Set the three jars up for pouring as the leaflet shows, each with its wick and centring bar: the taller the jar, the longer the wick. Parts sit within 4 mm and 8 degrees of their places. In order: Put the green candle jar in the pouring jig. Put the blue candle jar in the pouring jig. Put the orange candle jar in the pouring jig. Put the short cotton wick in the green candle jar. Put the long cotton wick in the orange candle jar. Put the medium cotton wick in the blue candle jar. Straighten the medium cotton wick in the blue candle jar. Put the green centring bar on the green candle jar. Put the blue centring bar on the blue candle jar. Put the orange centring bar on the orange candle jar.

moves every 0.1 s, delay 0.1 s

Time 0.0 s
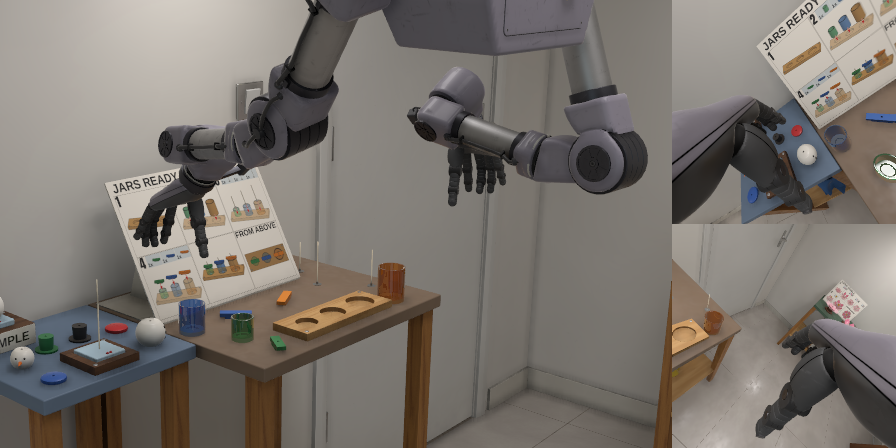C515 R562611719500600501544499590096t515488623i526605624m505606625r484606622l460602603e604577635 L435636709500600500577500437096t515512623i526395624m505394625r484394622l460398603e487563621

hold
Lm500502500
Lm500519499r501511501l500502501
Lm500544485r504542494l505524507
Lm500554462r505562467l511553495
Li500501500m500539457r503549448l512559467
Lm500516470r501520459l507536454
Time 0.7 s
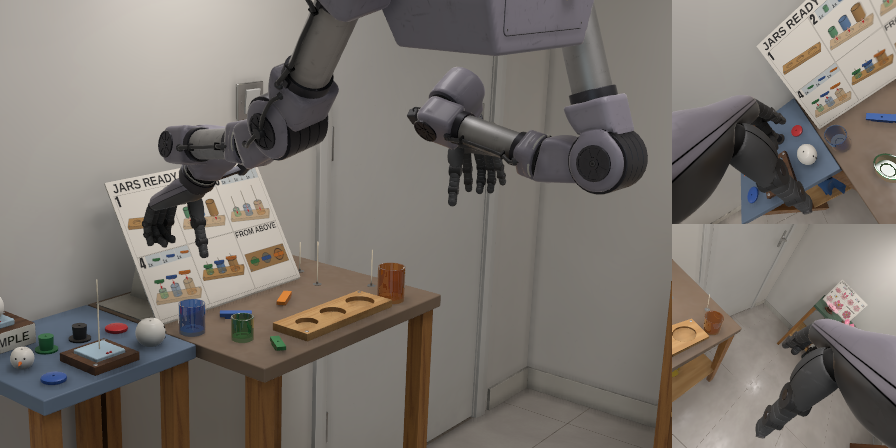C515 R562611719500600501544499590096t515488623i526605624m505606625r484606622l460602603e604577635 L435636709500600500577500437076t515512623i526395624m505448598r489451601l469441605e487563621

Lm500504488r500504481l501509467
Li500499500m500501494r500501493l499498486
Lm500500496r500500495l500499494
R499499502501499501500 L498501497m500500497r500499496
R496497504502498502500 L496502492501499501500
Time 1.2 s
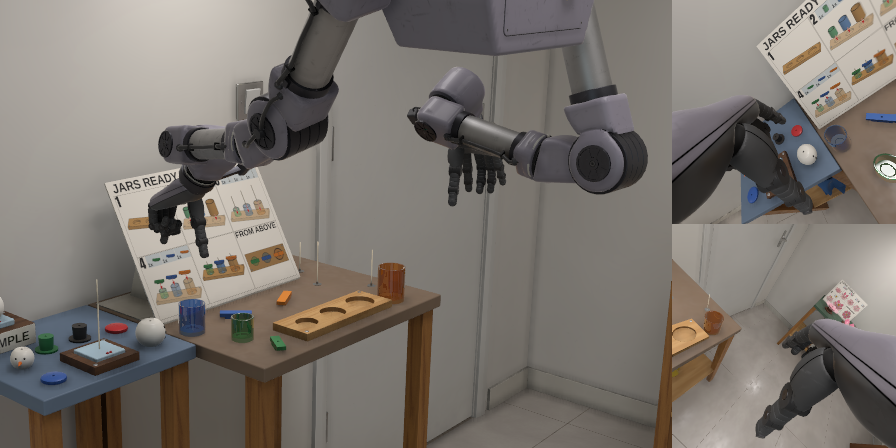C515 R562611719499600501544499590096t515488623i526605624m505606625r484606622l460602603e604577635 L435636709500600500577500437072t515512623i526395624m505456575r489460567l473462561e487563621

R491494509505496503500 L492505481501497503500
R486490514508493506500 L487507470502495505500
R483487517511490508500 L486507467502494505500
R481484517512489508500 L493504479501497503500
R484486513509492506500
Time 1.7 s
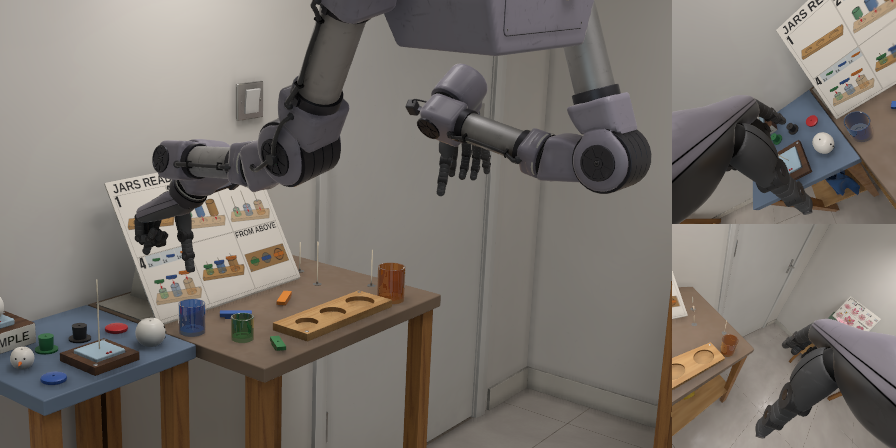C515 R556606727489598514533490594096t515488623i526605624m505606625r484606622l460602603e606577637 L430638697494600503581507442072t515512623i526395625m505456574r489460566l473462560e491571612

hold
R498499501
R500500500501500501500 L500500500
hold
R501500500500500500500
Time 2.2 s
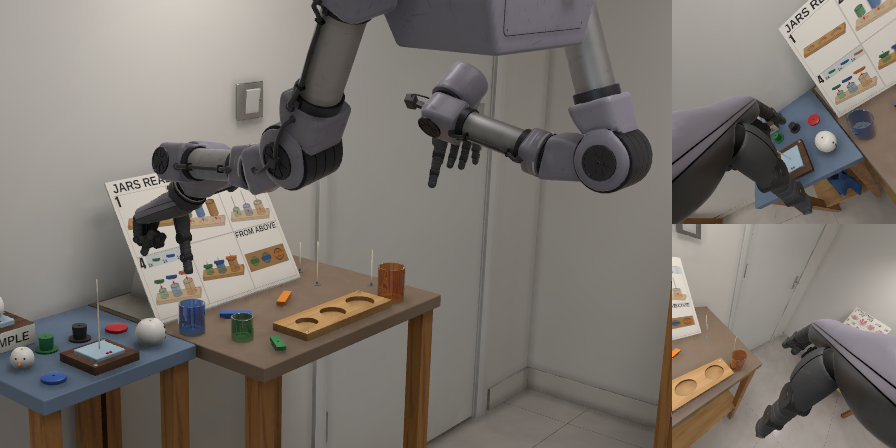C515 R552603729484597520529486595096t515488623i526605624m505606625r484606622l460602603e607577637 L429638696493600503581507442072t515512623i526395625m505456574r489460566l473462560e492572611

hold
hold
R498499501501499501500 L498499499500499501500
R495496503502498502500 L495497498
R491491506505495504500 L490494494501499503500
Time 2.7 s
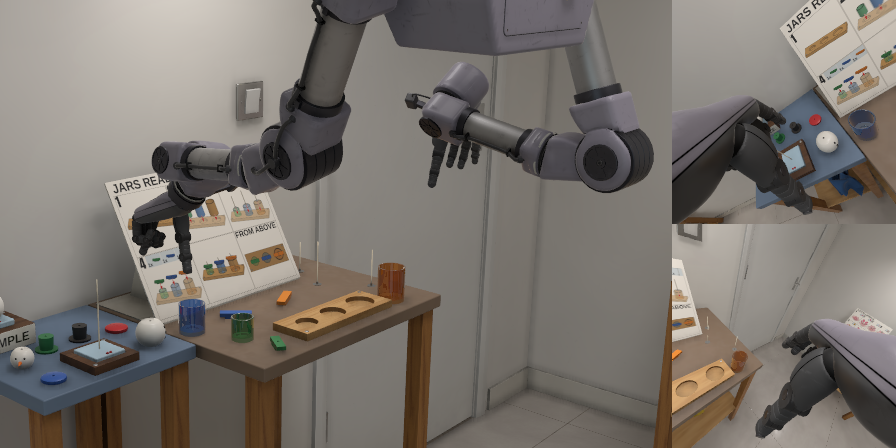C515 R552603730483596520528485595096t515488623i526605624m505606625r484606622l460602603e607577637 L429638696492600503582508443072t515512623i526395625m505456574r489460566l473462560e492572611

R485486509508492506500 L483491489502498505500
R482482510510491507500 L477488481502497507500
R480479510511490508500 L470484472502496509500
R479477508511489508500 L470481465502496511500
R480476506511489508500 L474480460502496512500
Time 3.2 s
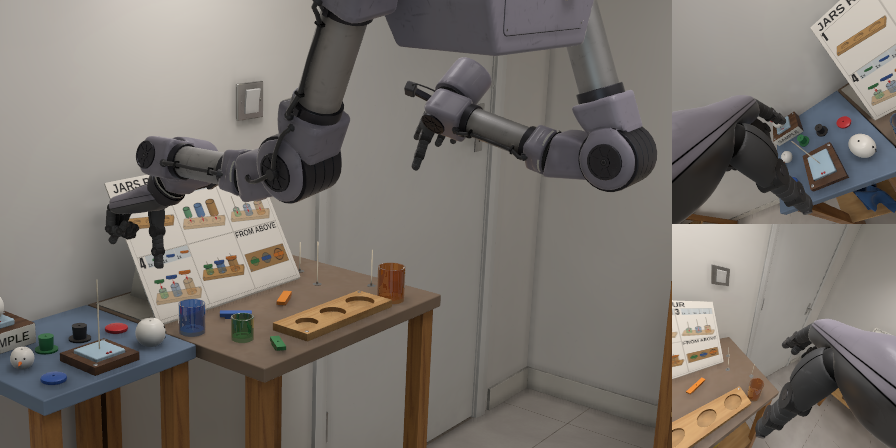C515 R542593735468589532515472595096t515488623i526605624m505606625r484606622l460602603e609577639 L416631686480598505583520447072t515512623i526395625m505456574r489460566l473462560e492575604

R480475504512489508500 L480479456501496512500
R480475501511489508500 L487479455501497512500
R481476500510489508500 L496478453501498512500
R484479499509490507500 L505477453501499512500
R488483498508492506500 L514477454500500511500
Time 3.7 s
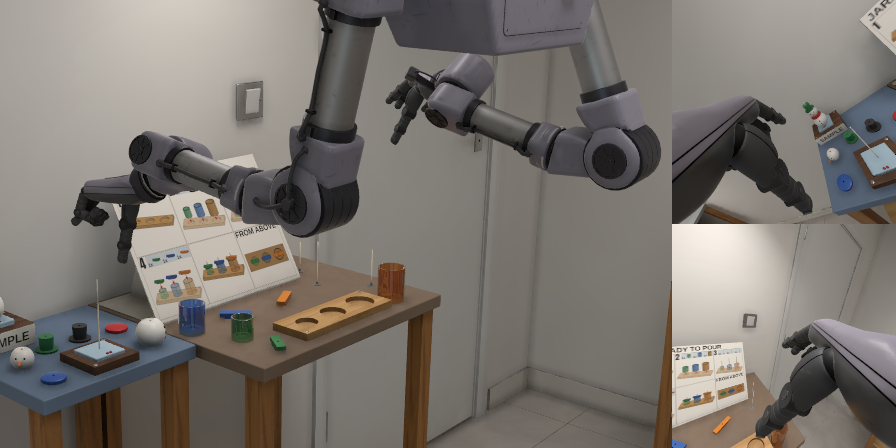C515 R530579737448576539501454589096t515488623i526605624m505606625r484606622l460602603e611576641 L408619662458591506579539452072t515512623i526395625m505456574r489460566l473462560e497582585

R493489498505495504500 L522477457500501510500
R497495499502498502500 L528478462500502509500
L534480465500503507500
L539481466500503505500
R500500500 L542483469501503503500
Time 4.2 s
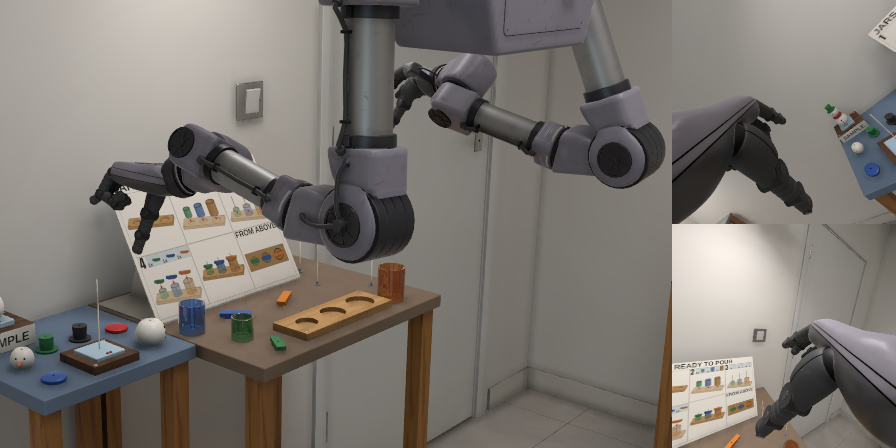C515 R527575736442571540498449586096t515488623i526605624m505606625r484606622l460602603e613576642 L422606640444583509569552450072t515512623i526395625m505456574r489460566l473462560e514583560

L538487474500502501500
L532492478499501500500
L523496485
L514500491500501499500
L506501497
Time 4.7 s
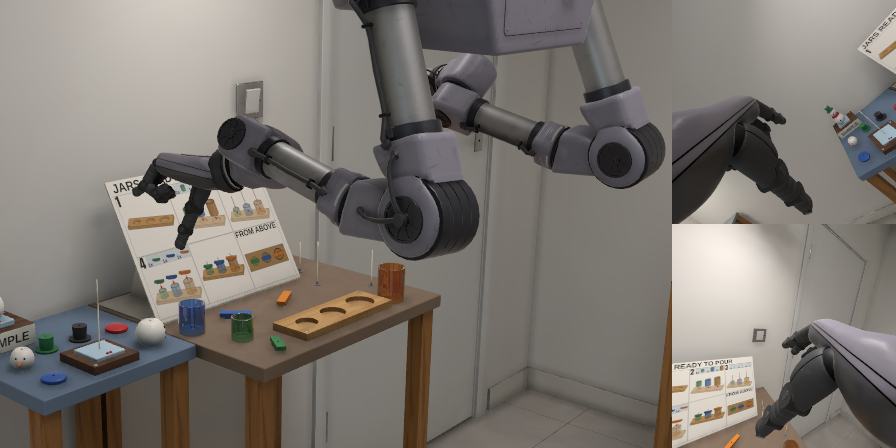C515 R528575736442571541498449586096t515488623i526605624m505606625r484606622l460602603e613576642 L439600628443582510567553448072t515512623i526395625m505456574r489460566l473462560e531577544

hold
hold
L500500500
hold
B500498500
B501494499
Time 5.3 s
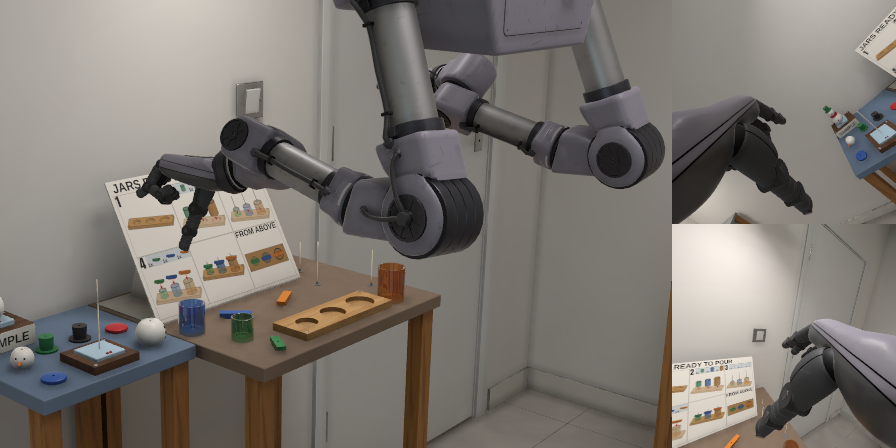C515 R527575736442571541498449586096t515488623i526605624m505606625r484606622l460602603e613576642 L440601628444582511567553447072t515512623i526395625m505456574r489460566l473462560e532576542

B502488498
B502481497
B503475497
B504469496
B504463495
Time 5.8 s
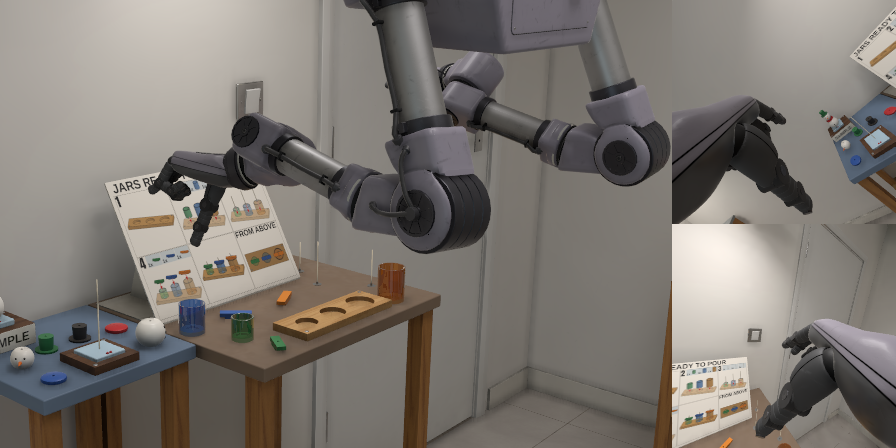C515 R533575743442571541499449586096t515488623i526605624m505606625r484606622l460602603e617576648 L445601635444582511566553447072t515512623i526395625m505456574r489460566l473462560e535576549

B505458494
B505453494
B506450494
B506445493
B507441492
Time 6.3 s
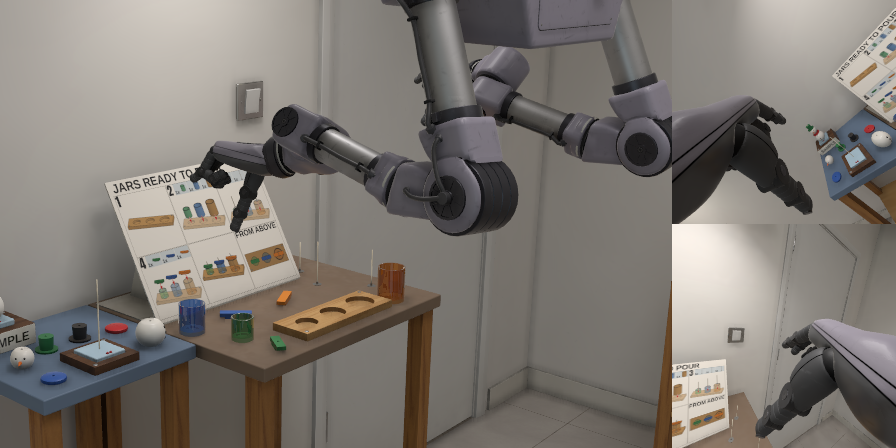C515 R548575763443571542500449586096t515488623i526605624m505606625r484606622l460602603e631576667 L458601657444582512565553445072t515512623i526395625m505456574r489460566l473462560e547576569

B507437491
B508434491
B508433491
B508432491
B508430490
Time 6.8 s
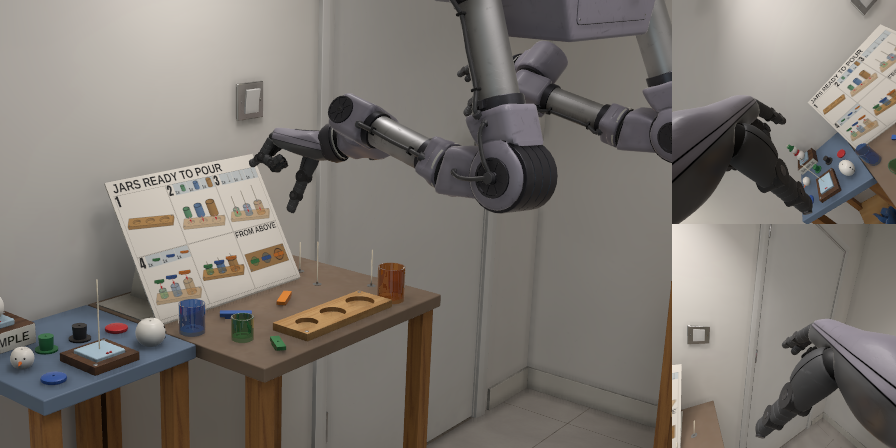C515 R573575793445571544503449586096t515488623i526605624m505606625r484606622l460602603e652576694 L479601690445582514563553443072t515512623i526395625m505456574r489460566l473462560e565576599

L500500500 B508427490
B508427490
B508429491
B508430491
B508431491
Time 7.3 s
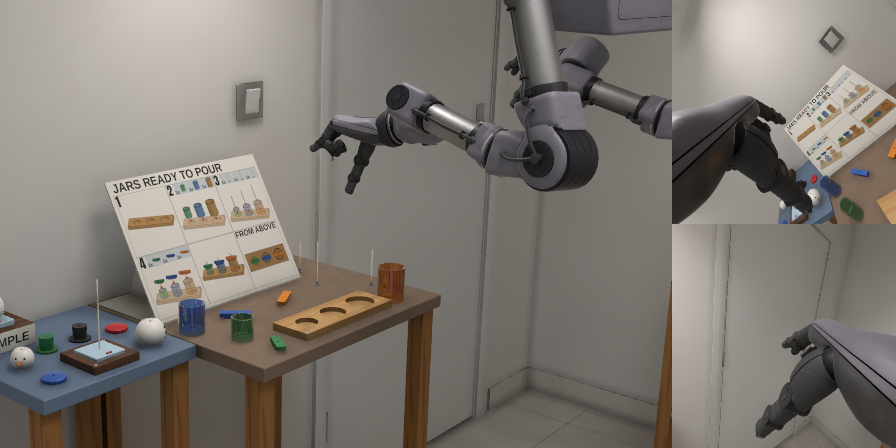C515 R602575825446571546506449586096t515488623i526605624m505606625r484606622l460602603e678576723 L504601726445582516561553441072t515512623i526395625m505456574r489460566l473462560e586576632

B508431490
B507435491
B507436491
B507439492
B507443492
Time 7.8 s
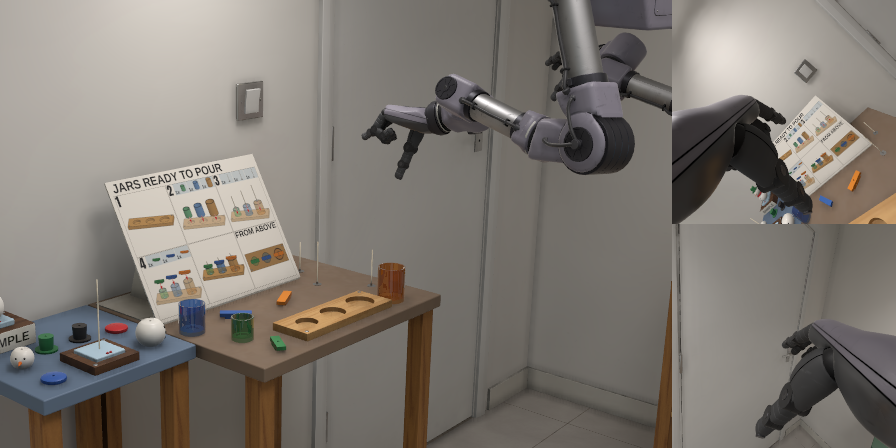C515 R630575854448571548509449585096t515488623i526605624m505606625r484606622l460602603e702576749 L529601758446582518559553439072t515512623i526395625m505456574r489460566l473462560e608576661

B506449493
B505455494
B505458495
B504464495
B504468496
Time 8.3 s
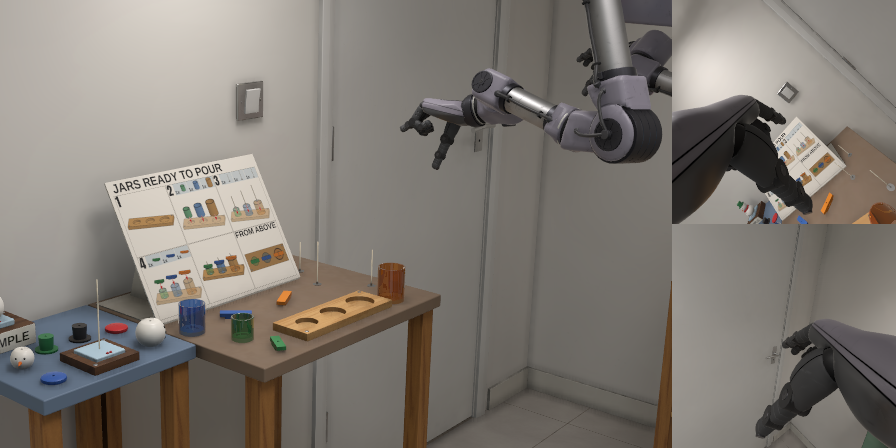C515 R651575875449571549511449585096t515488623i526605624m505606625r484606622l460602603e720576769 L548601782446582520558553438072t515512623i526395625m505456574r489460566l473462560e624576683

B503474497
B502481497
B502488498
B501494499
hold
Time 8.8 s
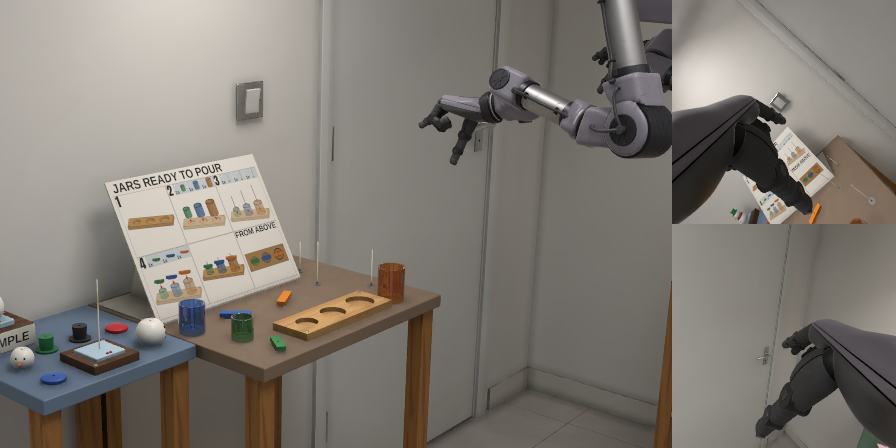C515 R661575885450571550513449585096t515488623i526605624m505606625r484606622l460602603e729576778 L557601793446582520557553437072t515512623i526395625m505456574r489460566l473462560e632576693

hold
hold
hold
hold
B500499499
B499497497
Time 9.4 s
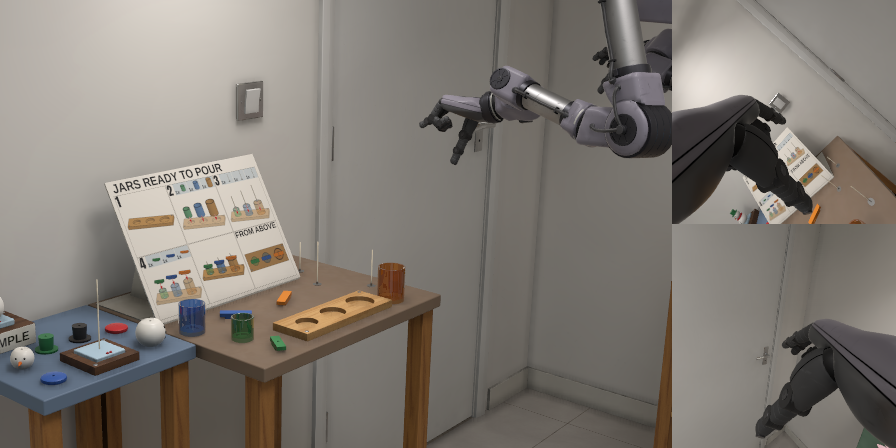C515 R661575885450571550513449585096t515488623i526605624m505606625r484606622l460602603e729576778 L557601793446582520557553437072t515512623i526395625m505456574r489460566l473462560e632576693

B498496497
hold
hold
hold
hold
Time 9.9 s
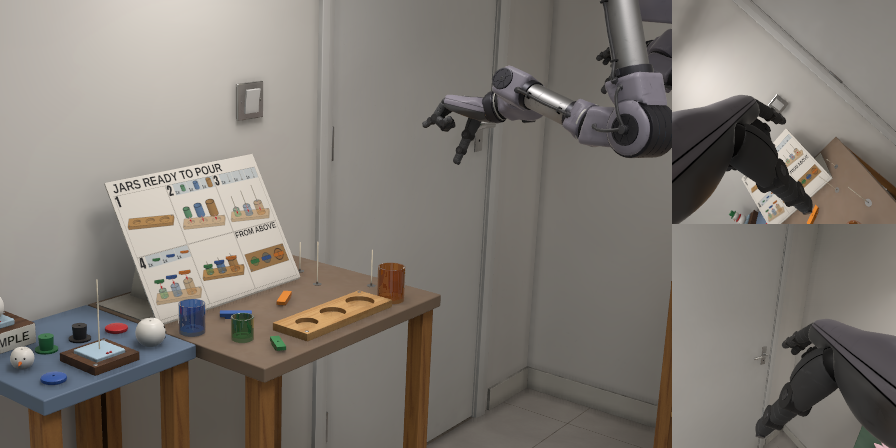C515 R664575886450571550513449585096t515488623i526605624m505606625r484606622l460602603e731576778 L558601794447582521556553436072t515512623i526395625m505456574r489460566l473462560e633576694

L499500500
L498499500501499501500
L496499501503499501500
L495499501504499501500
L492498501504498502500
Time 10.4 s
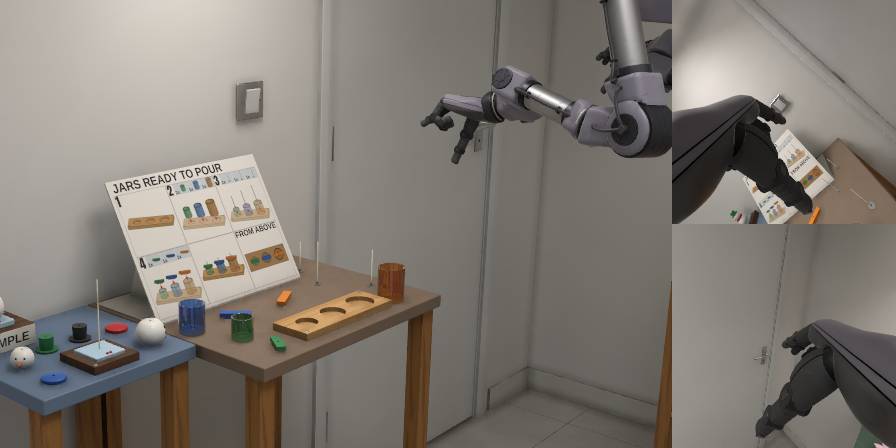C515 R664575886450571550513449585096t515488623i526605624m505606625r484606622l460602603e731576778 L557600795446581522556554438072t515512623i526395625m505456574r489460566l473462560e633576694

L491497502505498503500
L490497503507499503500
L488496502508499503500
L487495503509499503500
L487494505510500504500
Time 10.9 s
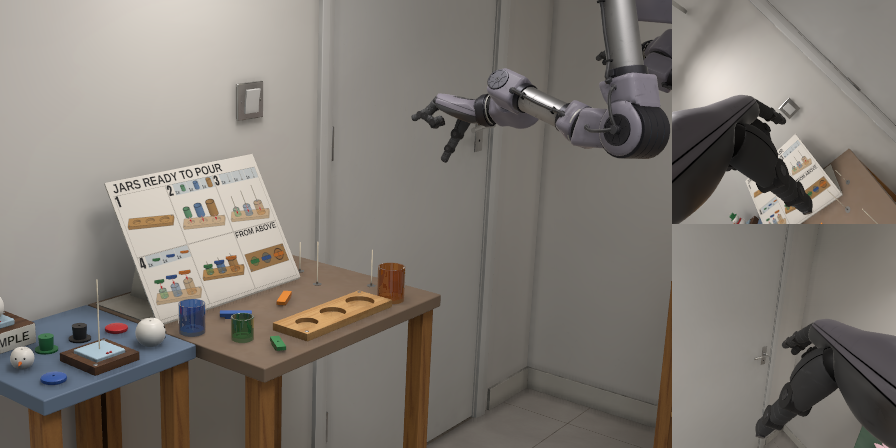C515 R663575886450571550513449585096t515488623i526605624m505606625r484606622l460602603e731576778 L552598796441576529555564446072t515512623i526395625m505456574r489460566l473462560e629576694

L487494505511501504500
L487493505511502504500
L488493506511503503500
L488493507512505503500
L489493507512506503500
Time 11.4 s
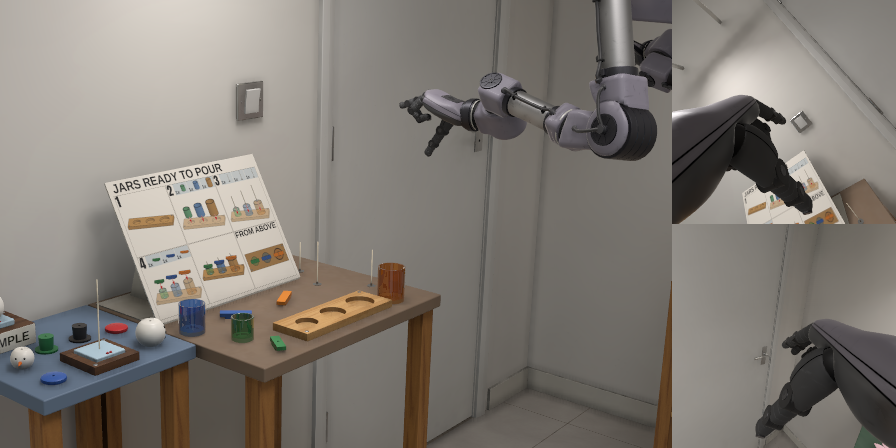C515 R663575886450571550513449585096t515488623i526605624m505606625r484606622l460602603e731576778 L545595799438564545549577459072t515512623i526395625m505456574r489460566l473462560e624577693

L491494508511508502500
L492495509511510500500
L493497508510511499500
L495500507508513498500
L496502507506514496500
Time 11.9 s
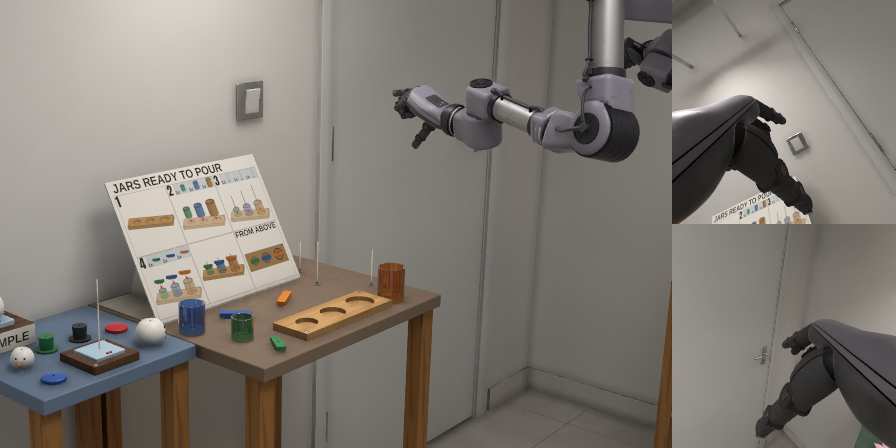C515 R663575886450571550513449585096t515488623i526605624m505606625r484606622l460602603e731576778 L540591805447551567542585469072t515512623i526395625m505456574r489460566l473462560e617577694

L496505506503515494500e482499499
L496508505501515492500e482498499
L495512502499514489500e482498500
L494515499496513487500
L492518496493511486500
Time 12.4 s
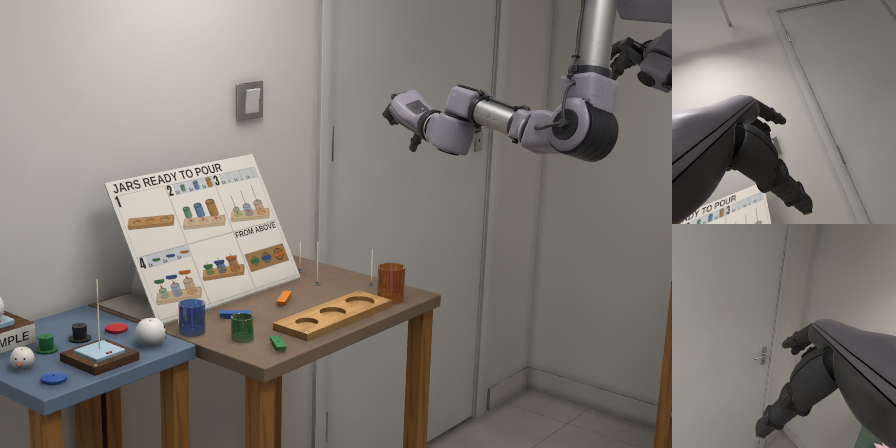C515 R663575886450571550513449585096t515488623i526605624m505606625r484606622l460602603e731576778 L539595808475553581543581461072t515512623i526395625m505456574r489460566l473462560e607577694

L489521493491509484500
L486521489489506483500
L483523485486502481500
L479522482484498481500
L475521478483494481500
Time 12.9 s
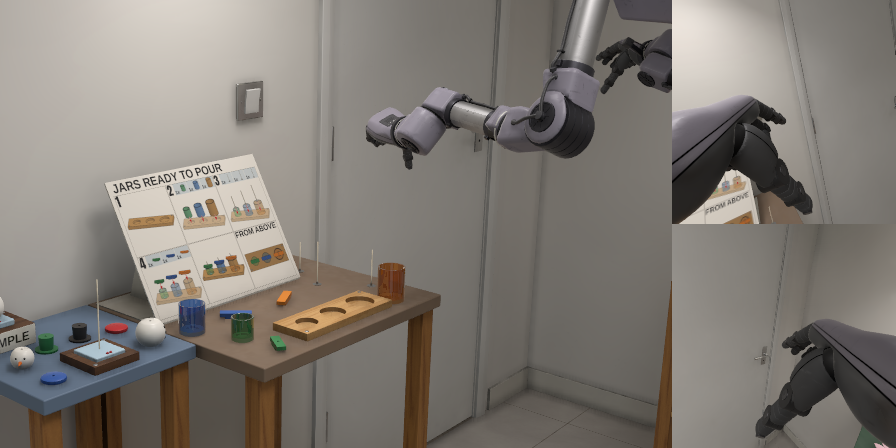C515 R663575886450571550513449585096t515488623i526605624m505606625r484606622l460602603e731576778 L533606803505570571558556441072t515512623i526395625m505456574r489460566l473462560e597575694

L471519474483489482500
L468518471483484483500
L467515469483480484500
L467511467486477486500
L468510465489474487500
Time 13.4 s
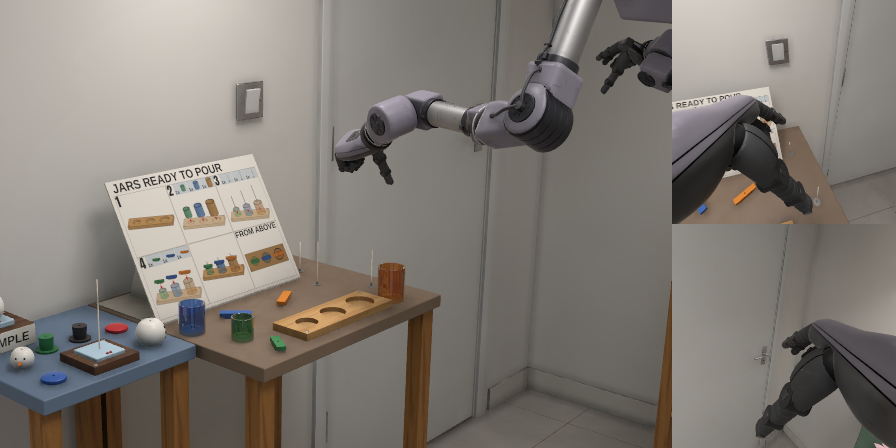C515 R663575886450571550513449585096t515488623i526605624m505606625r484606622l460602603e731576778 L518617788518585550583514446072t515512623i526395625m505456574r489460566l473462560e588572694

L470509464491472488500
L473507465494472491500
L475506465497471493500
L477506464498470494500
L479504466499471496500
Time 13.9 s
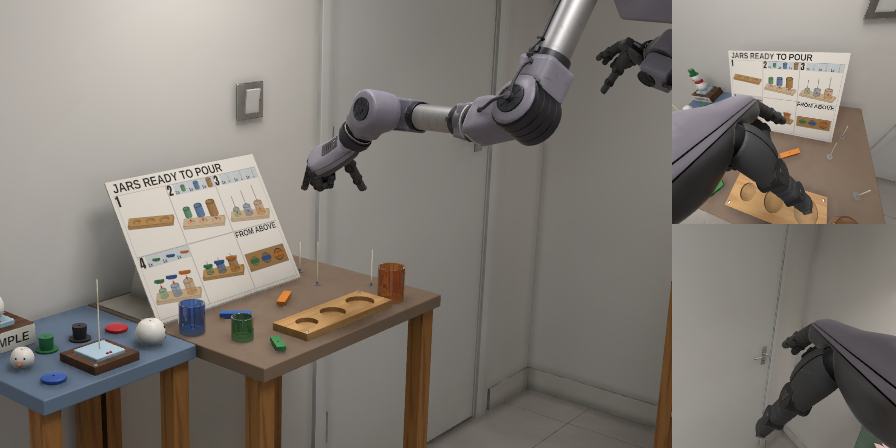C515 R663575886450571550513449585096t515488623i526605624m505606625r484606622l460602603e731576778 L501622768512588546599489495072t515512623i526395625m505456574r489460566l473462560e583568691

L480502466501472498500
L480500467502473499500
L481499468502474501500
L482496470502476503500
L483495470502477504500
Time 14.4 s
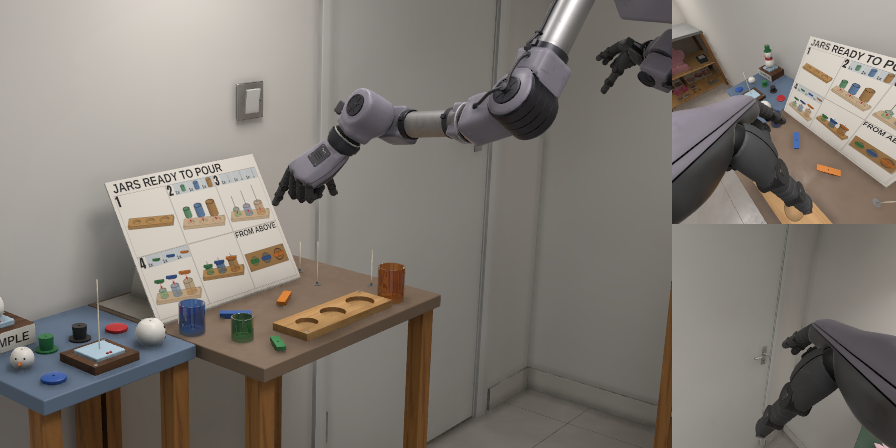C515 R663575886450571550513449585096t515488623i526605624m505606625r484606622l460602603e731576778 L489622749490587548588485545072t515512623i526395625m505456574r489460566l473462560e581565687

L484494472503478505500
L485493474503480506500
L487492476503482506500
L488491478503484507500
L488491479503485507500
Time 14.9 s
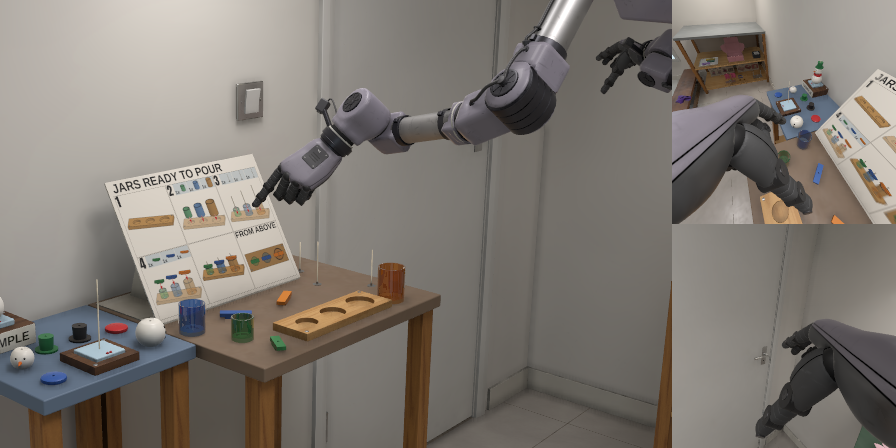C515 R663575886450571550513449585096t515488623i526605624m505606625r484606622l460602603e731576778 L479618734464582544565489575072t515512623i526395625m505456574r489460566l473462560e579563684

L490492482503487507500
L492492484503488507500
L493493486502490506500
L494493488502492505500
L495494490502493504500
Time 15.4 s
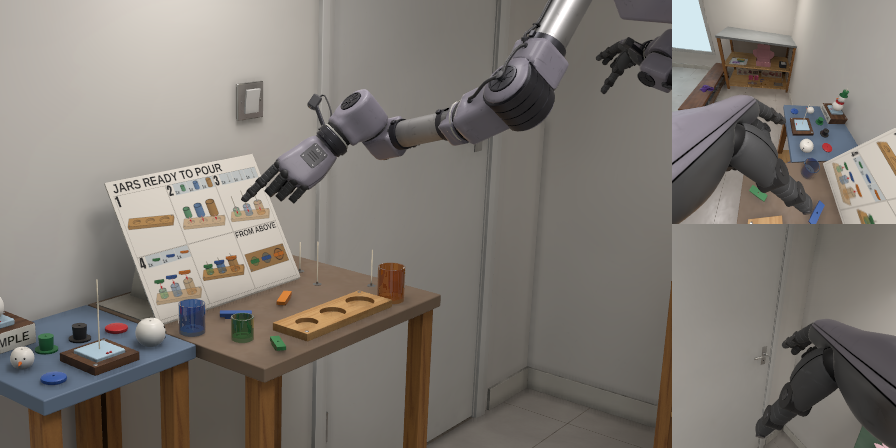C515 R663575886450571550513449585096t515488623i526605624m505606625r484606622l460602603e731576778 L473613723444574537547491588072t515512623i526395625m505456574r489460566l473462560e578561683

L496495492502494504500
L497496495501496503500
L499498496
L500499498500499501500
hold
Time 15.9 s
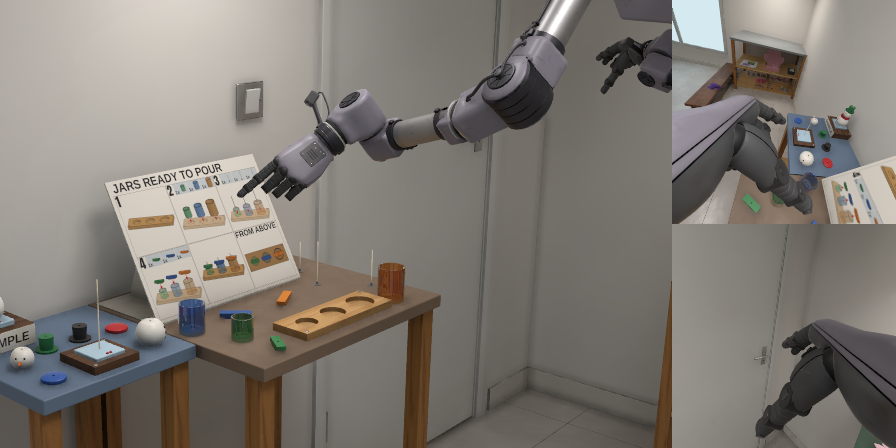C515 R663575886450571550513449585096t515488623i526605624m505606625r484606622l460602603e731576778 L471610719436570534539491592072t515512623i526395625m505456574r489460566l473462560e577560682

hold
hold
hold
R500502500 L500503500
R500507500e500507500 L500507500e500507500
R500512500e500514500 L500512500e499512499
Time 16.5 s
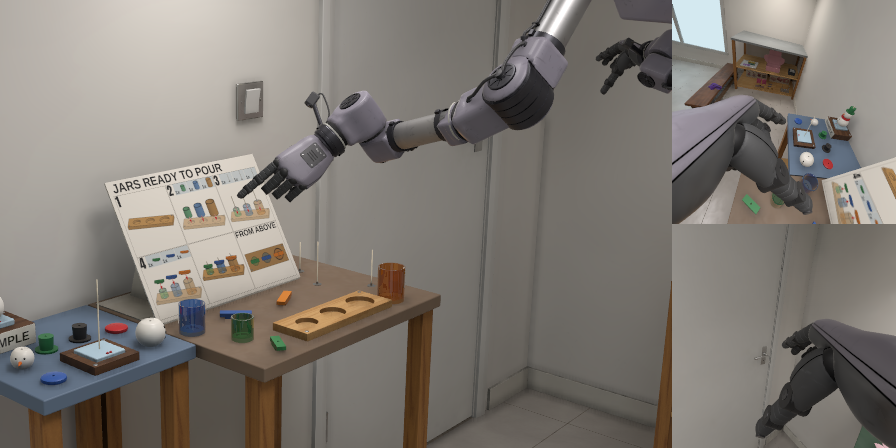C515 R663575886450571550513449585096t515488623i526605624m505606625r484606622l460602603e731576778 L471611719436569533538491592072t515512623i526395625m505456574r489460566l473462560e578561683

R500516500e500519500 L500516500e499517498
R500520500e500520500 L500520500e500520500
R500524500e502520500 L500524500e501522502
R500525500e502519500 L500524500e501522503
R500524500e502519500 L500523501e501522502
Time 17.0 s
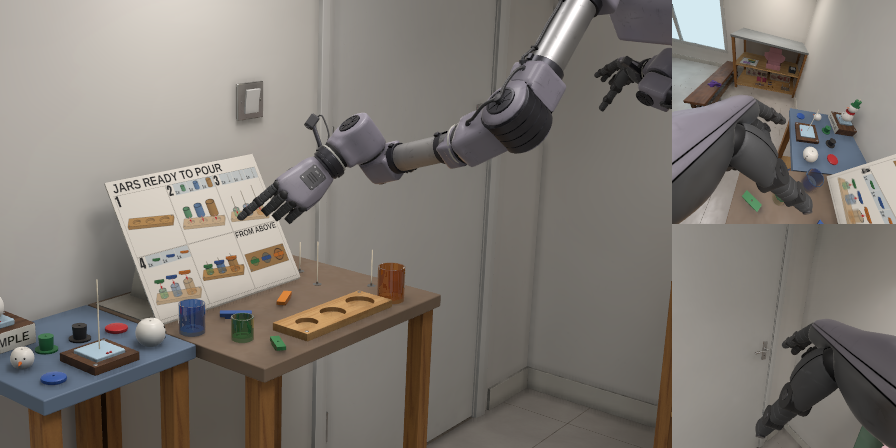C515 R663587886450571550513449585096t515488623i526605624m505606625r484606622l460602603e731585778 L471622719436569533538492592072t515512623i526395625m505456574r489460566l473462560e578570683

R500521500e501520500 L500522500e500521501
R500520500e500520500 L500521500e500520500
R500519500e500521500 L500519500e499519499
R500520500e500521500 L500519500e499520499
R500521500e500521500 L500521500e500521500
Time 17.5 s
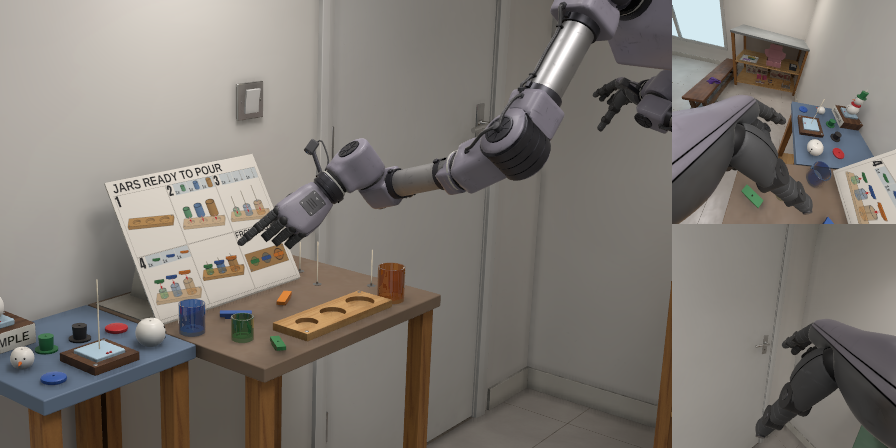C515 R663598886450571550513449585096t515488623i526605624m505606625r484606622l460602603e731596777 L471634719436569533539491592072t515512623i526395625m505456574r489460566l473462560e578582683

R500520500e500521500 L500521500e500520500
R500521500e500521500 L500521500e500521500
R500519500e500520500 L500519500e499519499
R500520500e500520500 L500520500e500520500
R500519500e500520500 L500519500e500519500
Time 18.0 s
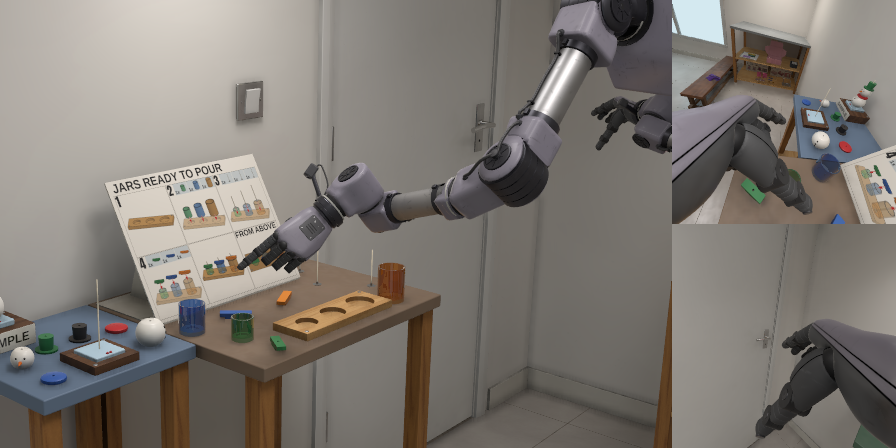C515 R663610886450571550513449585096t515488623i526605624m505606625r484606622l460602603e731608777 L471645719436569533539491592072t515512623i526395625m505456574r489460566l473462560e578593683

R500520500e500520500 L500520500e500519500
R500520500e500520500 L500520500e500520500
R500520500e500520500 L500520500e500520500
R500519500e500520500 L500519500e499519499
R500519500e500520500 L500519500e499519499
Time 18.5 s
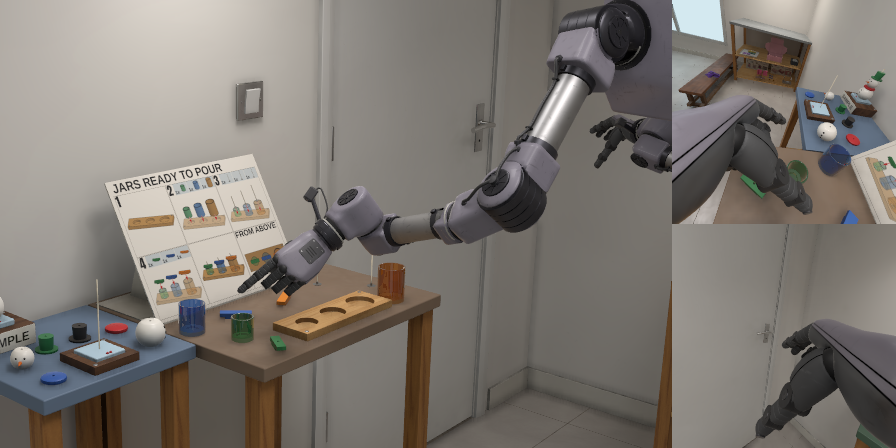C515 R663621886450571550513449585096t515488623i526605624m505606625r484606622l460602603e731619777 L471656719436569533539491592072t515512623i526395625m505456574r489460566l473462560e578604683

R500521500e500521500 L500521500e500520500
R500521500e500520500 L500521500e500520500
R500520500e500520500 L500520500e500520500
R500517500e500521501 L500517500e499518498
R500512500e498521501 L500512500e498515496
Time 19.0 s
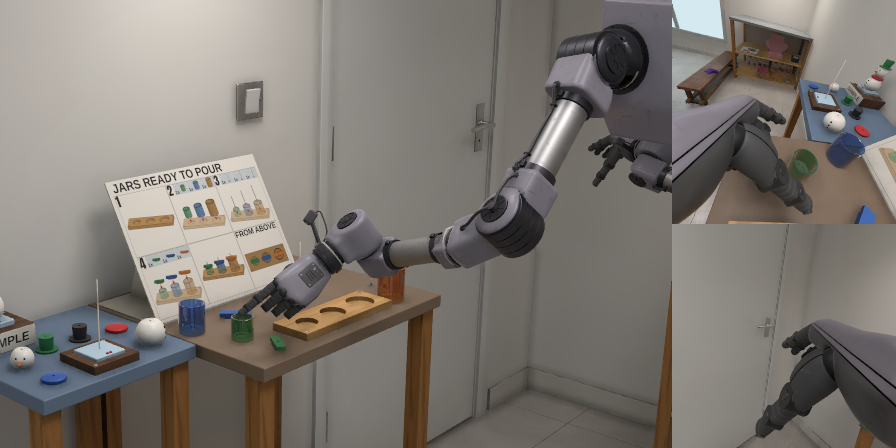C515 R663632886450571550513449585096t515488623i526605624m505606625r484606622l460602603e731630777 L471667719436569533538491592072t515512623i526395625m505456574r489460566l473462560e578615683

R500509500e498514501 L500508500e498510497
L499503500
hold
hold
hold
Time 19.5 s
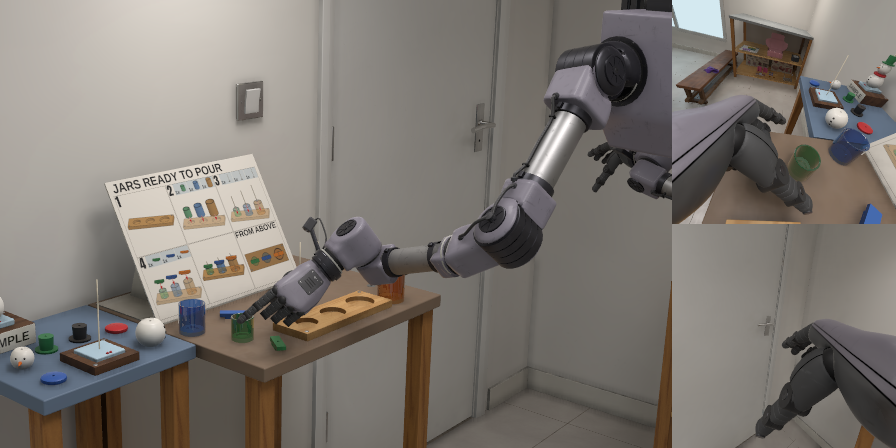C515 R663634886450571550513449585096t515488623i526605624m505606625r484606622l460602603e731636778 L471670719436569533539491592072t515512623i526395625m505456574r489460566l473462560e577620682

hold
L495505503t500497501i500503501
L490511506t500493501i499507501
L487513508t500491501i499510501
L488513507t500490500i499510500
L489511506t500490500i499509500
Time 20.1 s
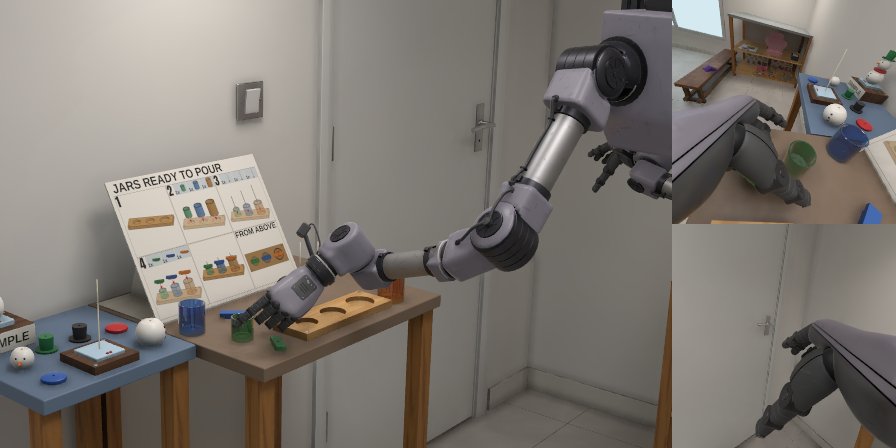C515 R664634886450571550513449585096t515488623i526605624m505606625r484606622l460602603e731636778 L467674721436569533539491592061t515505624i525403626m505456574r489460566l473462560e577623689

L491510505t500490500i499509500
L496505503t500489500i499510500
Lt500489500i499511500
Lt500499500i500501500
Lt500494500i500505500m500500499r500500499l500500499
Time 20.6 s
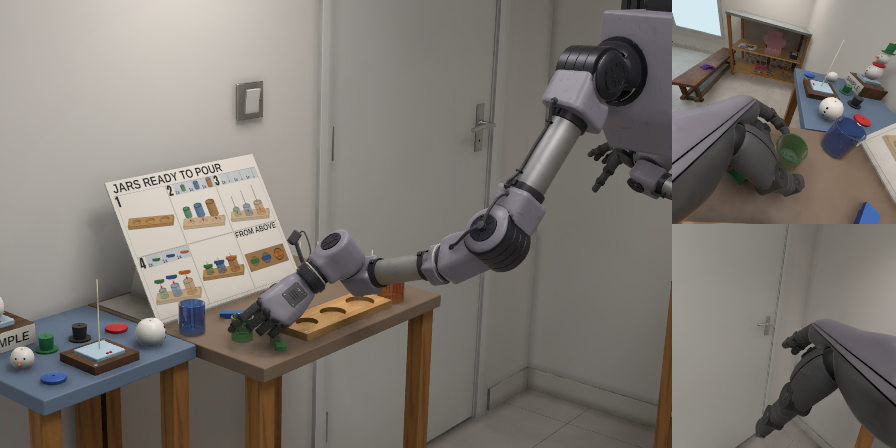C515 R663634886450571550513449585096t515488623i526605624m505606625r484606622l460602603e731636778 L463678724436569533539491592037t515489624i524419626m505456574r489460566l473462560e575626696

Lt500502500i500502500m500500499r500500501l500500499
Lt500498500i500505500m500500501r500500501l500501500
Lt500497500i500506500m500500501l500500501
hold
Lt500496500i500506500r500500499
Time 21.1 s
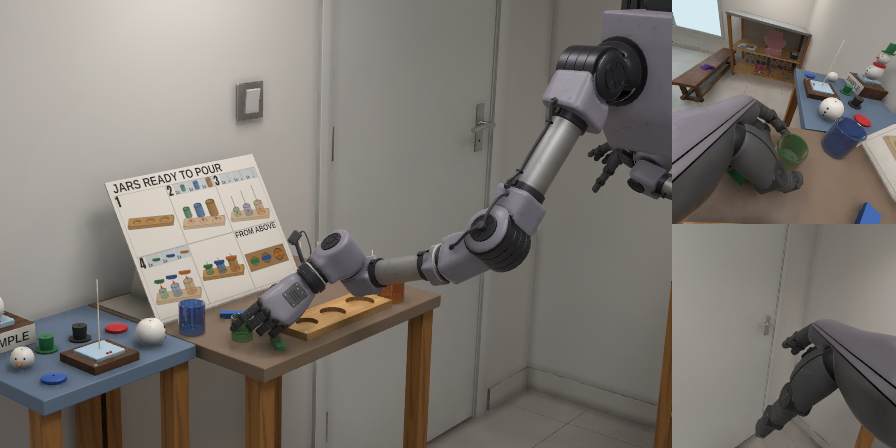C515 R663634886450571550513449585096t515488623i526605624m505606625r484606622l460602603e731636778 L463678723436569533539491592031t515486624i523425626m505456575r489460567l473463559e575626696

Lt500496500i500506500
Lt500496500i500502500
Lt500494499i499507498m500500499l500500499
Lt501488498i499513496m500500497r500500497l500500497
L500501500t501483497i498518495
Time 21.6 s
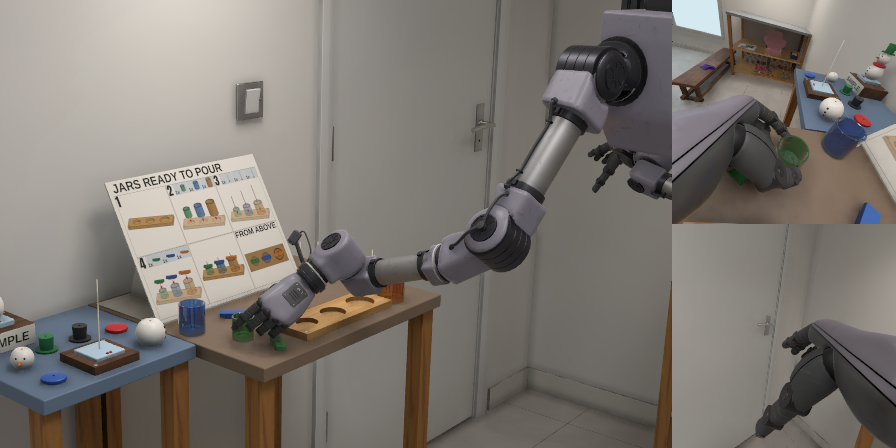C515 R663634886450571550513449585096t515488623i526605624m505606625r484606622l460602603e731636778 L463678723436569533539491592025t515483624i523429626m505456574r489460566l473462559e575626696

Lt502482497m500500497r500500497l500500497
Lt502481496i499517495m500500497r500500497l500500498
Lm500500497l500500498
Lt502482497m500500497r500500497l500500498
hold
Lm500500497r500499497l500499498
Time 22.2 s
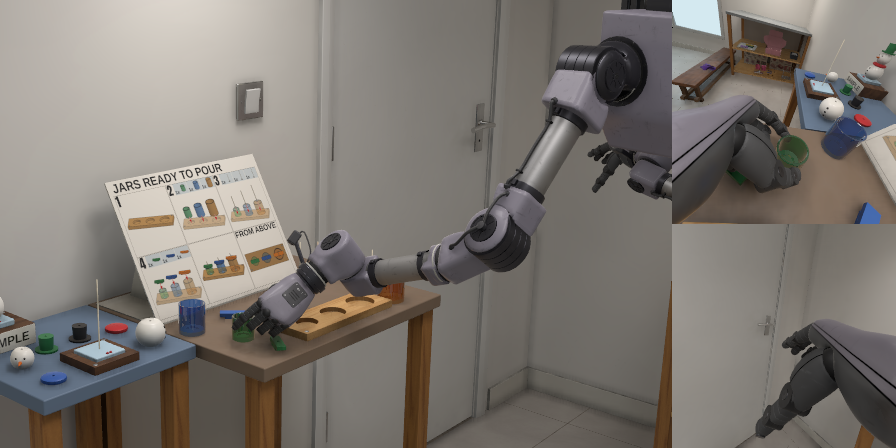C515 R663634886450571550513449585096t515488623i526605624m505606625r484606622l460602603e731636778 L463678723436569533539491592024t515482624i523430625m505456568r489460560l473462555e575626696

L500500500500501500500
L500499500m500500497r500499498l500499498
L501491500
L503483501
L514480508t504482497m500499498r500499499l500499499
L529483515
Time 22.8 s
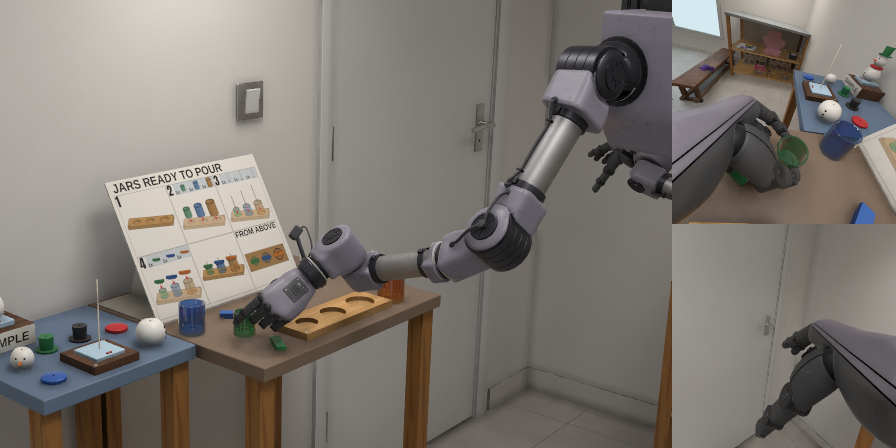C515 R664634886450571550513449585096t515488623i526605624m505606625r484606622l460602603e731636778 L464674724436569534539491592024t514482624i523430625m505456564r488459557l473461552e575625693

L540491520
L543497522
L544500523
L541502522
L531504516
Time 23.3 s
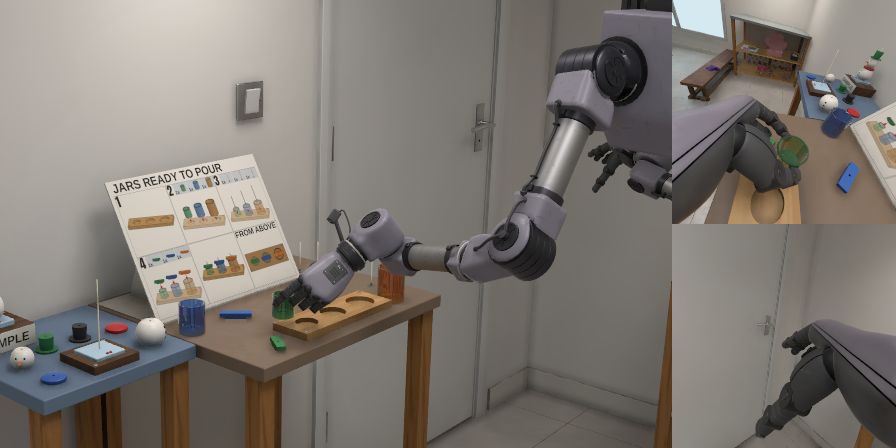C515 R663634886450571550513449585096t515488623i526605624m505606625r484606622l460602603e731636778 L484669734436569534539492592025t514482624i523430625m505455563r488458556l472460551e586628688

L519506510
L508505505
hold
hold
hold
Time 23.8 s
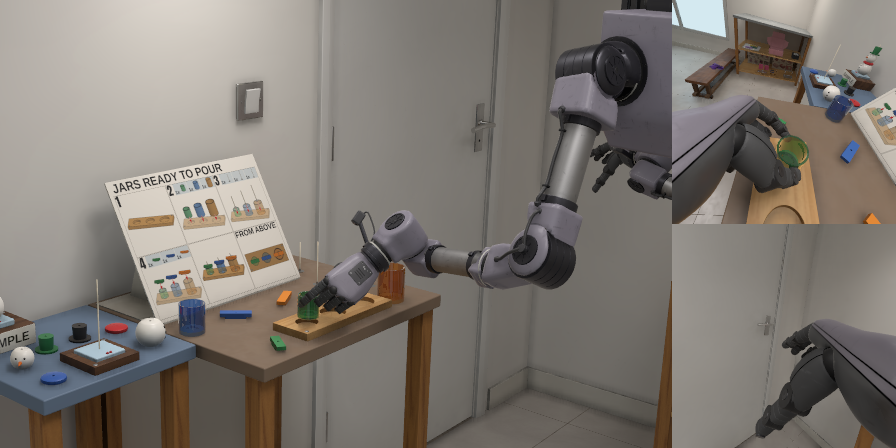C515 R663634886450571550513449585096t515488623i526605624m505606625r484606622l460602603e731636778 L494671739436569534539492592025t514482624i523430625m505455563r488458556l472460551e594633692

L499505498502500499500
L499511497503500498500
L499512498
L499510500
L501507500
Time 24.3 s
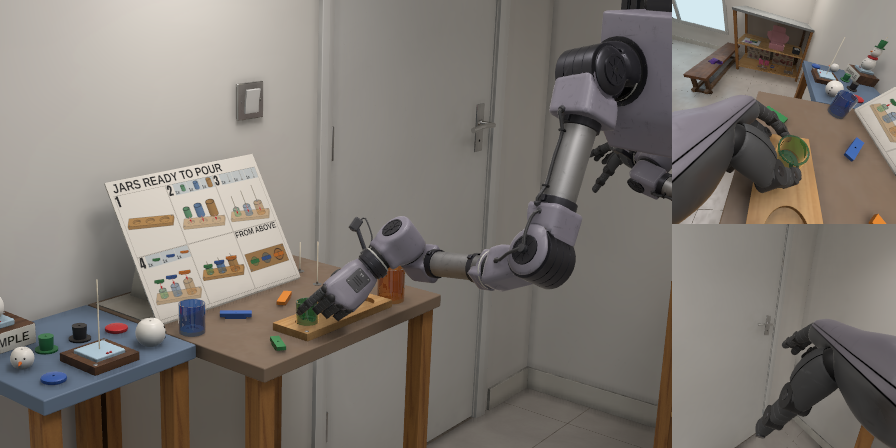C515 R663635885450571550513449585096t515488623i526605624m505606625r484606622l460602603e731636778 L493675738437569536539488591025t516482624i523430625m505455563r488458556l472460551e594632691

hold
hold
hold
Lt502486498i499513497
L500501500t501495499i500505499
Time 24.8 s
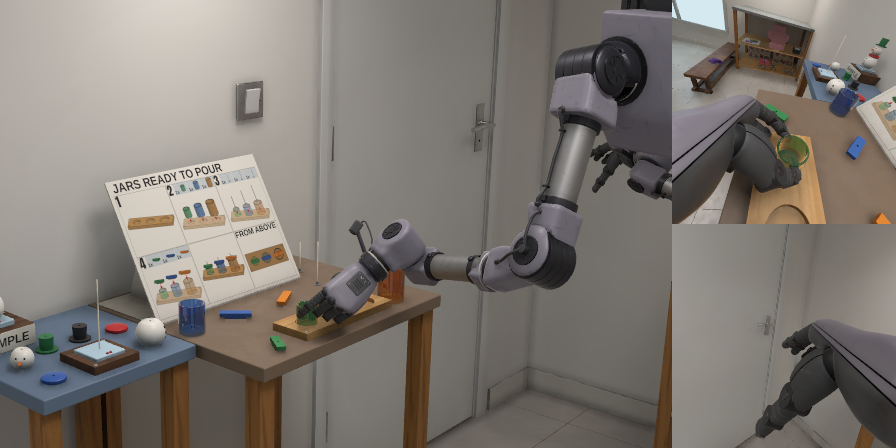C515 R663635886450571550513449585096t515488623i526605624m505606625r484606622l460602603e731636778 L493676738437569536539488591025t515482624i523430625m505455563r488458556l472460551e595633692

Lt501500500i500499500
Lt500501500
Li500499500
Lt500501500i500499500
Lt500502500i500497500
Lt500505500i501494500m500501503r500501503l500501502
Lt500503500m500501506r500501505l500501504
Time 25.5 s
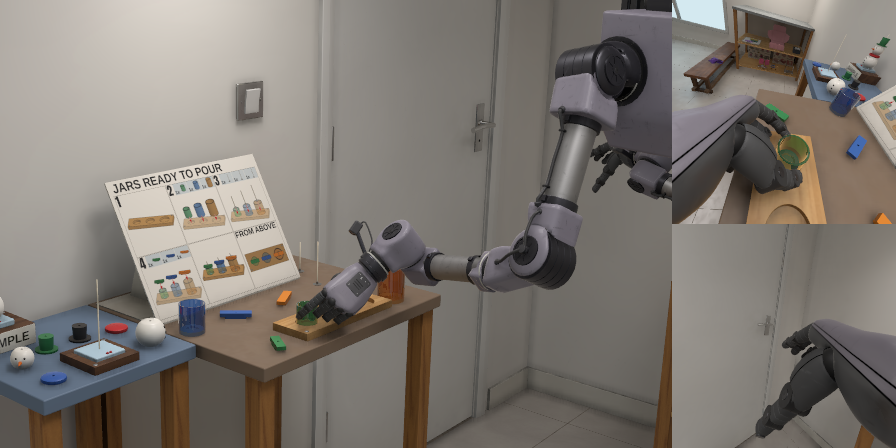C515 R663634886450571550513449585096t515488623i526605624m505606625r484606622l460602603e731636778 L493676738437569536539488591030t515486624i523426626m505455563r488458556l472460551e595633692

Lt500500499m500500506r500501505l500501505
Lt500498500m500500506r500501506l500501505
Lm500500506r500501505l500501504
hold
Lr500500502
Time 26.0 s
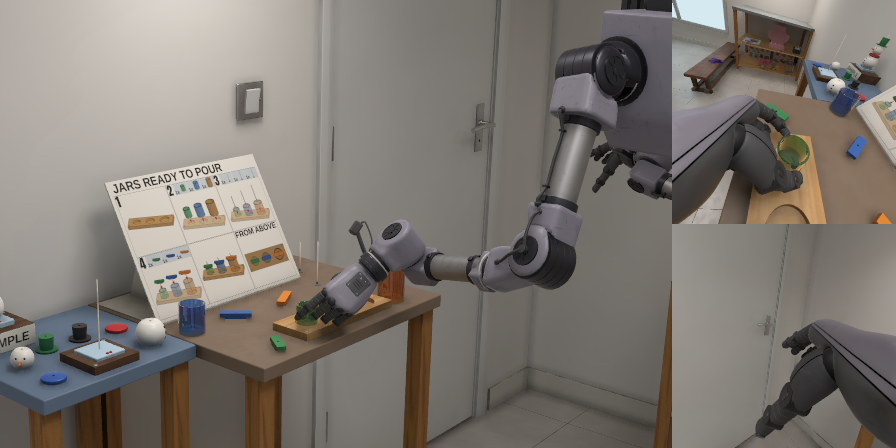C515 R663634886450571550513449585096t515488623i526605624m505606625r484606622l460602603e731636778 L493676738437569536539488591032t515486624i523422626m505456573r489460565l473462558e595633692

Ll500500501
L500498500t500501500i500498500
L500491500t500505500i501494500
L497484499t500506500i501493500
L483482495499502500500t500505500
L467484492498504499500
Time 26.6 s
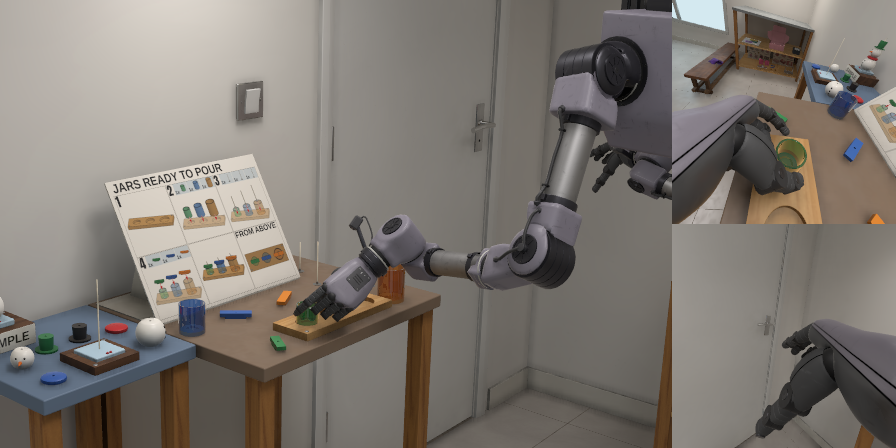C515 R664634886450571550513449585096t515488623i526605624m505606625r484606622l460602603e731636778 L493673738437569536539488591039t515490624i524417626m505456574r489460566l473462560e593632690

L457488490498504499500
L454491489498505499500
L453494488498505498500
L453496488498505498500
L452496488498505499500
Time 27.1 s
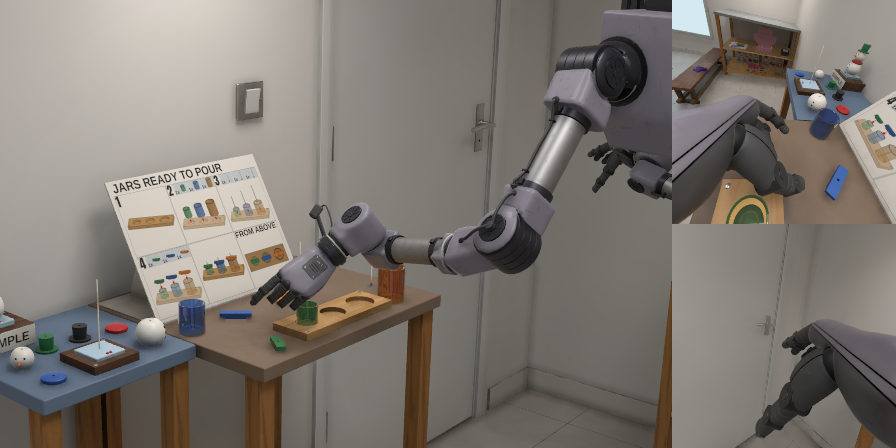C515 R664635886450571550513449585096t515488623i526605624m505606625r484606622l460602603e731636778 L471667733442572538546490588042t515492624i524415626m505456574r489460566l473462560e577624689

L454496488498504499500
L459496490498504499500
L465497492498504499500
L476498494
L487499496499501500500
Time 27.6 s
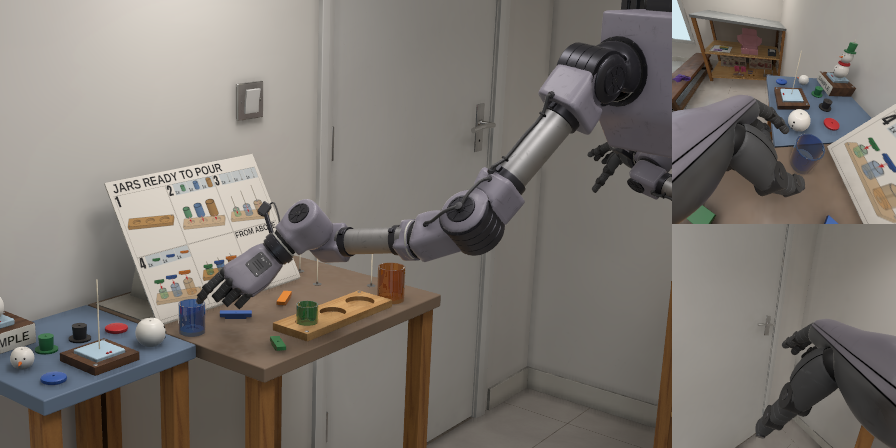C515 R663634886450571550513449585096t515488623i526605624m505606625r484606622l460602603e731636778 L448665727447575541554492584042t515492624i524415626m505456574r489460566l473462560e563619700

L495500498
hold
hold
hold
hold
L496506503
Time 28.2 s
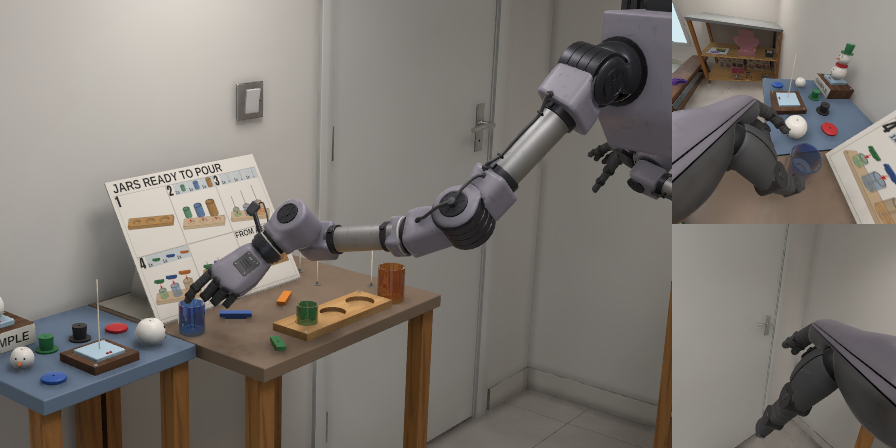C515 R663634886450571550513449585096t515488623i526605624m505606625r484606622l460602603e731636778 L444665726448575541555493583042t515492624i524415626m505456574r489460566l473462560e561618703

L491512507
L489515509
L489515509t500498500i500502500
L491513507t500495500i500505500
L494510505
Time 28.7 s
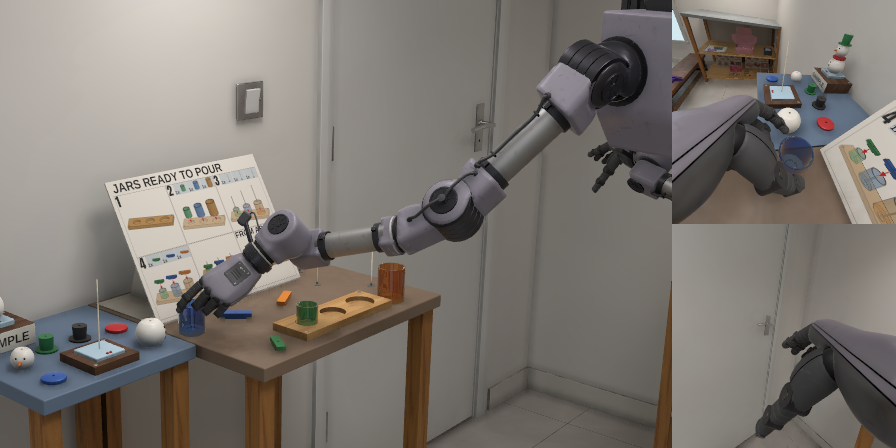C515 R663634886450571550513449585096t515488623i526605624m505606625r484606622l460602603e731636778 L439671730448575541555492583041t515491624i524416626m505456574r489460566l473462560e557618714

L497506503i500504500
Lt500499500i500503500
Lt500493499i499508499m500500498r500500498l500500498
Lt500501500i500502500m500500501r500501500l500501500
Lt500501500i500501500m500500501r500500501
Lt501494500i500507500m500501500r500500499l500499500
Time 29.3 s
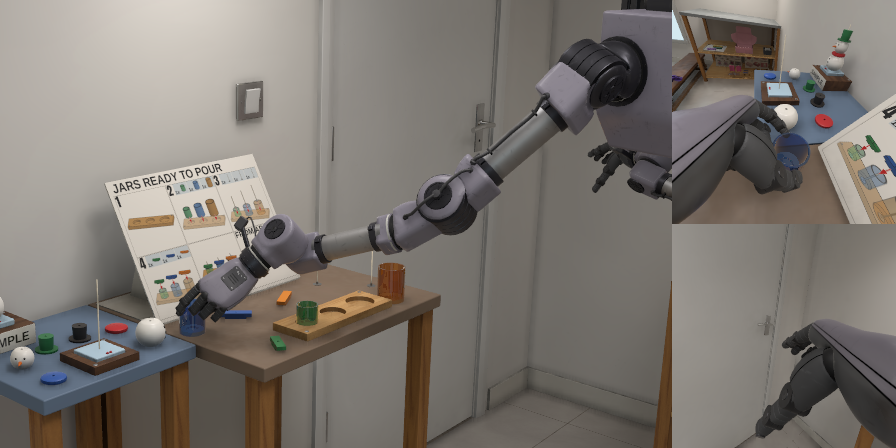C515 R663634886450571550513449585096t515488623i526605624m505606625r484606622l460602603e731636778 L438673731448575541555493583033t515487624i523422626m505456574r489460565l473463559e555617720

Lt501486499i499514498m500500497r500500497l500500498
Lt501483498i499517497r500500497l500500497
Lm500500497r500500497l500500497
Lt502481497i499518496m500500497r500500497
Lm500500497l500500498
Lm500500497r500500497l500500498
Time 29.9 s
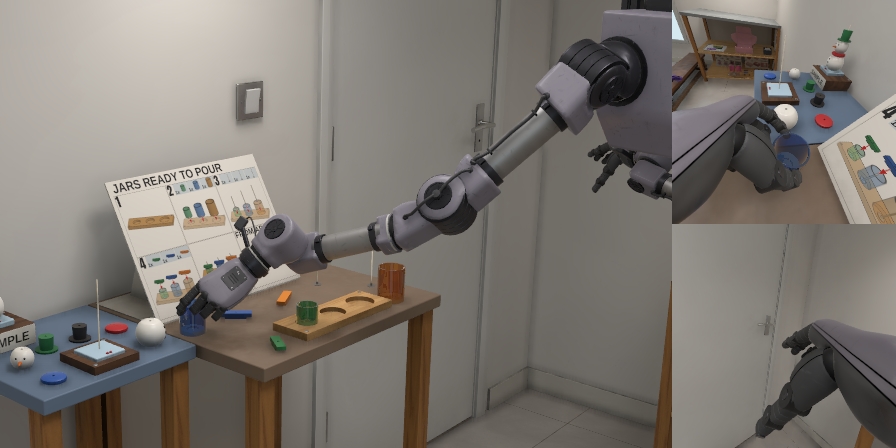C515 R663634886450571550513449585096t515488623i526605624m505606625r484606622l460602603e731636778 L438673731448575541555493583030t514485624i523424626m505456570r489460561l473462556e555617720

L500499500m500500497l500499498
L500490500m500500497r500499497l500499498
L503480501
L516476505m500500497l500499498
L532478511m500499498r500499499
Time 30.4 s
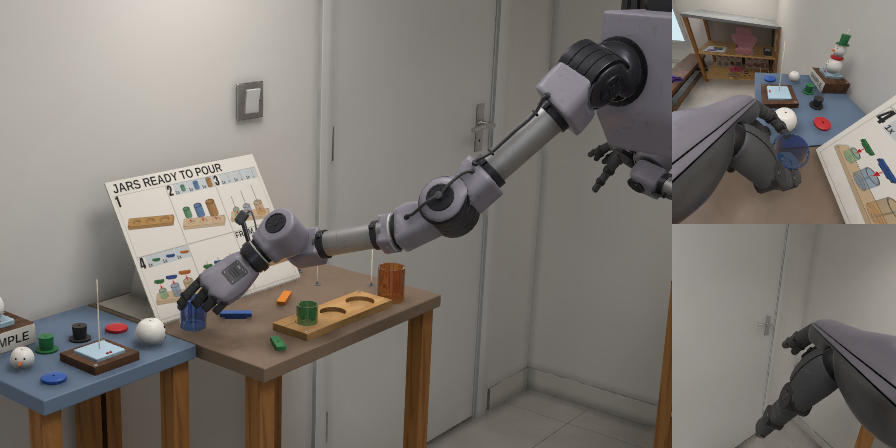C515 R663634886450571550513449585096t515488623i526605624m505606625r484606622l460602603e731636778 L439669731448575541554493584030t514485624i523424626m505456565r488459557l473462553e556618716

L545484515
L548488516
L550490517m500499499r500499499l500499499
L550491518
L549492518
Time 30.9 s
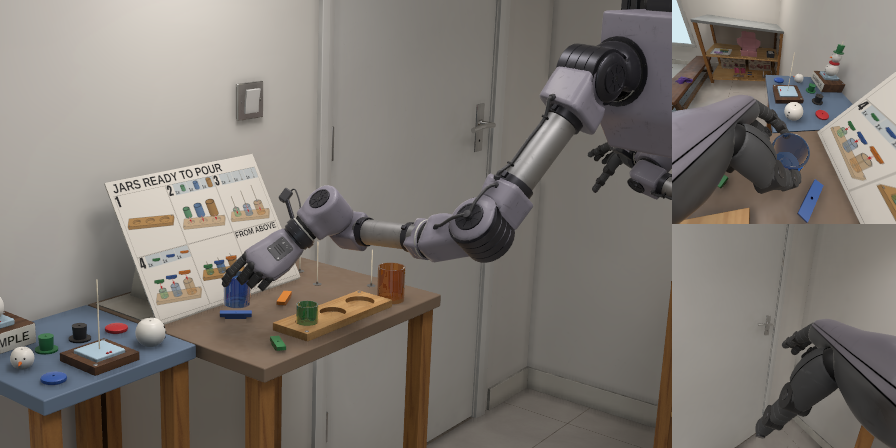C515 R663634886450571550513449585096t515488623i526605624m505606625r484606622l460602603e731636778 L462660738447575540554493584030t514485624i523424626m505455563r488458556l472460551e570623696

L550491518
L551491518
L550492518
L549496518
L546501516
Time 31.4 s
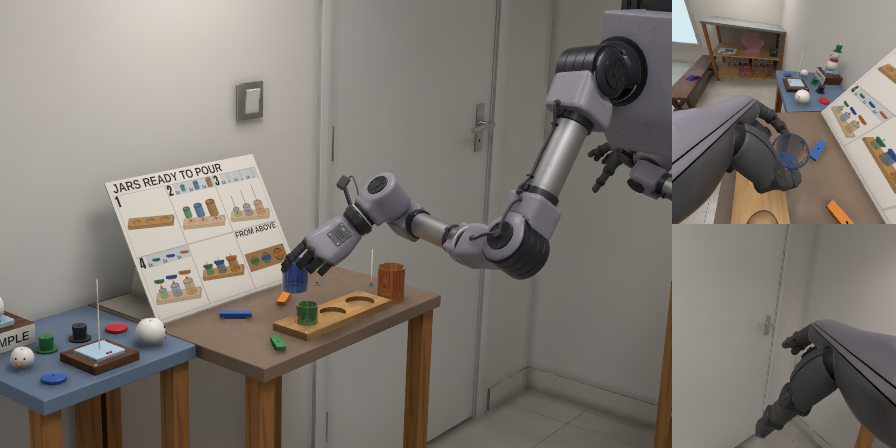C515 R663635886450571550513449585096t515488623i526605624m505606625r484606622l460602603e731636778 L489655748448575540554493584031t514485624i523424626m505455562r488457555l472460550e584629691

L536514513t504482497
L523526509
L512528505
L504522502500501500500
L500512500
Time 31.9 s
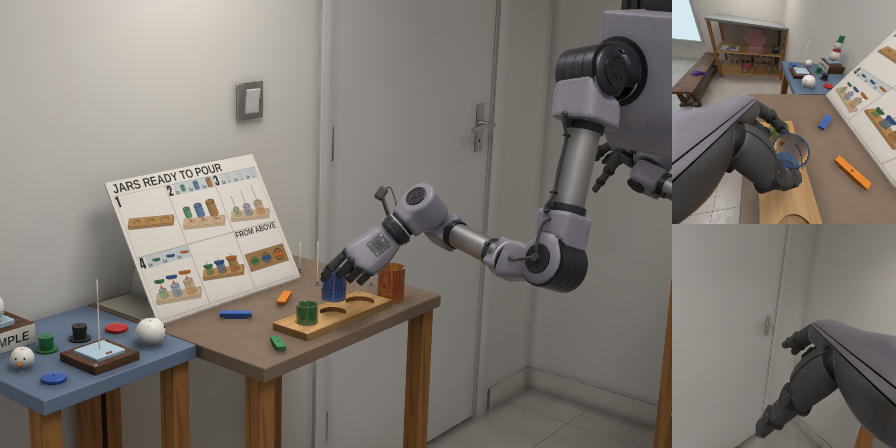C515 R664634886450571550513449585096t515488623i526605624m505606625r484606622l460602603e731636778 L506664754448575541554493584031t514485624i523424626m505455562r488457555l472460550e602637698

hold
hold
hold
L499505500501500500500
L498511500502500499500
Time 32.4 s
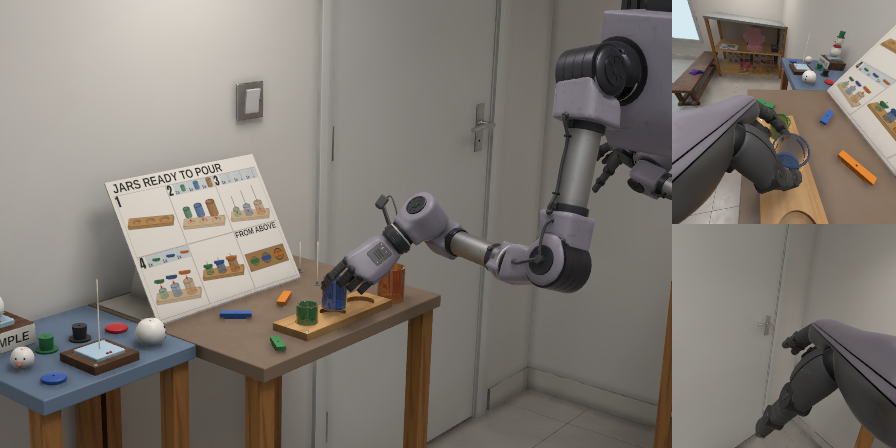C515 R664634886450571550513449585096t515488623i526605624m505606625r484606622l460602603e731636778 L506667754448575541555493583031t514485624i523424626m505455562r488457555l472460550e603637699

L499512500
L500510500
L500506500
hold
hold
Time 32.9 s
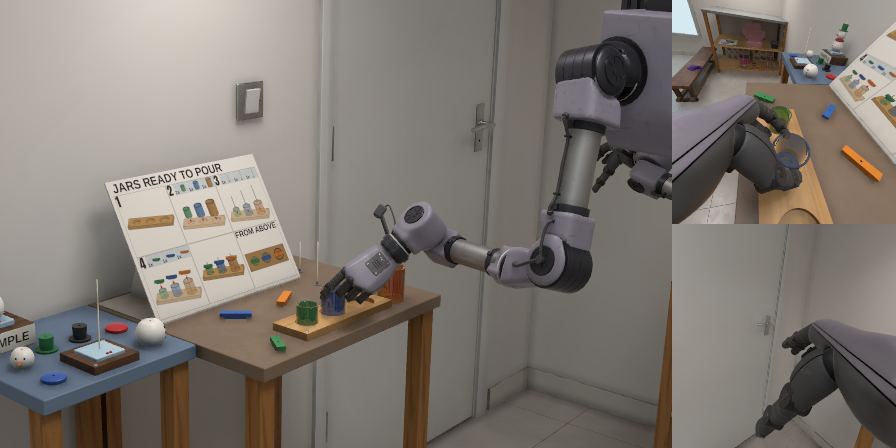C515 R664634886450571550513449585096t515488623i526605624m505606625r484606622l460602603e731636778 L506672754449575542555491583031t515485624i523424626m505455562r488457555l472460550e604638699

Lt502491499i499509499
Lt499500500i500500501
Lt500501500i500499500
hold
Li500499499
Lt500501500i500499500
Lt500504500i500495500m500500501r500500501
Lt500505500m500501505r500502505l500501504
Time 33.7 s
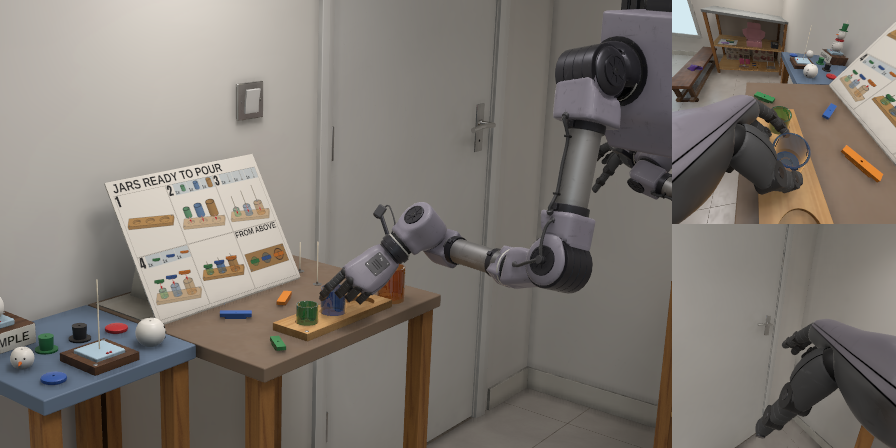C515 R663634886450571550513449585096t515488623i526605624m505606625r484606622l460602603e731636778 L506672754449575542555491583034t515487624i523422626m505455562r488457555l472460550e604638699

Lt500502500m500502507r500501505l500501505
Lm500502508r500501505l500501505
Lm500500506r500501505l500501504
Lt500499500m500500504r500501505l500501504
Ll500501503
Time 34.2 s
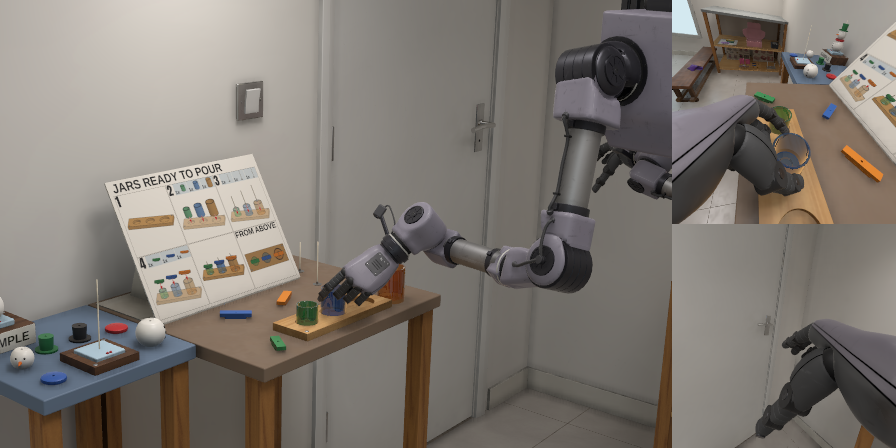C515 R663634886450571550513449585096t515488623i526605624m505606625r484606622l460602603e731636778 L506672754449575542555491583039t515491624i524418626m505457572r489459562l473461556e604638699

Lm500500501
Lm500500501
L501495500t500504500i500496500
L501486501t500506500i500494500
L507482505500505500500
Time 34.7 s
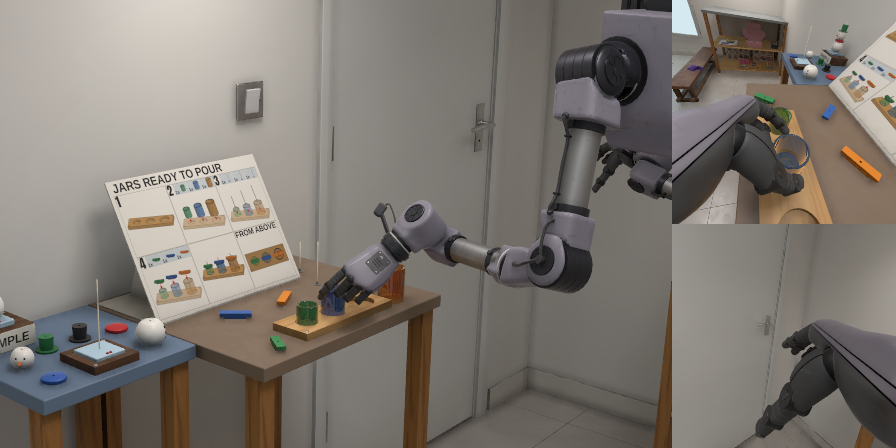C515 R664634886450571550513449585096t515488623i526605624m505606625r484606622l460602603e731636778 L506670754449575542555491583041t515492625i524415626m505457574r489460566l473462559e604638699

L517483512500512501500
L524488517499516500500i500499500
L527492520499518500500
L526494520500518500500
L526495519500518500500
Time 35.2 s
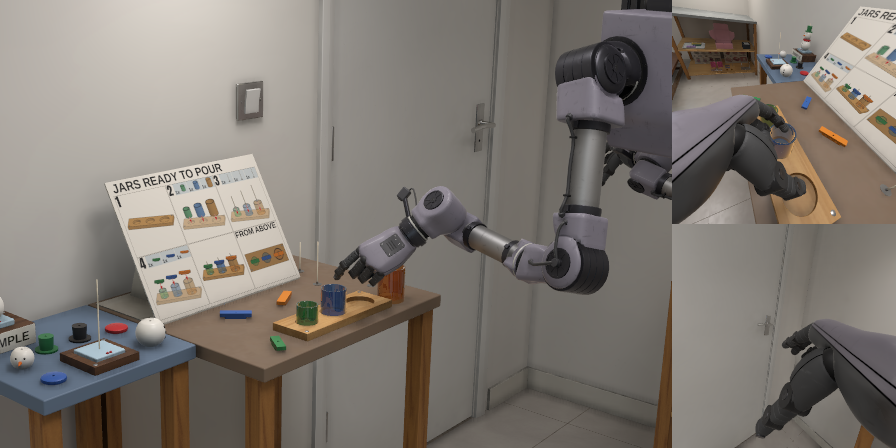C515 R664634886450571550513449585096t515488623i526605624m505606625r484606622l460602603e731636778 L517663762460575553574492567047t514496624i524412626m505457574r489460566l473462559e610637696

L527496520499518500500
L528496521499519500500
L526497520500518500500
L523497517500516500500
L517497513500512500500
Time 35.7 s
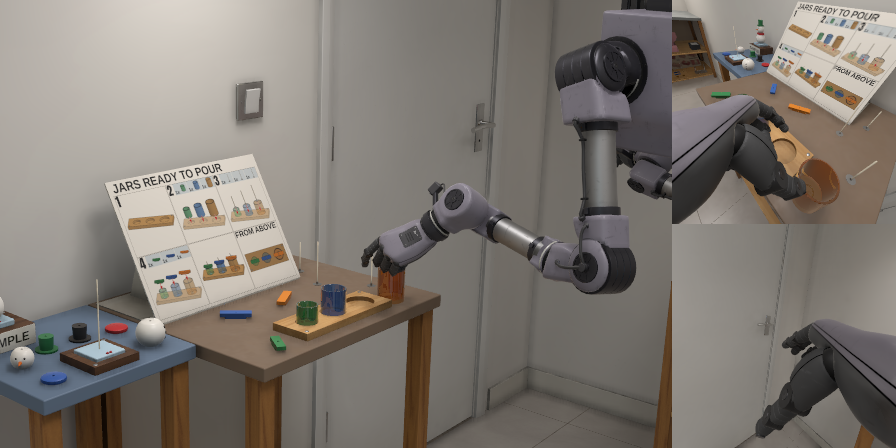C515 R664634886450571550513449585096t515488623i526605624m505606625r484606622l460602603e731636778 L532661773480576562592493539047t515496624i524411626m505457574r489460566l473462559e622638697

L512498509500508500500
L506500504500505500500
L502500502
hold
hold
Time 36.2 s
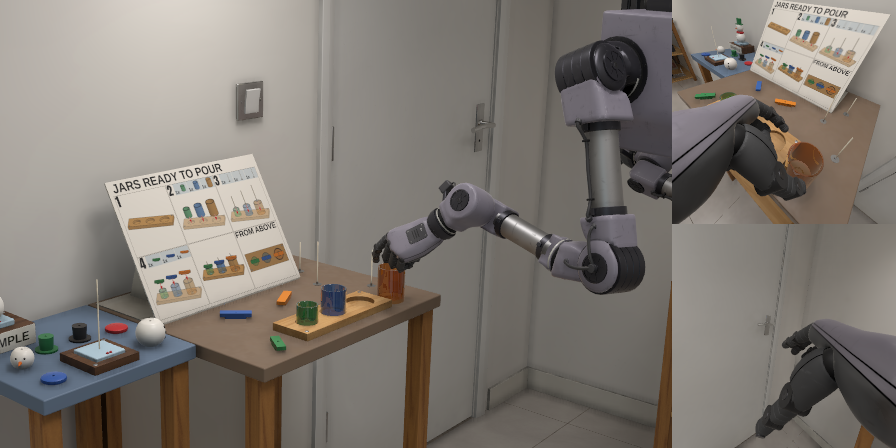C515 R663635885450571550513449585096t515488623i526605624m505606625r484606622l460602603e731636778 L537661777486576563596494528047t515496624i524411626m505457574r489460566l473462559e627638698

hold
L499506504
L498512509
L498515512
L498515513i500502500
L498513511t501496500i500505500
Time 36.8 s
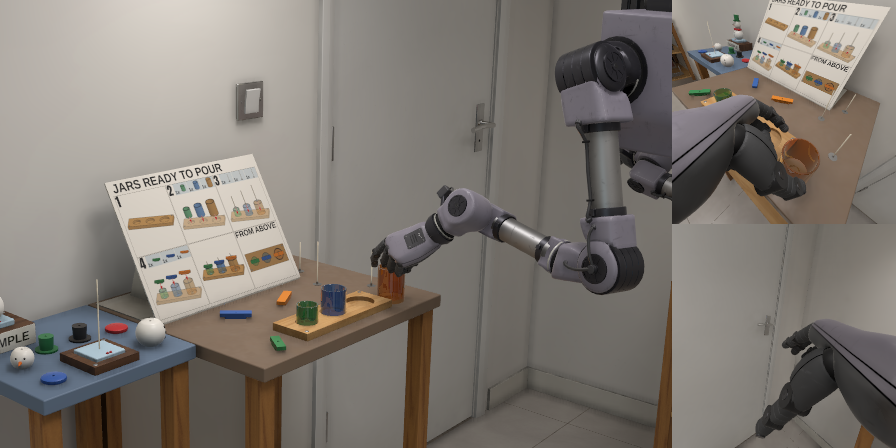C515 R663634886450571550513449585096t515488623i526605624m505606625r484606622l460602603e731636778 L536665780486576563596493528047t515496624i524412626m505457574r489460566l473462559e628639703

L498510508
L499506504
Lt500501500
L500500500t500496500i500506500m500500499
Lt500501500i500501500m500499500
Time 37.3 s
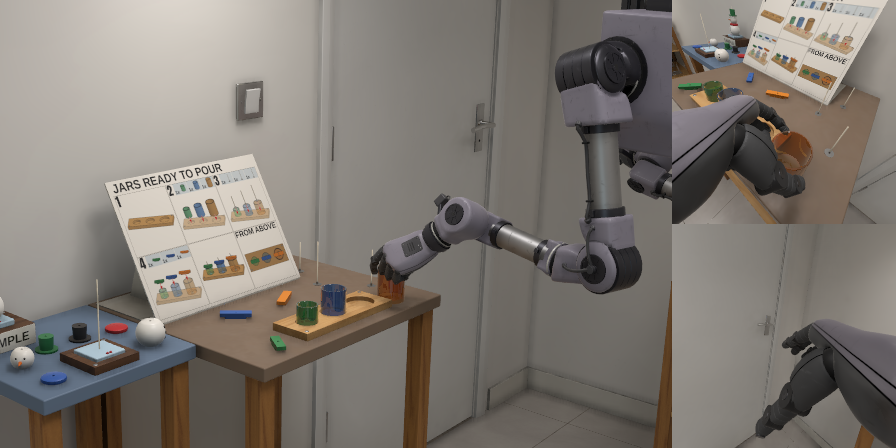C515 R663634886450571550513449585096t515488623i526605624m505606625r484606622l460602603e731636778 L536669784486576563596493528042t515493624i524416626m505457574r489460566l473462559e628640708

Lt500497500m500500501
Lt500497500m500500501
hold
Lt500497500
Lt500499500i500503500
Lt500493499i499509499m500500498r500500499l500500499
Lt501486499i499515498m500500497r500500497l500500497
Lt501484498i499516497m500500497
Lt501482498i498518498m500500497r500500497l500500498
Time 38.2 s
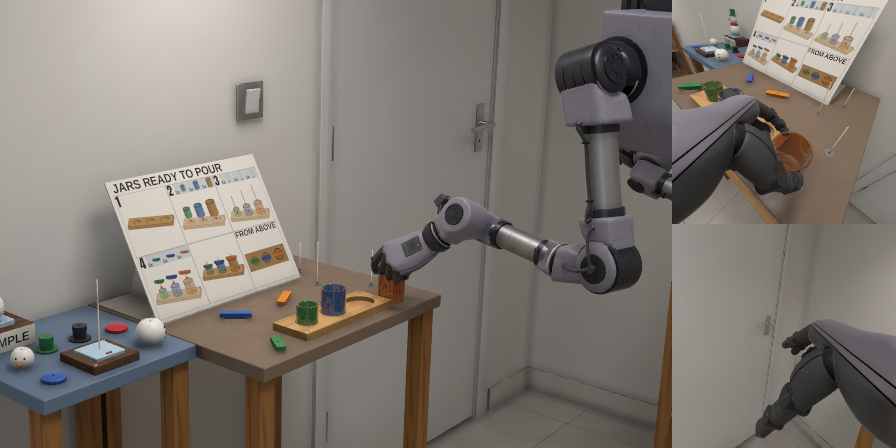C515 R663634886450571550513449585096t515488623i526605624m505606625r484606622l460602603e731636778 L536669784486576563596493528035t515488624i523420625m505456572r489460564l473462557e628640708

Lm500500497r500500497l500500498
Lt502482498m500500497l500500498
Li499517497m500500497r500500497l500500498
L500499500
L500491500m500500497r500499497l500499498
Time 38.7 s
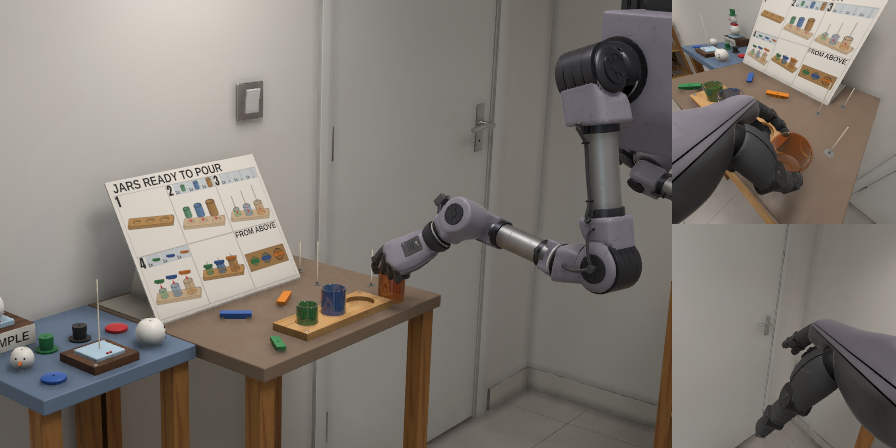C515 R663634886450571550513449585096t515488623i526605624m505606625r484606622l460602603e731636778 L535669784486576563596493529035t514488624i523421626m505456568r489460559l473462554e628640708

L498483498500499500500
L488480490500496500500m500500497r500499498l500499498
L477481480500493500500
L469488474500491500500
L467497473500491500500t504481498m500499499r500498499l500499499
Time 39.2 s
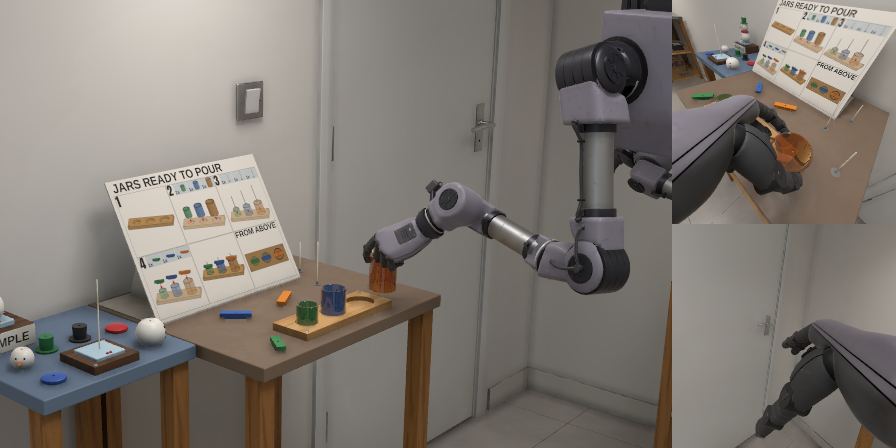C515 R664634886450571550513449585096t515488623i526605624m505606625r484606622l460602603e731636778 L529661778482576562593493536035t514488624i523421626m505456564r488458556l473461552e621640703

L476504480499493500500
L486507487499495500500
L494505494500497500500
hold
hold
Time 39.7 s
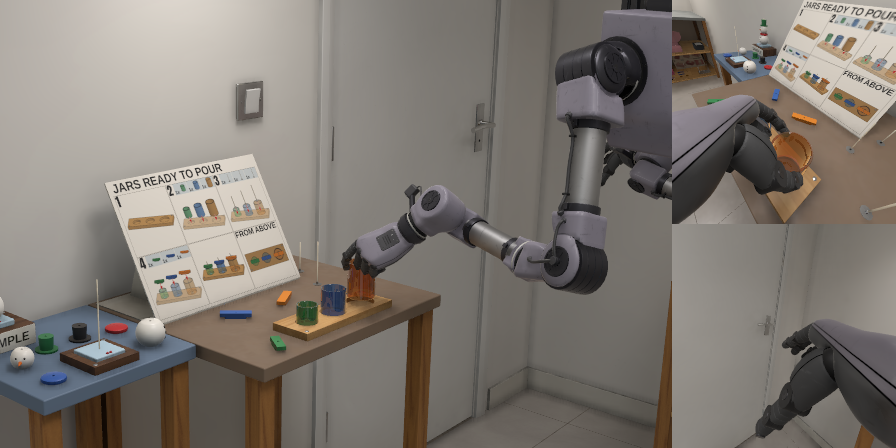C515 R664634886450571550513449585096t515488623i526605624m505606625r484606622l460602603e731636778 L519663770476576560589493544035t515488625i523421626m505455563r488457555l472460551e609636693

hold
hold
hold
L500506500501500500500
L499512500
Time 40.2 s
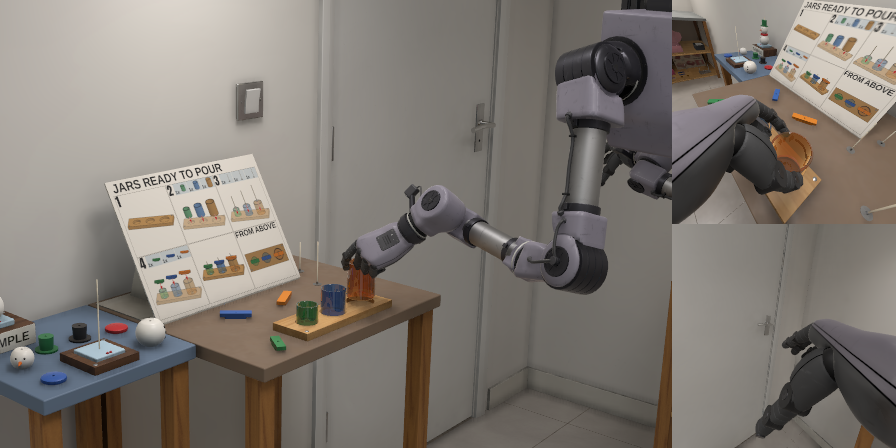C515 R663634886450571550513449585096t515488623i526605624m505606625r484606622l460602603e731636778 L519663770476576560589493544035t515488625i523421626m505455563r488457555l472460551e609636693

L500512500501500500500
L500509500
hold
L500501500
hold
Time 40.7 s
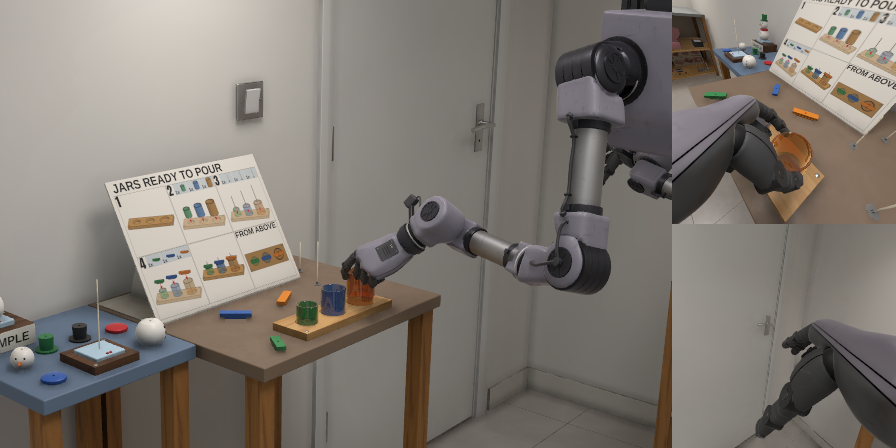C515 R663634886450571550513449585096t515488623i526605624m505606625r484606622l460602603e731636778 L519668770476575561589492544035t515488625i523421626m505455563r488457555l472460551e610636693

hold
L500501499t501491499i499509499
Lt499500500i500501500
Lt500501500i500499500
hold
Lt501500500i500499500
L500500500t500501500i500499500
Lt500504500i501495500m500500501
Lt500505500m500501505r500502504l500501504
Lt500502500m500500506r500503506
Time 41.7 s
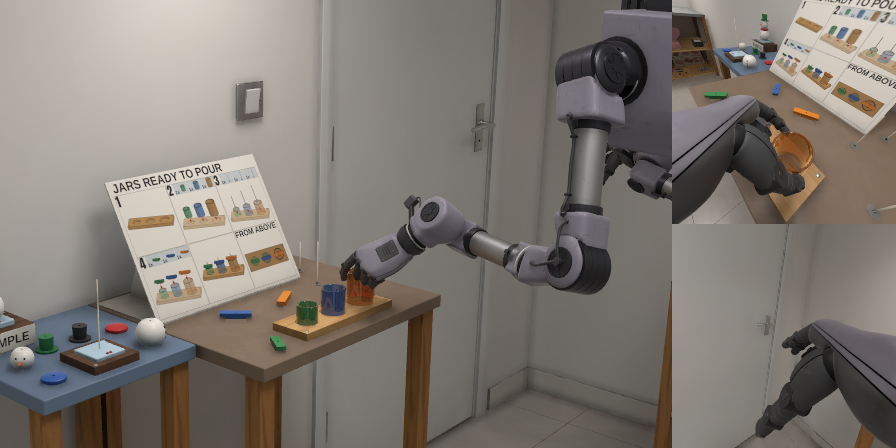C515 R663635886450571550513449585096t515488623i526605624m505606625r484606622l460602603e731636778 L519668770476575561589492544042t515492625i524416626m505455564r488457556l472460551e610636693

Lm500500506r500502507l500501505
Lm500500506r500501506l500501504
Ll500501504
Lr500500503
Lm500500501
Lr500500501
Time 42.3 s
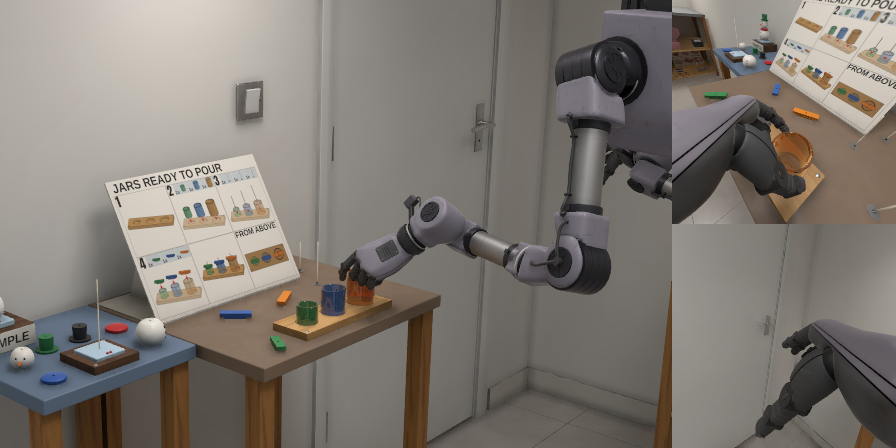C515 R663634886450571550513449585096t515488623i526605624m505606625r484606622l460602603e731636778 L519668770476575561589492544044t515494625i524414626m505456573r489460566l473462559e610636693

L500495501t500499500i500503500m500500501
L499485502t500495500i500506500
L494479511500496499500t500492500i499509500
L487479526500491497500t500491500i499510500
L482483540501488496500t500491500i499511500
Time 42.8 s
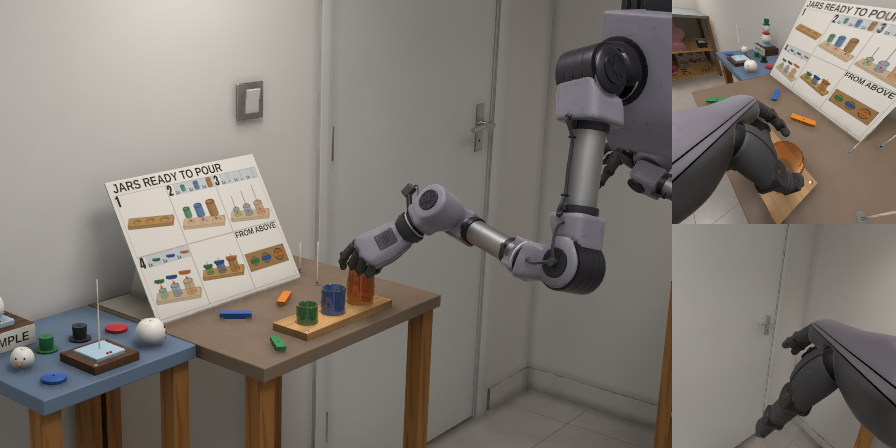C515 R663635885450571550513449585096t515488623i526605624m505606625r484606622l460602603e731636778 L517662773474576560587491548034t515488625i523422626m505456574r489460566l473462559e609637696

L478486547501486496500t500492500i499511500
L478489548500485497500t500492500i499511500
L478489549500484496500t500491500i499511500
L478490548500484496500t500490500i500506500
L477489548500485496500t500489500i500505500
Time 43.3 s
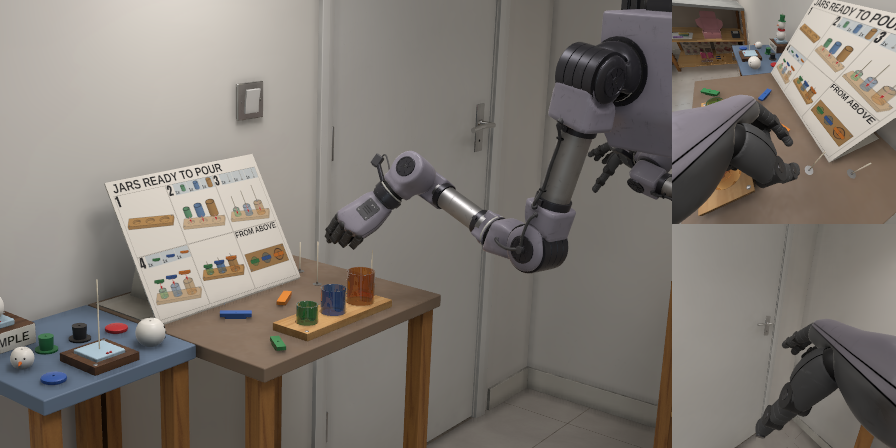C515 R664634886451571551513449585096t515488623i526605624m505606625r484606622l460602603e731636777 L505655798465577553570484570012t515475625i522439626m505456574r489460566l473462559e601641738

L478491548500485496500t500498499i500505499
L478493547501485497500t500493498i499510497m500500498r500500498l500500499
L480501543501486497500t500498500i500501500m500501500r500501500l500500501
L484514533500489497500t500497499i500501499l500500501
L490523521500493498500t501492498i500506498m500500498r500500498l500500499
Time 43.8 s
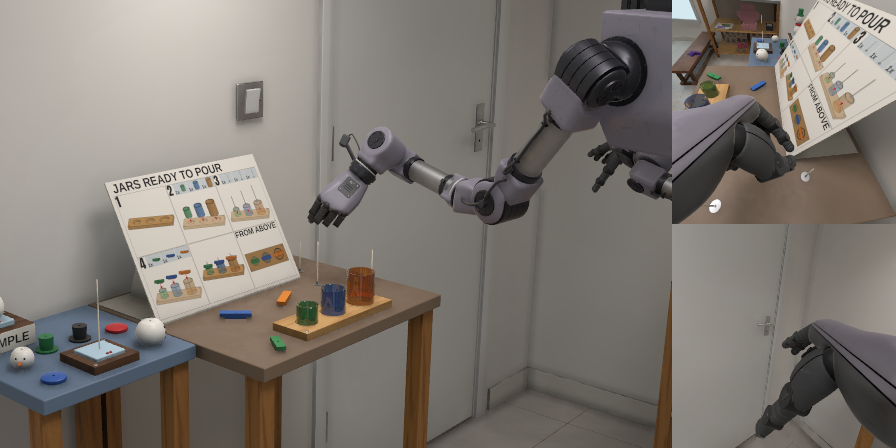C515 R663634886450571550513449585096t515488623i526605624m505606625r484606622l460602603e731636778 L493653823457579543547480586000t515465624i521446625m505457574r489460565l473462559e587625769

L496524509t500499501i500497501m500499500r500499500l500501500
L500518501t500499500i500501500l500500499
L501509498t499503501i500494501m500500502r500500502l500500501
hold
Li500496501
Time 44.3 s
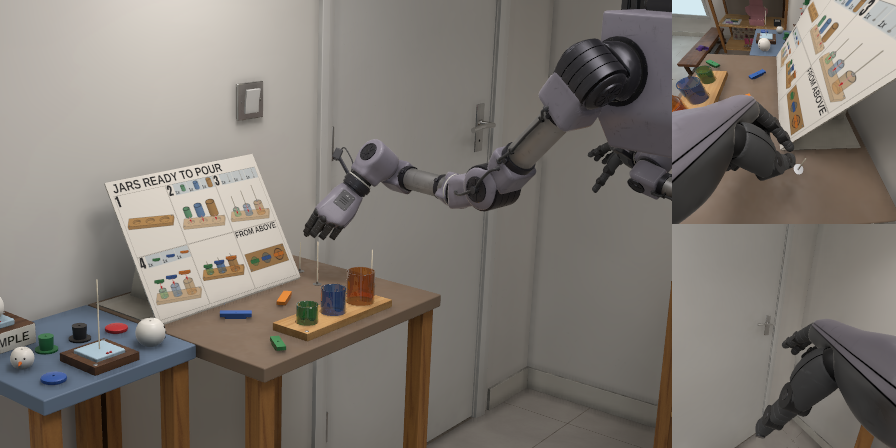C515 R664635886450571550513449585096t515488623i526605624m505606625r484606622l460602603e731636778 L491661826456580541544479588000t515463624i521445625m505456574r489460566l473462559e584620775

hold
L498504501
L495510504
L492513507
L490516509
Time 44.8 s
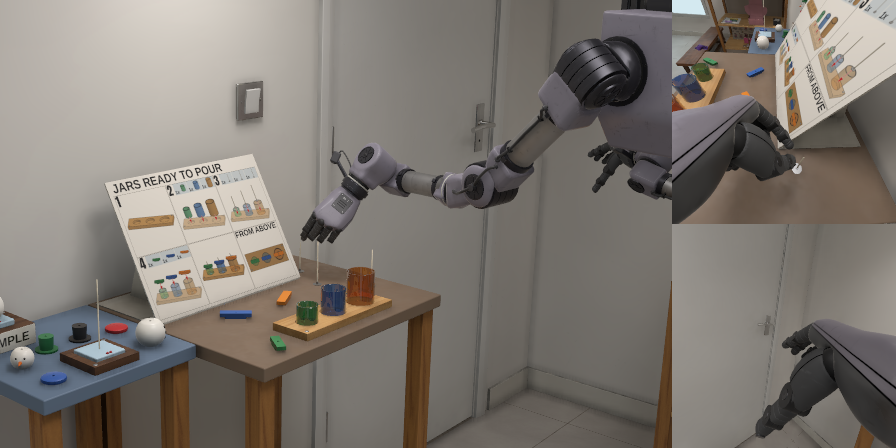C515 R664635886450571550513449585096t515488623i526605624m505606625r484606622l460602603e731636778 L490664828456580541544479588000t515464624i521442625m505456574r489460566l473462560e583619775

L491515508
L493512506
L496508504
hold
hold
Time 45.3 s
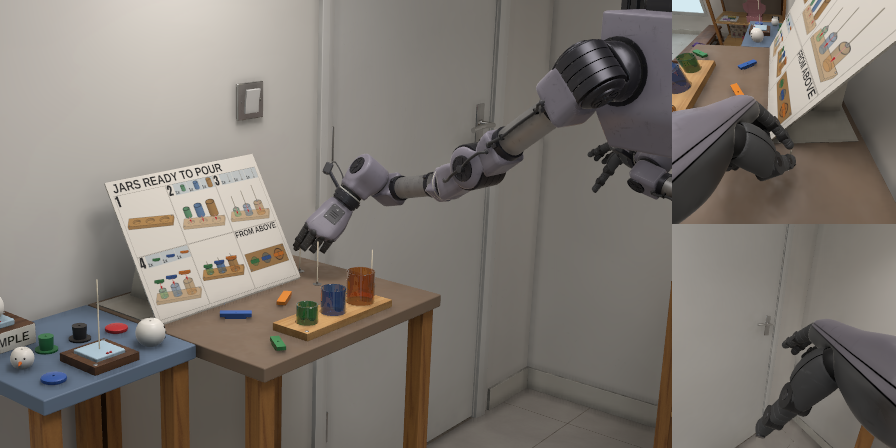C515 R663634886450571550513449585096t515488623i526605624m505606625r484606622l460602603e731636778 L486670831456580541544479588000t515464624i521442625m505456574r489460566l473462560e577611780

hold
hold
hold
L500500501
hold
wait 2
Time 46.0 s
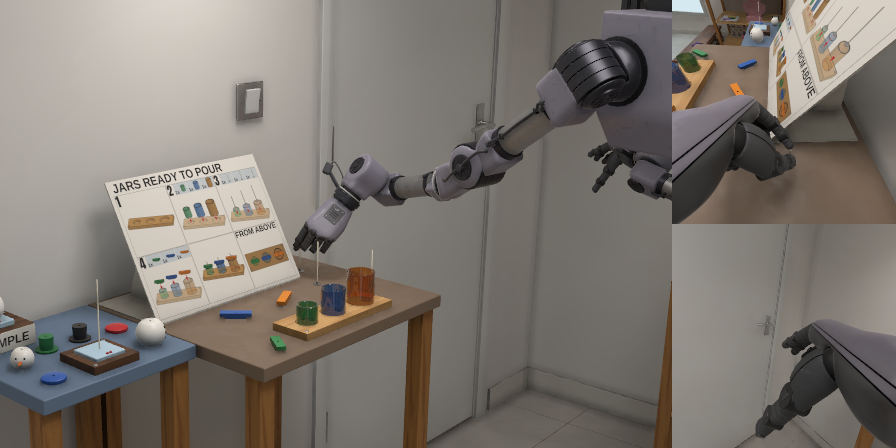C515 R663634886450571550513449585096t515488623i526605624m505606625r484606622l460602603e731636778 L486670831456580541544479588000t515464624i521442625m505456574r489460566l473462560e577610781

Lt500499500i500501500
Lt500496500i499505500
hold
Lt500496500i499505500
Lt500496500i499504500
Lt501500500i500502499m500500499r500500499l500500499
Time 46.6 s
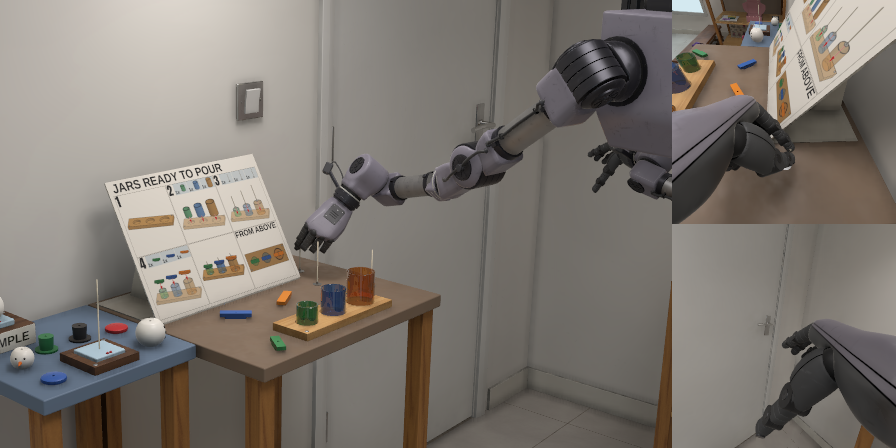C515 R663634886450571550513449585096t515488623i526605624m505606625r484606622l460602603e731636778 L486670831456580541544479588000t515461624i521447626m505456574r489460566l473462560e577610781

hold
Lm500500498
Lt500499499r500500499l500500499
L500499500
L500491500
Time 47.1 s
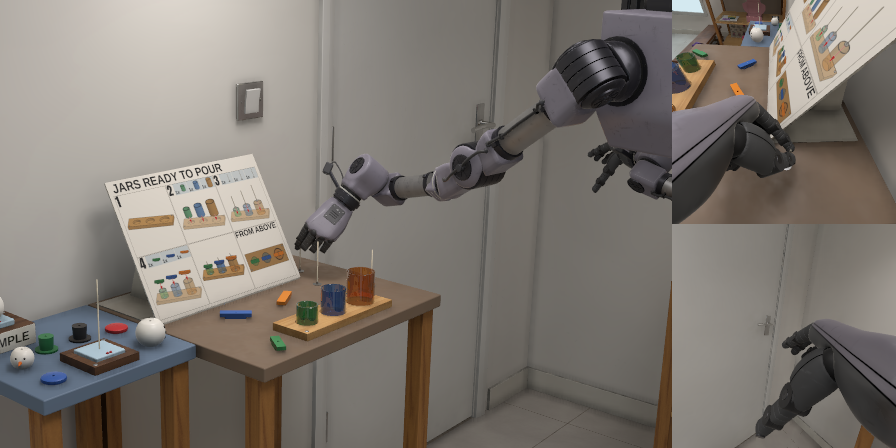C515 R663634886450571550513449585096t515488623i526605624m505606625r484606622l460602603e731636778 L486670831456580541544479588000t515462624i521447625m505456573r489460565l473462558e577610781

L500481500
L500468500
L500461497
L501462485500499500500
L502469472500498500500
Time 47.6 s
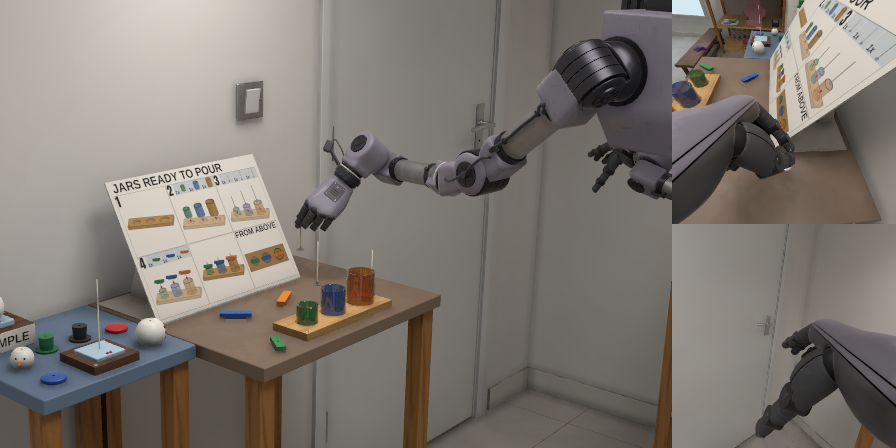C515 R663634886450571550513449585096t515488623i526605624m505606625r484606622l460602603e731636778 L486655830456580541544479587000t515462624i521447625m505456572r489460565l473462558e579613779

L503481459499498500500
L503492451499497500500
L504500446500497500500
L504504445500497500500
L504505444500497500500
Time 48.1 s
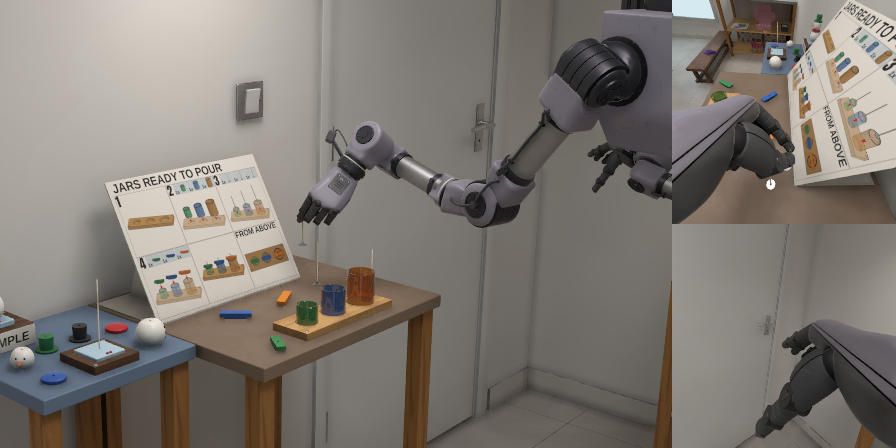C515 R663634886450571550513449585096t515488623i526605624m505606625r484606622l460602603e731636778 L488648806454580539540479589000t515462624i521447625m505456572r489460565l473462558e582626764

L504504446500497500500
L504504447499497500500
L504504447499497500500
L504504447500497500500
L503504446500497500500
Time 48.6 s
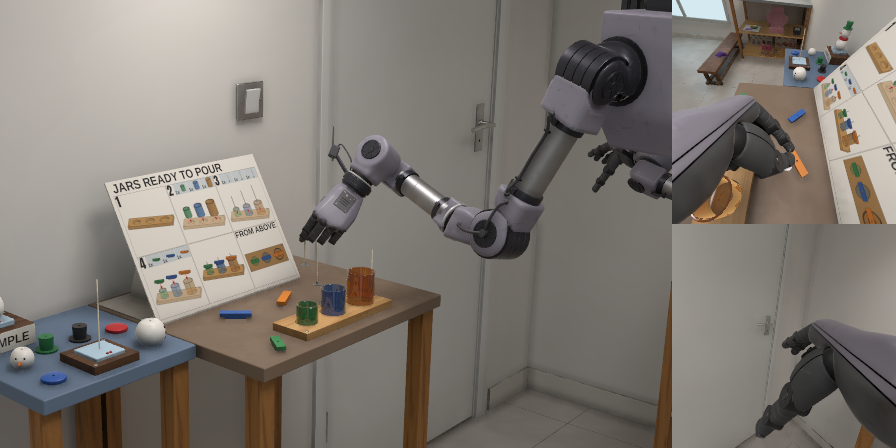C515 R664634886450571550513449585096t515488623i526605624m505606625r484606622l460602603e731635778 L490651776452580537535479591000t515462624i521447625m505456572r489460565l473462558e583635738

L504504447500497499500
L504504447500497500500
L504505449499497500500
L504506451499497499500
L502506465500498499500
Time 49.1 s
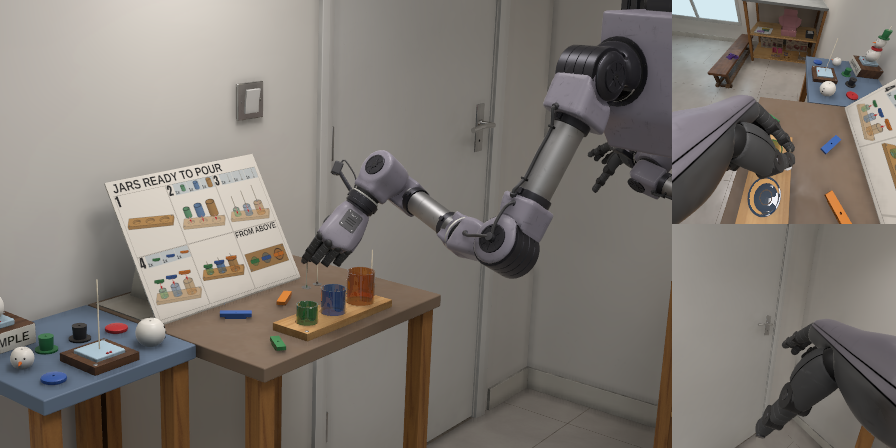C515 R664635885450571550513449585096t515488623i526605624m505606625r484606622l460602603e731635778 L493653747450580533530479593000t515462624i521447625m505456572r489460565l473462558e581631702

L501507478
L501505490500499500500
hold
hold
hold
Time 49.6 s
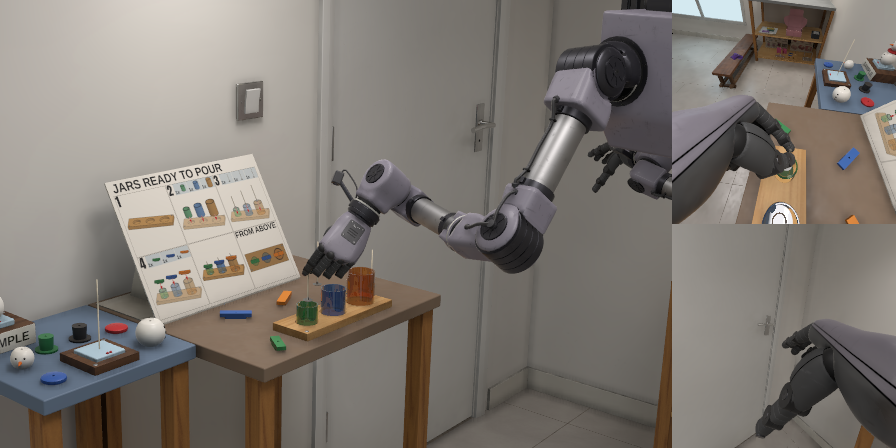C515 R664634886450571550513449585096t515488623i526605624m505606625r484606622l460602603e731636778 L493655738449580533528479594000t515462624i521447625m505456572r489460565l473462558e579624687

L500509500
L500518500499500500500
L501522500
L501522501
L500519500500500501500
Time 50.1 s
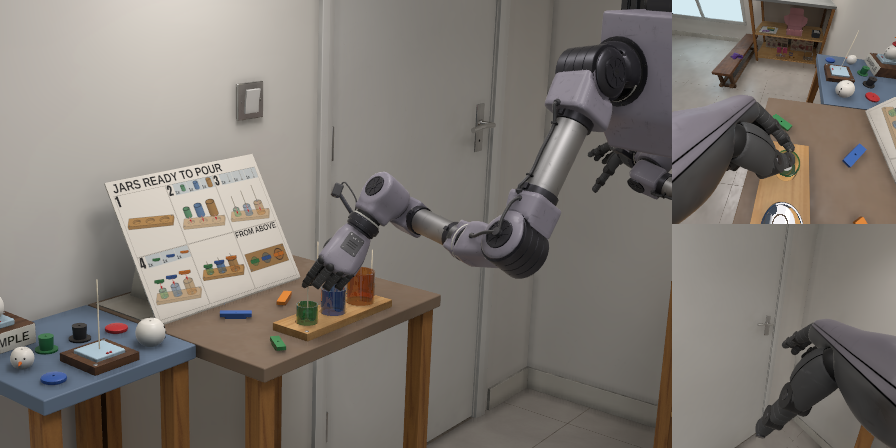C515 R664634886450571550513449585096t515488623i526605624m505606625r484606622l460602603e731636778 L493663738449580532528480594000t515462624i521447625m505456572r489460565l473462558e582627690

L500513500
L500507500
L500502500
hold
hold
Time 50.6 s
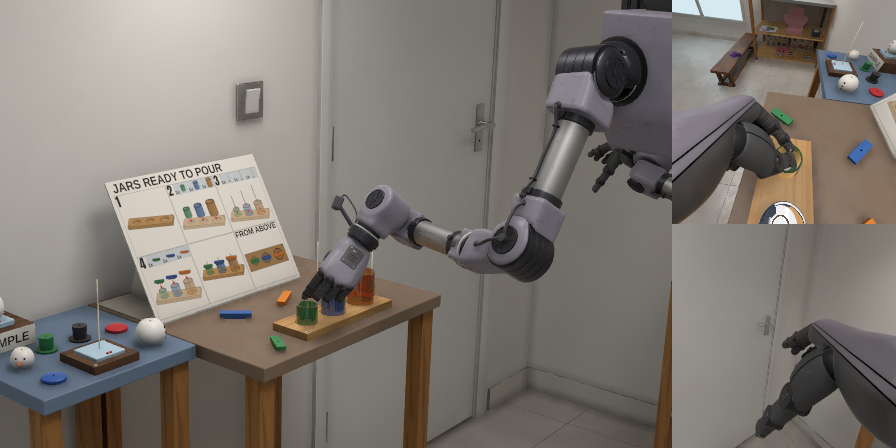C515 R663634886450571550513449585096t515488623i526605624m505606625r484606622l460602603e731636778 L493668739449580532528480594000t515462624i521447625m505456572r489460565l473462558e585630692

Li500501500
Li500501500
Lt500501500i500499500
hold
Lt500501500
Lt500502500i500498500
Lt500504500i500495500m500500501
Li500494500r500500501l500500501
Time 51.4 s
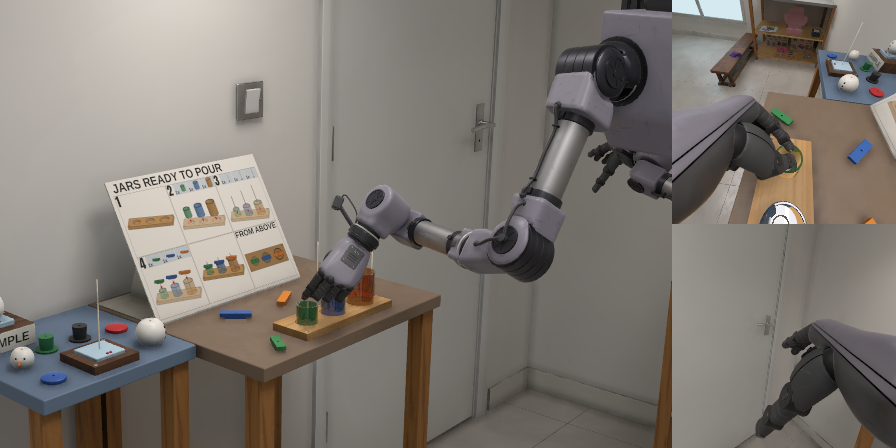C515 R663634886450571550513449585096t515488623i526605624m505606625r484606622l460602603e731636778 L493668738449580532528480594000t515464624i521446625m505456572r489460565l473462558e585629692

Lm500500501
Lm500500501l500500501
hold
hold
L500491501i500501500
L500482504500501500500t501499500
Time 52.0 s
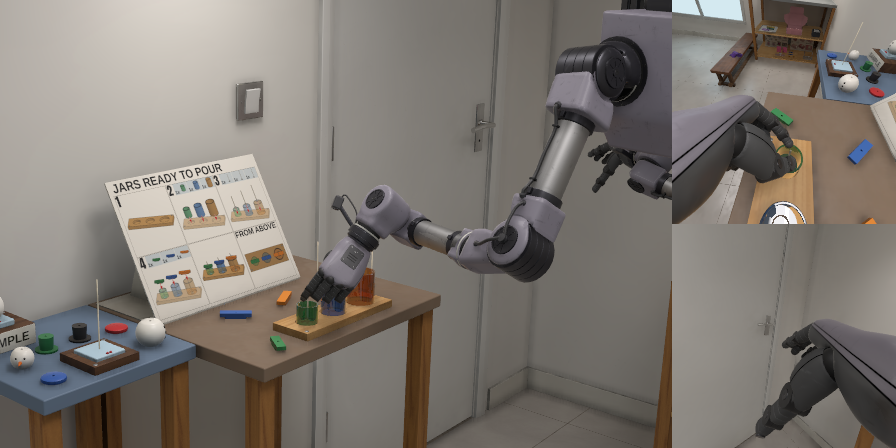C515 R664634886450571550513449585096t515488623i526605624m505606625r484606622l460602603e731636778 L493667739449580532528480594003t515467624i522440625m505456574r489460566l473462559e585629692

L501480519500503500500
L503484535500505500500i500501500
L506489547501507500500m500500499
L506493549501508501500t500499500i500501500m500500501
L506495550501508501500t499500500m500500499
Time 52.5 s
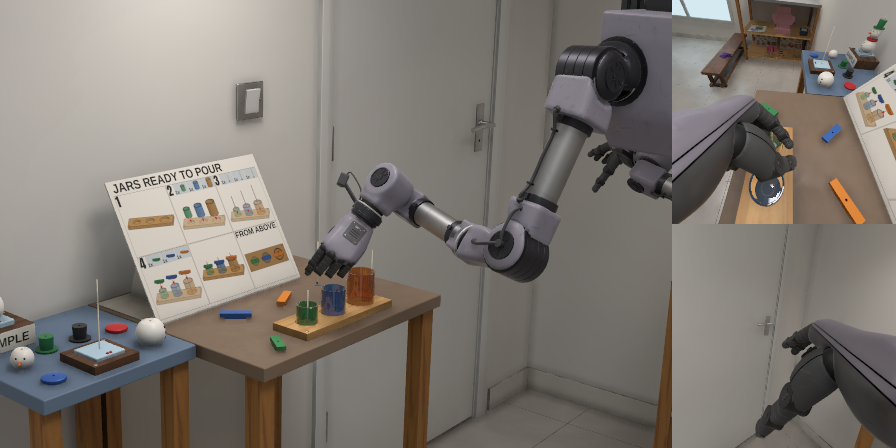C515 R663634886450571550513449585096t515488623i526605624m505606625r484606622l460602603e731636778 L495659755452579537536479591002t516466624i521442625m505456574r489460566l473462559e585634704

L505496550501508501500i500501500r500500499l500500499
L505495551501508501500t500501500i500501500m500500501r500500501l500500501
L506495551501508500500t501500500m500500501r500500499l500500499
L506496550502508500500t500499500m500500499
L505496549501508501500
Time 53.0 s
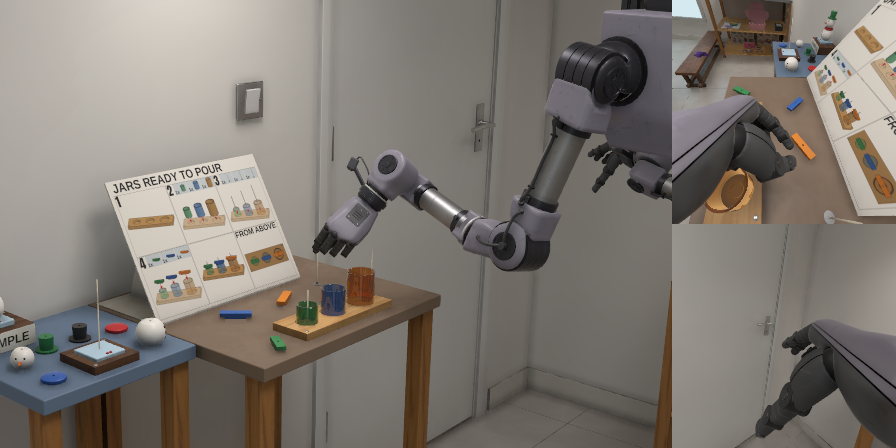C515 R663634886450571550513449585096t515488623i526605624m505606625r484606622l460602603e731636778 L498656783458578545550478584001t515466624i521443625m505456574r489460565l473462559e591639731

L505496542501507501500t500500501m500500501r500500501l500500501
L504496534501506500500t500501500i500501500m500500501
L502498523501504500500t500499500i500499500m500500501
L501499512t500499500i500499500
L501500504
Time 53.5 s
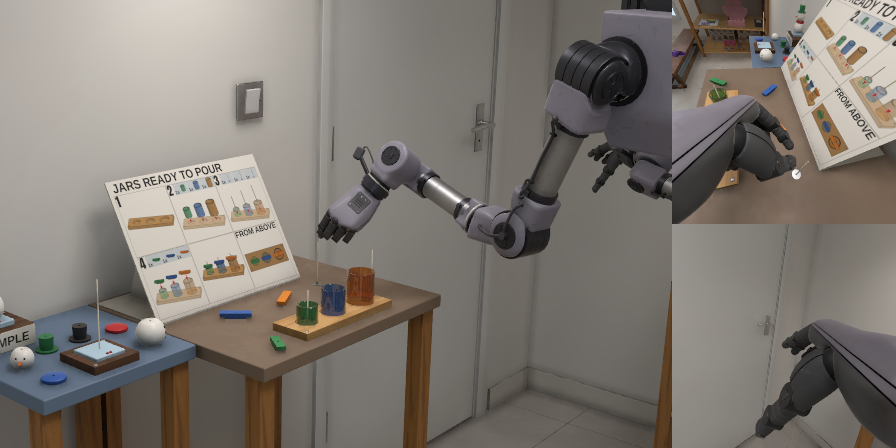C515 R663634886450571550513449585096t515488623i526605624m505606625r484606622l460602603e731636778 L501654802462578550558478578000t515465624i521443625m505456574r489460566l473462559e595637748

hold
L500500500
hold
L499501501
L497506504
L494511507
L493514509500501500500
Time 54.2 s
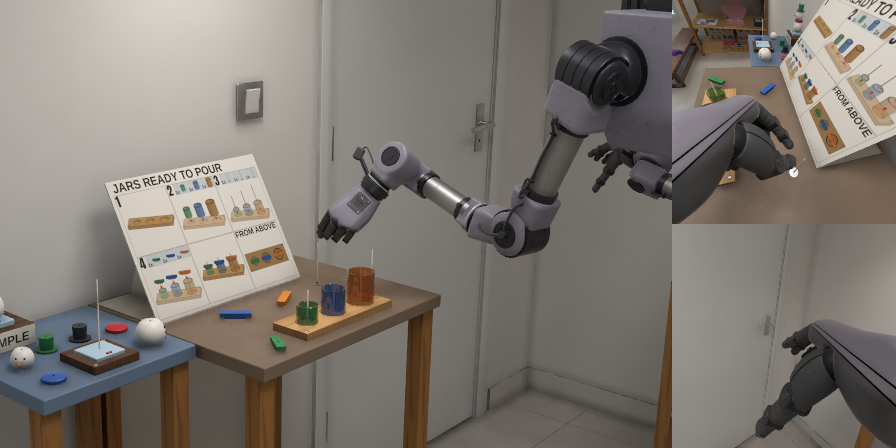C515 R663635886450571550513449585096t515488623i526605624m505606625r484606622l460602603e731636778 L500655803462577550558478578000t515464624i521442625m505457574r489460566l473462559e595637750

L492516510
L493514509
L495510507
L498505504
hold
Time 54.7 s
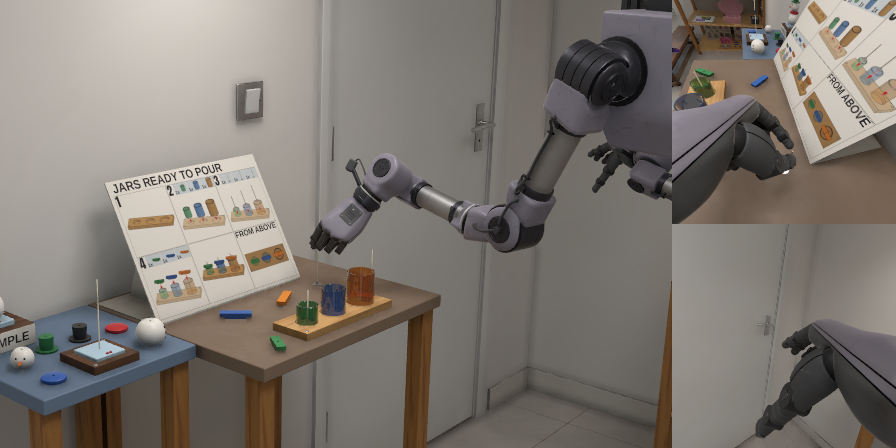C515 R663634886450571550513449585096t515488623i526605624m505606625r484606622l460602603e731636778 L496663808462577551559478578000t515464624i521442625m505457574r489460566l473462559e592635753

hold
hold
Lt500497500i500503500
Lt500495500i500505500
Lt500495500
Lt500495500i500505500
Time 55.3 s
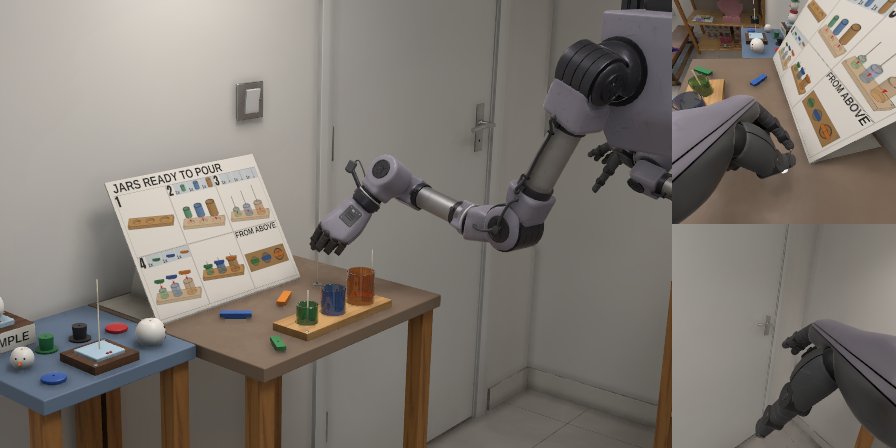C515 R663634886450571550513449585096t515488623i526605624m505606625r484606622l460602603e731636778 L496663808462577551559478578000t515462624i521445626m505457574r489460566l473462559e592635753

Lt500499499i500502499
Lm500500499r500500499l500500499
hold
hold
Lm500500499
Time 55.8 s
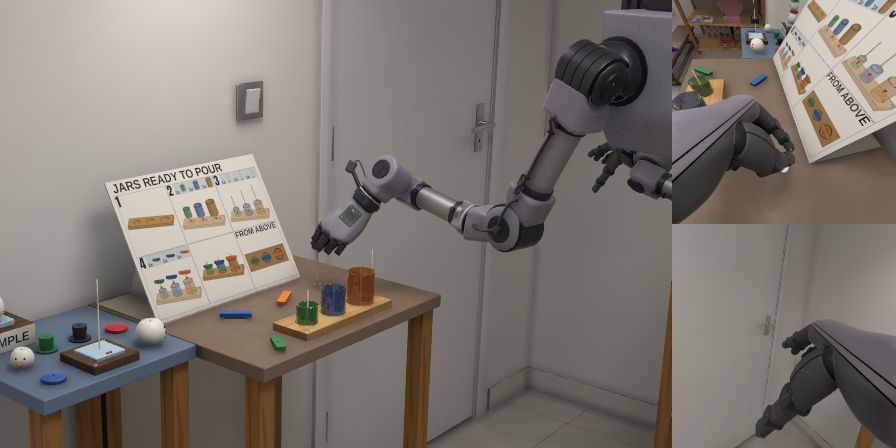C515 R663634886450571550513449585096t515488623i526605624m505606625r484606622l460602603e731636778 L496663808462577551559478578000t515461624i521447625m505456573r489460565l473462559e592635753

L500495500
L500487500
L502477496r500500499
L506471490
L511470481
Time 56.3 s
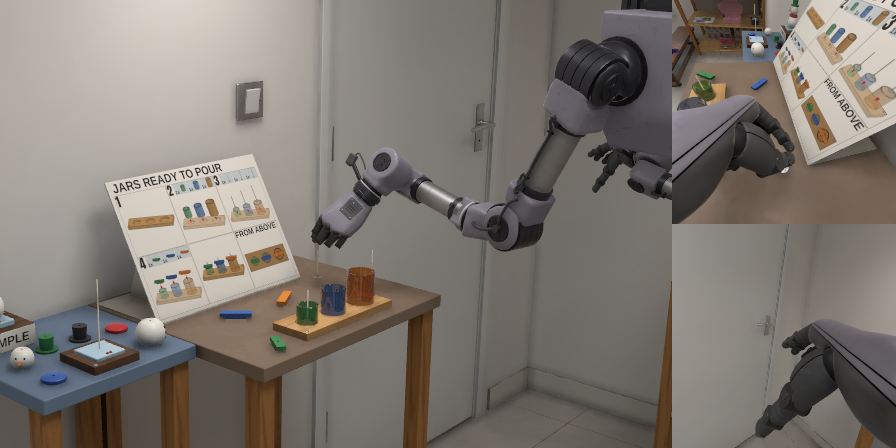C515 R663634886450571550513449585096t515488623i526605624m505606625r484606622l460602603e731636778 L497658808462577551559478578000t515461624i521447625m505456572r489460565l473462558e592635753

L517474472
L521478465
L524482462
L525483460t501499500
L525484459
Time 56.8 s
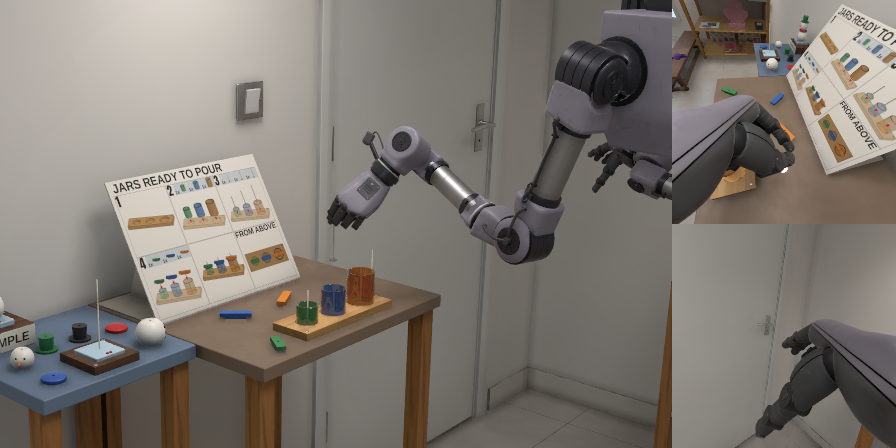C515 R663635886450571550513449585096t515488623i526605624m505606625r484606622l460602603e731636778 L506644792462577551559478578000t515461624i521447625m505456572r489460564l473462558e597639742

L524487460
L522491463
L517498471
L509508485
L503511496
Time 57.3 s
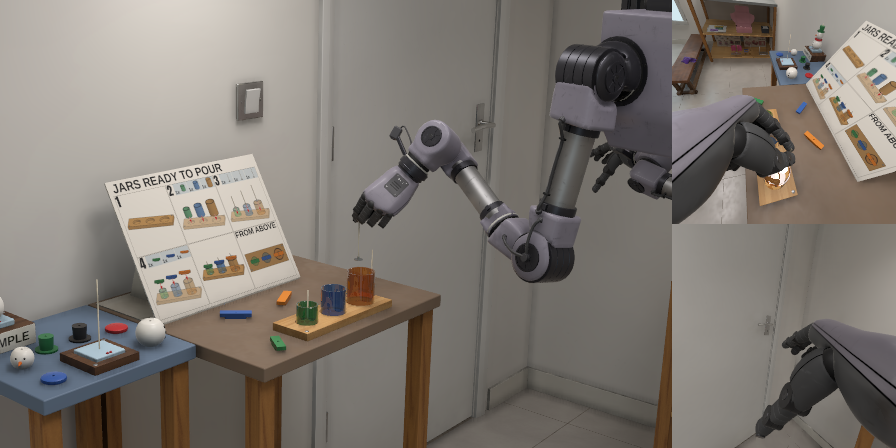C515 R664635885450571550513449585096t515488623i526605624m505606625r484606622l460602603e731635778 L519638772462577551559478578000t515461624i521447625m505456572r489460564l473462558e602642721

hold
hold
L500500499
hold
L500505500
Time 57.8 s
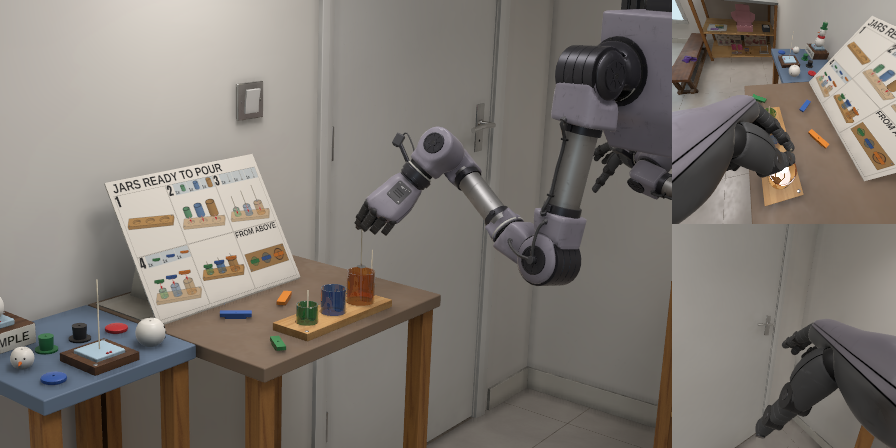C515 R663634886450571550513449585096t515488623i526605624m505606625r484606622l460602603e731636778 L519641771462577551559478578000t515461624i521447625m505456572r489460564l473462558e603642719

L500513500500500501500
L501521500501500501500
L501527500501500501500
L501529500
L501528500501500501500
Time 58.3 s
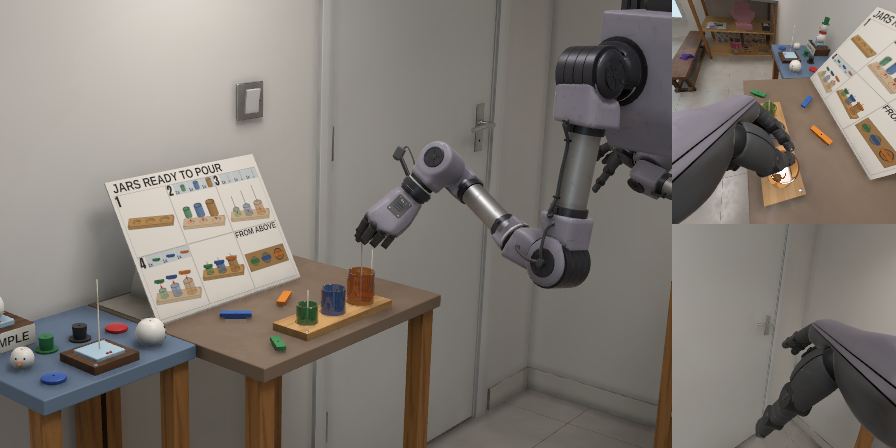C515 R664635886450571550513449585096t515488623i526605624m505606625r484606622l460602603e731636778 L519649771461577551559478578000t515461624i521447625m505456572r489460564l473462558e608642716

L501523500
L501517499500500501500
L500510500t500498500
L500504500
hold
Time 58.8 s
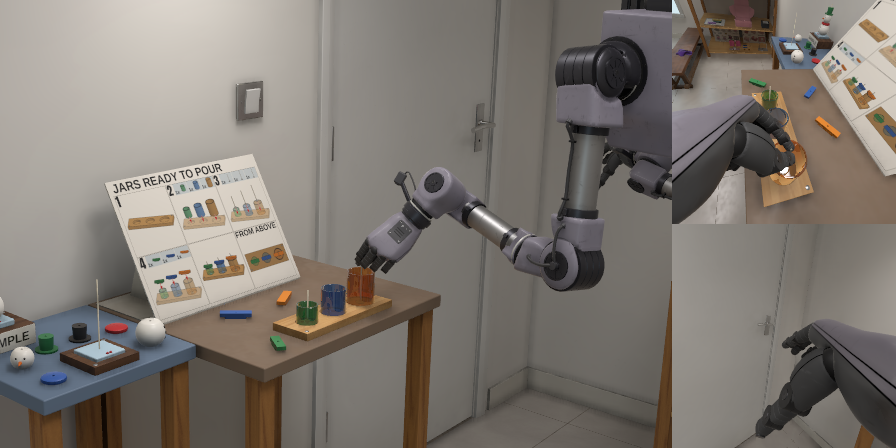C515 R664634886450571550513449585096t515488623i526605624m505606625r484606622l460602603e731636778 L520661771460576552559478577000t515461624i521447625m505456572r489460564l473462558e613642713

hold
Lt500499500i500501500
Lt500500499i500501500
Lt500501500i500500499
Li500499500
Lt500501500
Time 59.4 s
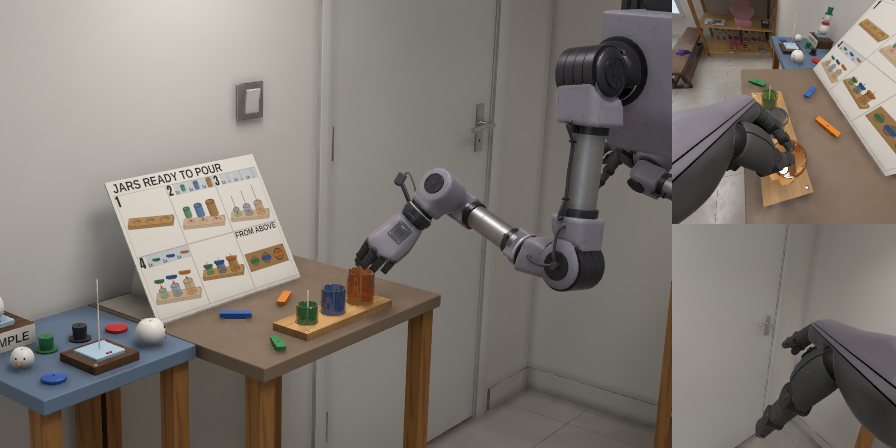C515 R663634886450571550513449585096t515488623i526605624m505606625r484606622l460602603e731636778 L520661771460576552559478577000t515461624i521446625m505456572r489460564l473462558e613642713

Lt500501500i500498500
Lt500505500i500496500m500500501r500500501
Li500496500l500500501
Li500497500m500500501r500500502
Li500498500m500500501
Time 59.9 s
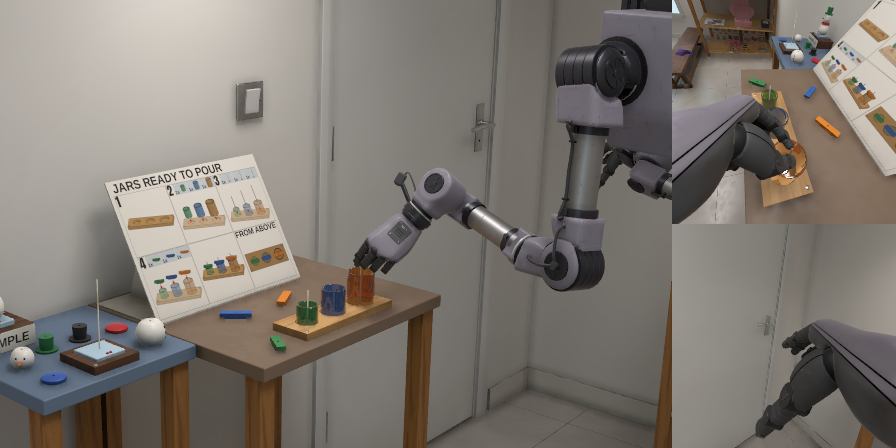C515 R663634886450571550513449585096t515488623i526605624m505606625r484606622l460602603e731636778 L520661771460576552559478577001t515465624i521442625m505457573r489460565l473462559e613642713

hold
hold
hold
L500491500t500498500i500502500
L500483503500501500500i500501500r500500499
L502484514499507499500r500500501
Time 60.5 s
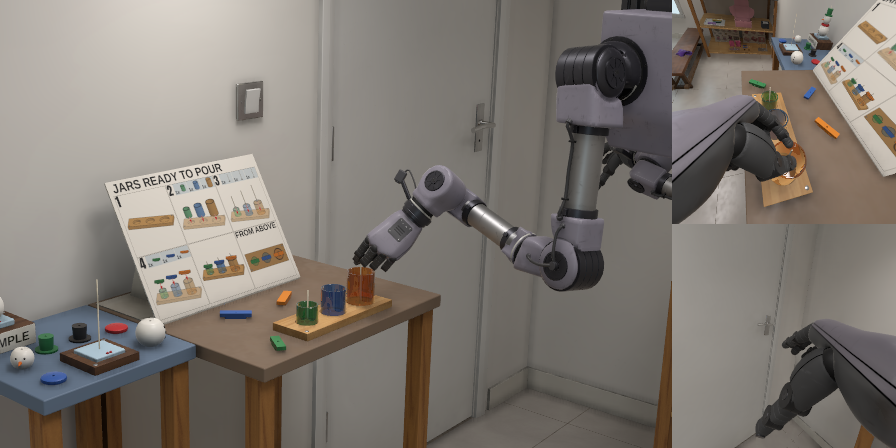C515 R664635886450571550513449585096t515488623i526605624m505606625r484606622l460602603e731636778 L520658771460576552560478577002t515466624i521441625m505457574r489460566l473462559e613642714

L505491526498513499500t500498500i500501500r500501500
L506498531498516499500m500500499r500500499
L506502533498517499500i500501500m500500501r500500499
L506503532499517499500t500501500m500500501r500499500
L506504532499516499500r500500501
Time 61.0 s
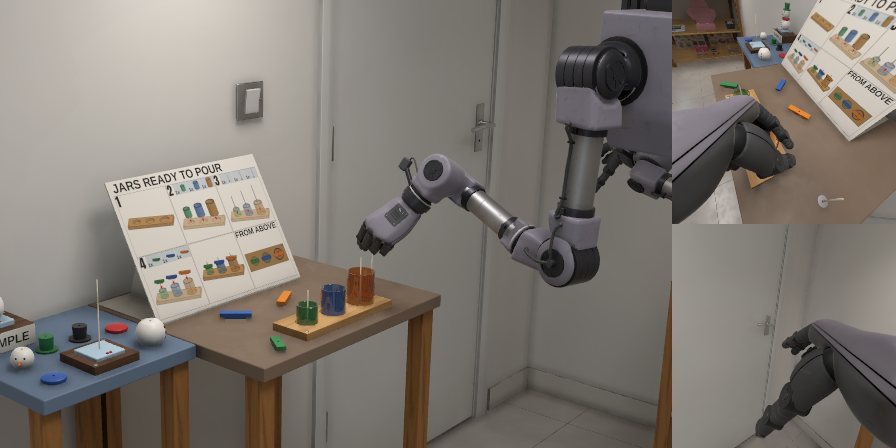C515 R663635886450571550513449585096t515488623i526605624m505606625r484606622l460602603e731636778 L523655786476578557577479560000t515463624i521442625m505457574r489460565l473462559e613643724

L506504531498515499500
L505504528499514499500
L503503520499510499500
L502502511500506500500
L502501505500503500500
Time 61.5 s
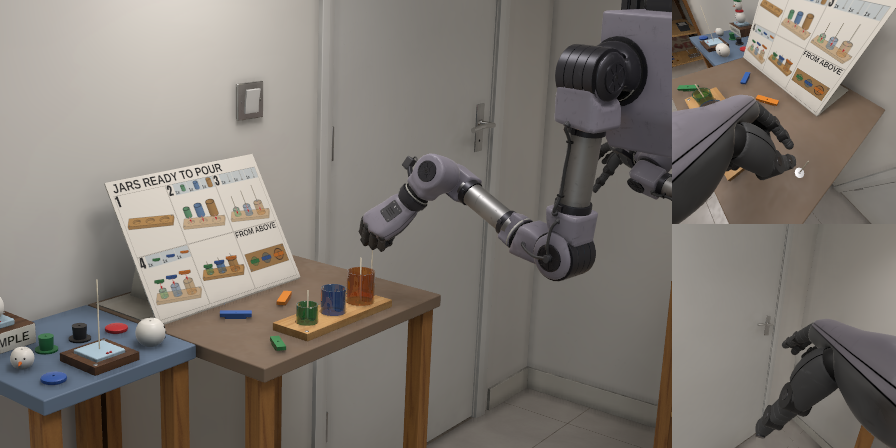C515 R663634886450571550513449585096t515488623i526605624m505606625r484606622l460602603e731636778 L526657800491580559589479541000t515465624i521442625m505457575r489460566l473462559e614643734

hold
hold
hold
L499506504
L498512509
L498516512
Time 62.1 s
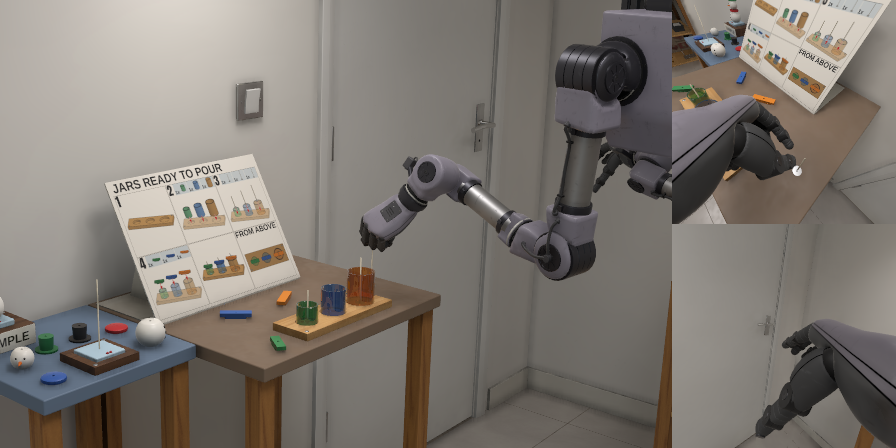C515 R663635885450571550513449585096t515488623i526605624m505606625r484606622l460602603e731636778 L526659801492580559590479539000t515465624i521442625m505457575r489460566l473462559e614643735

L498516512
L499514510
L499511508
L500506505
hold
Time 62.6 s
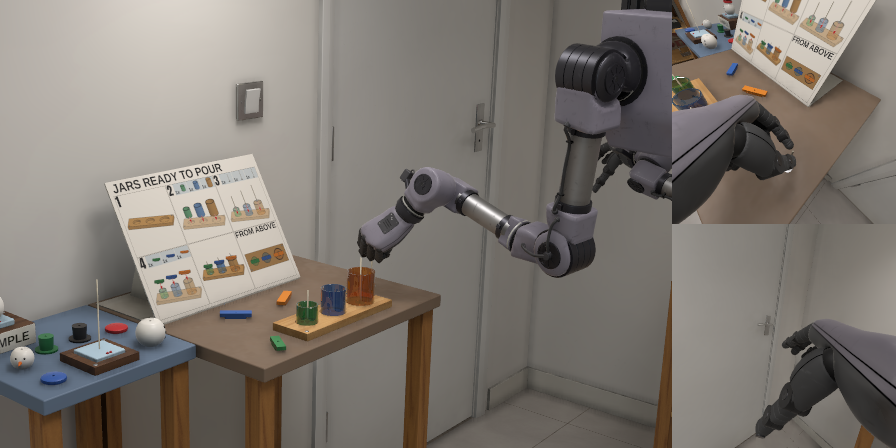C515 R663634886450571550513449585096t515488623i526605624m505606625r484606622l460602603e731636778 L526666807493580559590479539000t515465624i521442625m505457575r489460566l473462559e615642739

hold
hold
Lt500496500i500503500
Lt500495500i499504500
Lt500495500i499505500
Lt500495500i499505500
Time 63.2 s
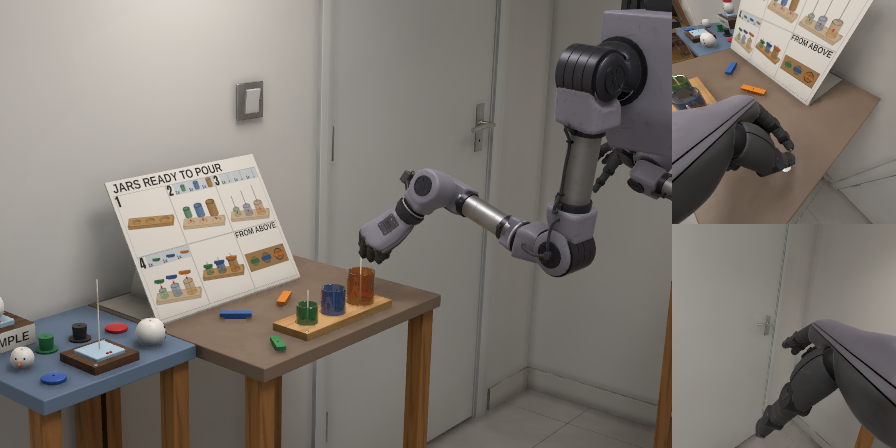C515 R663634886450571550513449585096t515488623i526605624m505606625r484606622l460602603e731636778 L526667807492580559590479539000t515461625i521445626m505457575r489460566l473462559e615642739

Lt500498499i500501499m500500499
Lr500500499l500500499
Lm500500498
hold
Lt501499500r500500499
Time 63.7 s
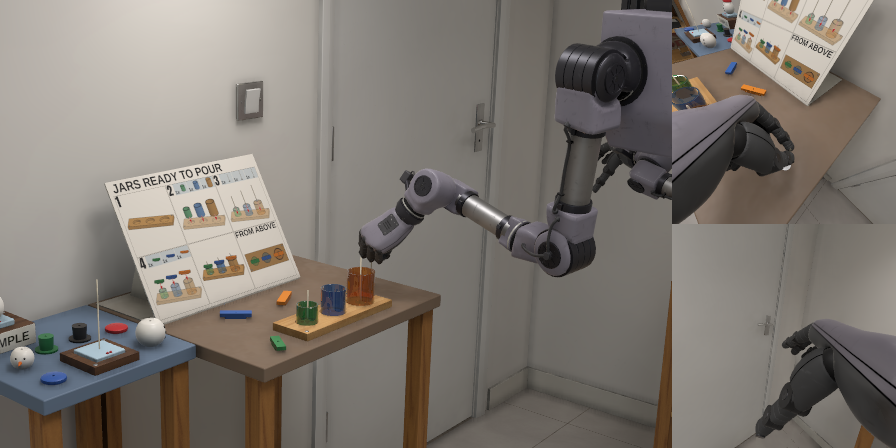C515 R663635886450571550513449585096t515488623i526605624m505606625r484606622l460602603e731636778 L526667807492580559590479539000t515460624i521446625m505456573r489460565l473462558e615642739

L500495500
L500486500
L499474500
L499464499
L497459493500498500500
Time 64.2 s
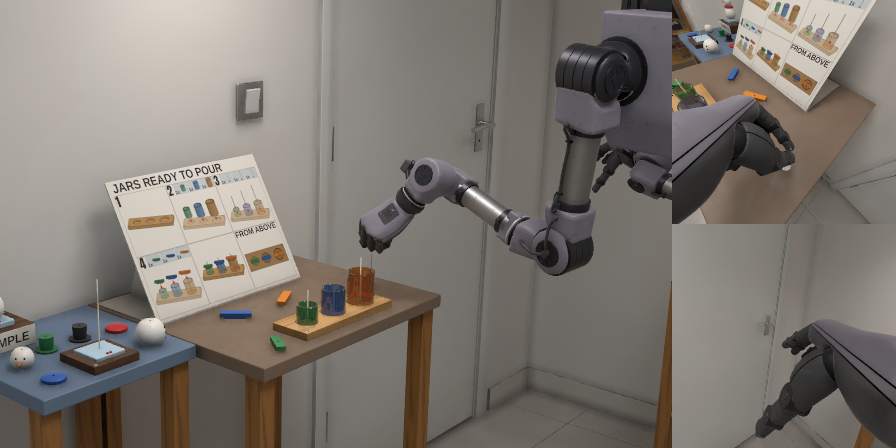C515 R664634886450571550513449585096t515488623i526605624m505606625r484606622l460602603e731636778 L526659807492580560590479539000t515460624i521446625m505456573r489460565l473462558e614642740

L494461483500495500500
L489466470500492500500
L485476460500489500500
L484484454500487499500
L483489452499487499500
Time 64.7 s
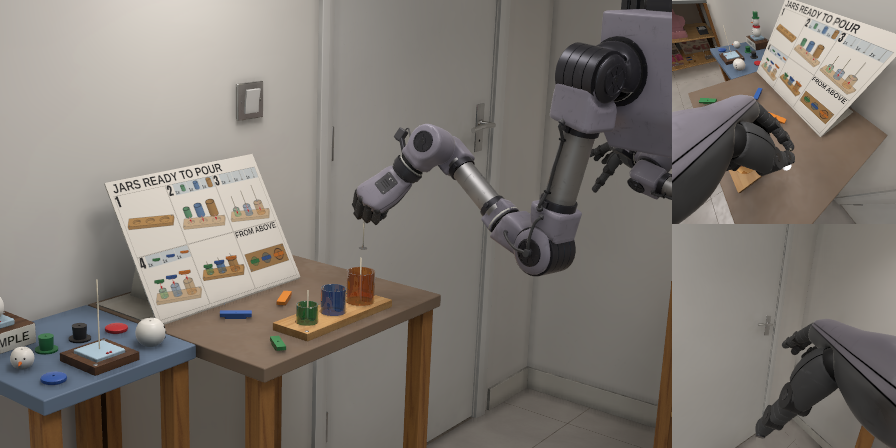C515 R663635886450571550513449585096t515488623i526605624m505606625r484606622l460602603e731635778 L520641792484580558583479552000t515460624i521446625m505456573r489460565l473462558e605642736

L482491450499486500500
L482492450500486500500
L482493451500486500500
L482496452499487500500
L485507458499488500500
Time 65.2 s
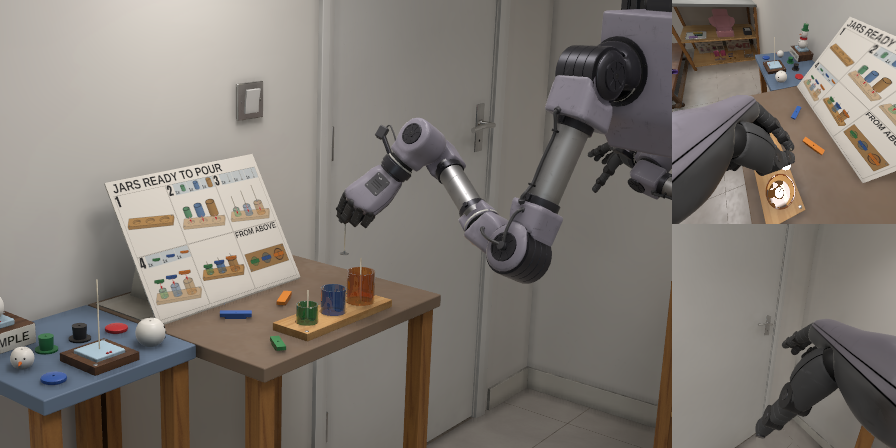C515 R664634886450571550513449585096t515488623i526605624m505606625r484606622l460602603e731635778 L510637765469580552567479572000t515460624i521446625m505456573r489460565l473462558e587635704

L490521470500491500500t500499500
L495528483
L498526493500498500500
L499516499i500501500
L500508501
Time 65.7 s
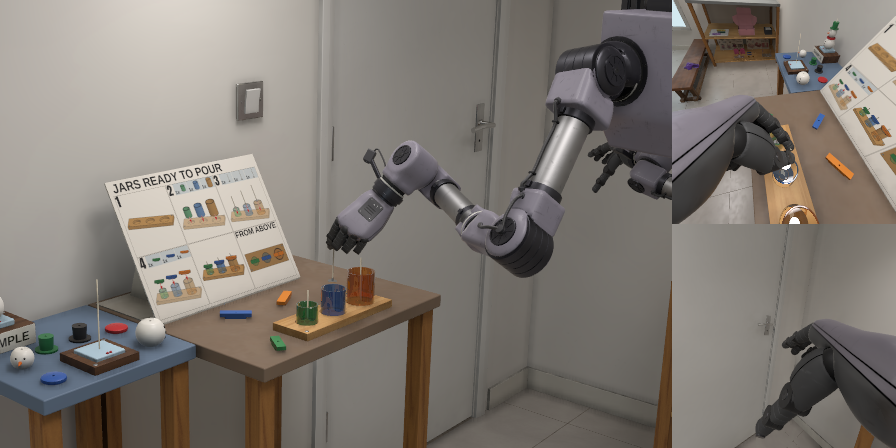C515 R664635885450571550513449585096t515488623i526605624m505606625r484606622l460602603e731636778 L505648753464580548558479579000t515460625i521446625m505456573r489460565l473462558e583625685

hold
Li500502500
hold
L500503500t500498499
L500510500500500499500
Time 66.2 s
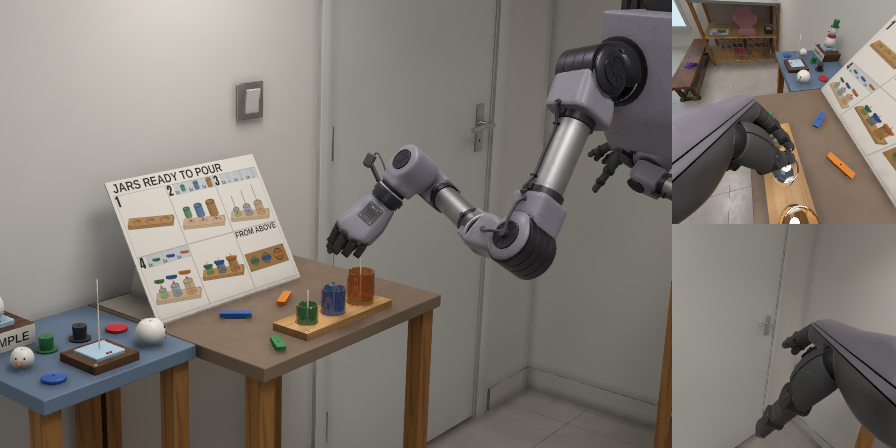C515 R663634886450571550513449585096t515488623i526605624m505606625r484606622l460602603e731636778 L505649754464580548558480579000t515460625i521446626m505456573r489460565l473462558e585626686

L501517501
L501522501501500499500
L501523500
L501522499
L501518500
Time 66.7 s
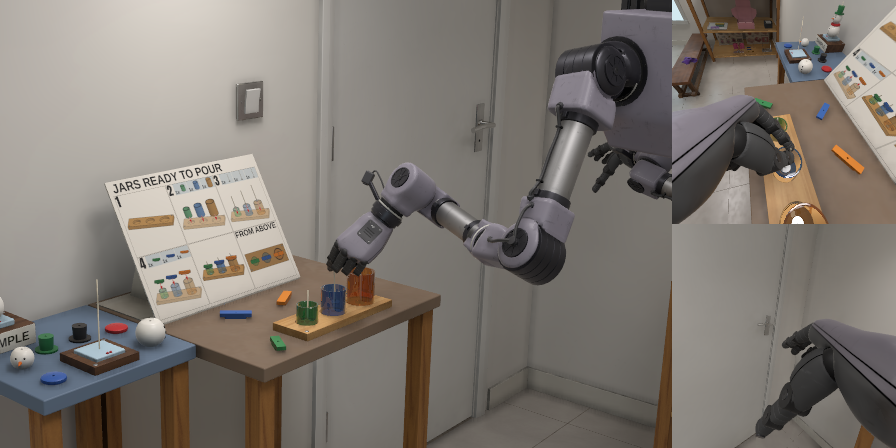C515 R663635886450571550513449585096t515488623i526605624m505606625r484606622l460602603e731636778 L506659754465580548558478578000t514459624i521446626m505456573r489460565l473462558e589630689

L500513500
L500508500
Li500502499
L500501500
hold
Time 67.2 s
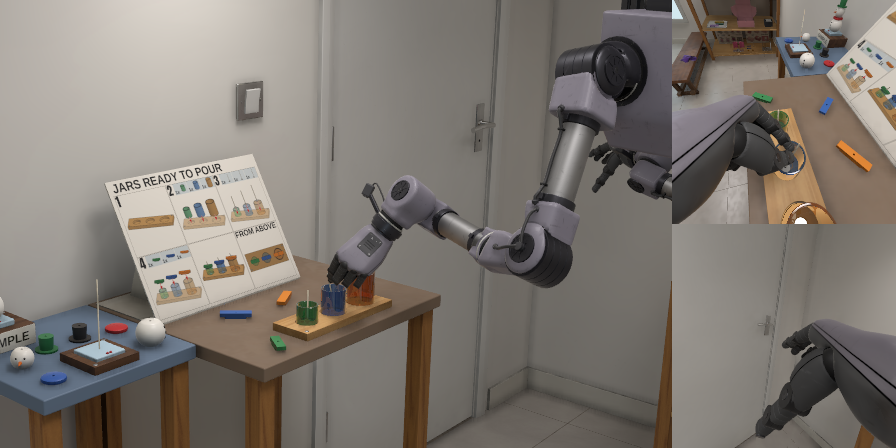C515 R663634886450571550513449585096t515488623i526605624m505606625r484606622l460602603e731636778 L506664754465580548558478579000t515459624i521447625m505456573r489460565l473462558e593632691

hold
hold
Lt500503500i500497500
Lt500507500i500494500m500500501r500500501l500500501
Lt500507500m500500502r500500502
Li500496501
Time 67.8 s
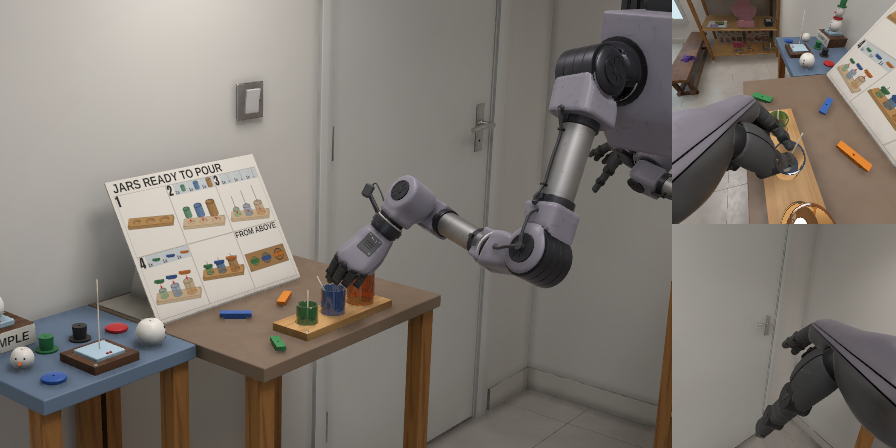C515 R663634886450571550513449585096t515488623i526605624m505606625r484606622l460602603e731636778 L506664754465580548558478579000t515463624i521443625m505457573r489460565l473462559e593632691

hold
Li500499500
hold
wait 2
L499499499500499498500
L497497499500498496500i500501500
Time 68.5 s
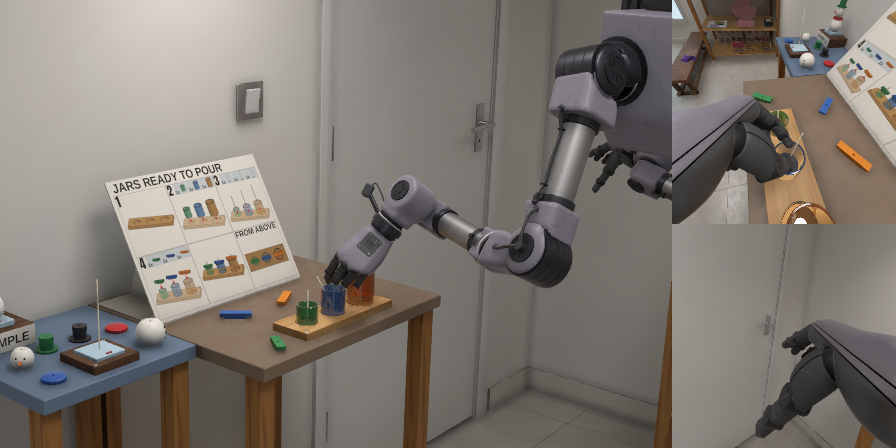C515 R664634886450571550513449585096t515488623i526605624m505606625r484606622l460602603e731636778 L506664754465580548558478579003t515466624i522440625m505456575r489460566l473462559e593632691

L494493497500497493500m500500499r500500499
L492491496500496489500l500500499
L490489495499495486500t501499501i500502500l500500501
L490488494499495485500t501500500i500501500l500500499
L490488494499495484500m500500501r500500501l500500501
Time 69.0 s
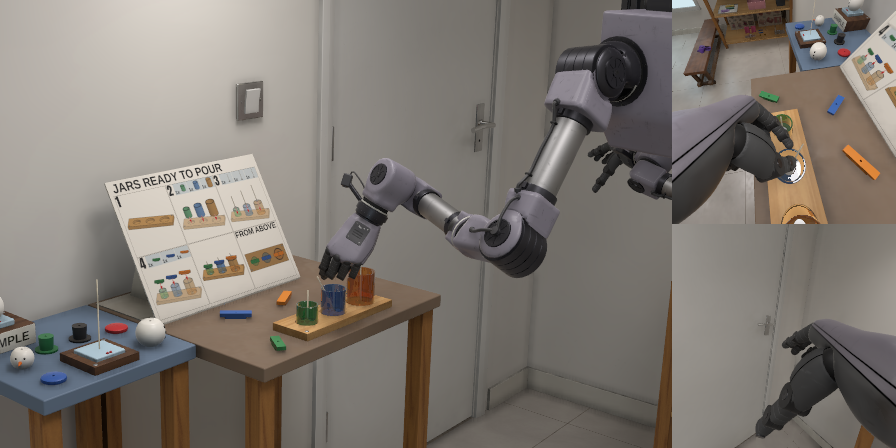C515 R663634886450571550513449585096t515488623i526605624m505606625r484606622l460602603e731636778 L502660752477586546547468583002t515466624i521442626m505456574r489460566l473462559e581627690

L490488494499495484500t500499500i500501500
L491489495499495487500m500500499r500500499l500500499
L493491496499496489500m500500499r500500499l500500499
L496495497499498493500m500500501r500499500l500500501
L497497498500499496500m500500501r500500501l500500501
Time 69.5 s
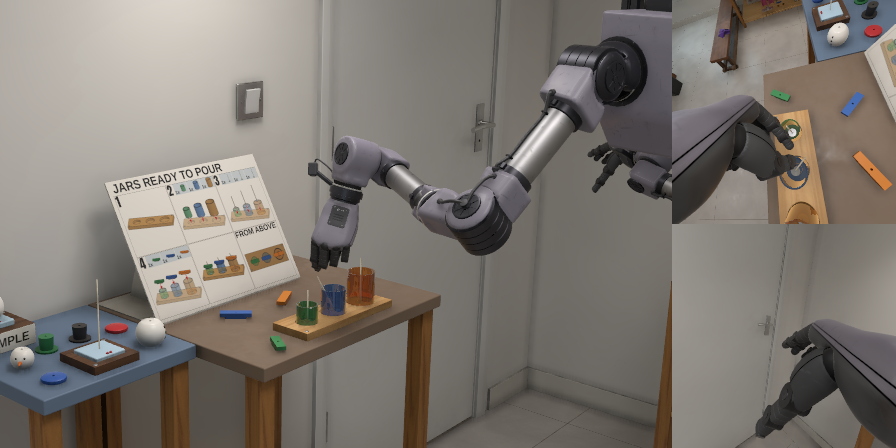C515 R663634886450571550513449585096t515488623i526605624m505606625r484606622l460602603e731636778 L499655749495590544530460586000t515465624i521443625m505456574r489460565l473462559e566617691

hold
hold
hold
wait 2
L500507503
L500514507499500500500
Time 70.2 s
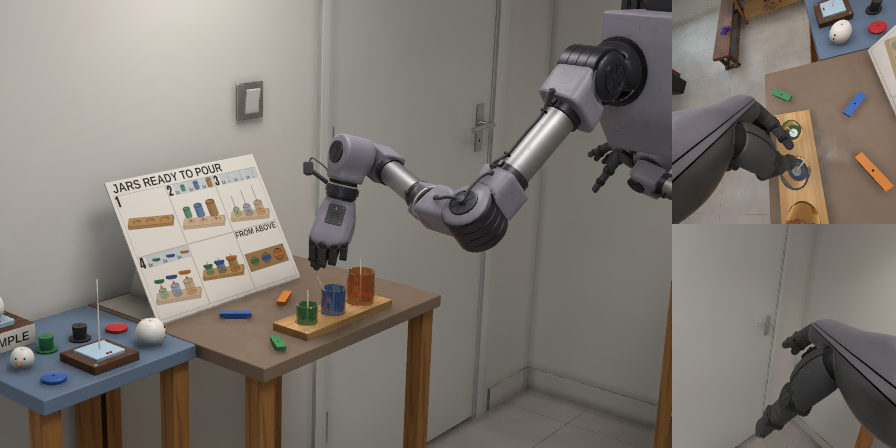C515 R663634886450571550513449585096t515488623i526605624m505606625r484606622l460602603e731636778 L498654748496590544529459587000t515465624i521443625m505457575r489460566l473462560e564616691

L500518510
L499519510
L499516507
L499512505
L500507503
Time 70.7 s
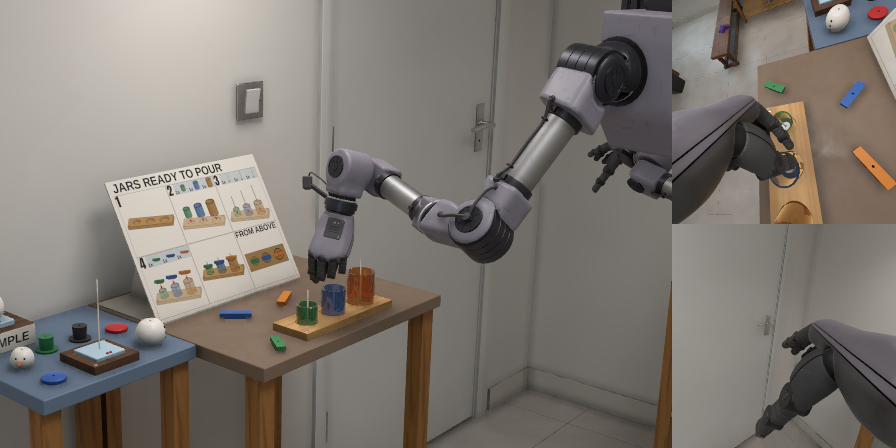C515 R663634886450571550513449585096t515488623i526605624m505606625r484606622l460602603e731636778 L498663753497590543529460587000t515465624i521443625m505457575r489460566l473462560e569624702

hold
hold
hold
Lt500497500i500503500
Lt500495500i500505500
Lt500495500i500505500
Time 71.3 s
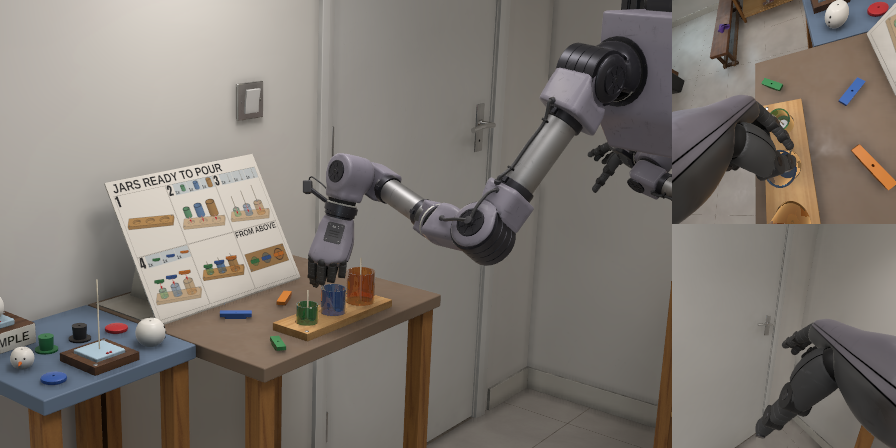C515 R663634886450571550513449585096t515488623i526605624m505606625r484606622l460602603e731636778 L498665753497590543529460587000t515464624i521444626m505457575r489460566l473462560e570625703

Lt500495500i500505500
Lt500499499i500502499
Lm500500499r500500499l500500499
Lm500500498
Lr500500498l500500499
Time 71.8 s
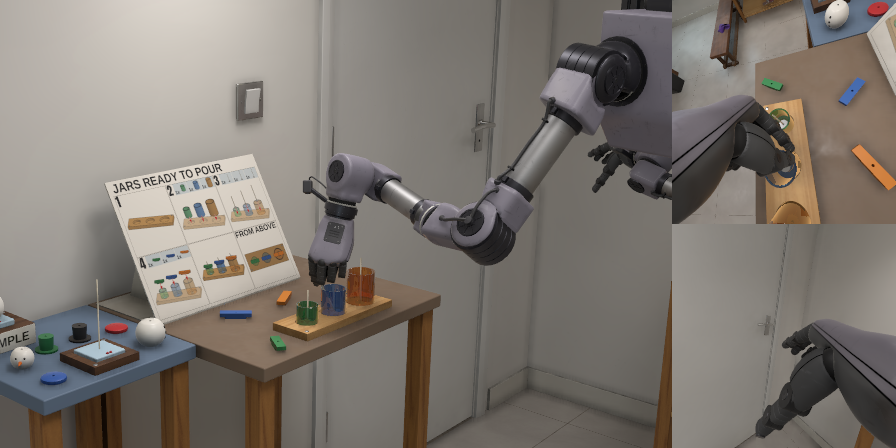C515 R663634886450571550513449585096t515488623i526605624m505606625r484606622l460602603e731636778 L498665753497590543529460587000t515461624i521447626m505456574r489460566l473462559e570625703

hold
L500495500l500500499
L500487500
L501478500500500502500
L503471500500500506500
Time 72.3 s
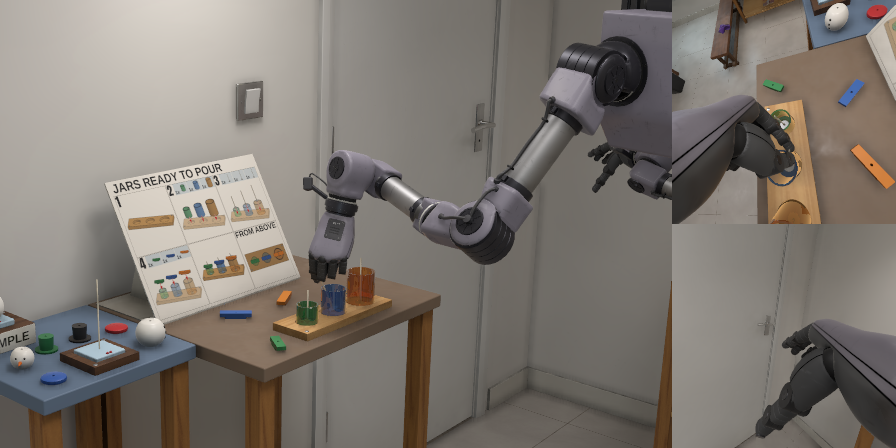C515 R664634886450571550513449585096t515488623i526605624m505606625r484606622l460602603e731636778 L498662753496590543529460587000t515461624i521447625m505456573r489460564l473462558e569625702

L507473500500500510500
L510482500499500513500
L512490501499500516500
L512495502500500517500
L512497501500500516500
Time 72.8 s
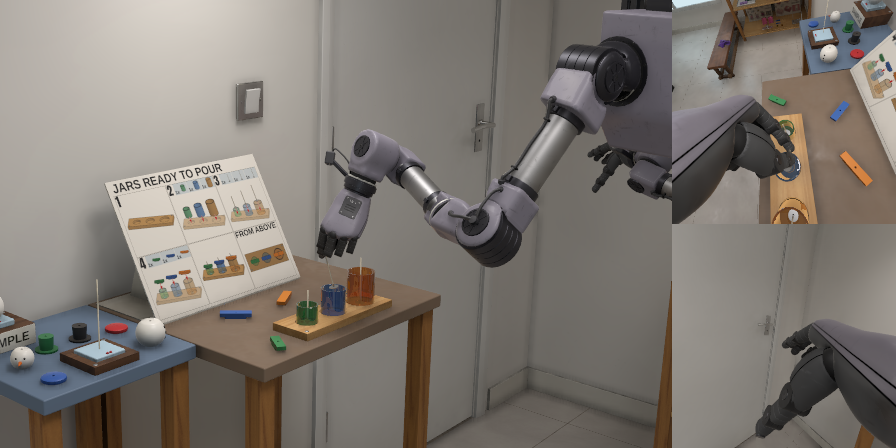C515 R663635886450571550513449585096t515488623i526605624m505606625r484606622l460602603e731636778 L501650753478588542537468587000t515461624i521447625m505456573r489460564l473462558e573625697

L511498501500500515500
L508499501500500512500
L505499500499500509500
L503499500499500505500t501499500
hold
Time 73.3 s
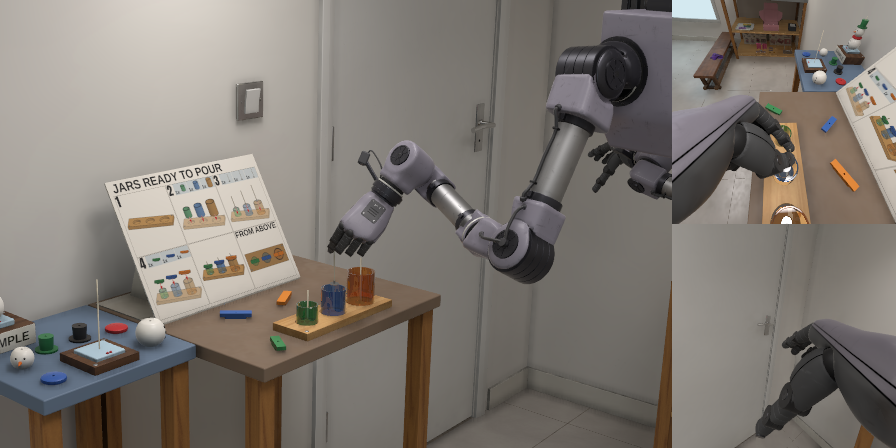C515 R664634886450571550513449585096t515488623i526605624m505606625r484606622l460602603e731636778 L505648754457580541544478587000t515461624i521447625m505456573r489460564l473462558e587633698

hold
hold
L500508500
L500515500500500501500
L500521500
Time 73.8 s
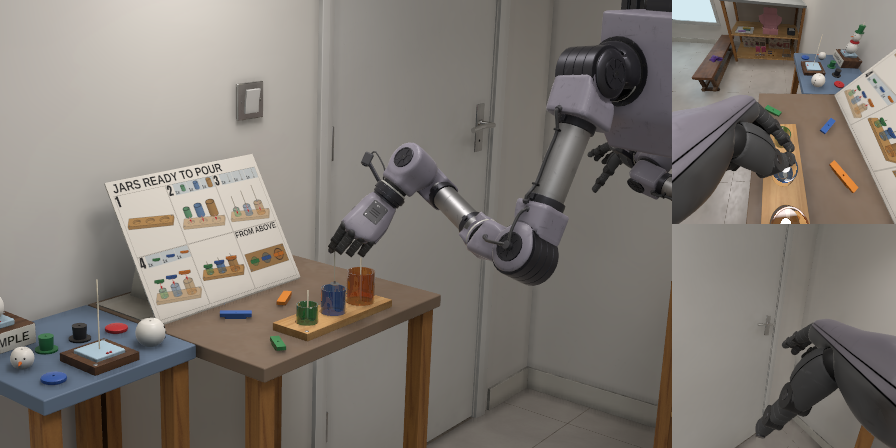C515 R663634886450571550513449585096t515488623i526605624m505606625r484606622l460602603e731636778 L506650754456580541544479587000t515462624i521447625m505456573r489460564l473462558e589633698

L500524500499500501500
L500522500
L501520500
L500515500
L500511500
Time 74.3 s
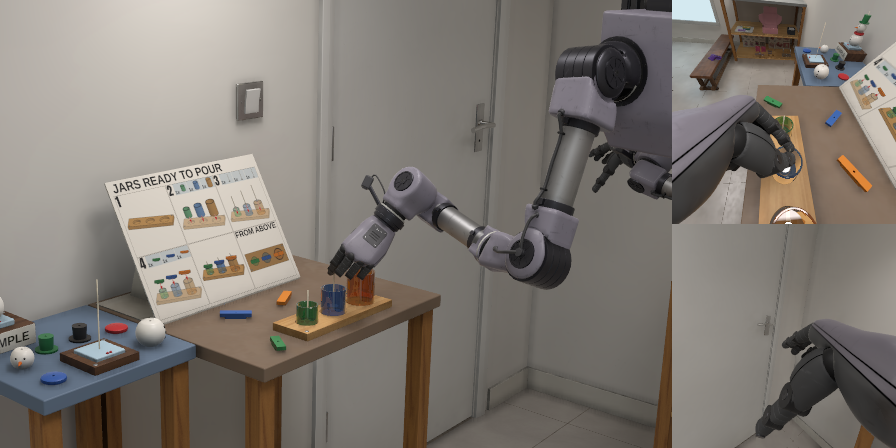C515 R664634886450571550513449585096t515488623i526605624m505606625r484606622l460602603e731636778 L506661754455579540544481588000t515462624i521447625m505456573r489460564l473462558e595636700

L500506500
Lt500498500
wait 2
Lt500499500i500501500
hold
Lt500501500i500500499
Li500499500
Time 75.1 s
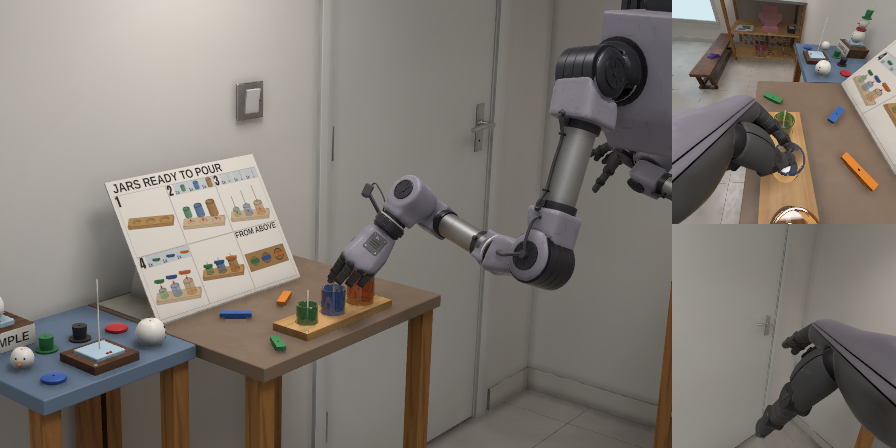C515 R663634886450571550513449585096t515488623i526605624m505606625r484606622l460602603e731636778 L506664754455579540544481588000t515461625i521447626m505456573r489460564l473462558e596637701

Lt500501500
Lt500502500i500498500
Lt500504500i500496500
Li500495500m500500501r500500501l500500501
hold
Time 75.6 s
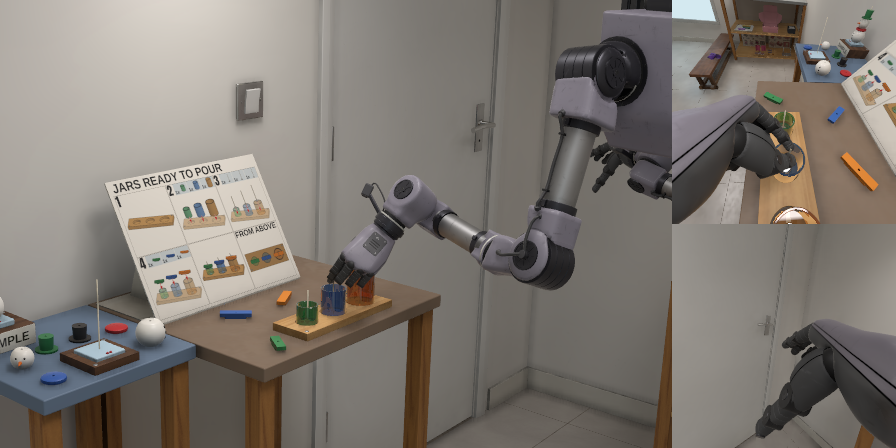C515 R663634886450571550513449585096t515488623i526605624m505606625r484606622l460602603e731636778 L506664754455579540544481588000t515464625i521445625m505456573r489460564l473462558e596637701

Li500498500m500500501r500500502l500500501
Li500499500m500500501r500500501l500500501
hold
hold
L500492500
L500482500
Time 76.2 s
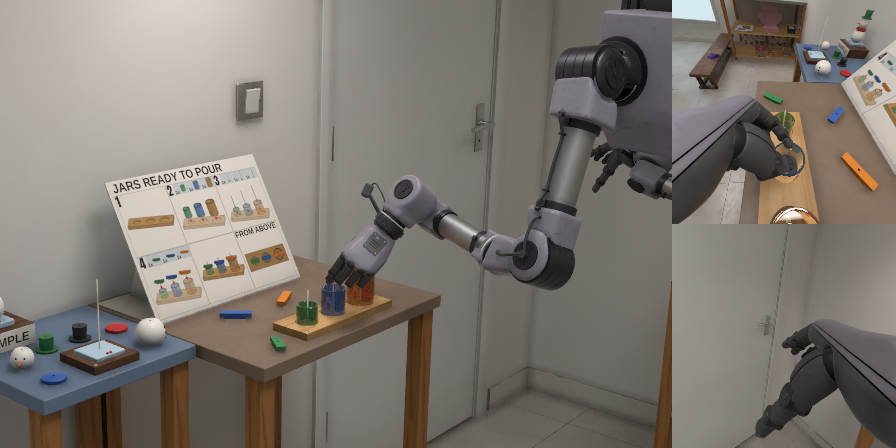C515 R664634886450571550513449585096t515488623i526605624m505606625r484606622l460602603e731636778 L506664754455579540544481588003t515466625i522441625m505457574r489460566l473462559e596637701

L499473500
L499468500
L500472500
L500481500
L500490500
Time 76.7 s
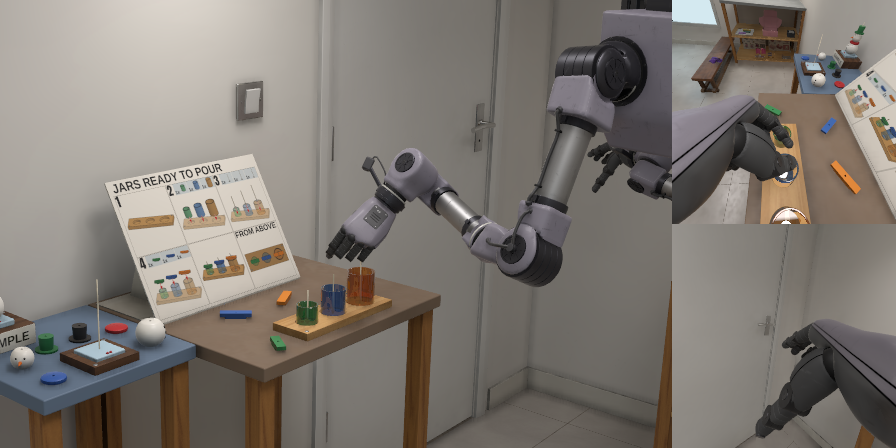C515 R663634886450571550513449585096t515488623i526605624m505606625r484606622l460602603e731636778 L506650754455579541544480588003t515466625i522441625m505457574r489460566l473462559e590634699

hold
hold
hold
B503498503
B511493512
B522485524
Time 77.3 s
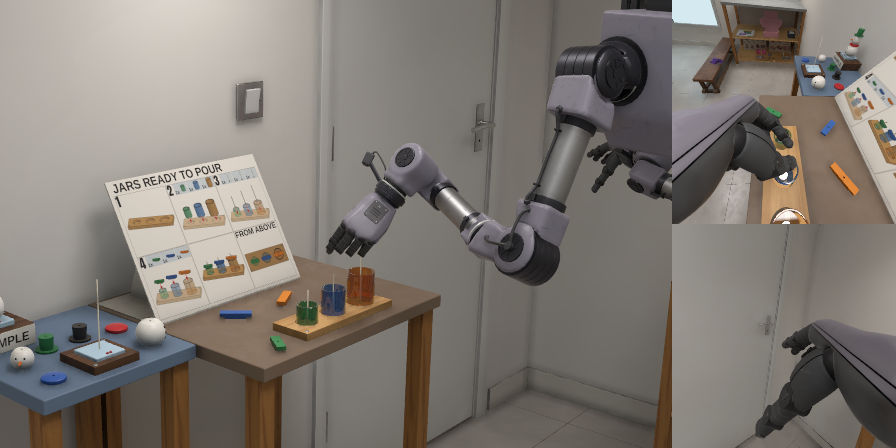C515 R663635886450571550513449585096t515488623i526605624m505606625r484606622l460602603e731636778 L506648753454579540543481588003t515466625i522441625m505457574r489460566l473462559e589634699

B533478537
B542473546
B548470552
B553468557
B552469556
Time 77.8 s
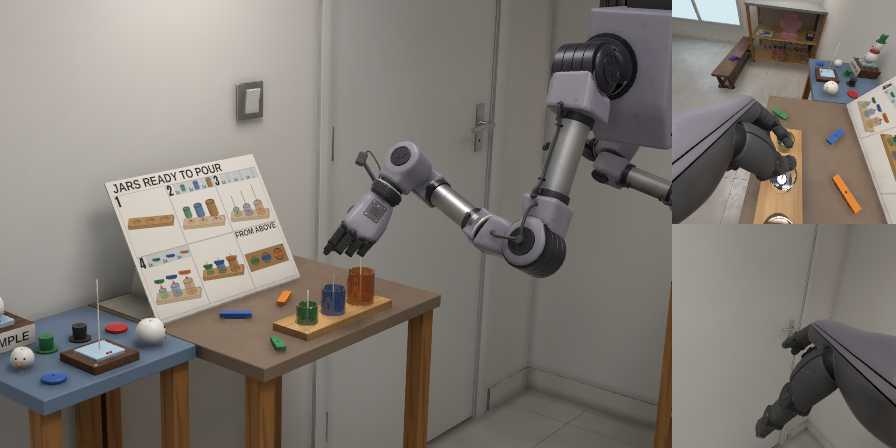C515 R637635909443571541499449586096t515488623i526605624m505606625r484606622l460602603e723636809 L503648752449579532529480594003t515466625i522441625m505457574r489460566l473462559e594634710

B548471552
B542475546
B534479538
B523485526
B512492513
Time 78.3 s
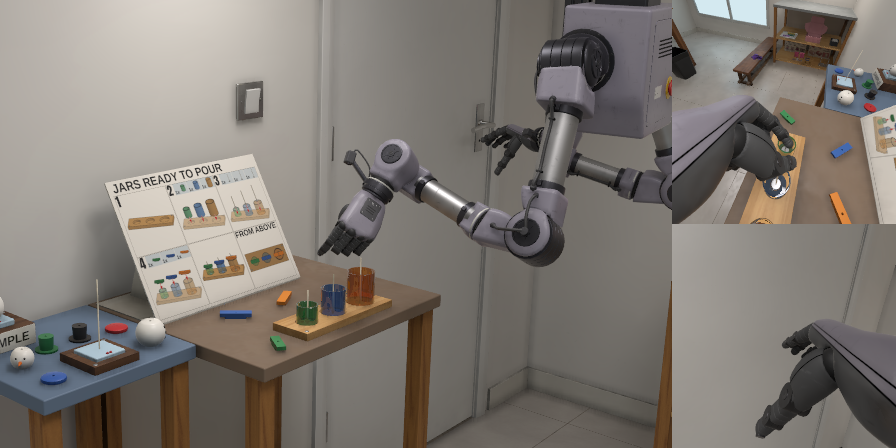C515 R604634929436571531484449584096t515488623i526605624m505606625r484606622l460602603e705636847 L500648751443579523512480597003t515466625i522441625m505457574r489460566l473462559e598634726

L502500498499500500500
hold
hold
hold
hold
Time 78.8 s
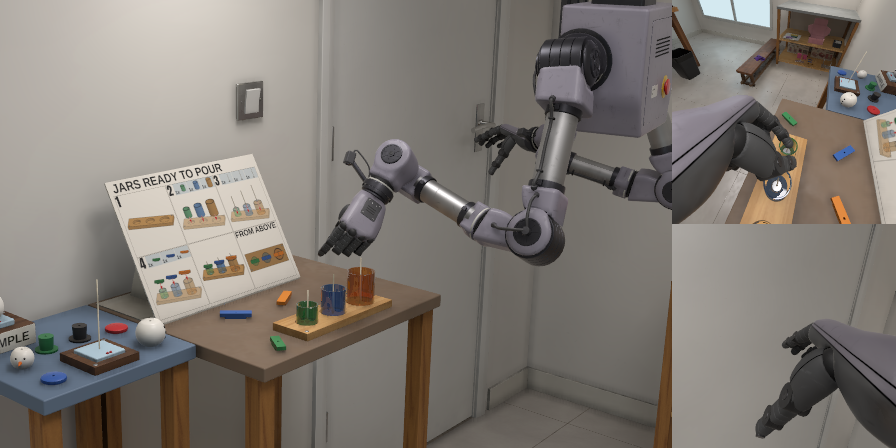C515 R602634929436571530483449584096t515488623i526605624m505606625r484606622l460602603e703636852 L501648750443579522511481598003t515466625i522441625m505457574r489460566l473462559e598634728

hold
L500500499
L497503495500498498500
L494506489499495496500t500502500i500499500
L489510481498492493500t500505500i500495500
L485515473497489491500t500508500i501492500
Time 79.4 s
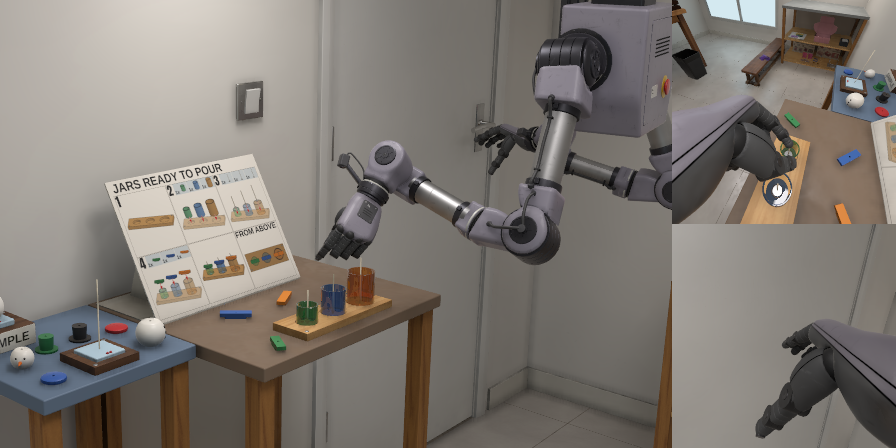C515 R602634929436571530483449584096t515488623i526605624m505606625r484606622l460602603e703636852 L499650747446582518505482598004t515467625i522440625m505457574r489460566l473462559e596633728

L482518468497486489500t500510500i501490500
L481518468496486489500t500511500i501489500
L481519467496486488500t500511500i501489500
L481520467496486488500t500511500i501489500
L481520467496486489500t500511500i501490500
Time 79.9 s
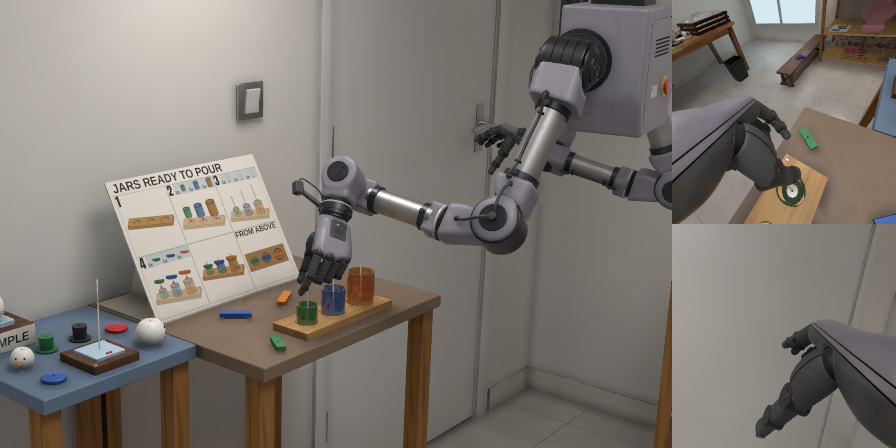C515 R602634929436571530483449584096t515488623i526605624m505606625r484606622l460602603e703636852 L489661729462592501477489597028t515483625i523424625m505457574r489460566l473462559e581629730

L482521469497486489500t500509500i501492500
L487521479497490492500
L493517489498495496500
L499512496
hold
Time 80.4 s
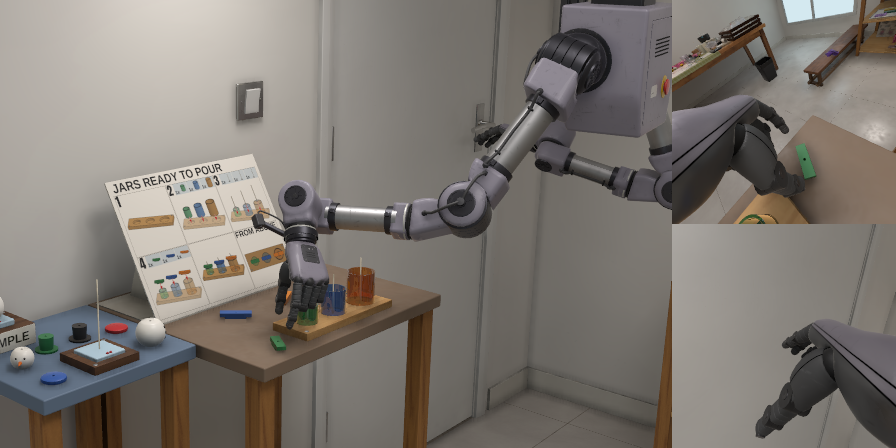C515 R602634929436571530483449584096t515488623i526605624m505606625r484606622l460602603e703636852 L483671717477597492459498591043t515493625i524414625m505457574r489460566l473462559e566624739

hold
hold
L498507500
L496515499
L495519499
L495519498i500502500
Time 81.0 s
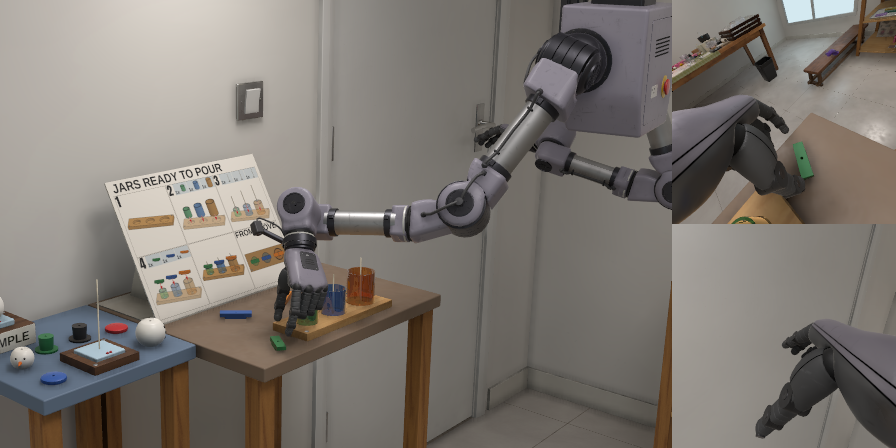C515 R602635929436571530483449584096t515488623i526605624m505606625r484606622l460602603e703636852 L482675716476597491459498591043t515493625i524414625m505457574r489460566l473462559e565624742

L496517498t500497500i499505500
L497513499
L499507500i500502500
Lt500498500
L500501499
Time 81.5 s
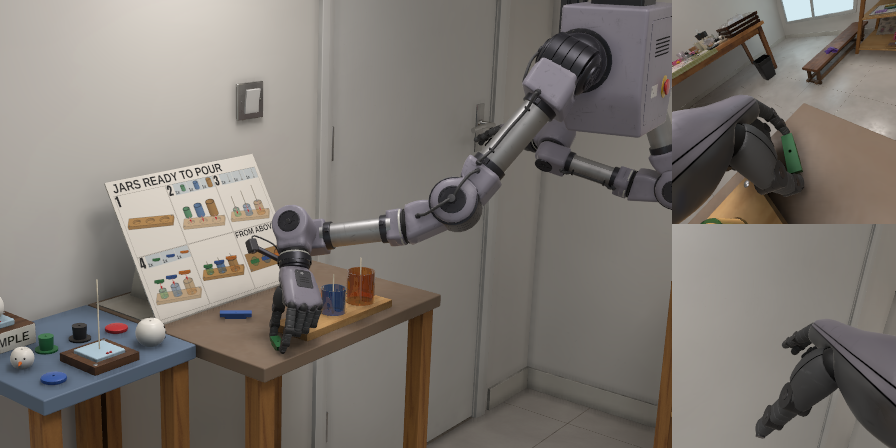C515 R602634929436571530483449584096t515488623i526605624m505606625r484606622l460602603e703636852 L480683716476597491459498591038t515491625i524419626m505457574r489460566l473462559e562623746

Li500502500
Lt501497500i500505500
Lt501497500
Lt501497500i500505500
Lt501499500i500502500
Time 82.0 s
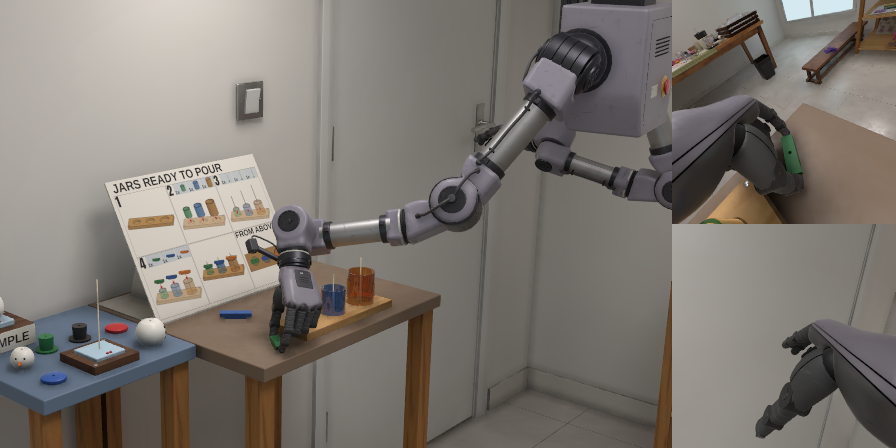C515 R602635929436571530483449584096t515488623i526605624m505606625r484606622l460602603e703636852 L480683716476597492459498591036t514490625i523422626m505457574r489460566l473462559e562623746

L501501500499499500500t501494500i500506500m500500498r500500499l500500499
Lt501489499i499509498m500500497r500500497l500500497
Lt501488499i499510498m500500497
Lt501486499i499511498m500500497r500500497l500500498
Lt501487499m500500497r500500497l500500498
Lm500500497l500500498
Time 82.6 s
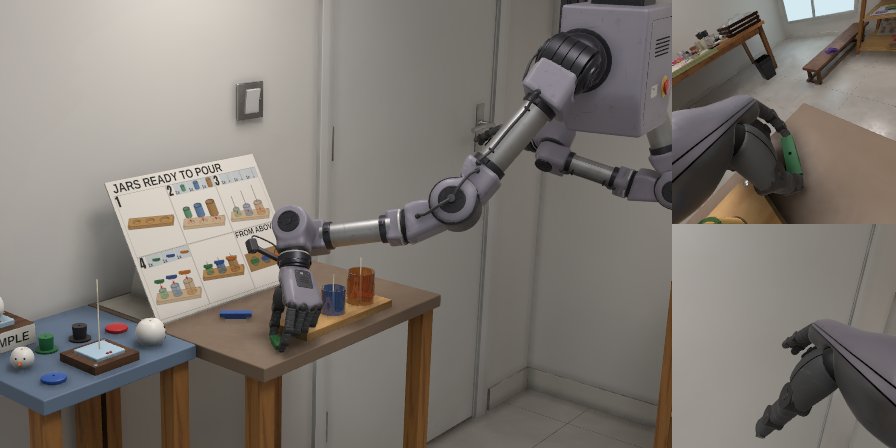C515 R602634929436571530483449584096t515488623i526605624m505606625r484606622l460602603e703636852 L480683716476597491459498591035t514490624i523424625m505456571r489460563l473462557e562623746

Lm500500497r500500497l500500498
hold
L501499499m500500497r500499497l500499498
L501492499
L500482500500501500500t502487499m500500497r500499498l500499498
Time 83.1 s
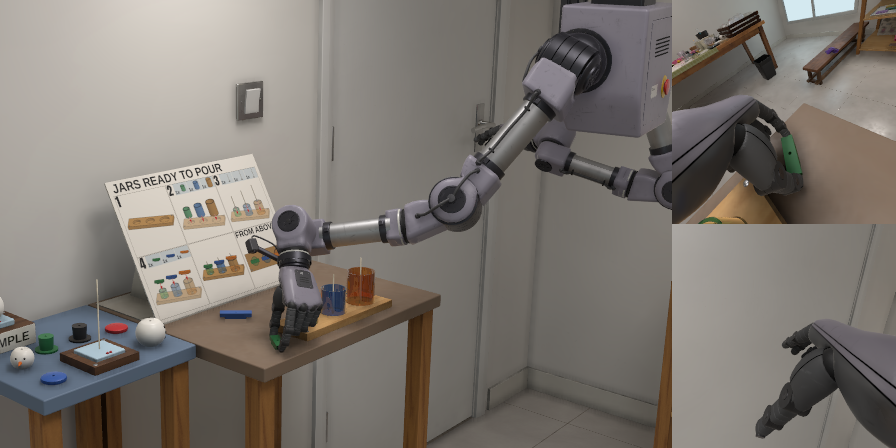C515 R602634929436571530483449584096t515488623i526605624m505606625r484606622l460602603e703636852 L480683716476597491459498591035t514489624i523424625m505456566r489460558l473462554e562623746

L500471502500503500500
L502464504500505500500
L505469507500510500500m500499499r500498499l500499499
L507477511500515499500
L508484513500517499500
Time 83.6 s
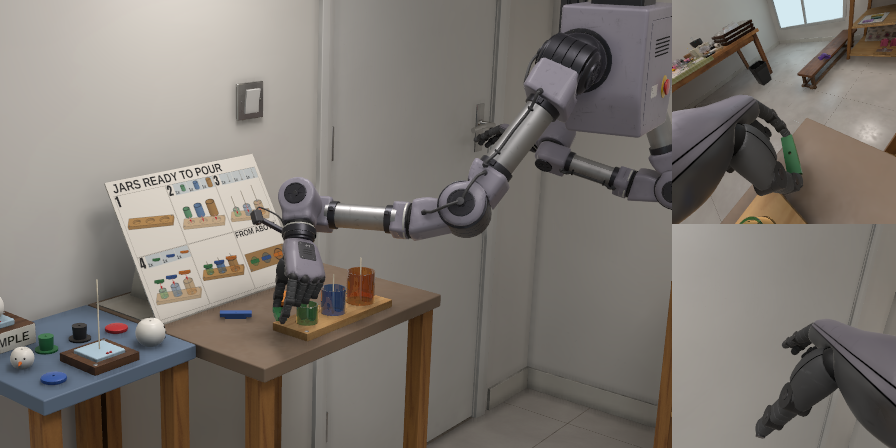C515 R602634929436571530483449584096t515488623i526605624m505606625r484606622l460602603e703636852 L481668718475596493467498594035t514489624i523424625m505456563r488458556l472461552e567624738

L508488514500518500500
L508490514500518500500
L508492514500517500500
L507493514501517500500
L507494513501518500500
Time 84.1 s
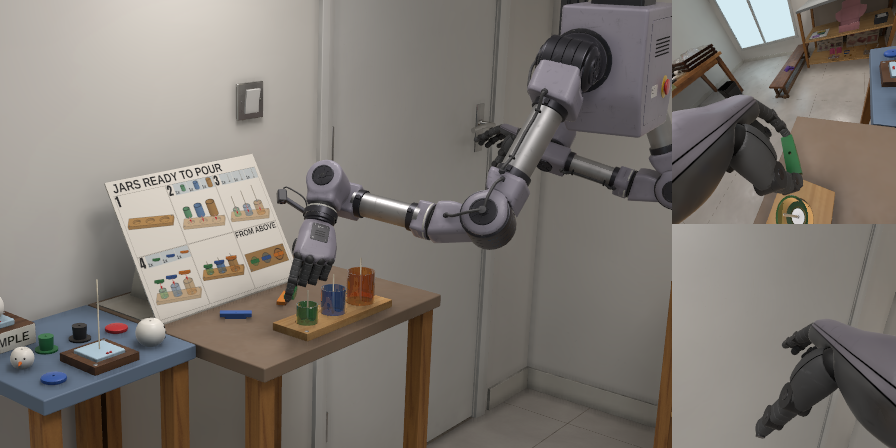C515 R602634929436571530483449584096t515488623i526605624m505606625r484606622l460602603e703636852 L486661725474597501500499600035t514489624i523424625m505455563r488457556l472460551e577626729

L508494513500518500500
L508495513500517500500
L507495514501518500500
L507496513501517499500
L507497513500517499500
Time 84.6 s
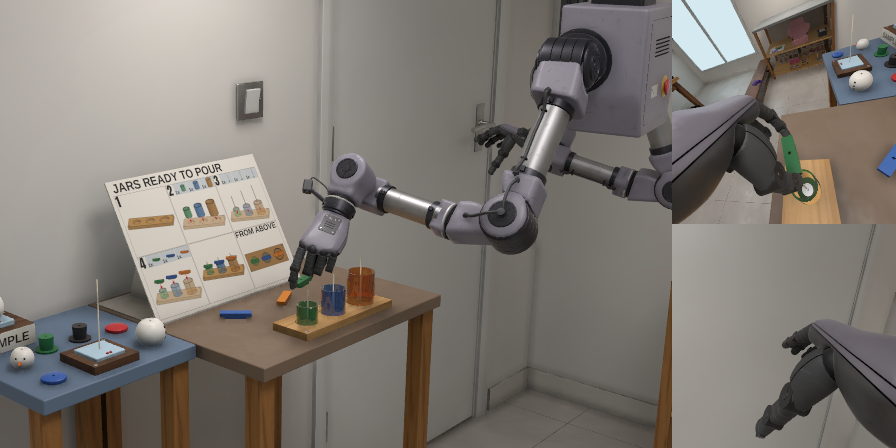C515 R602634929436571530483449584096t515488623i526605624m505606625r484606622l460602603e703636852 L490658733476597510533499594035t514489624i523424625m505455563r488457556l472460551e585625720

L507500513500516500500
L504507508501510500500
L502512503501505500500
L500510501
hold
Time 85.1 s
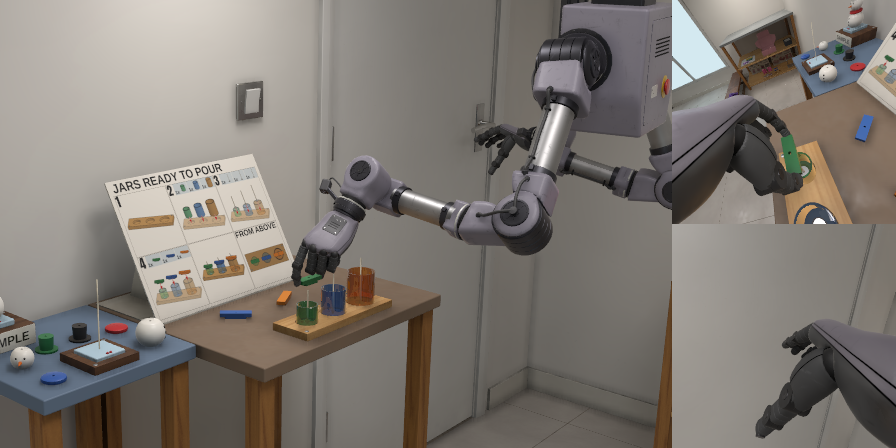C515 R602635929436571530483449584096t515488623i526605624m505606625r484606622l460602603e703636852 L493660739480597515553498585035t514489624i523424625m505455563r488457556l472460551e590624716

hold
hold
L500505499501499500500
L499511499501498500500
L499513499501498500500
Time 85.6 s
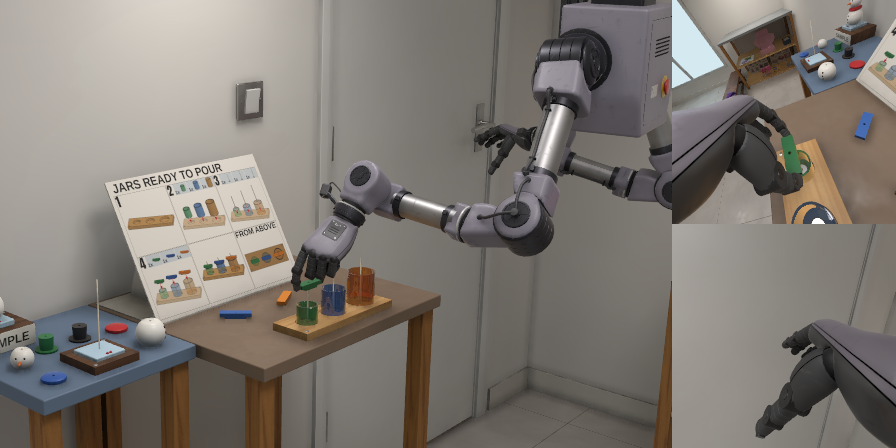C515 R602634929436571530483449584096t515488623i526605624m505606625r484606622l460602603e703636852 L493662738479597516553497585035t514489624i523424625m505455563r488457556l472460551e590625716

L499511500
L500511500
L500511500
L500511500
L500509500
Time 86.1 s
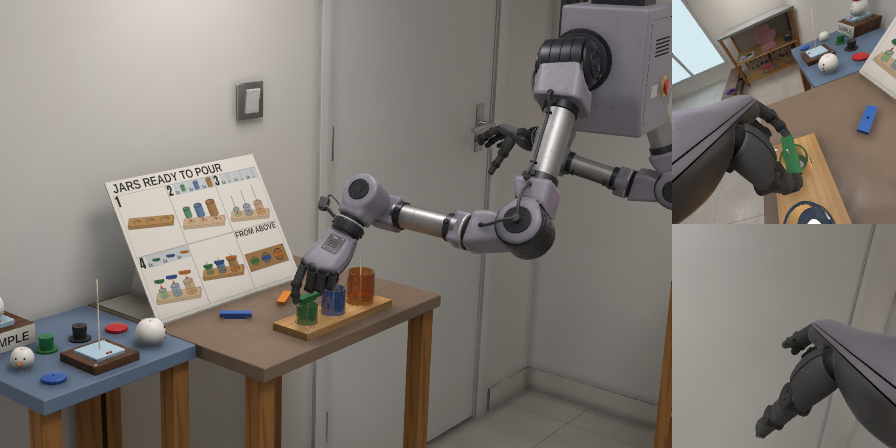C515 R602634929436571530483449584096t515488623i526605624m505606625r484606622l460602603e703636852 L492669738479596516552497586035t514489624i523424625m505455563r488457556l472460551e592628720

L501506500
hold
L500500500
hold
Lt501491500i499509499
Lt501497500i500503500
Lt500501500i500499500
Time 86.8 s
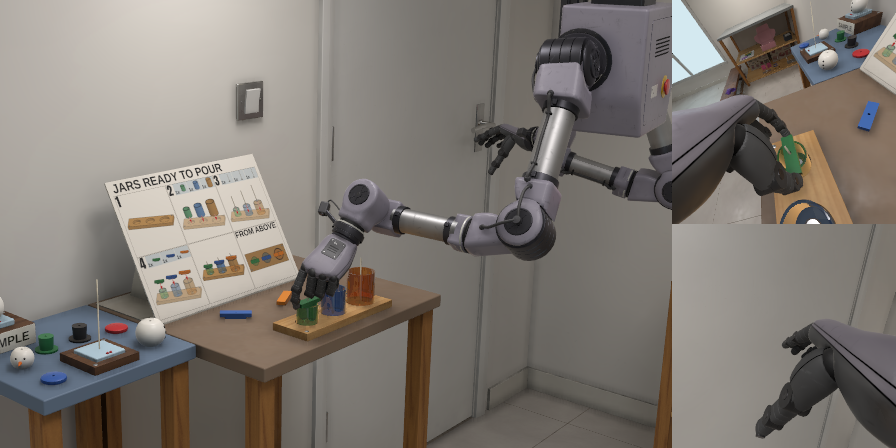C515 R602634929436571530483449584096t515488623i526605624m505606625r484606622l460602603e703636852 L492671738479596516552497586035t514489624i523424625m505455563r488457556l472460551e592629721

hold
Lt500501500i500499500
Lt500501500
Lt500503500i500497500
Lt501504500i501494500m500501503r500501503l500501502
Lt501502500m500501507r500503506l500501504
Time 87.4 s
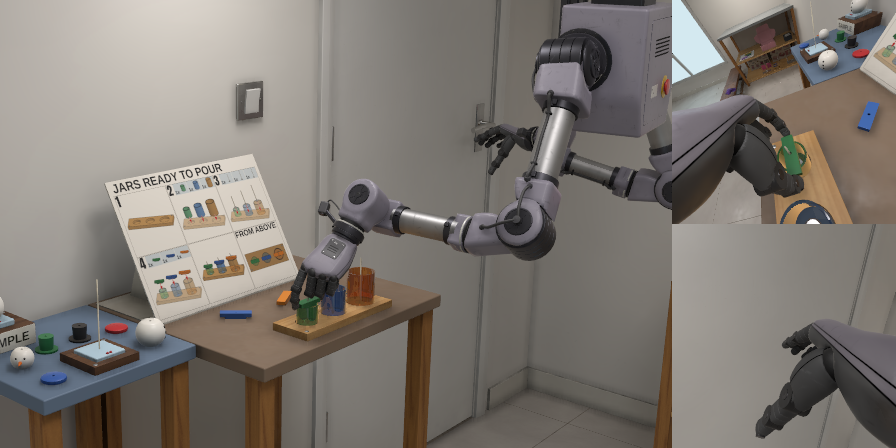C515 R602634929436571530483449584096t515488623i526605624m505606625r484606622l460602603e703636852 L492671738479596516552497586040t514493624i523420626m505455563r488457556l472460551e592629721

Lt501500500m500501508r500503507l500501505
Lt500498500m500500506r500501506l500501505
Lt500498500m500500504r500500504l500501504
Lm500500503
Lr500500502
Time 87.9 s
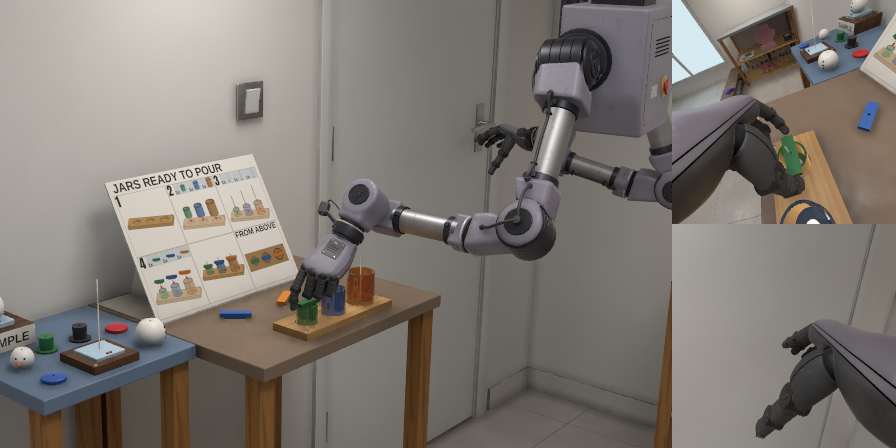C515 R602634929436571530483449584096t515488623i526605624m505606625r484606622l460602603e703636852 L492671738479596516552497586041t515492624i524416626m505457573r489460565l473462559e592629721

Ll500500501
L500499500t500502500i500497500
L499491500t500505500i500494500
L497484500501502501500t500505500
L489487500503507502500
L481495501506512503500
L477501502507515504500
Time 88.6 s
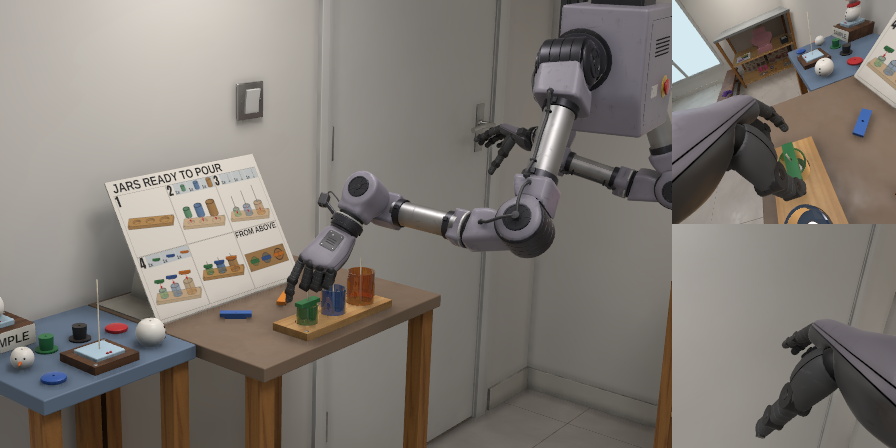C515 R602634929436571530483449584096t515488623i526605624m505606625r484606622l460602603e703636852 L490666739478596519556496583049t515497624i524410626m505457574r489460566l473462559e591625717

L476504503508516505500
L476506503508516504500
L476507503508516504500
L476507502508516505500
L477508502508516505500
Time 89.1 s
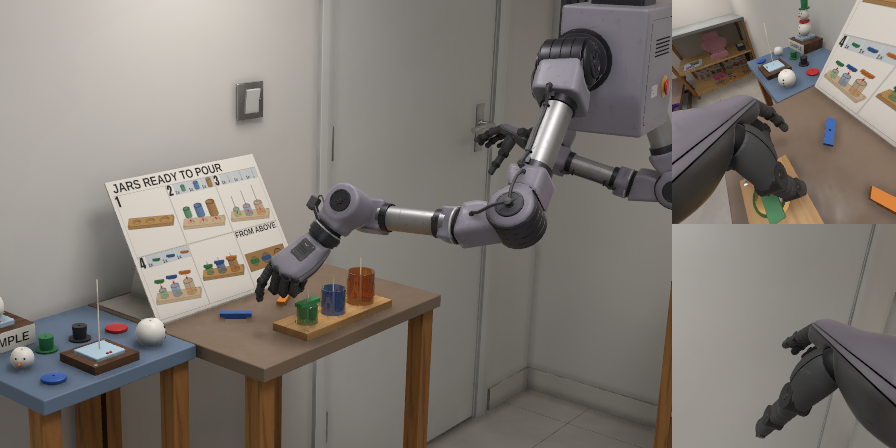C515 R602634929436571530483449584096t515488623i526605624m505606625r484606622l460602603e703636852 L477668741481590538578490562049t515497624i524410626m505457574r489460566l473462559e585620712

L475508502508516505500
L475508502508515505500
L475508502508515505500
L476508502507515505500
L477507502506514505500
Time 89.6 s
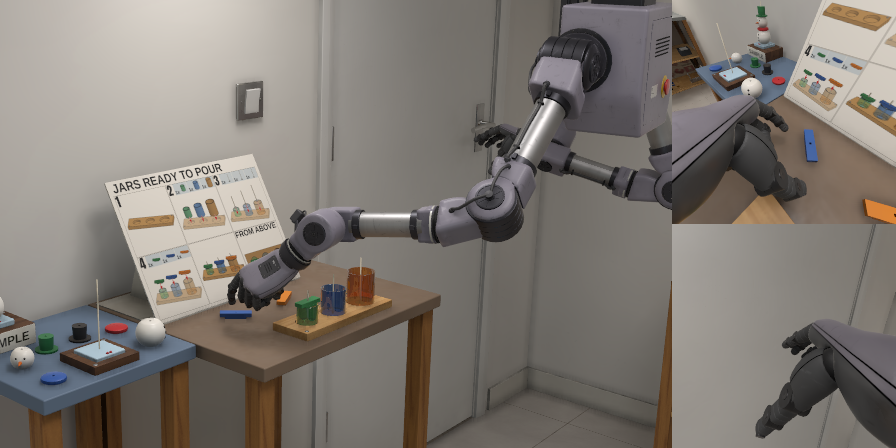C515 R602634929436571530483449584096t515488623i526605624m505606625r484606622l460602603e703636852 L465673743488582556593490535049t515497624i524410626m505457574r489460566l473462559e575618717

L481505503505511504500
L488503502504507502500
L494502501502504501500
hold
hold
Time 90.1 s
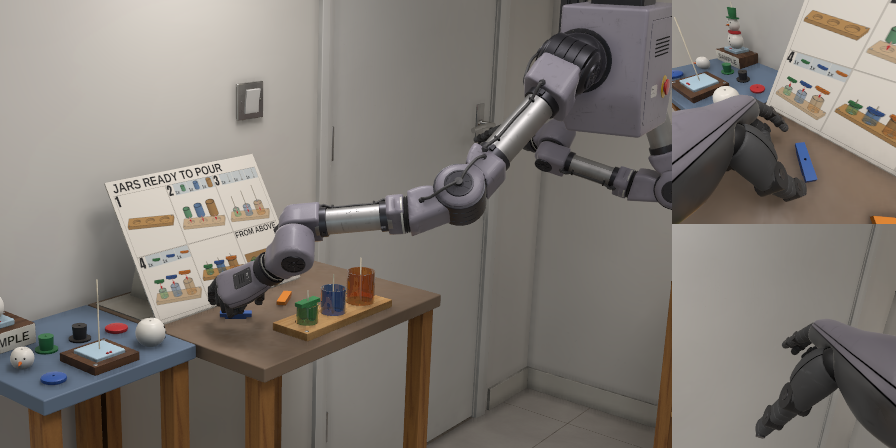C515 R602634929436571530483449584096t515488623i526605624m505606625r484606622l460602603e703636852 L456675744494575565598494517049t515497624i524410626m505457574r489460566l473462559e561613726

hold
L499506505
L499512511
L499515514
L499515514t500499500i500502500
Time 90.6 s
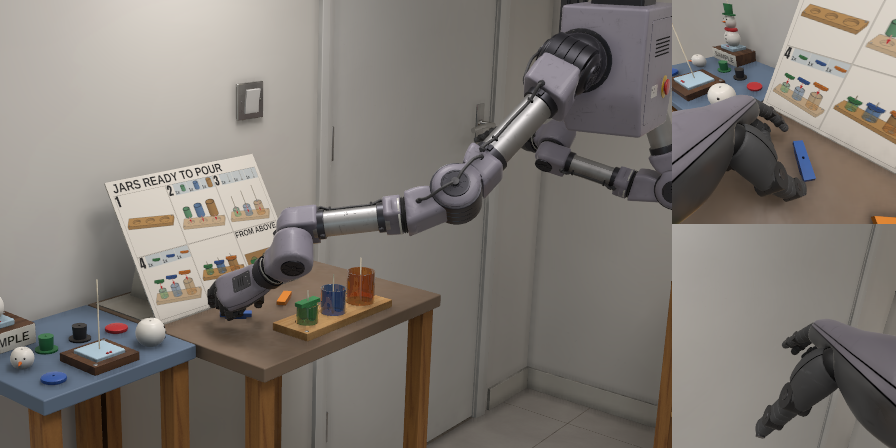C515 R602635929436571530483449584096t515488623i526605624m505606625r484606622l460602603e703636852 L456677747494576565598494516049t515497624i524410626m505457574r489460566l473462559e560614729

L499513511t500495500i499505500
L499511509i500504500r500500499
L499506505t500499500i500501500r500501500
Lt500501500i500501500
Lt500496500i500505500r500500499
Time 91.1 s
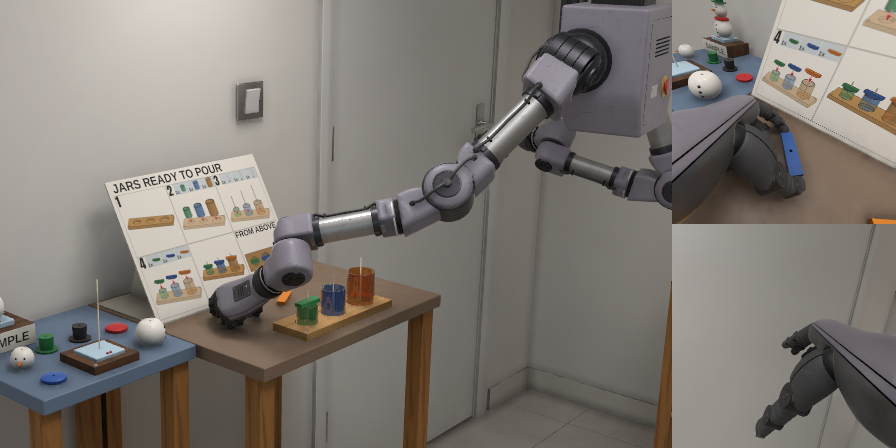C515 R602634929436571530483449584096t515488623i526605624m505606625r484606622l460602603e703636852 L455683752494576565598494516044t515494624i524414626m505457574r489460566l473462559e557615736

Lt500492500i499509500m500500497r500500497l500500497
Lt500488500i499510500r500500497
Lt500487500i499509499m500500497r500500497
Lt500486500i499510499m500500497r500500497l500500498
Lt500487499m500500497r500500497l500500498
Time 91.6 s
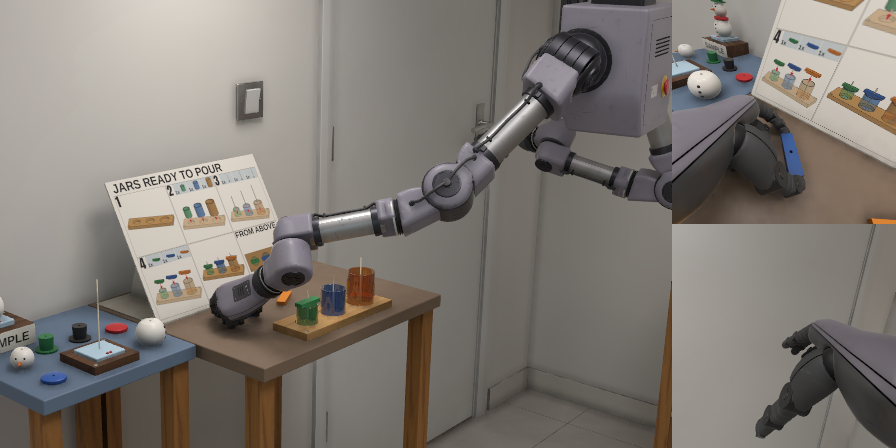C515 R602635929436571530483449584096t515488623i526605624m505606625r484606622l460602603e703636852 L456683752494576565598493516040t515492625i524418626m505457571r489460563l473462557e557615736

Lm500500497r500500497l500500498
Lm500500497r500499497l500500498
L500499500
L500492500m500500497r500499498l500499498
L500482499
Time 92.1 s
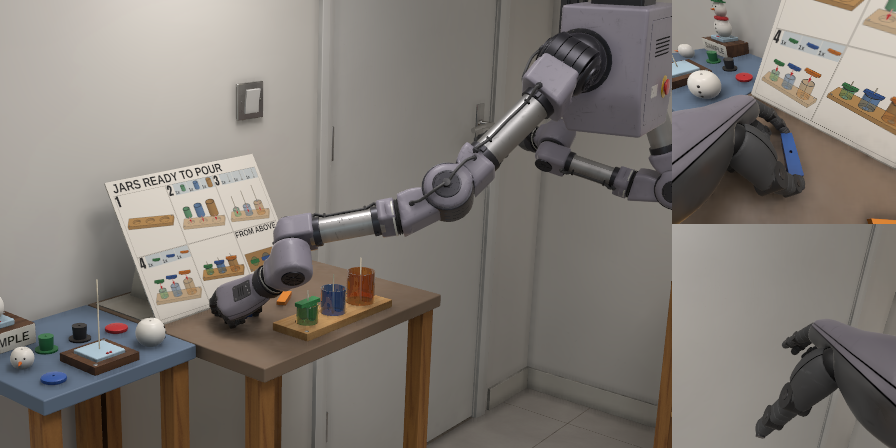C515 R602635929436571530483449584096t515488623i526605624m505606625r484606622l460602603e703636852 L456683752494576565598493516040t515492624i524418626m505457566r488459558l473462554e557615736

L503471499500499500500
L507465499500497500500t502488500m500499499r500499499l500499499
L519466500500491500500
L531472502500486500500
L540479504501484500500
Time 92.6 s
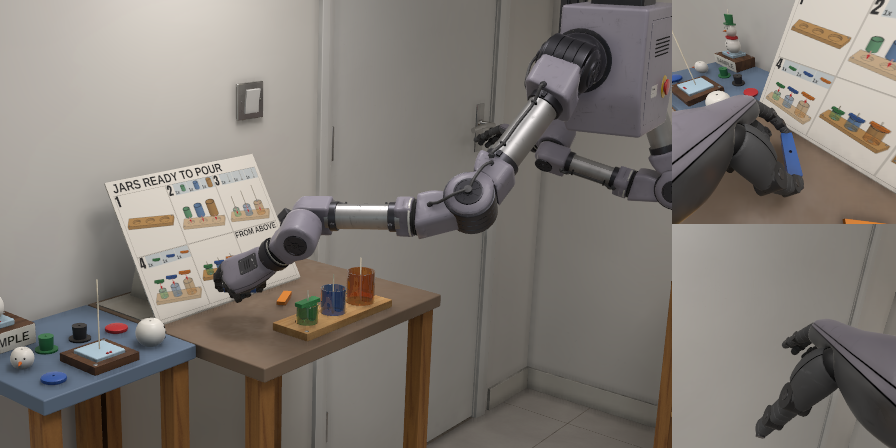C515 R602634929436571529483449584096t515488623i526605624m505606625r484606622l460602603e703636852 L459668751490576564597493523040t514491624i524418626m505456563r488458556l472461552e569617722

L540484504502483501500
L539487503501483501500
L539489503501483500500
L539490503501483500500
L538491502501483500500
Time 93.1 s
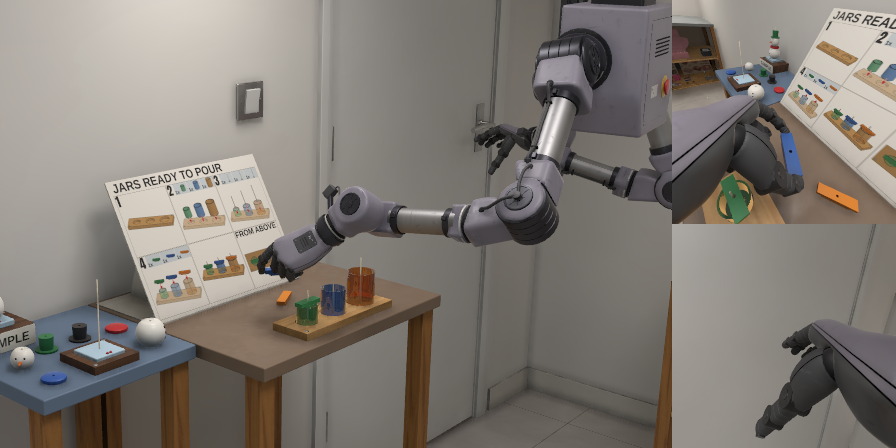C515 R602634929436571529482449584096t515488623i526605624m505606625r484606622l460602603e703636852 L480659753470576557585494553040t514491625i524418626m505456563r488458556l472461552e591616705

L538492502501482500500
L538493502500482500500t503488499i499511499m500499499r500499500l500499499
L537494503500483500500
L533498502500485500500
L522507501500490499500
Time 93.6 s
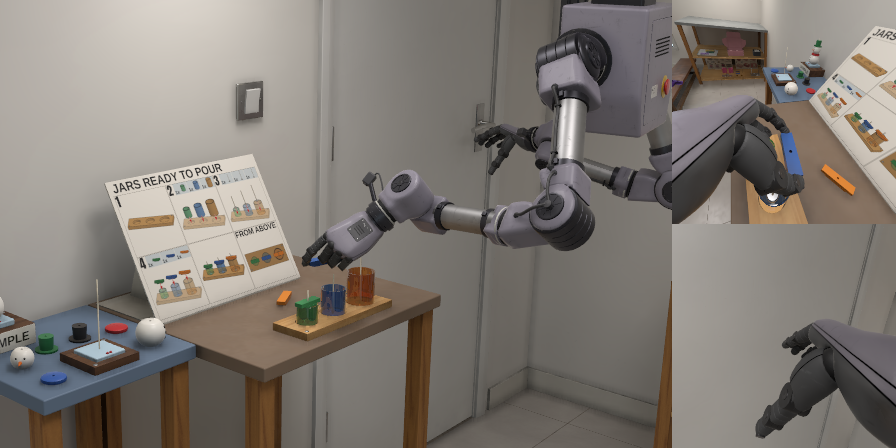C515 R602634929436571530483449584096t515488623i526605624m505606625r484606622l460602603e703636852 L500654754452575545564494577040t515491624i524418626m505455563r488457556l472460551e606619704

L509514500500495499500
L502511499
hold
hold
hold
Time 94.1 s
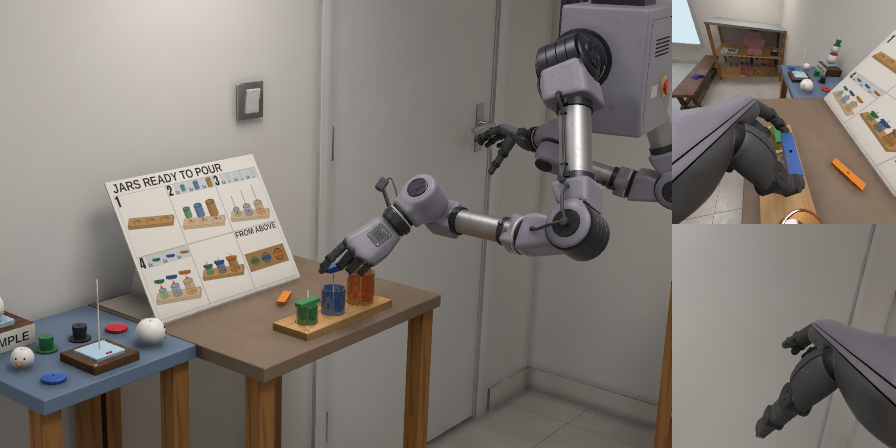C515 R602634929436571530483449584096t515488623i526605624m505606625r484606622l460602603e703636852 L506658754448576540555494583040t515491624i524418626m505455562r488457556l472460551e614625711

L500506500501500501500
L500511500502500502500
L501513500
L500512500
L500511500
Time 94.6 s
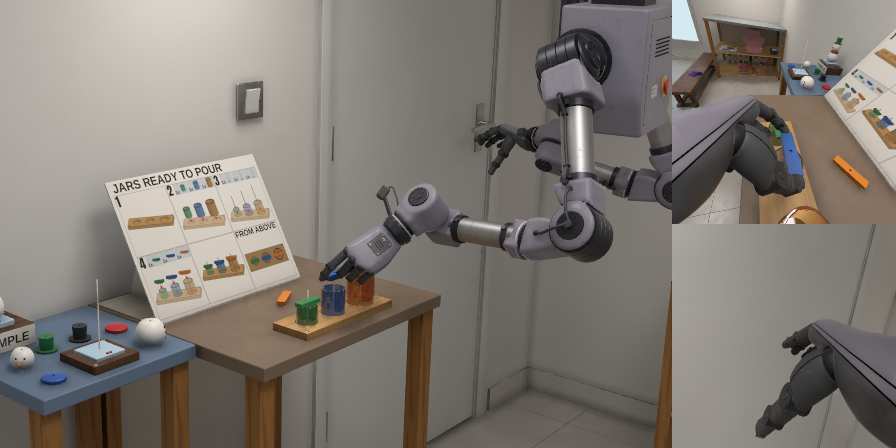C515 R602635929436571530483449584096t515488623i526605624m505606625r484606622l460602603e703636852 L506663754447574541555493583040t515491624i524418626m505455562r488457556l472460551e616627713

L500511500
L500510500
L500509500
L500506500
hold
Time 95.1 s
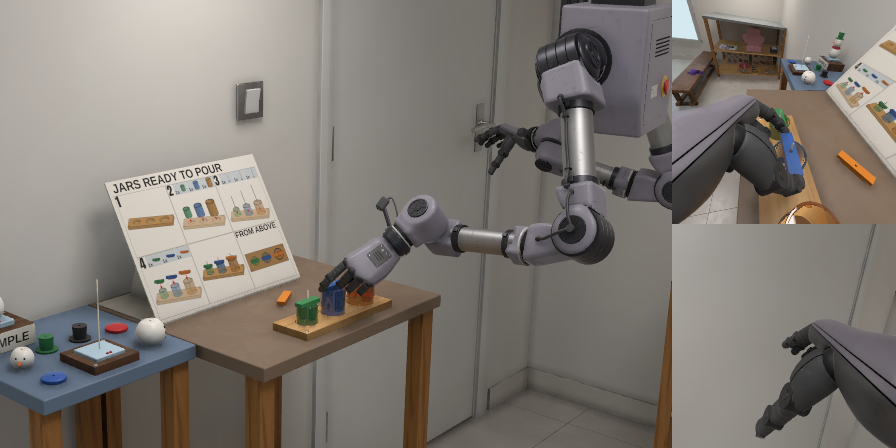C515 R602634929436571530483449584096t515488623i526605624m505606625r484606622l460602603e703636852 L506668754447574541555493583040t515491624i524418626m505455562r488457556l472460551e617629716

hold
Lt501491500i499508499
Lt500497500i500503500
Lt500501500i500499500
hold
Lt500501500
Lt500501500i500499500
Lt500503500i500497500
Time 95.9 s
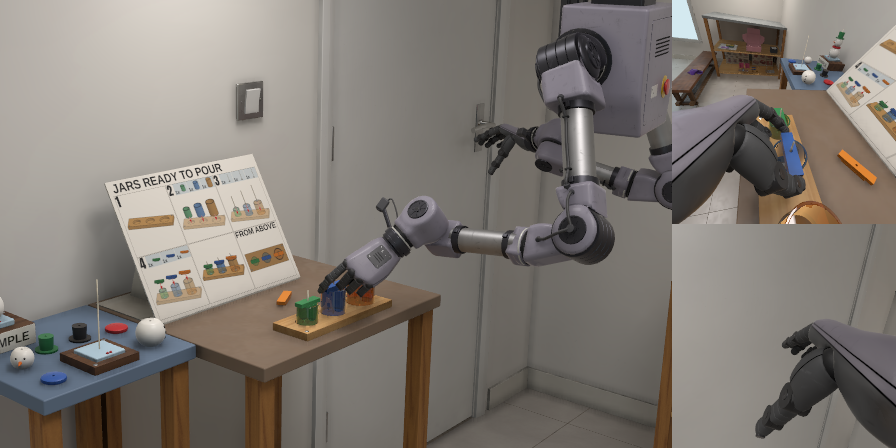C515 R602635929436571530483449584096t515488623i526605624m505606625r484606622l460602603e703636852 L506668754447574541555493583043t515493624i524416626m505455562r488457556l472460551e618629716

Lt500504500i500496500
Lt500502500i500496500m500501503r500501503l500501502
Lm500502507r500502506l501502505
Li500499500m500502507r500503507l501503506
Lm500501507r500501505l500501505
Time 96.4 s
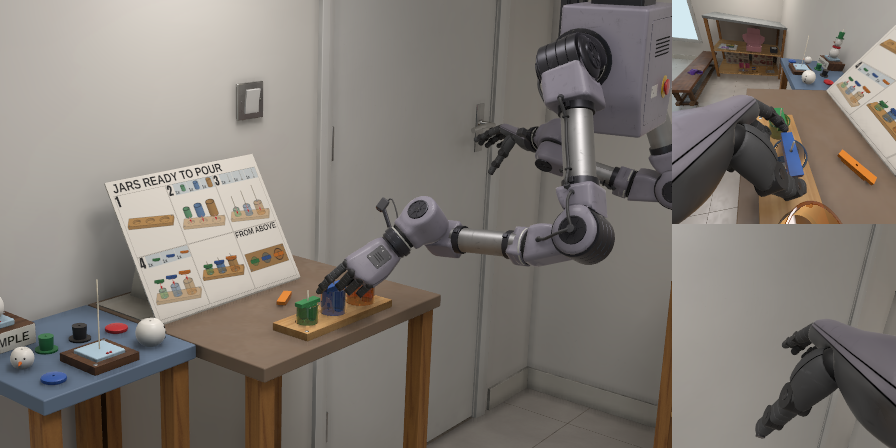C515 R602634929436571530483449584096t515488623i526605624m505606625r484606622l460602603e703636852 L506668754447574541555493583048t515496624i524411626m505457567r488459561l473461554e618629717

Lm500500505r500500504l500500504
hold
hold
L500490500t500504500i501496500
L499480501500499500500t500505500i501495500m500500501
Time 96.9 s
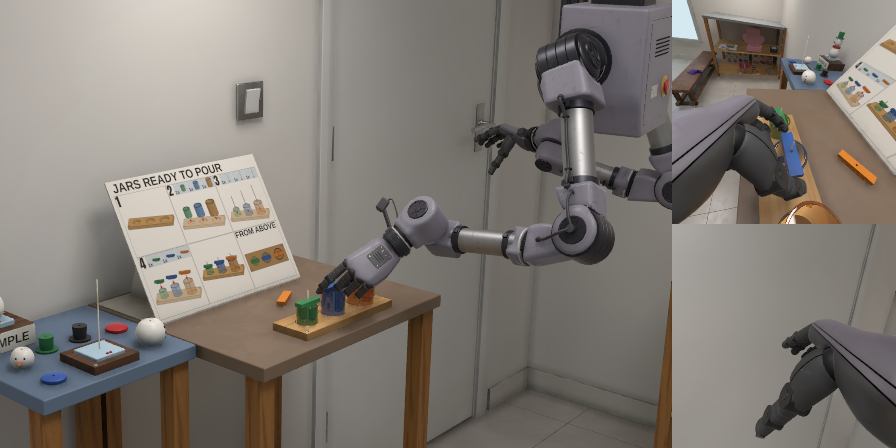C515 R602634929436571530483449584096t515488623i526605624m505606625r484606622l460602603e703636852 L506668754447574541555493583048t515496624i524411626m505457574r489459566l473462559e618629717

L495473506499496499500
L490471513499493497500
L484481521498489496500
L479494527497485495500
L477503532497483493500
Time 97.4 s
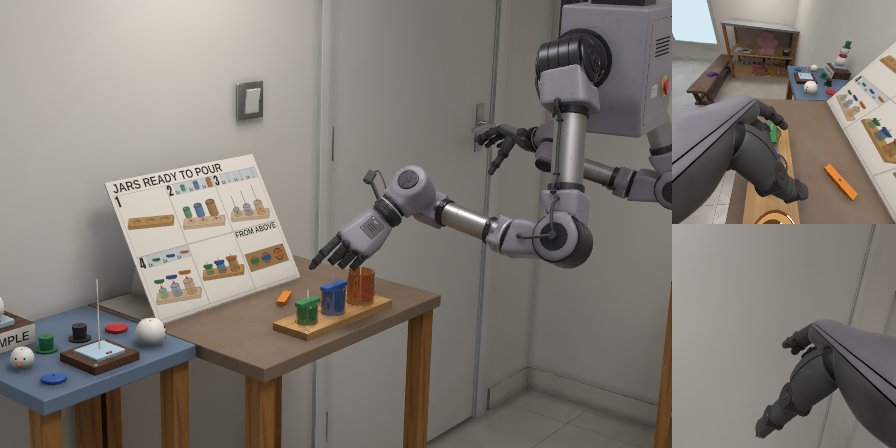C515 R602635929436571530483449584096t515488623i526605624m505606625r484606622l460602603e703636852 L501656759445577532544493590055t515501624i525406626m505457574r489459566l473462559e611634726

L476507533497483493500
L476511531497483494500
L478515529497483494500
L482523526497486495500
L487529519498491497500
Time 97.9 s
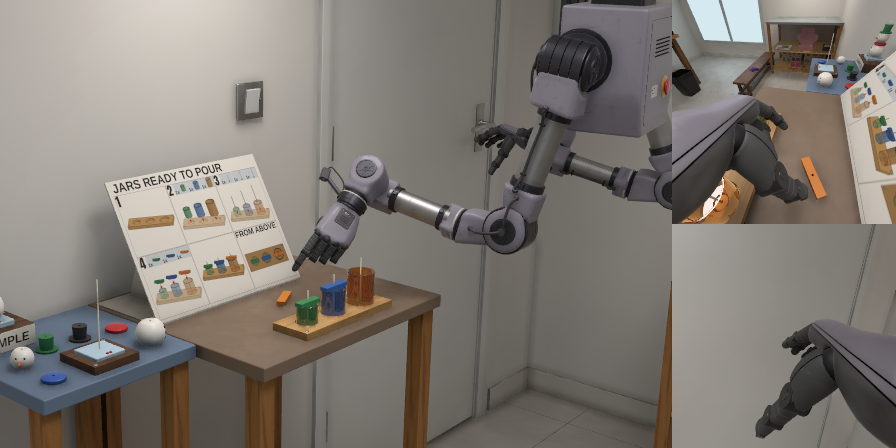C515 R602634929436571530483449584096t515488623i526605624m505606625r484606622l460602603e703636852 L488662775449585511512494599055t515501624i525406626m505457574r489459566l473462559e593640767

L494528509499495498500
L499522502
L500511500
hold
hold
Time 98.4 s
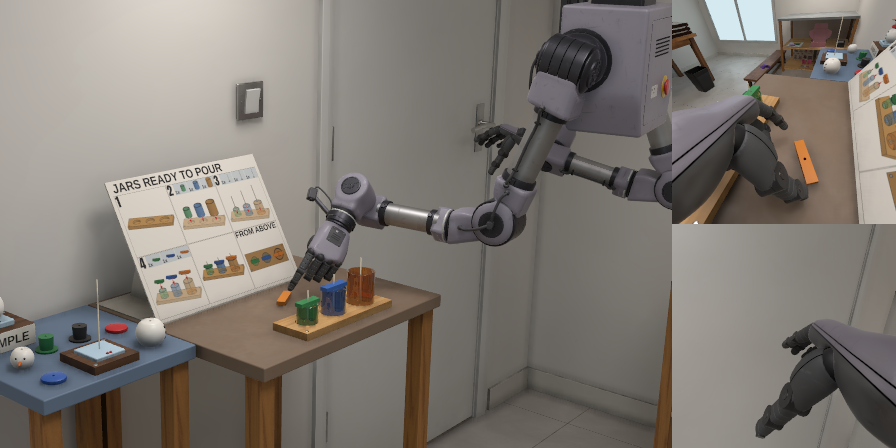C515 R602634929436571530483449584096t515488623i526605624m505606625r484606622l460602603e703636852 L486673779450586507506496600055t515501624i525406626m505457574r489459566l473462559e588638775

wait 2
L496507500
L492513501
L490516501
L490517501t500498500i500501500
L491515501t500495500i500505500
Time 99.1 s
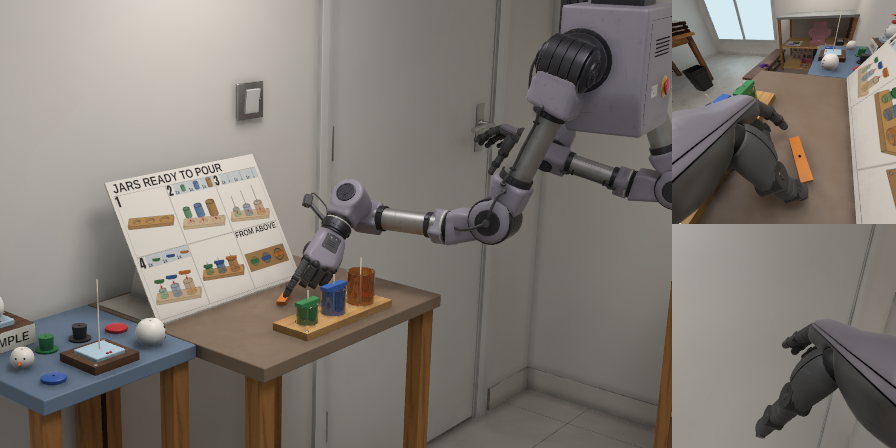C515 R602634929436571530483449584096t515488623i526605624m505606625r484606622l460602603e703636852 L483678779450586507506496600055t515501624i525406626m505457574r489459566l473462559e586637775

L494511501t500497500i500503500
L497506500t500493500i500507500m500500498r500500499l500500499
L499502500t500499500i500501500m500499500r500501500l500501500
hold
Lt500498500i500502500m500500501r500500501l500500501
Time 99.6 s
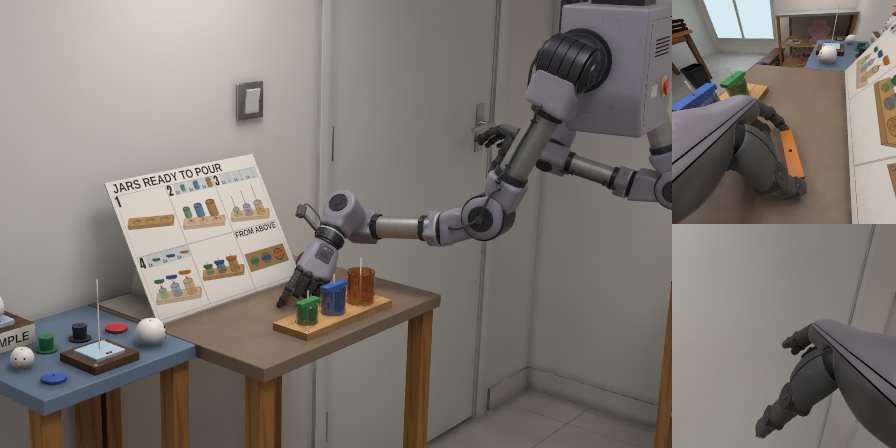C515 R602634929436571530483449584096t515488623i526605624m505606625r484606622l460602603e703636852 L480683780450586507506496600047t515496624i524411626m505456574r489460565l473463559e583636776

Lt500493500i500507500m500500499r500500499l500500499
Lt500489500i499511500m500500497r500500497l500500498
Lt500487500i499511500l500500497
Lt500486500i499512500m500500497r500500497
Lm500500497r500500497l500500498
Lm500500497l500500498
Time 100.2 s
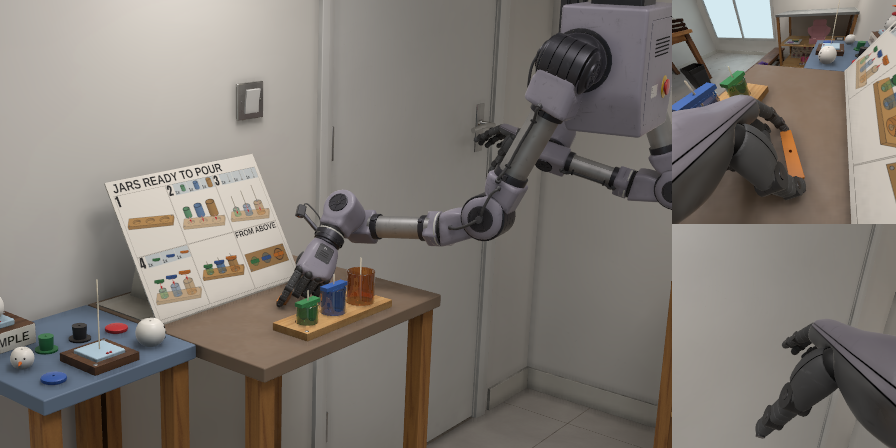C515 R602634929436571530483449584096t515488623i526605624m505606625r484606622l460602603e703636852 L480683780450586507506495600045t515495624i524414626m505456571r489460563l473463557e583636776

Lt501487500m500500497r500500497l500500498
hold
L500499499m500500497r500499497l500499498
L500492499
L500481500m500500497l500499498
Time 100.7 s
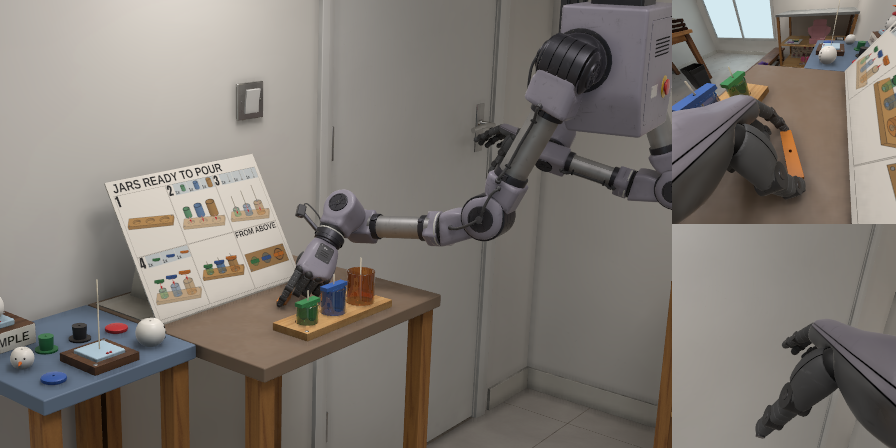C515 R602635929436571530483449584096t515488623i526605624m505606625r484606622l460602603e703636852 L480683779450586507506495600045t515494624i524414626m505456566r488459558l473462553e583636776

L500470500i499512499r500499499
L502461500500501500500
L510460497500504500500m500499499r500499499l500499499
L521463495500508500500
L534471492500513500500
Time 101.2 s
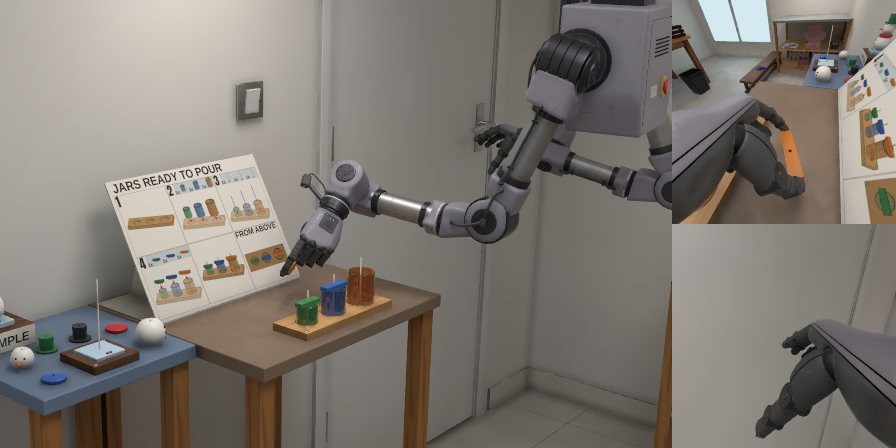C515 R602634929436571530483449584096t515488623i526605624m505606625r484606622l460602603e703636852 L483664779450586509510495599045t514494624i524414626m505455563r488458556l472461551e585637775

L542478490500516500500
L546485488499518500500
L547490488500518500500
L547492488500518500500
L544493489500517500500
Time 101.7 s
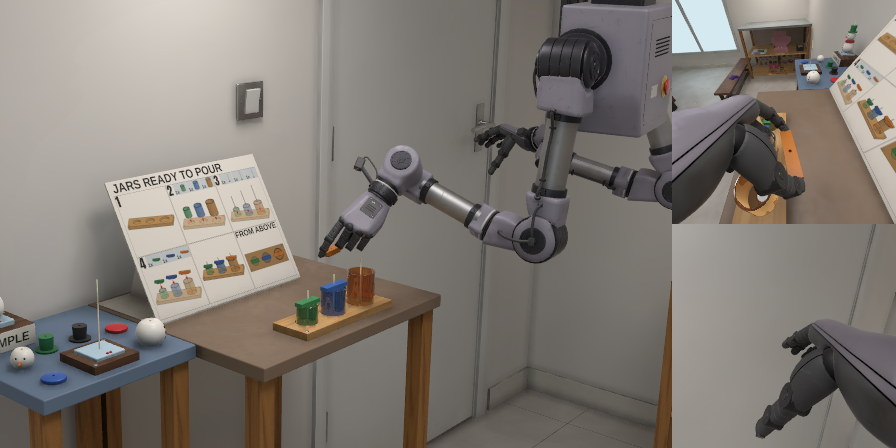C515 R602634929436571529482449584096t515488623i526605624m505606625r484606622l460602603e703636852 L507654774455586524540496591045t514494624i524414626m505455563r488458556l472460551e607643761

L532498493500512500500
L519502496500508500500
L508503498
L502501499
hold
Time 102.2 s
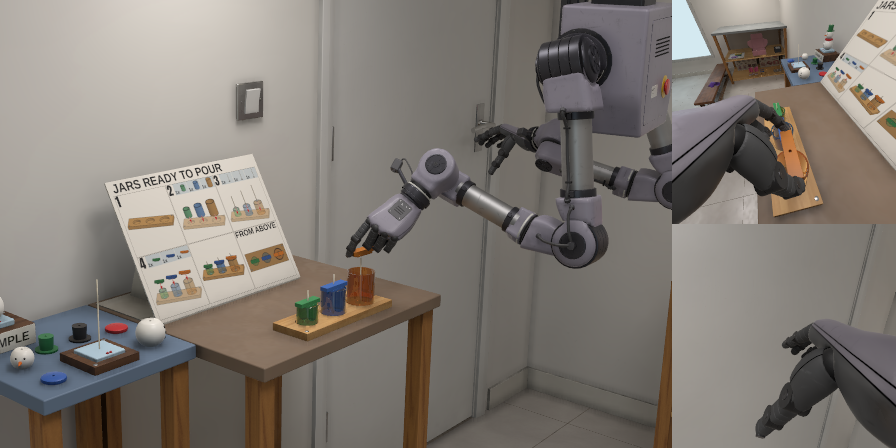C515 R602635929436571530482449584096t515488623i526605624m505606625r484606622l460602603e703636852 L520654771460586531555496583045t514494624i524414626m505455563r488458556l472460551e624641749

hold
L500506500501500499500t503487500r500499500l500499500
L500512500501499499500
L500513500
L500512500
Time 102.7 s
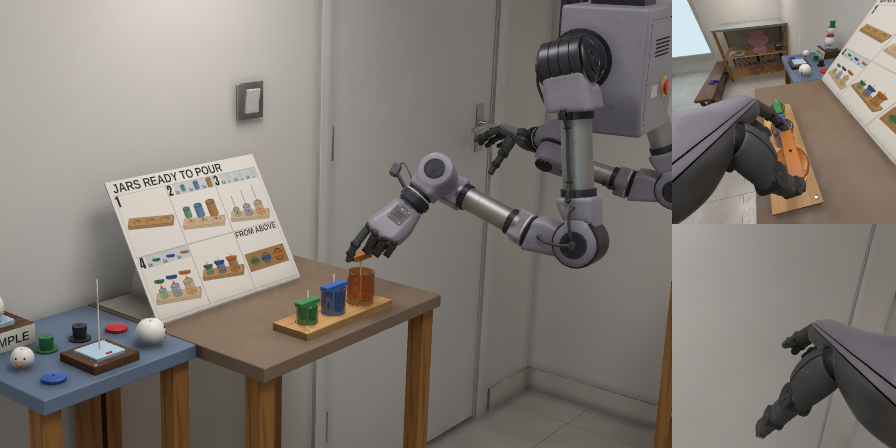C515 R602635929436571530483449584096t515488623i526605624m505606625r484606622l460602603e703636852 L520657771460586531554495584045t516494624i524414626m505455563r488457556l472460551e625641749

L500511500
L500510500
L500510500
L500510500
hold
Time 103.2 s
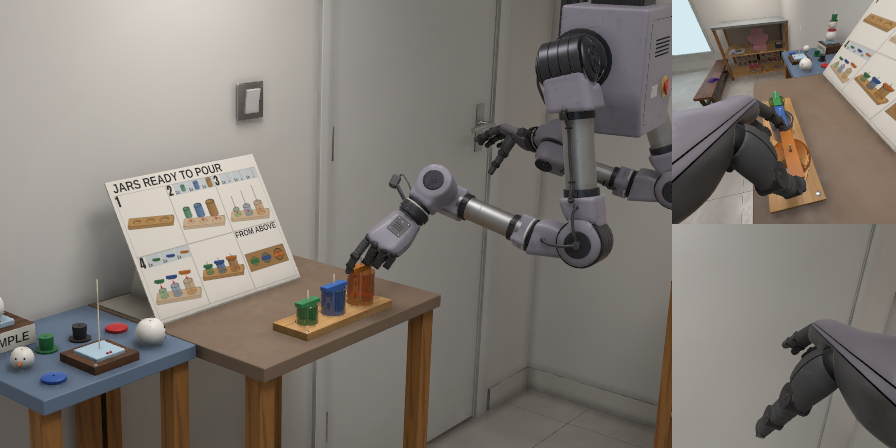C515 R602634929436571530483449584096t515488623i526605624m505606625r484606622l460602603e703636852 L520663771460586531554495584045t516494624i524414626m505455563r488457556l472460551e626641748

hold
L500500500
hold
Lt501490500i499509500
Lt500497500i500503500
Lt500501500i500499500
hold
Lt500501500i500499500
hold
Lt500503500i500497500
Lt500503500
Li500497500m500501502r500501501l500501501
Lm500501505r500501505l500501504
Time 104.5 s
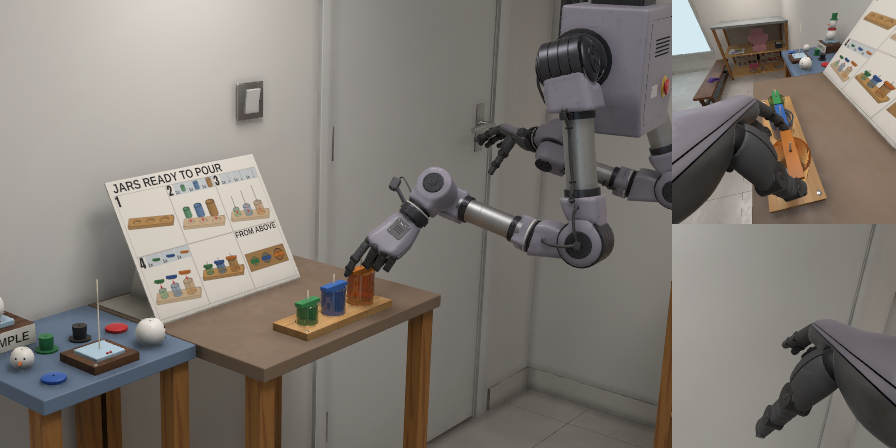C515 R602634929436571530483449584096t515488623i526605624m505606625r484606622l460602603e703636852 L520664771460586531554495584051t515498624i524410626m505455563r488457556l472460551e627641748

Lm500502507r500503506l501502505
Lm500501507r500502507l500502506
Lm500500506r500501505
hold
Lr500500502l500500501
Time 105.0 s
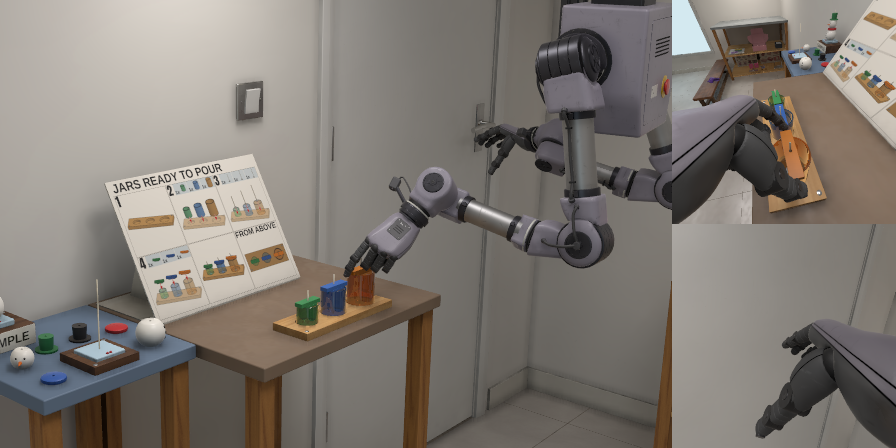C515 R602634929436571530483449584096t515488623i526605624m505606625r484606622l460602603e703636852 L520664771460586531554495584052t515499624i525408626m505457572r489460564l473462558e627641748

L500499500l500500501
L500491500
L500482497
L497474485
L495472471
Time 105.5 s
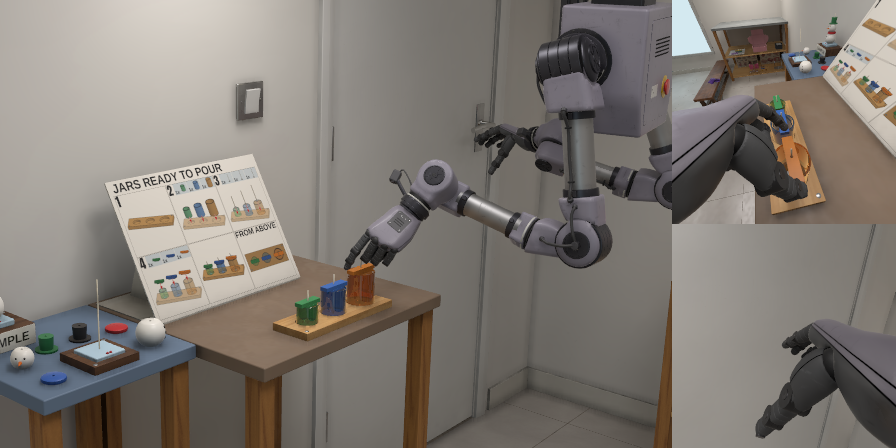C515 R602634930436571530483449584096t515488623i526605624m505606625r484606622l460602603e703636852 L520659770460586531554495584052t515499624i525408626m505457574r489460566l473462559e626641747

L494474462
L494479462
L495485471
L497490481
L498495492
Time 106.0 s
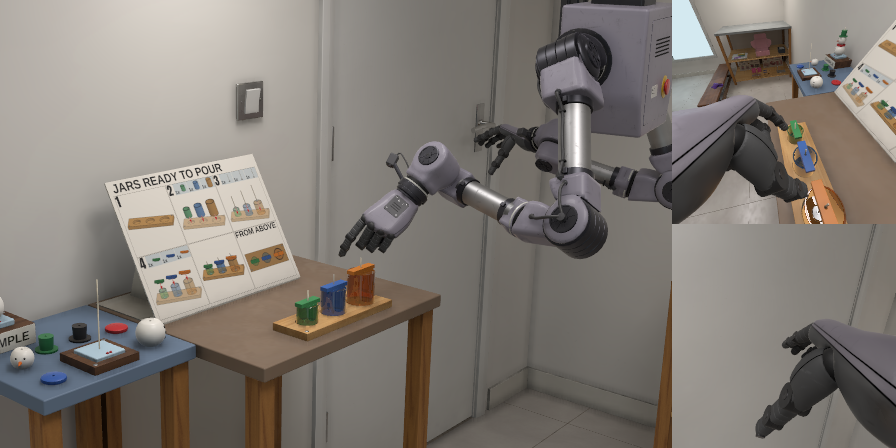C515 R602635929436571529482449584096t515488623i526605624m505606625r484606622l460602603e703635852 L517647752460586531554495584052t515499624i525408626m505457574r489460566l473462559e612623709

hold
hold
hold
hold
hold
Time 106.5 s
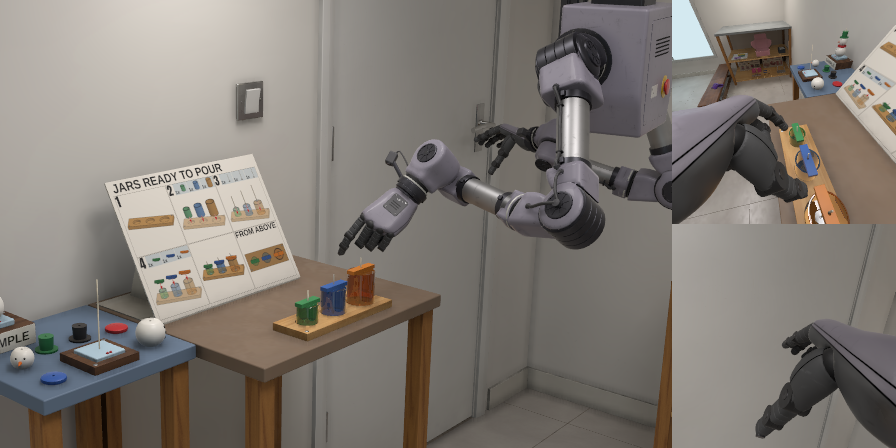C515 R602634929436571530483449584096t515488623i526605624m505606625r484606622l460602603e703636852 L516647751460586531554495584052t515499624i525408626m505457574r489460566l473462559e608617702

hold
hold
hold
hold
hold
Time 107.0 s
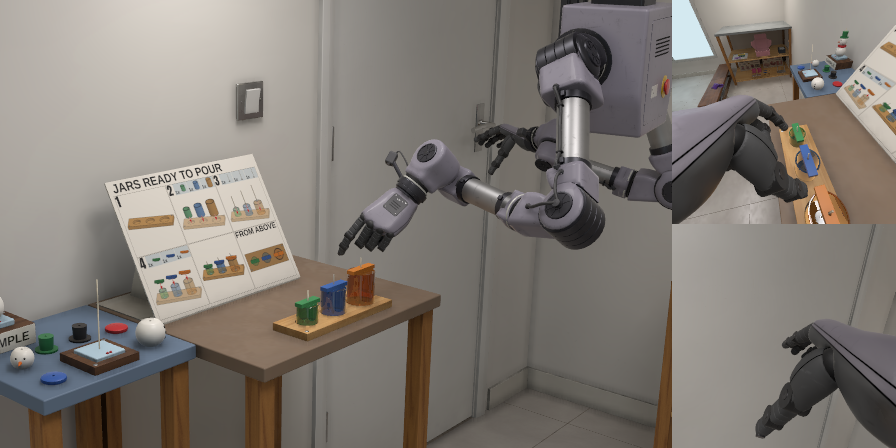C515 R602634929436571530483449584096t515488623i526605624m505606625r484606622l460602603e703636852 L516647751460586531554495584052t515499624i525408626m505457574r489460566l473462559e608617702

done
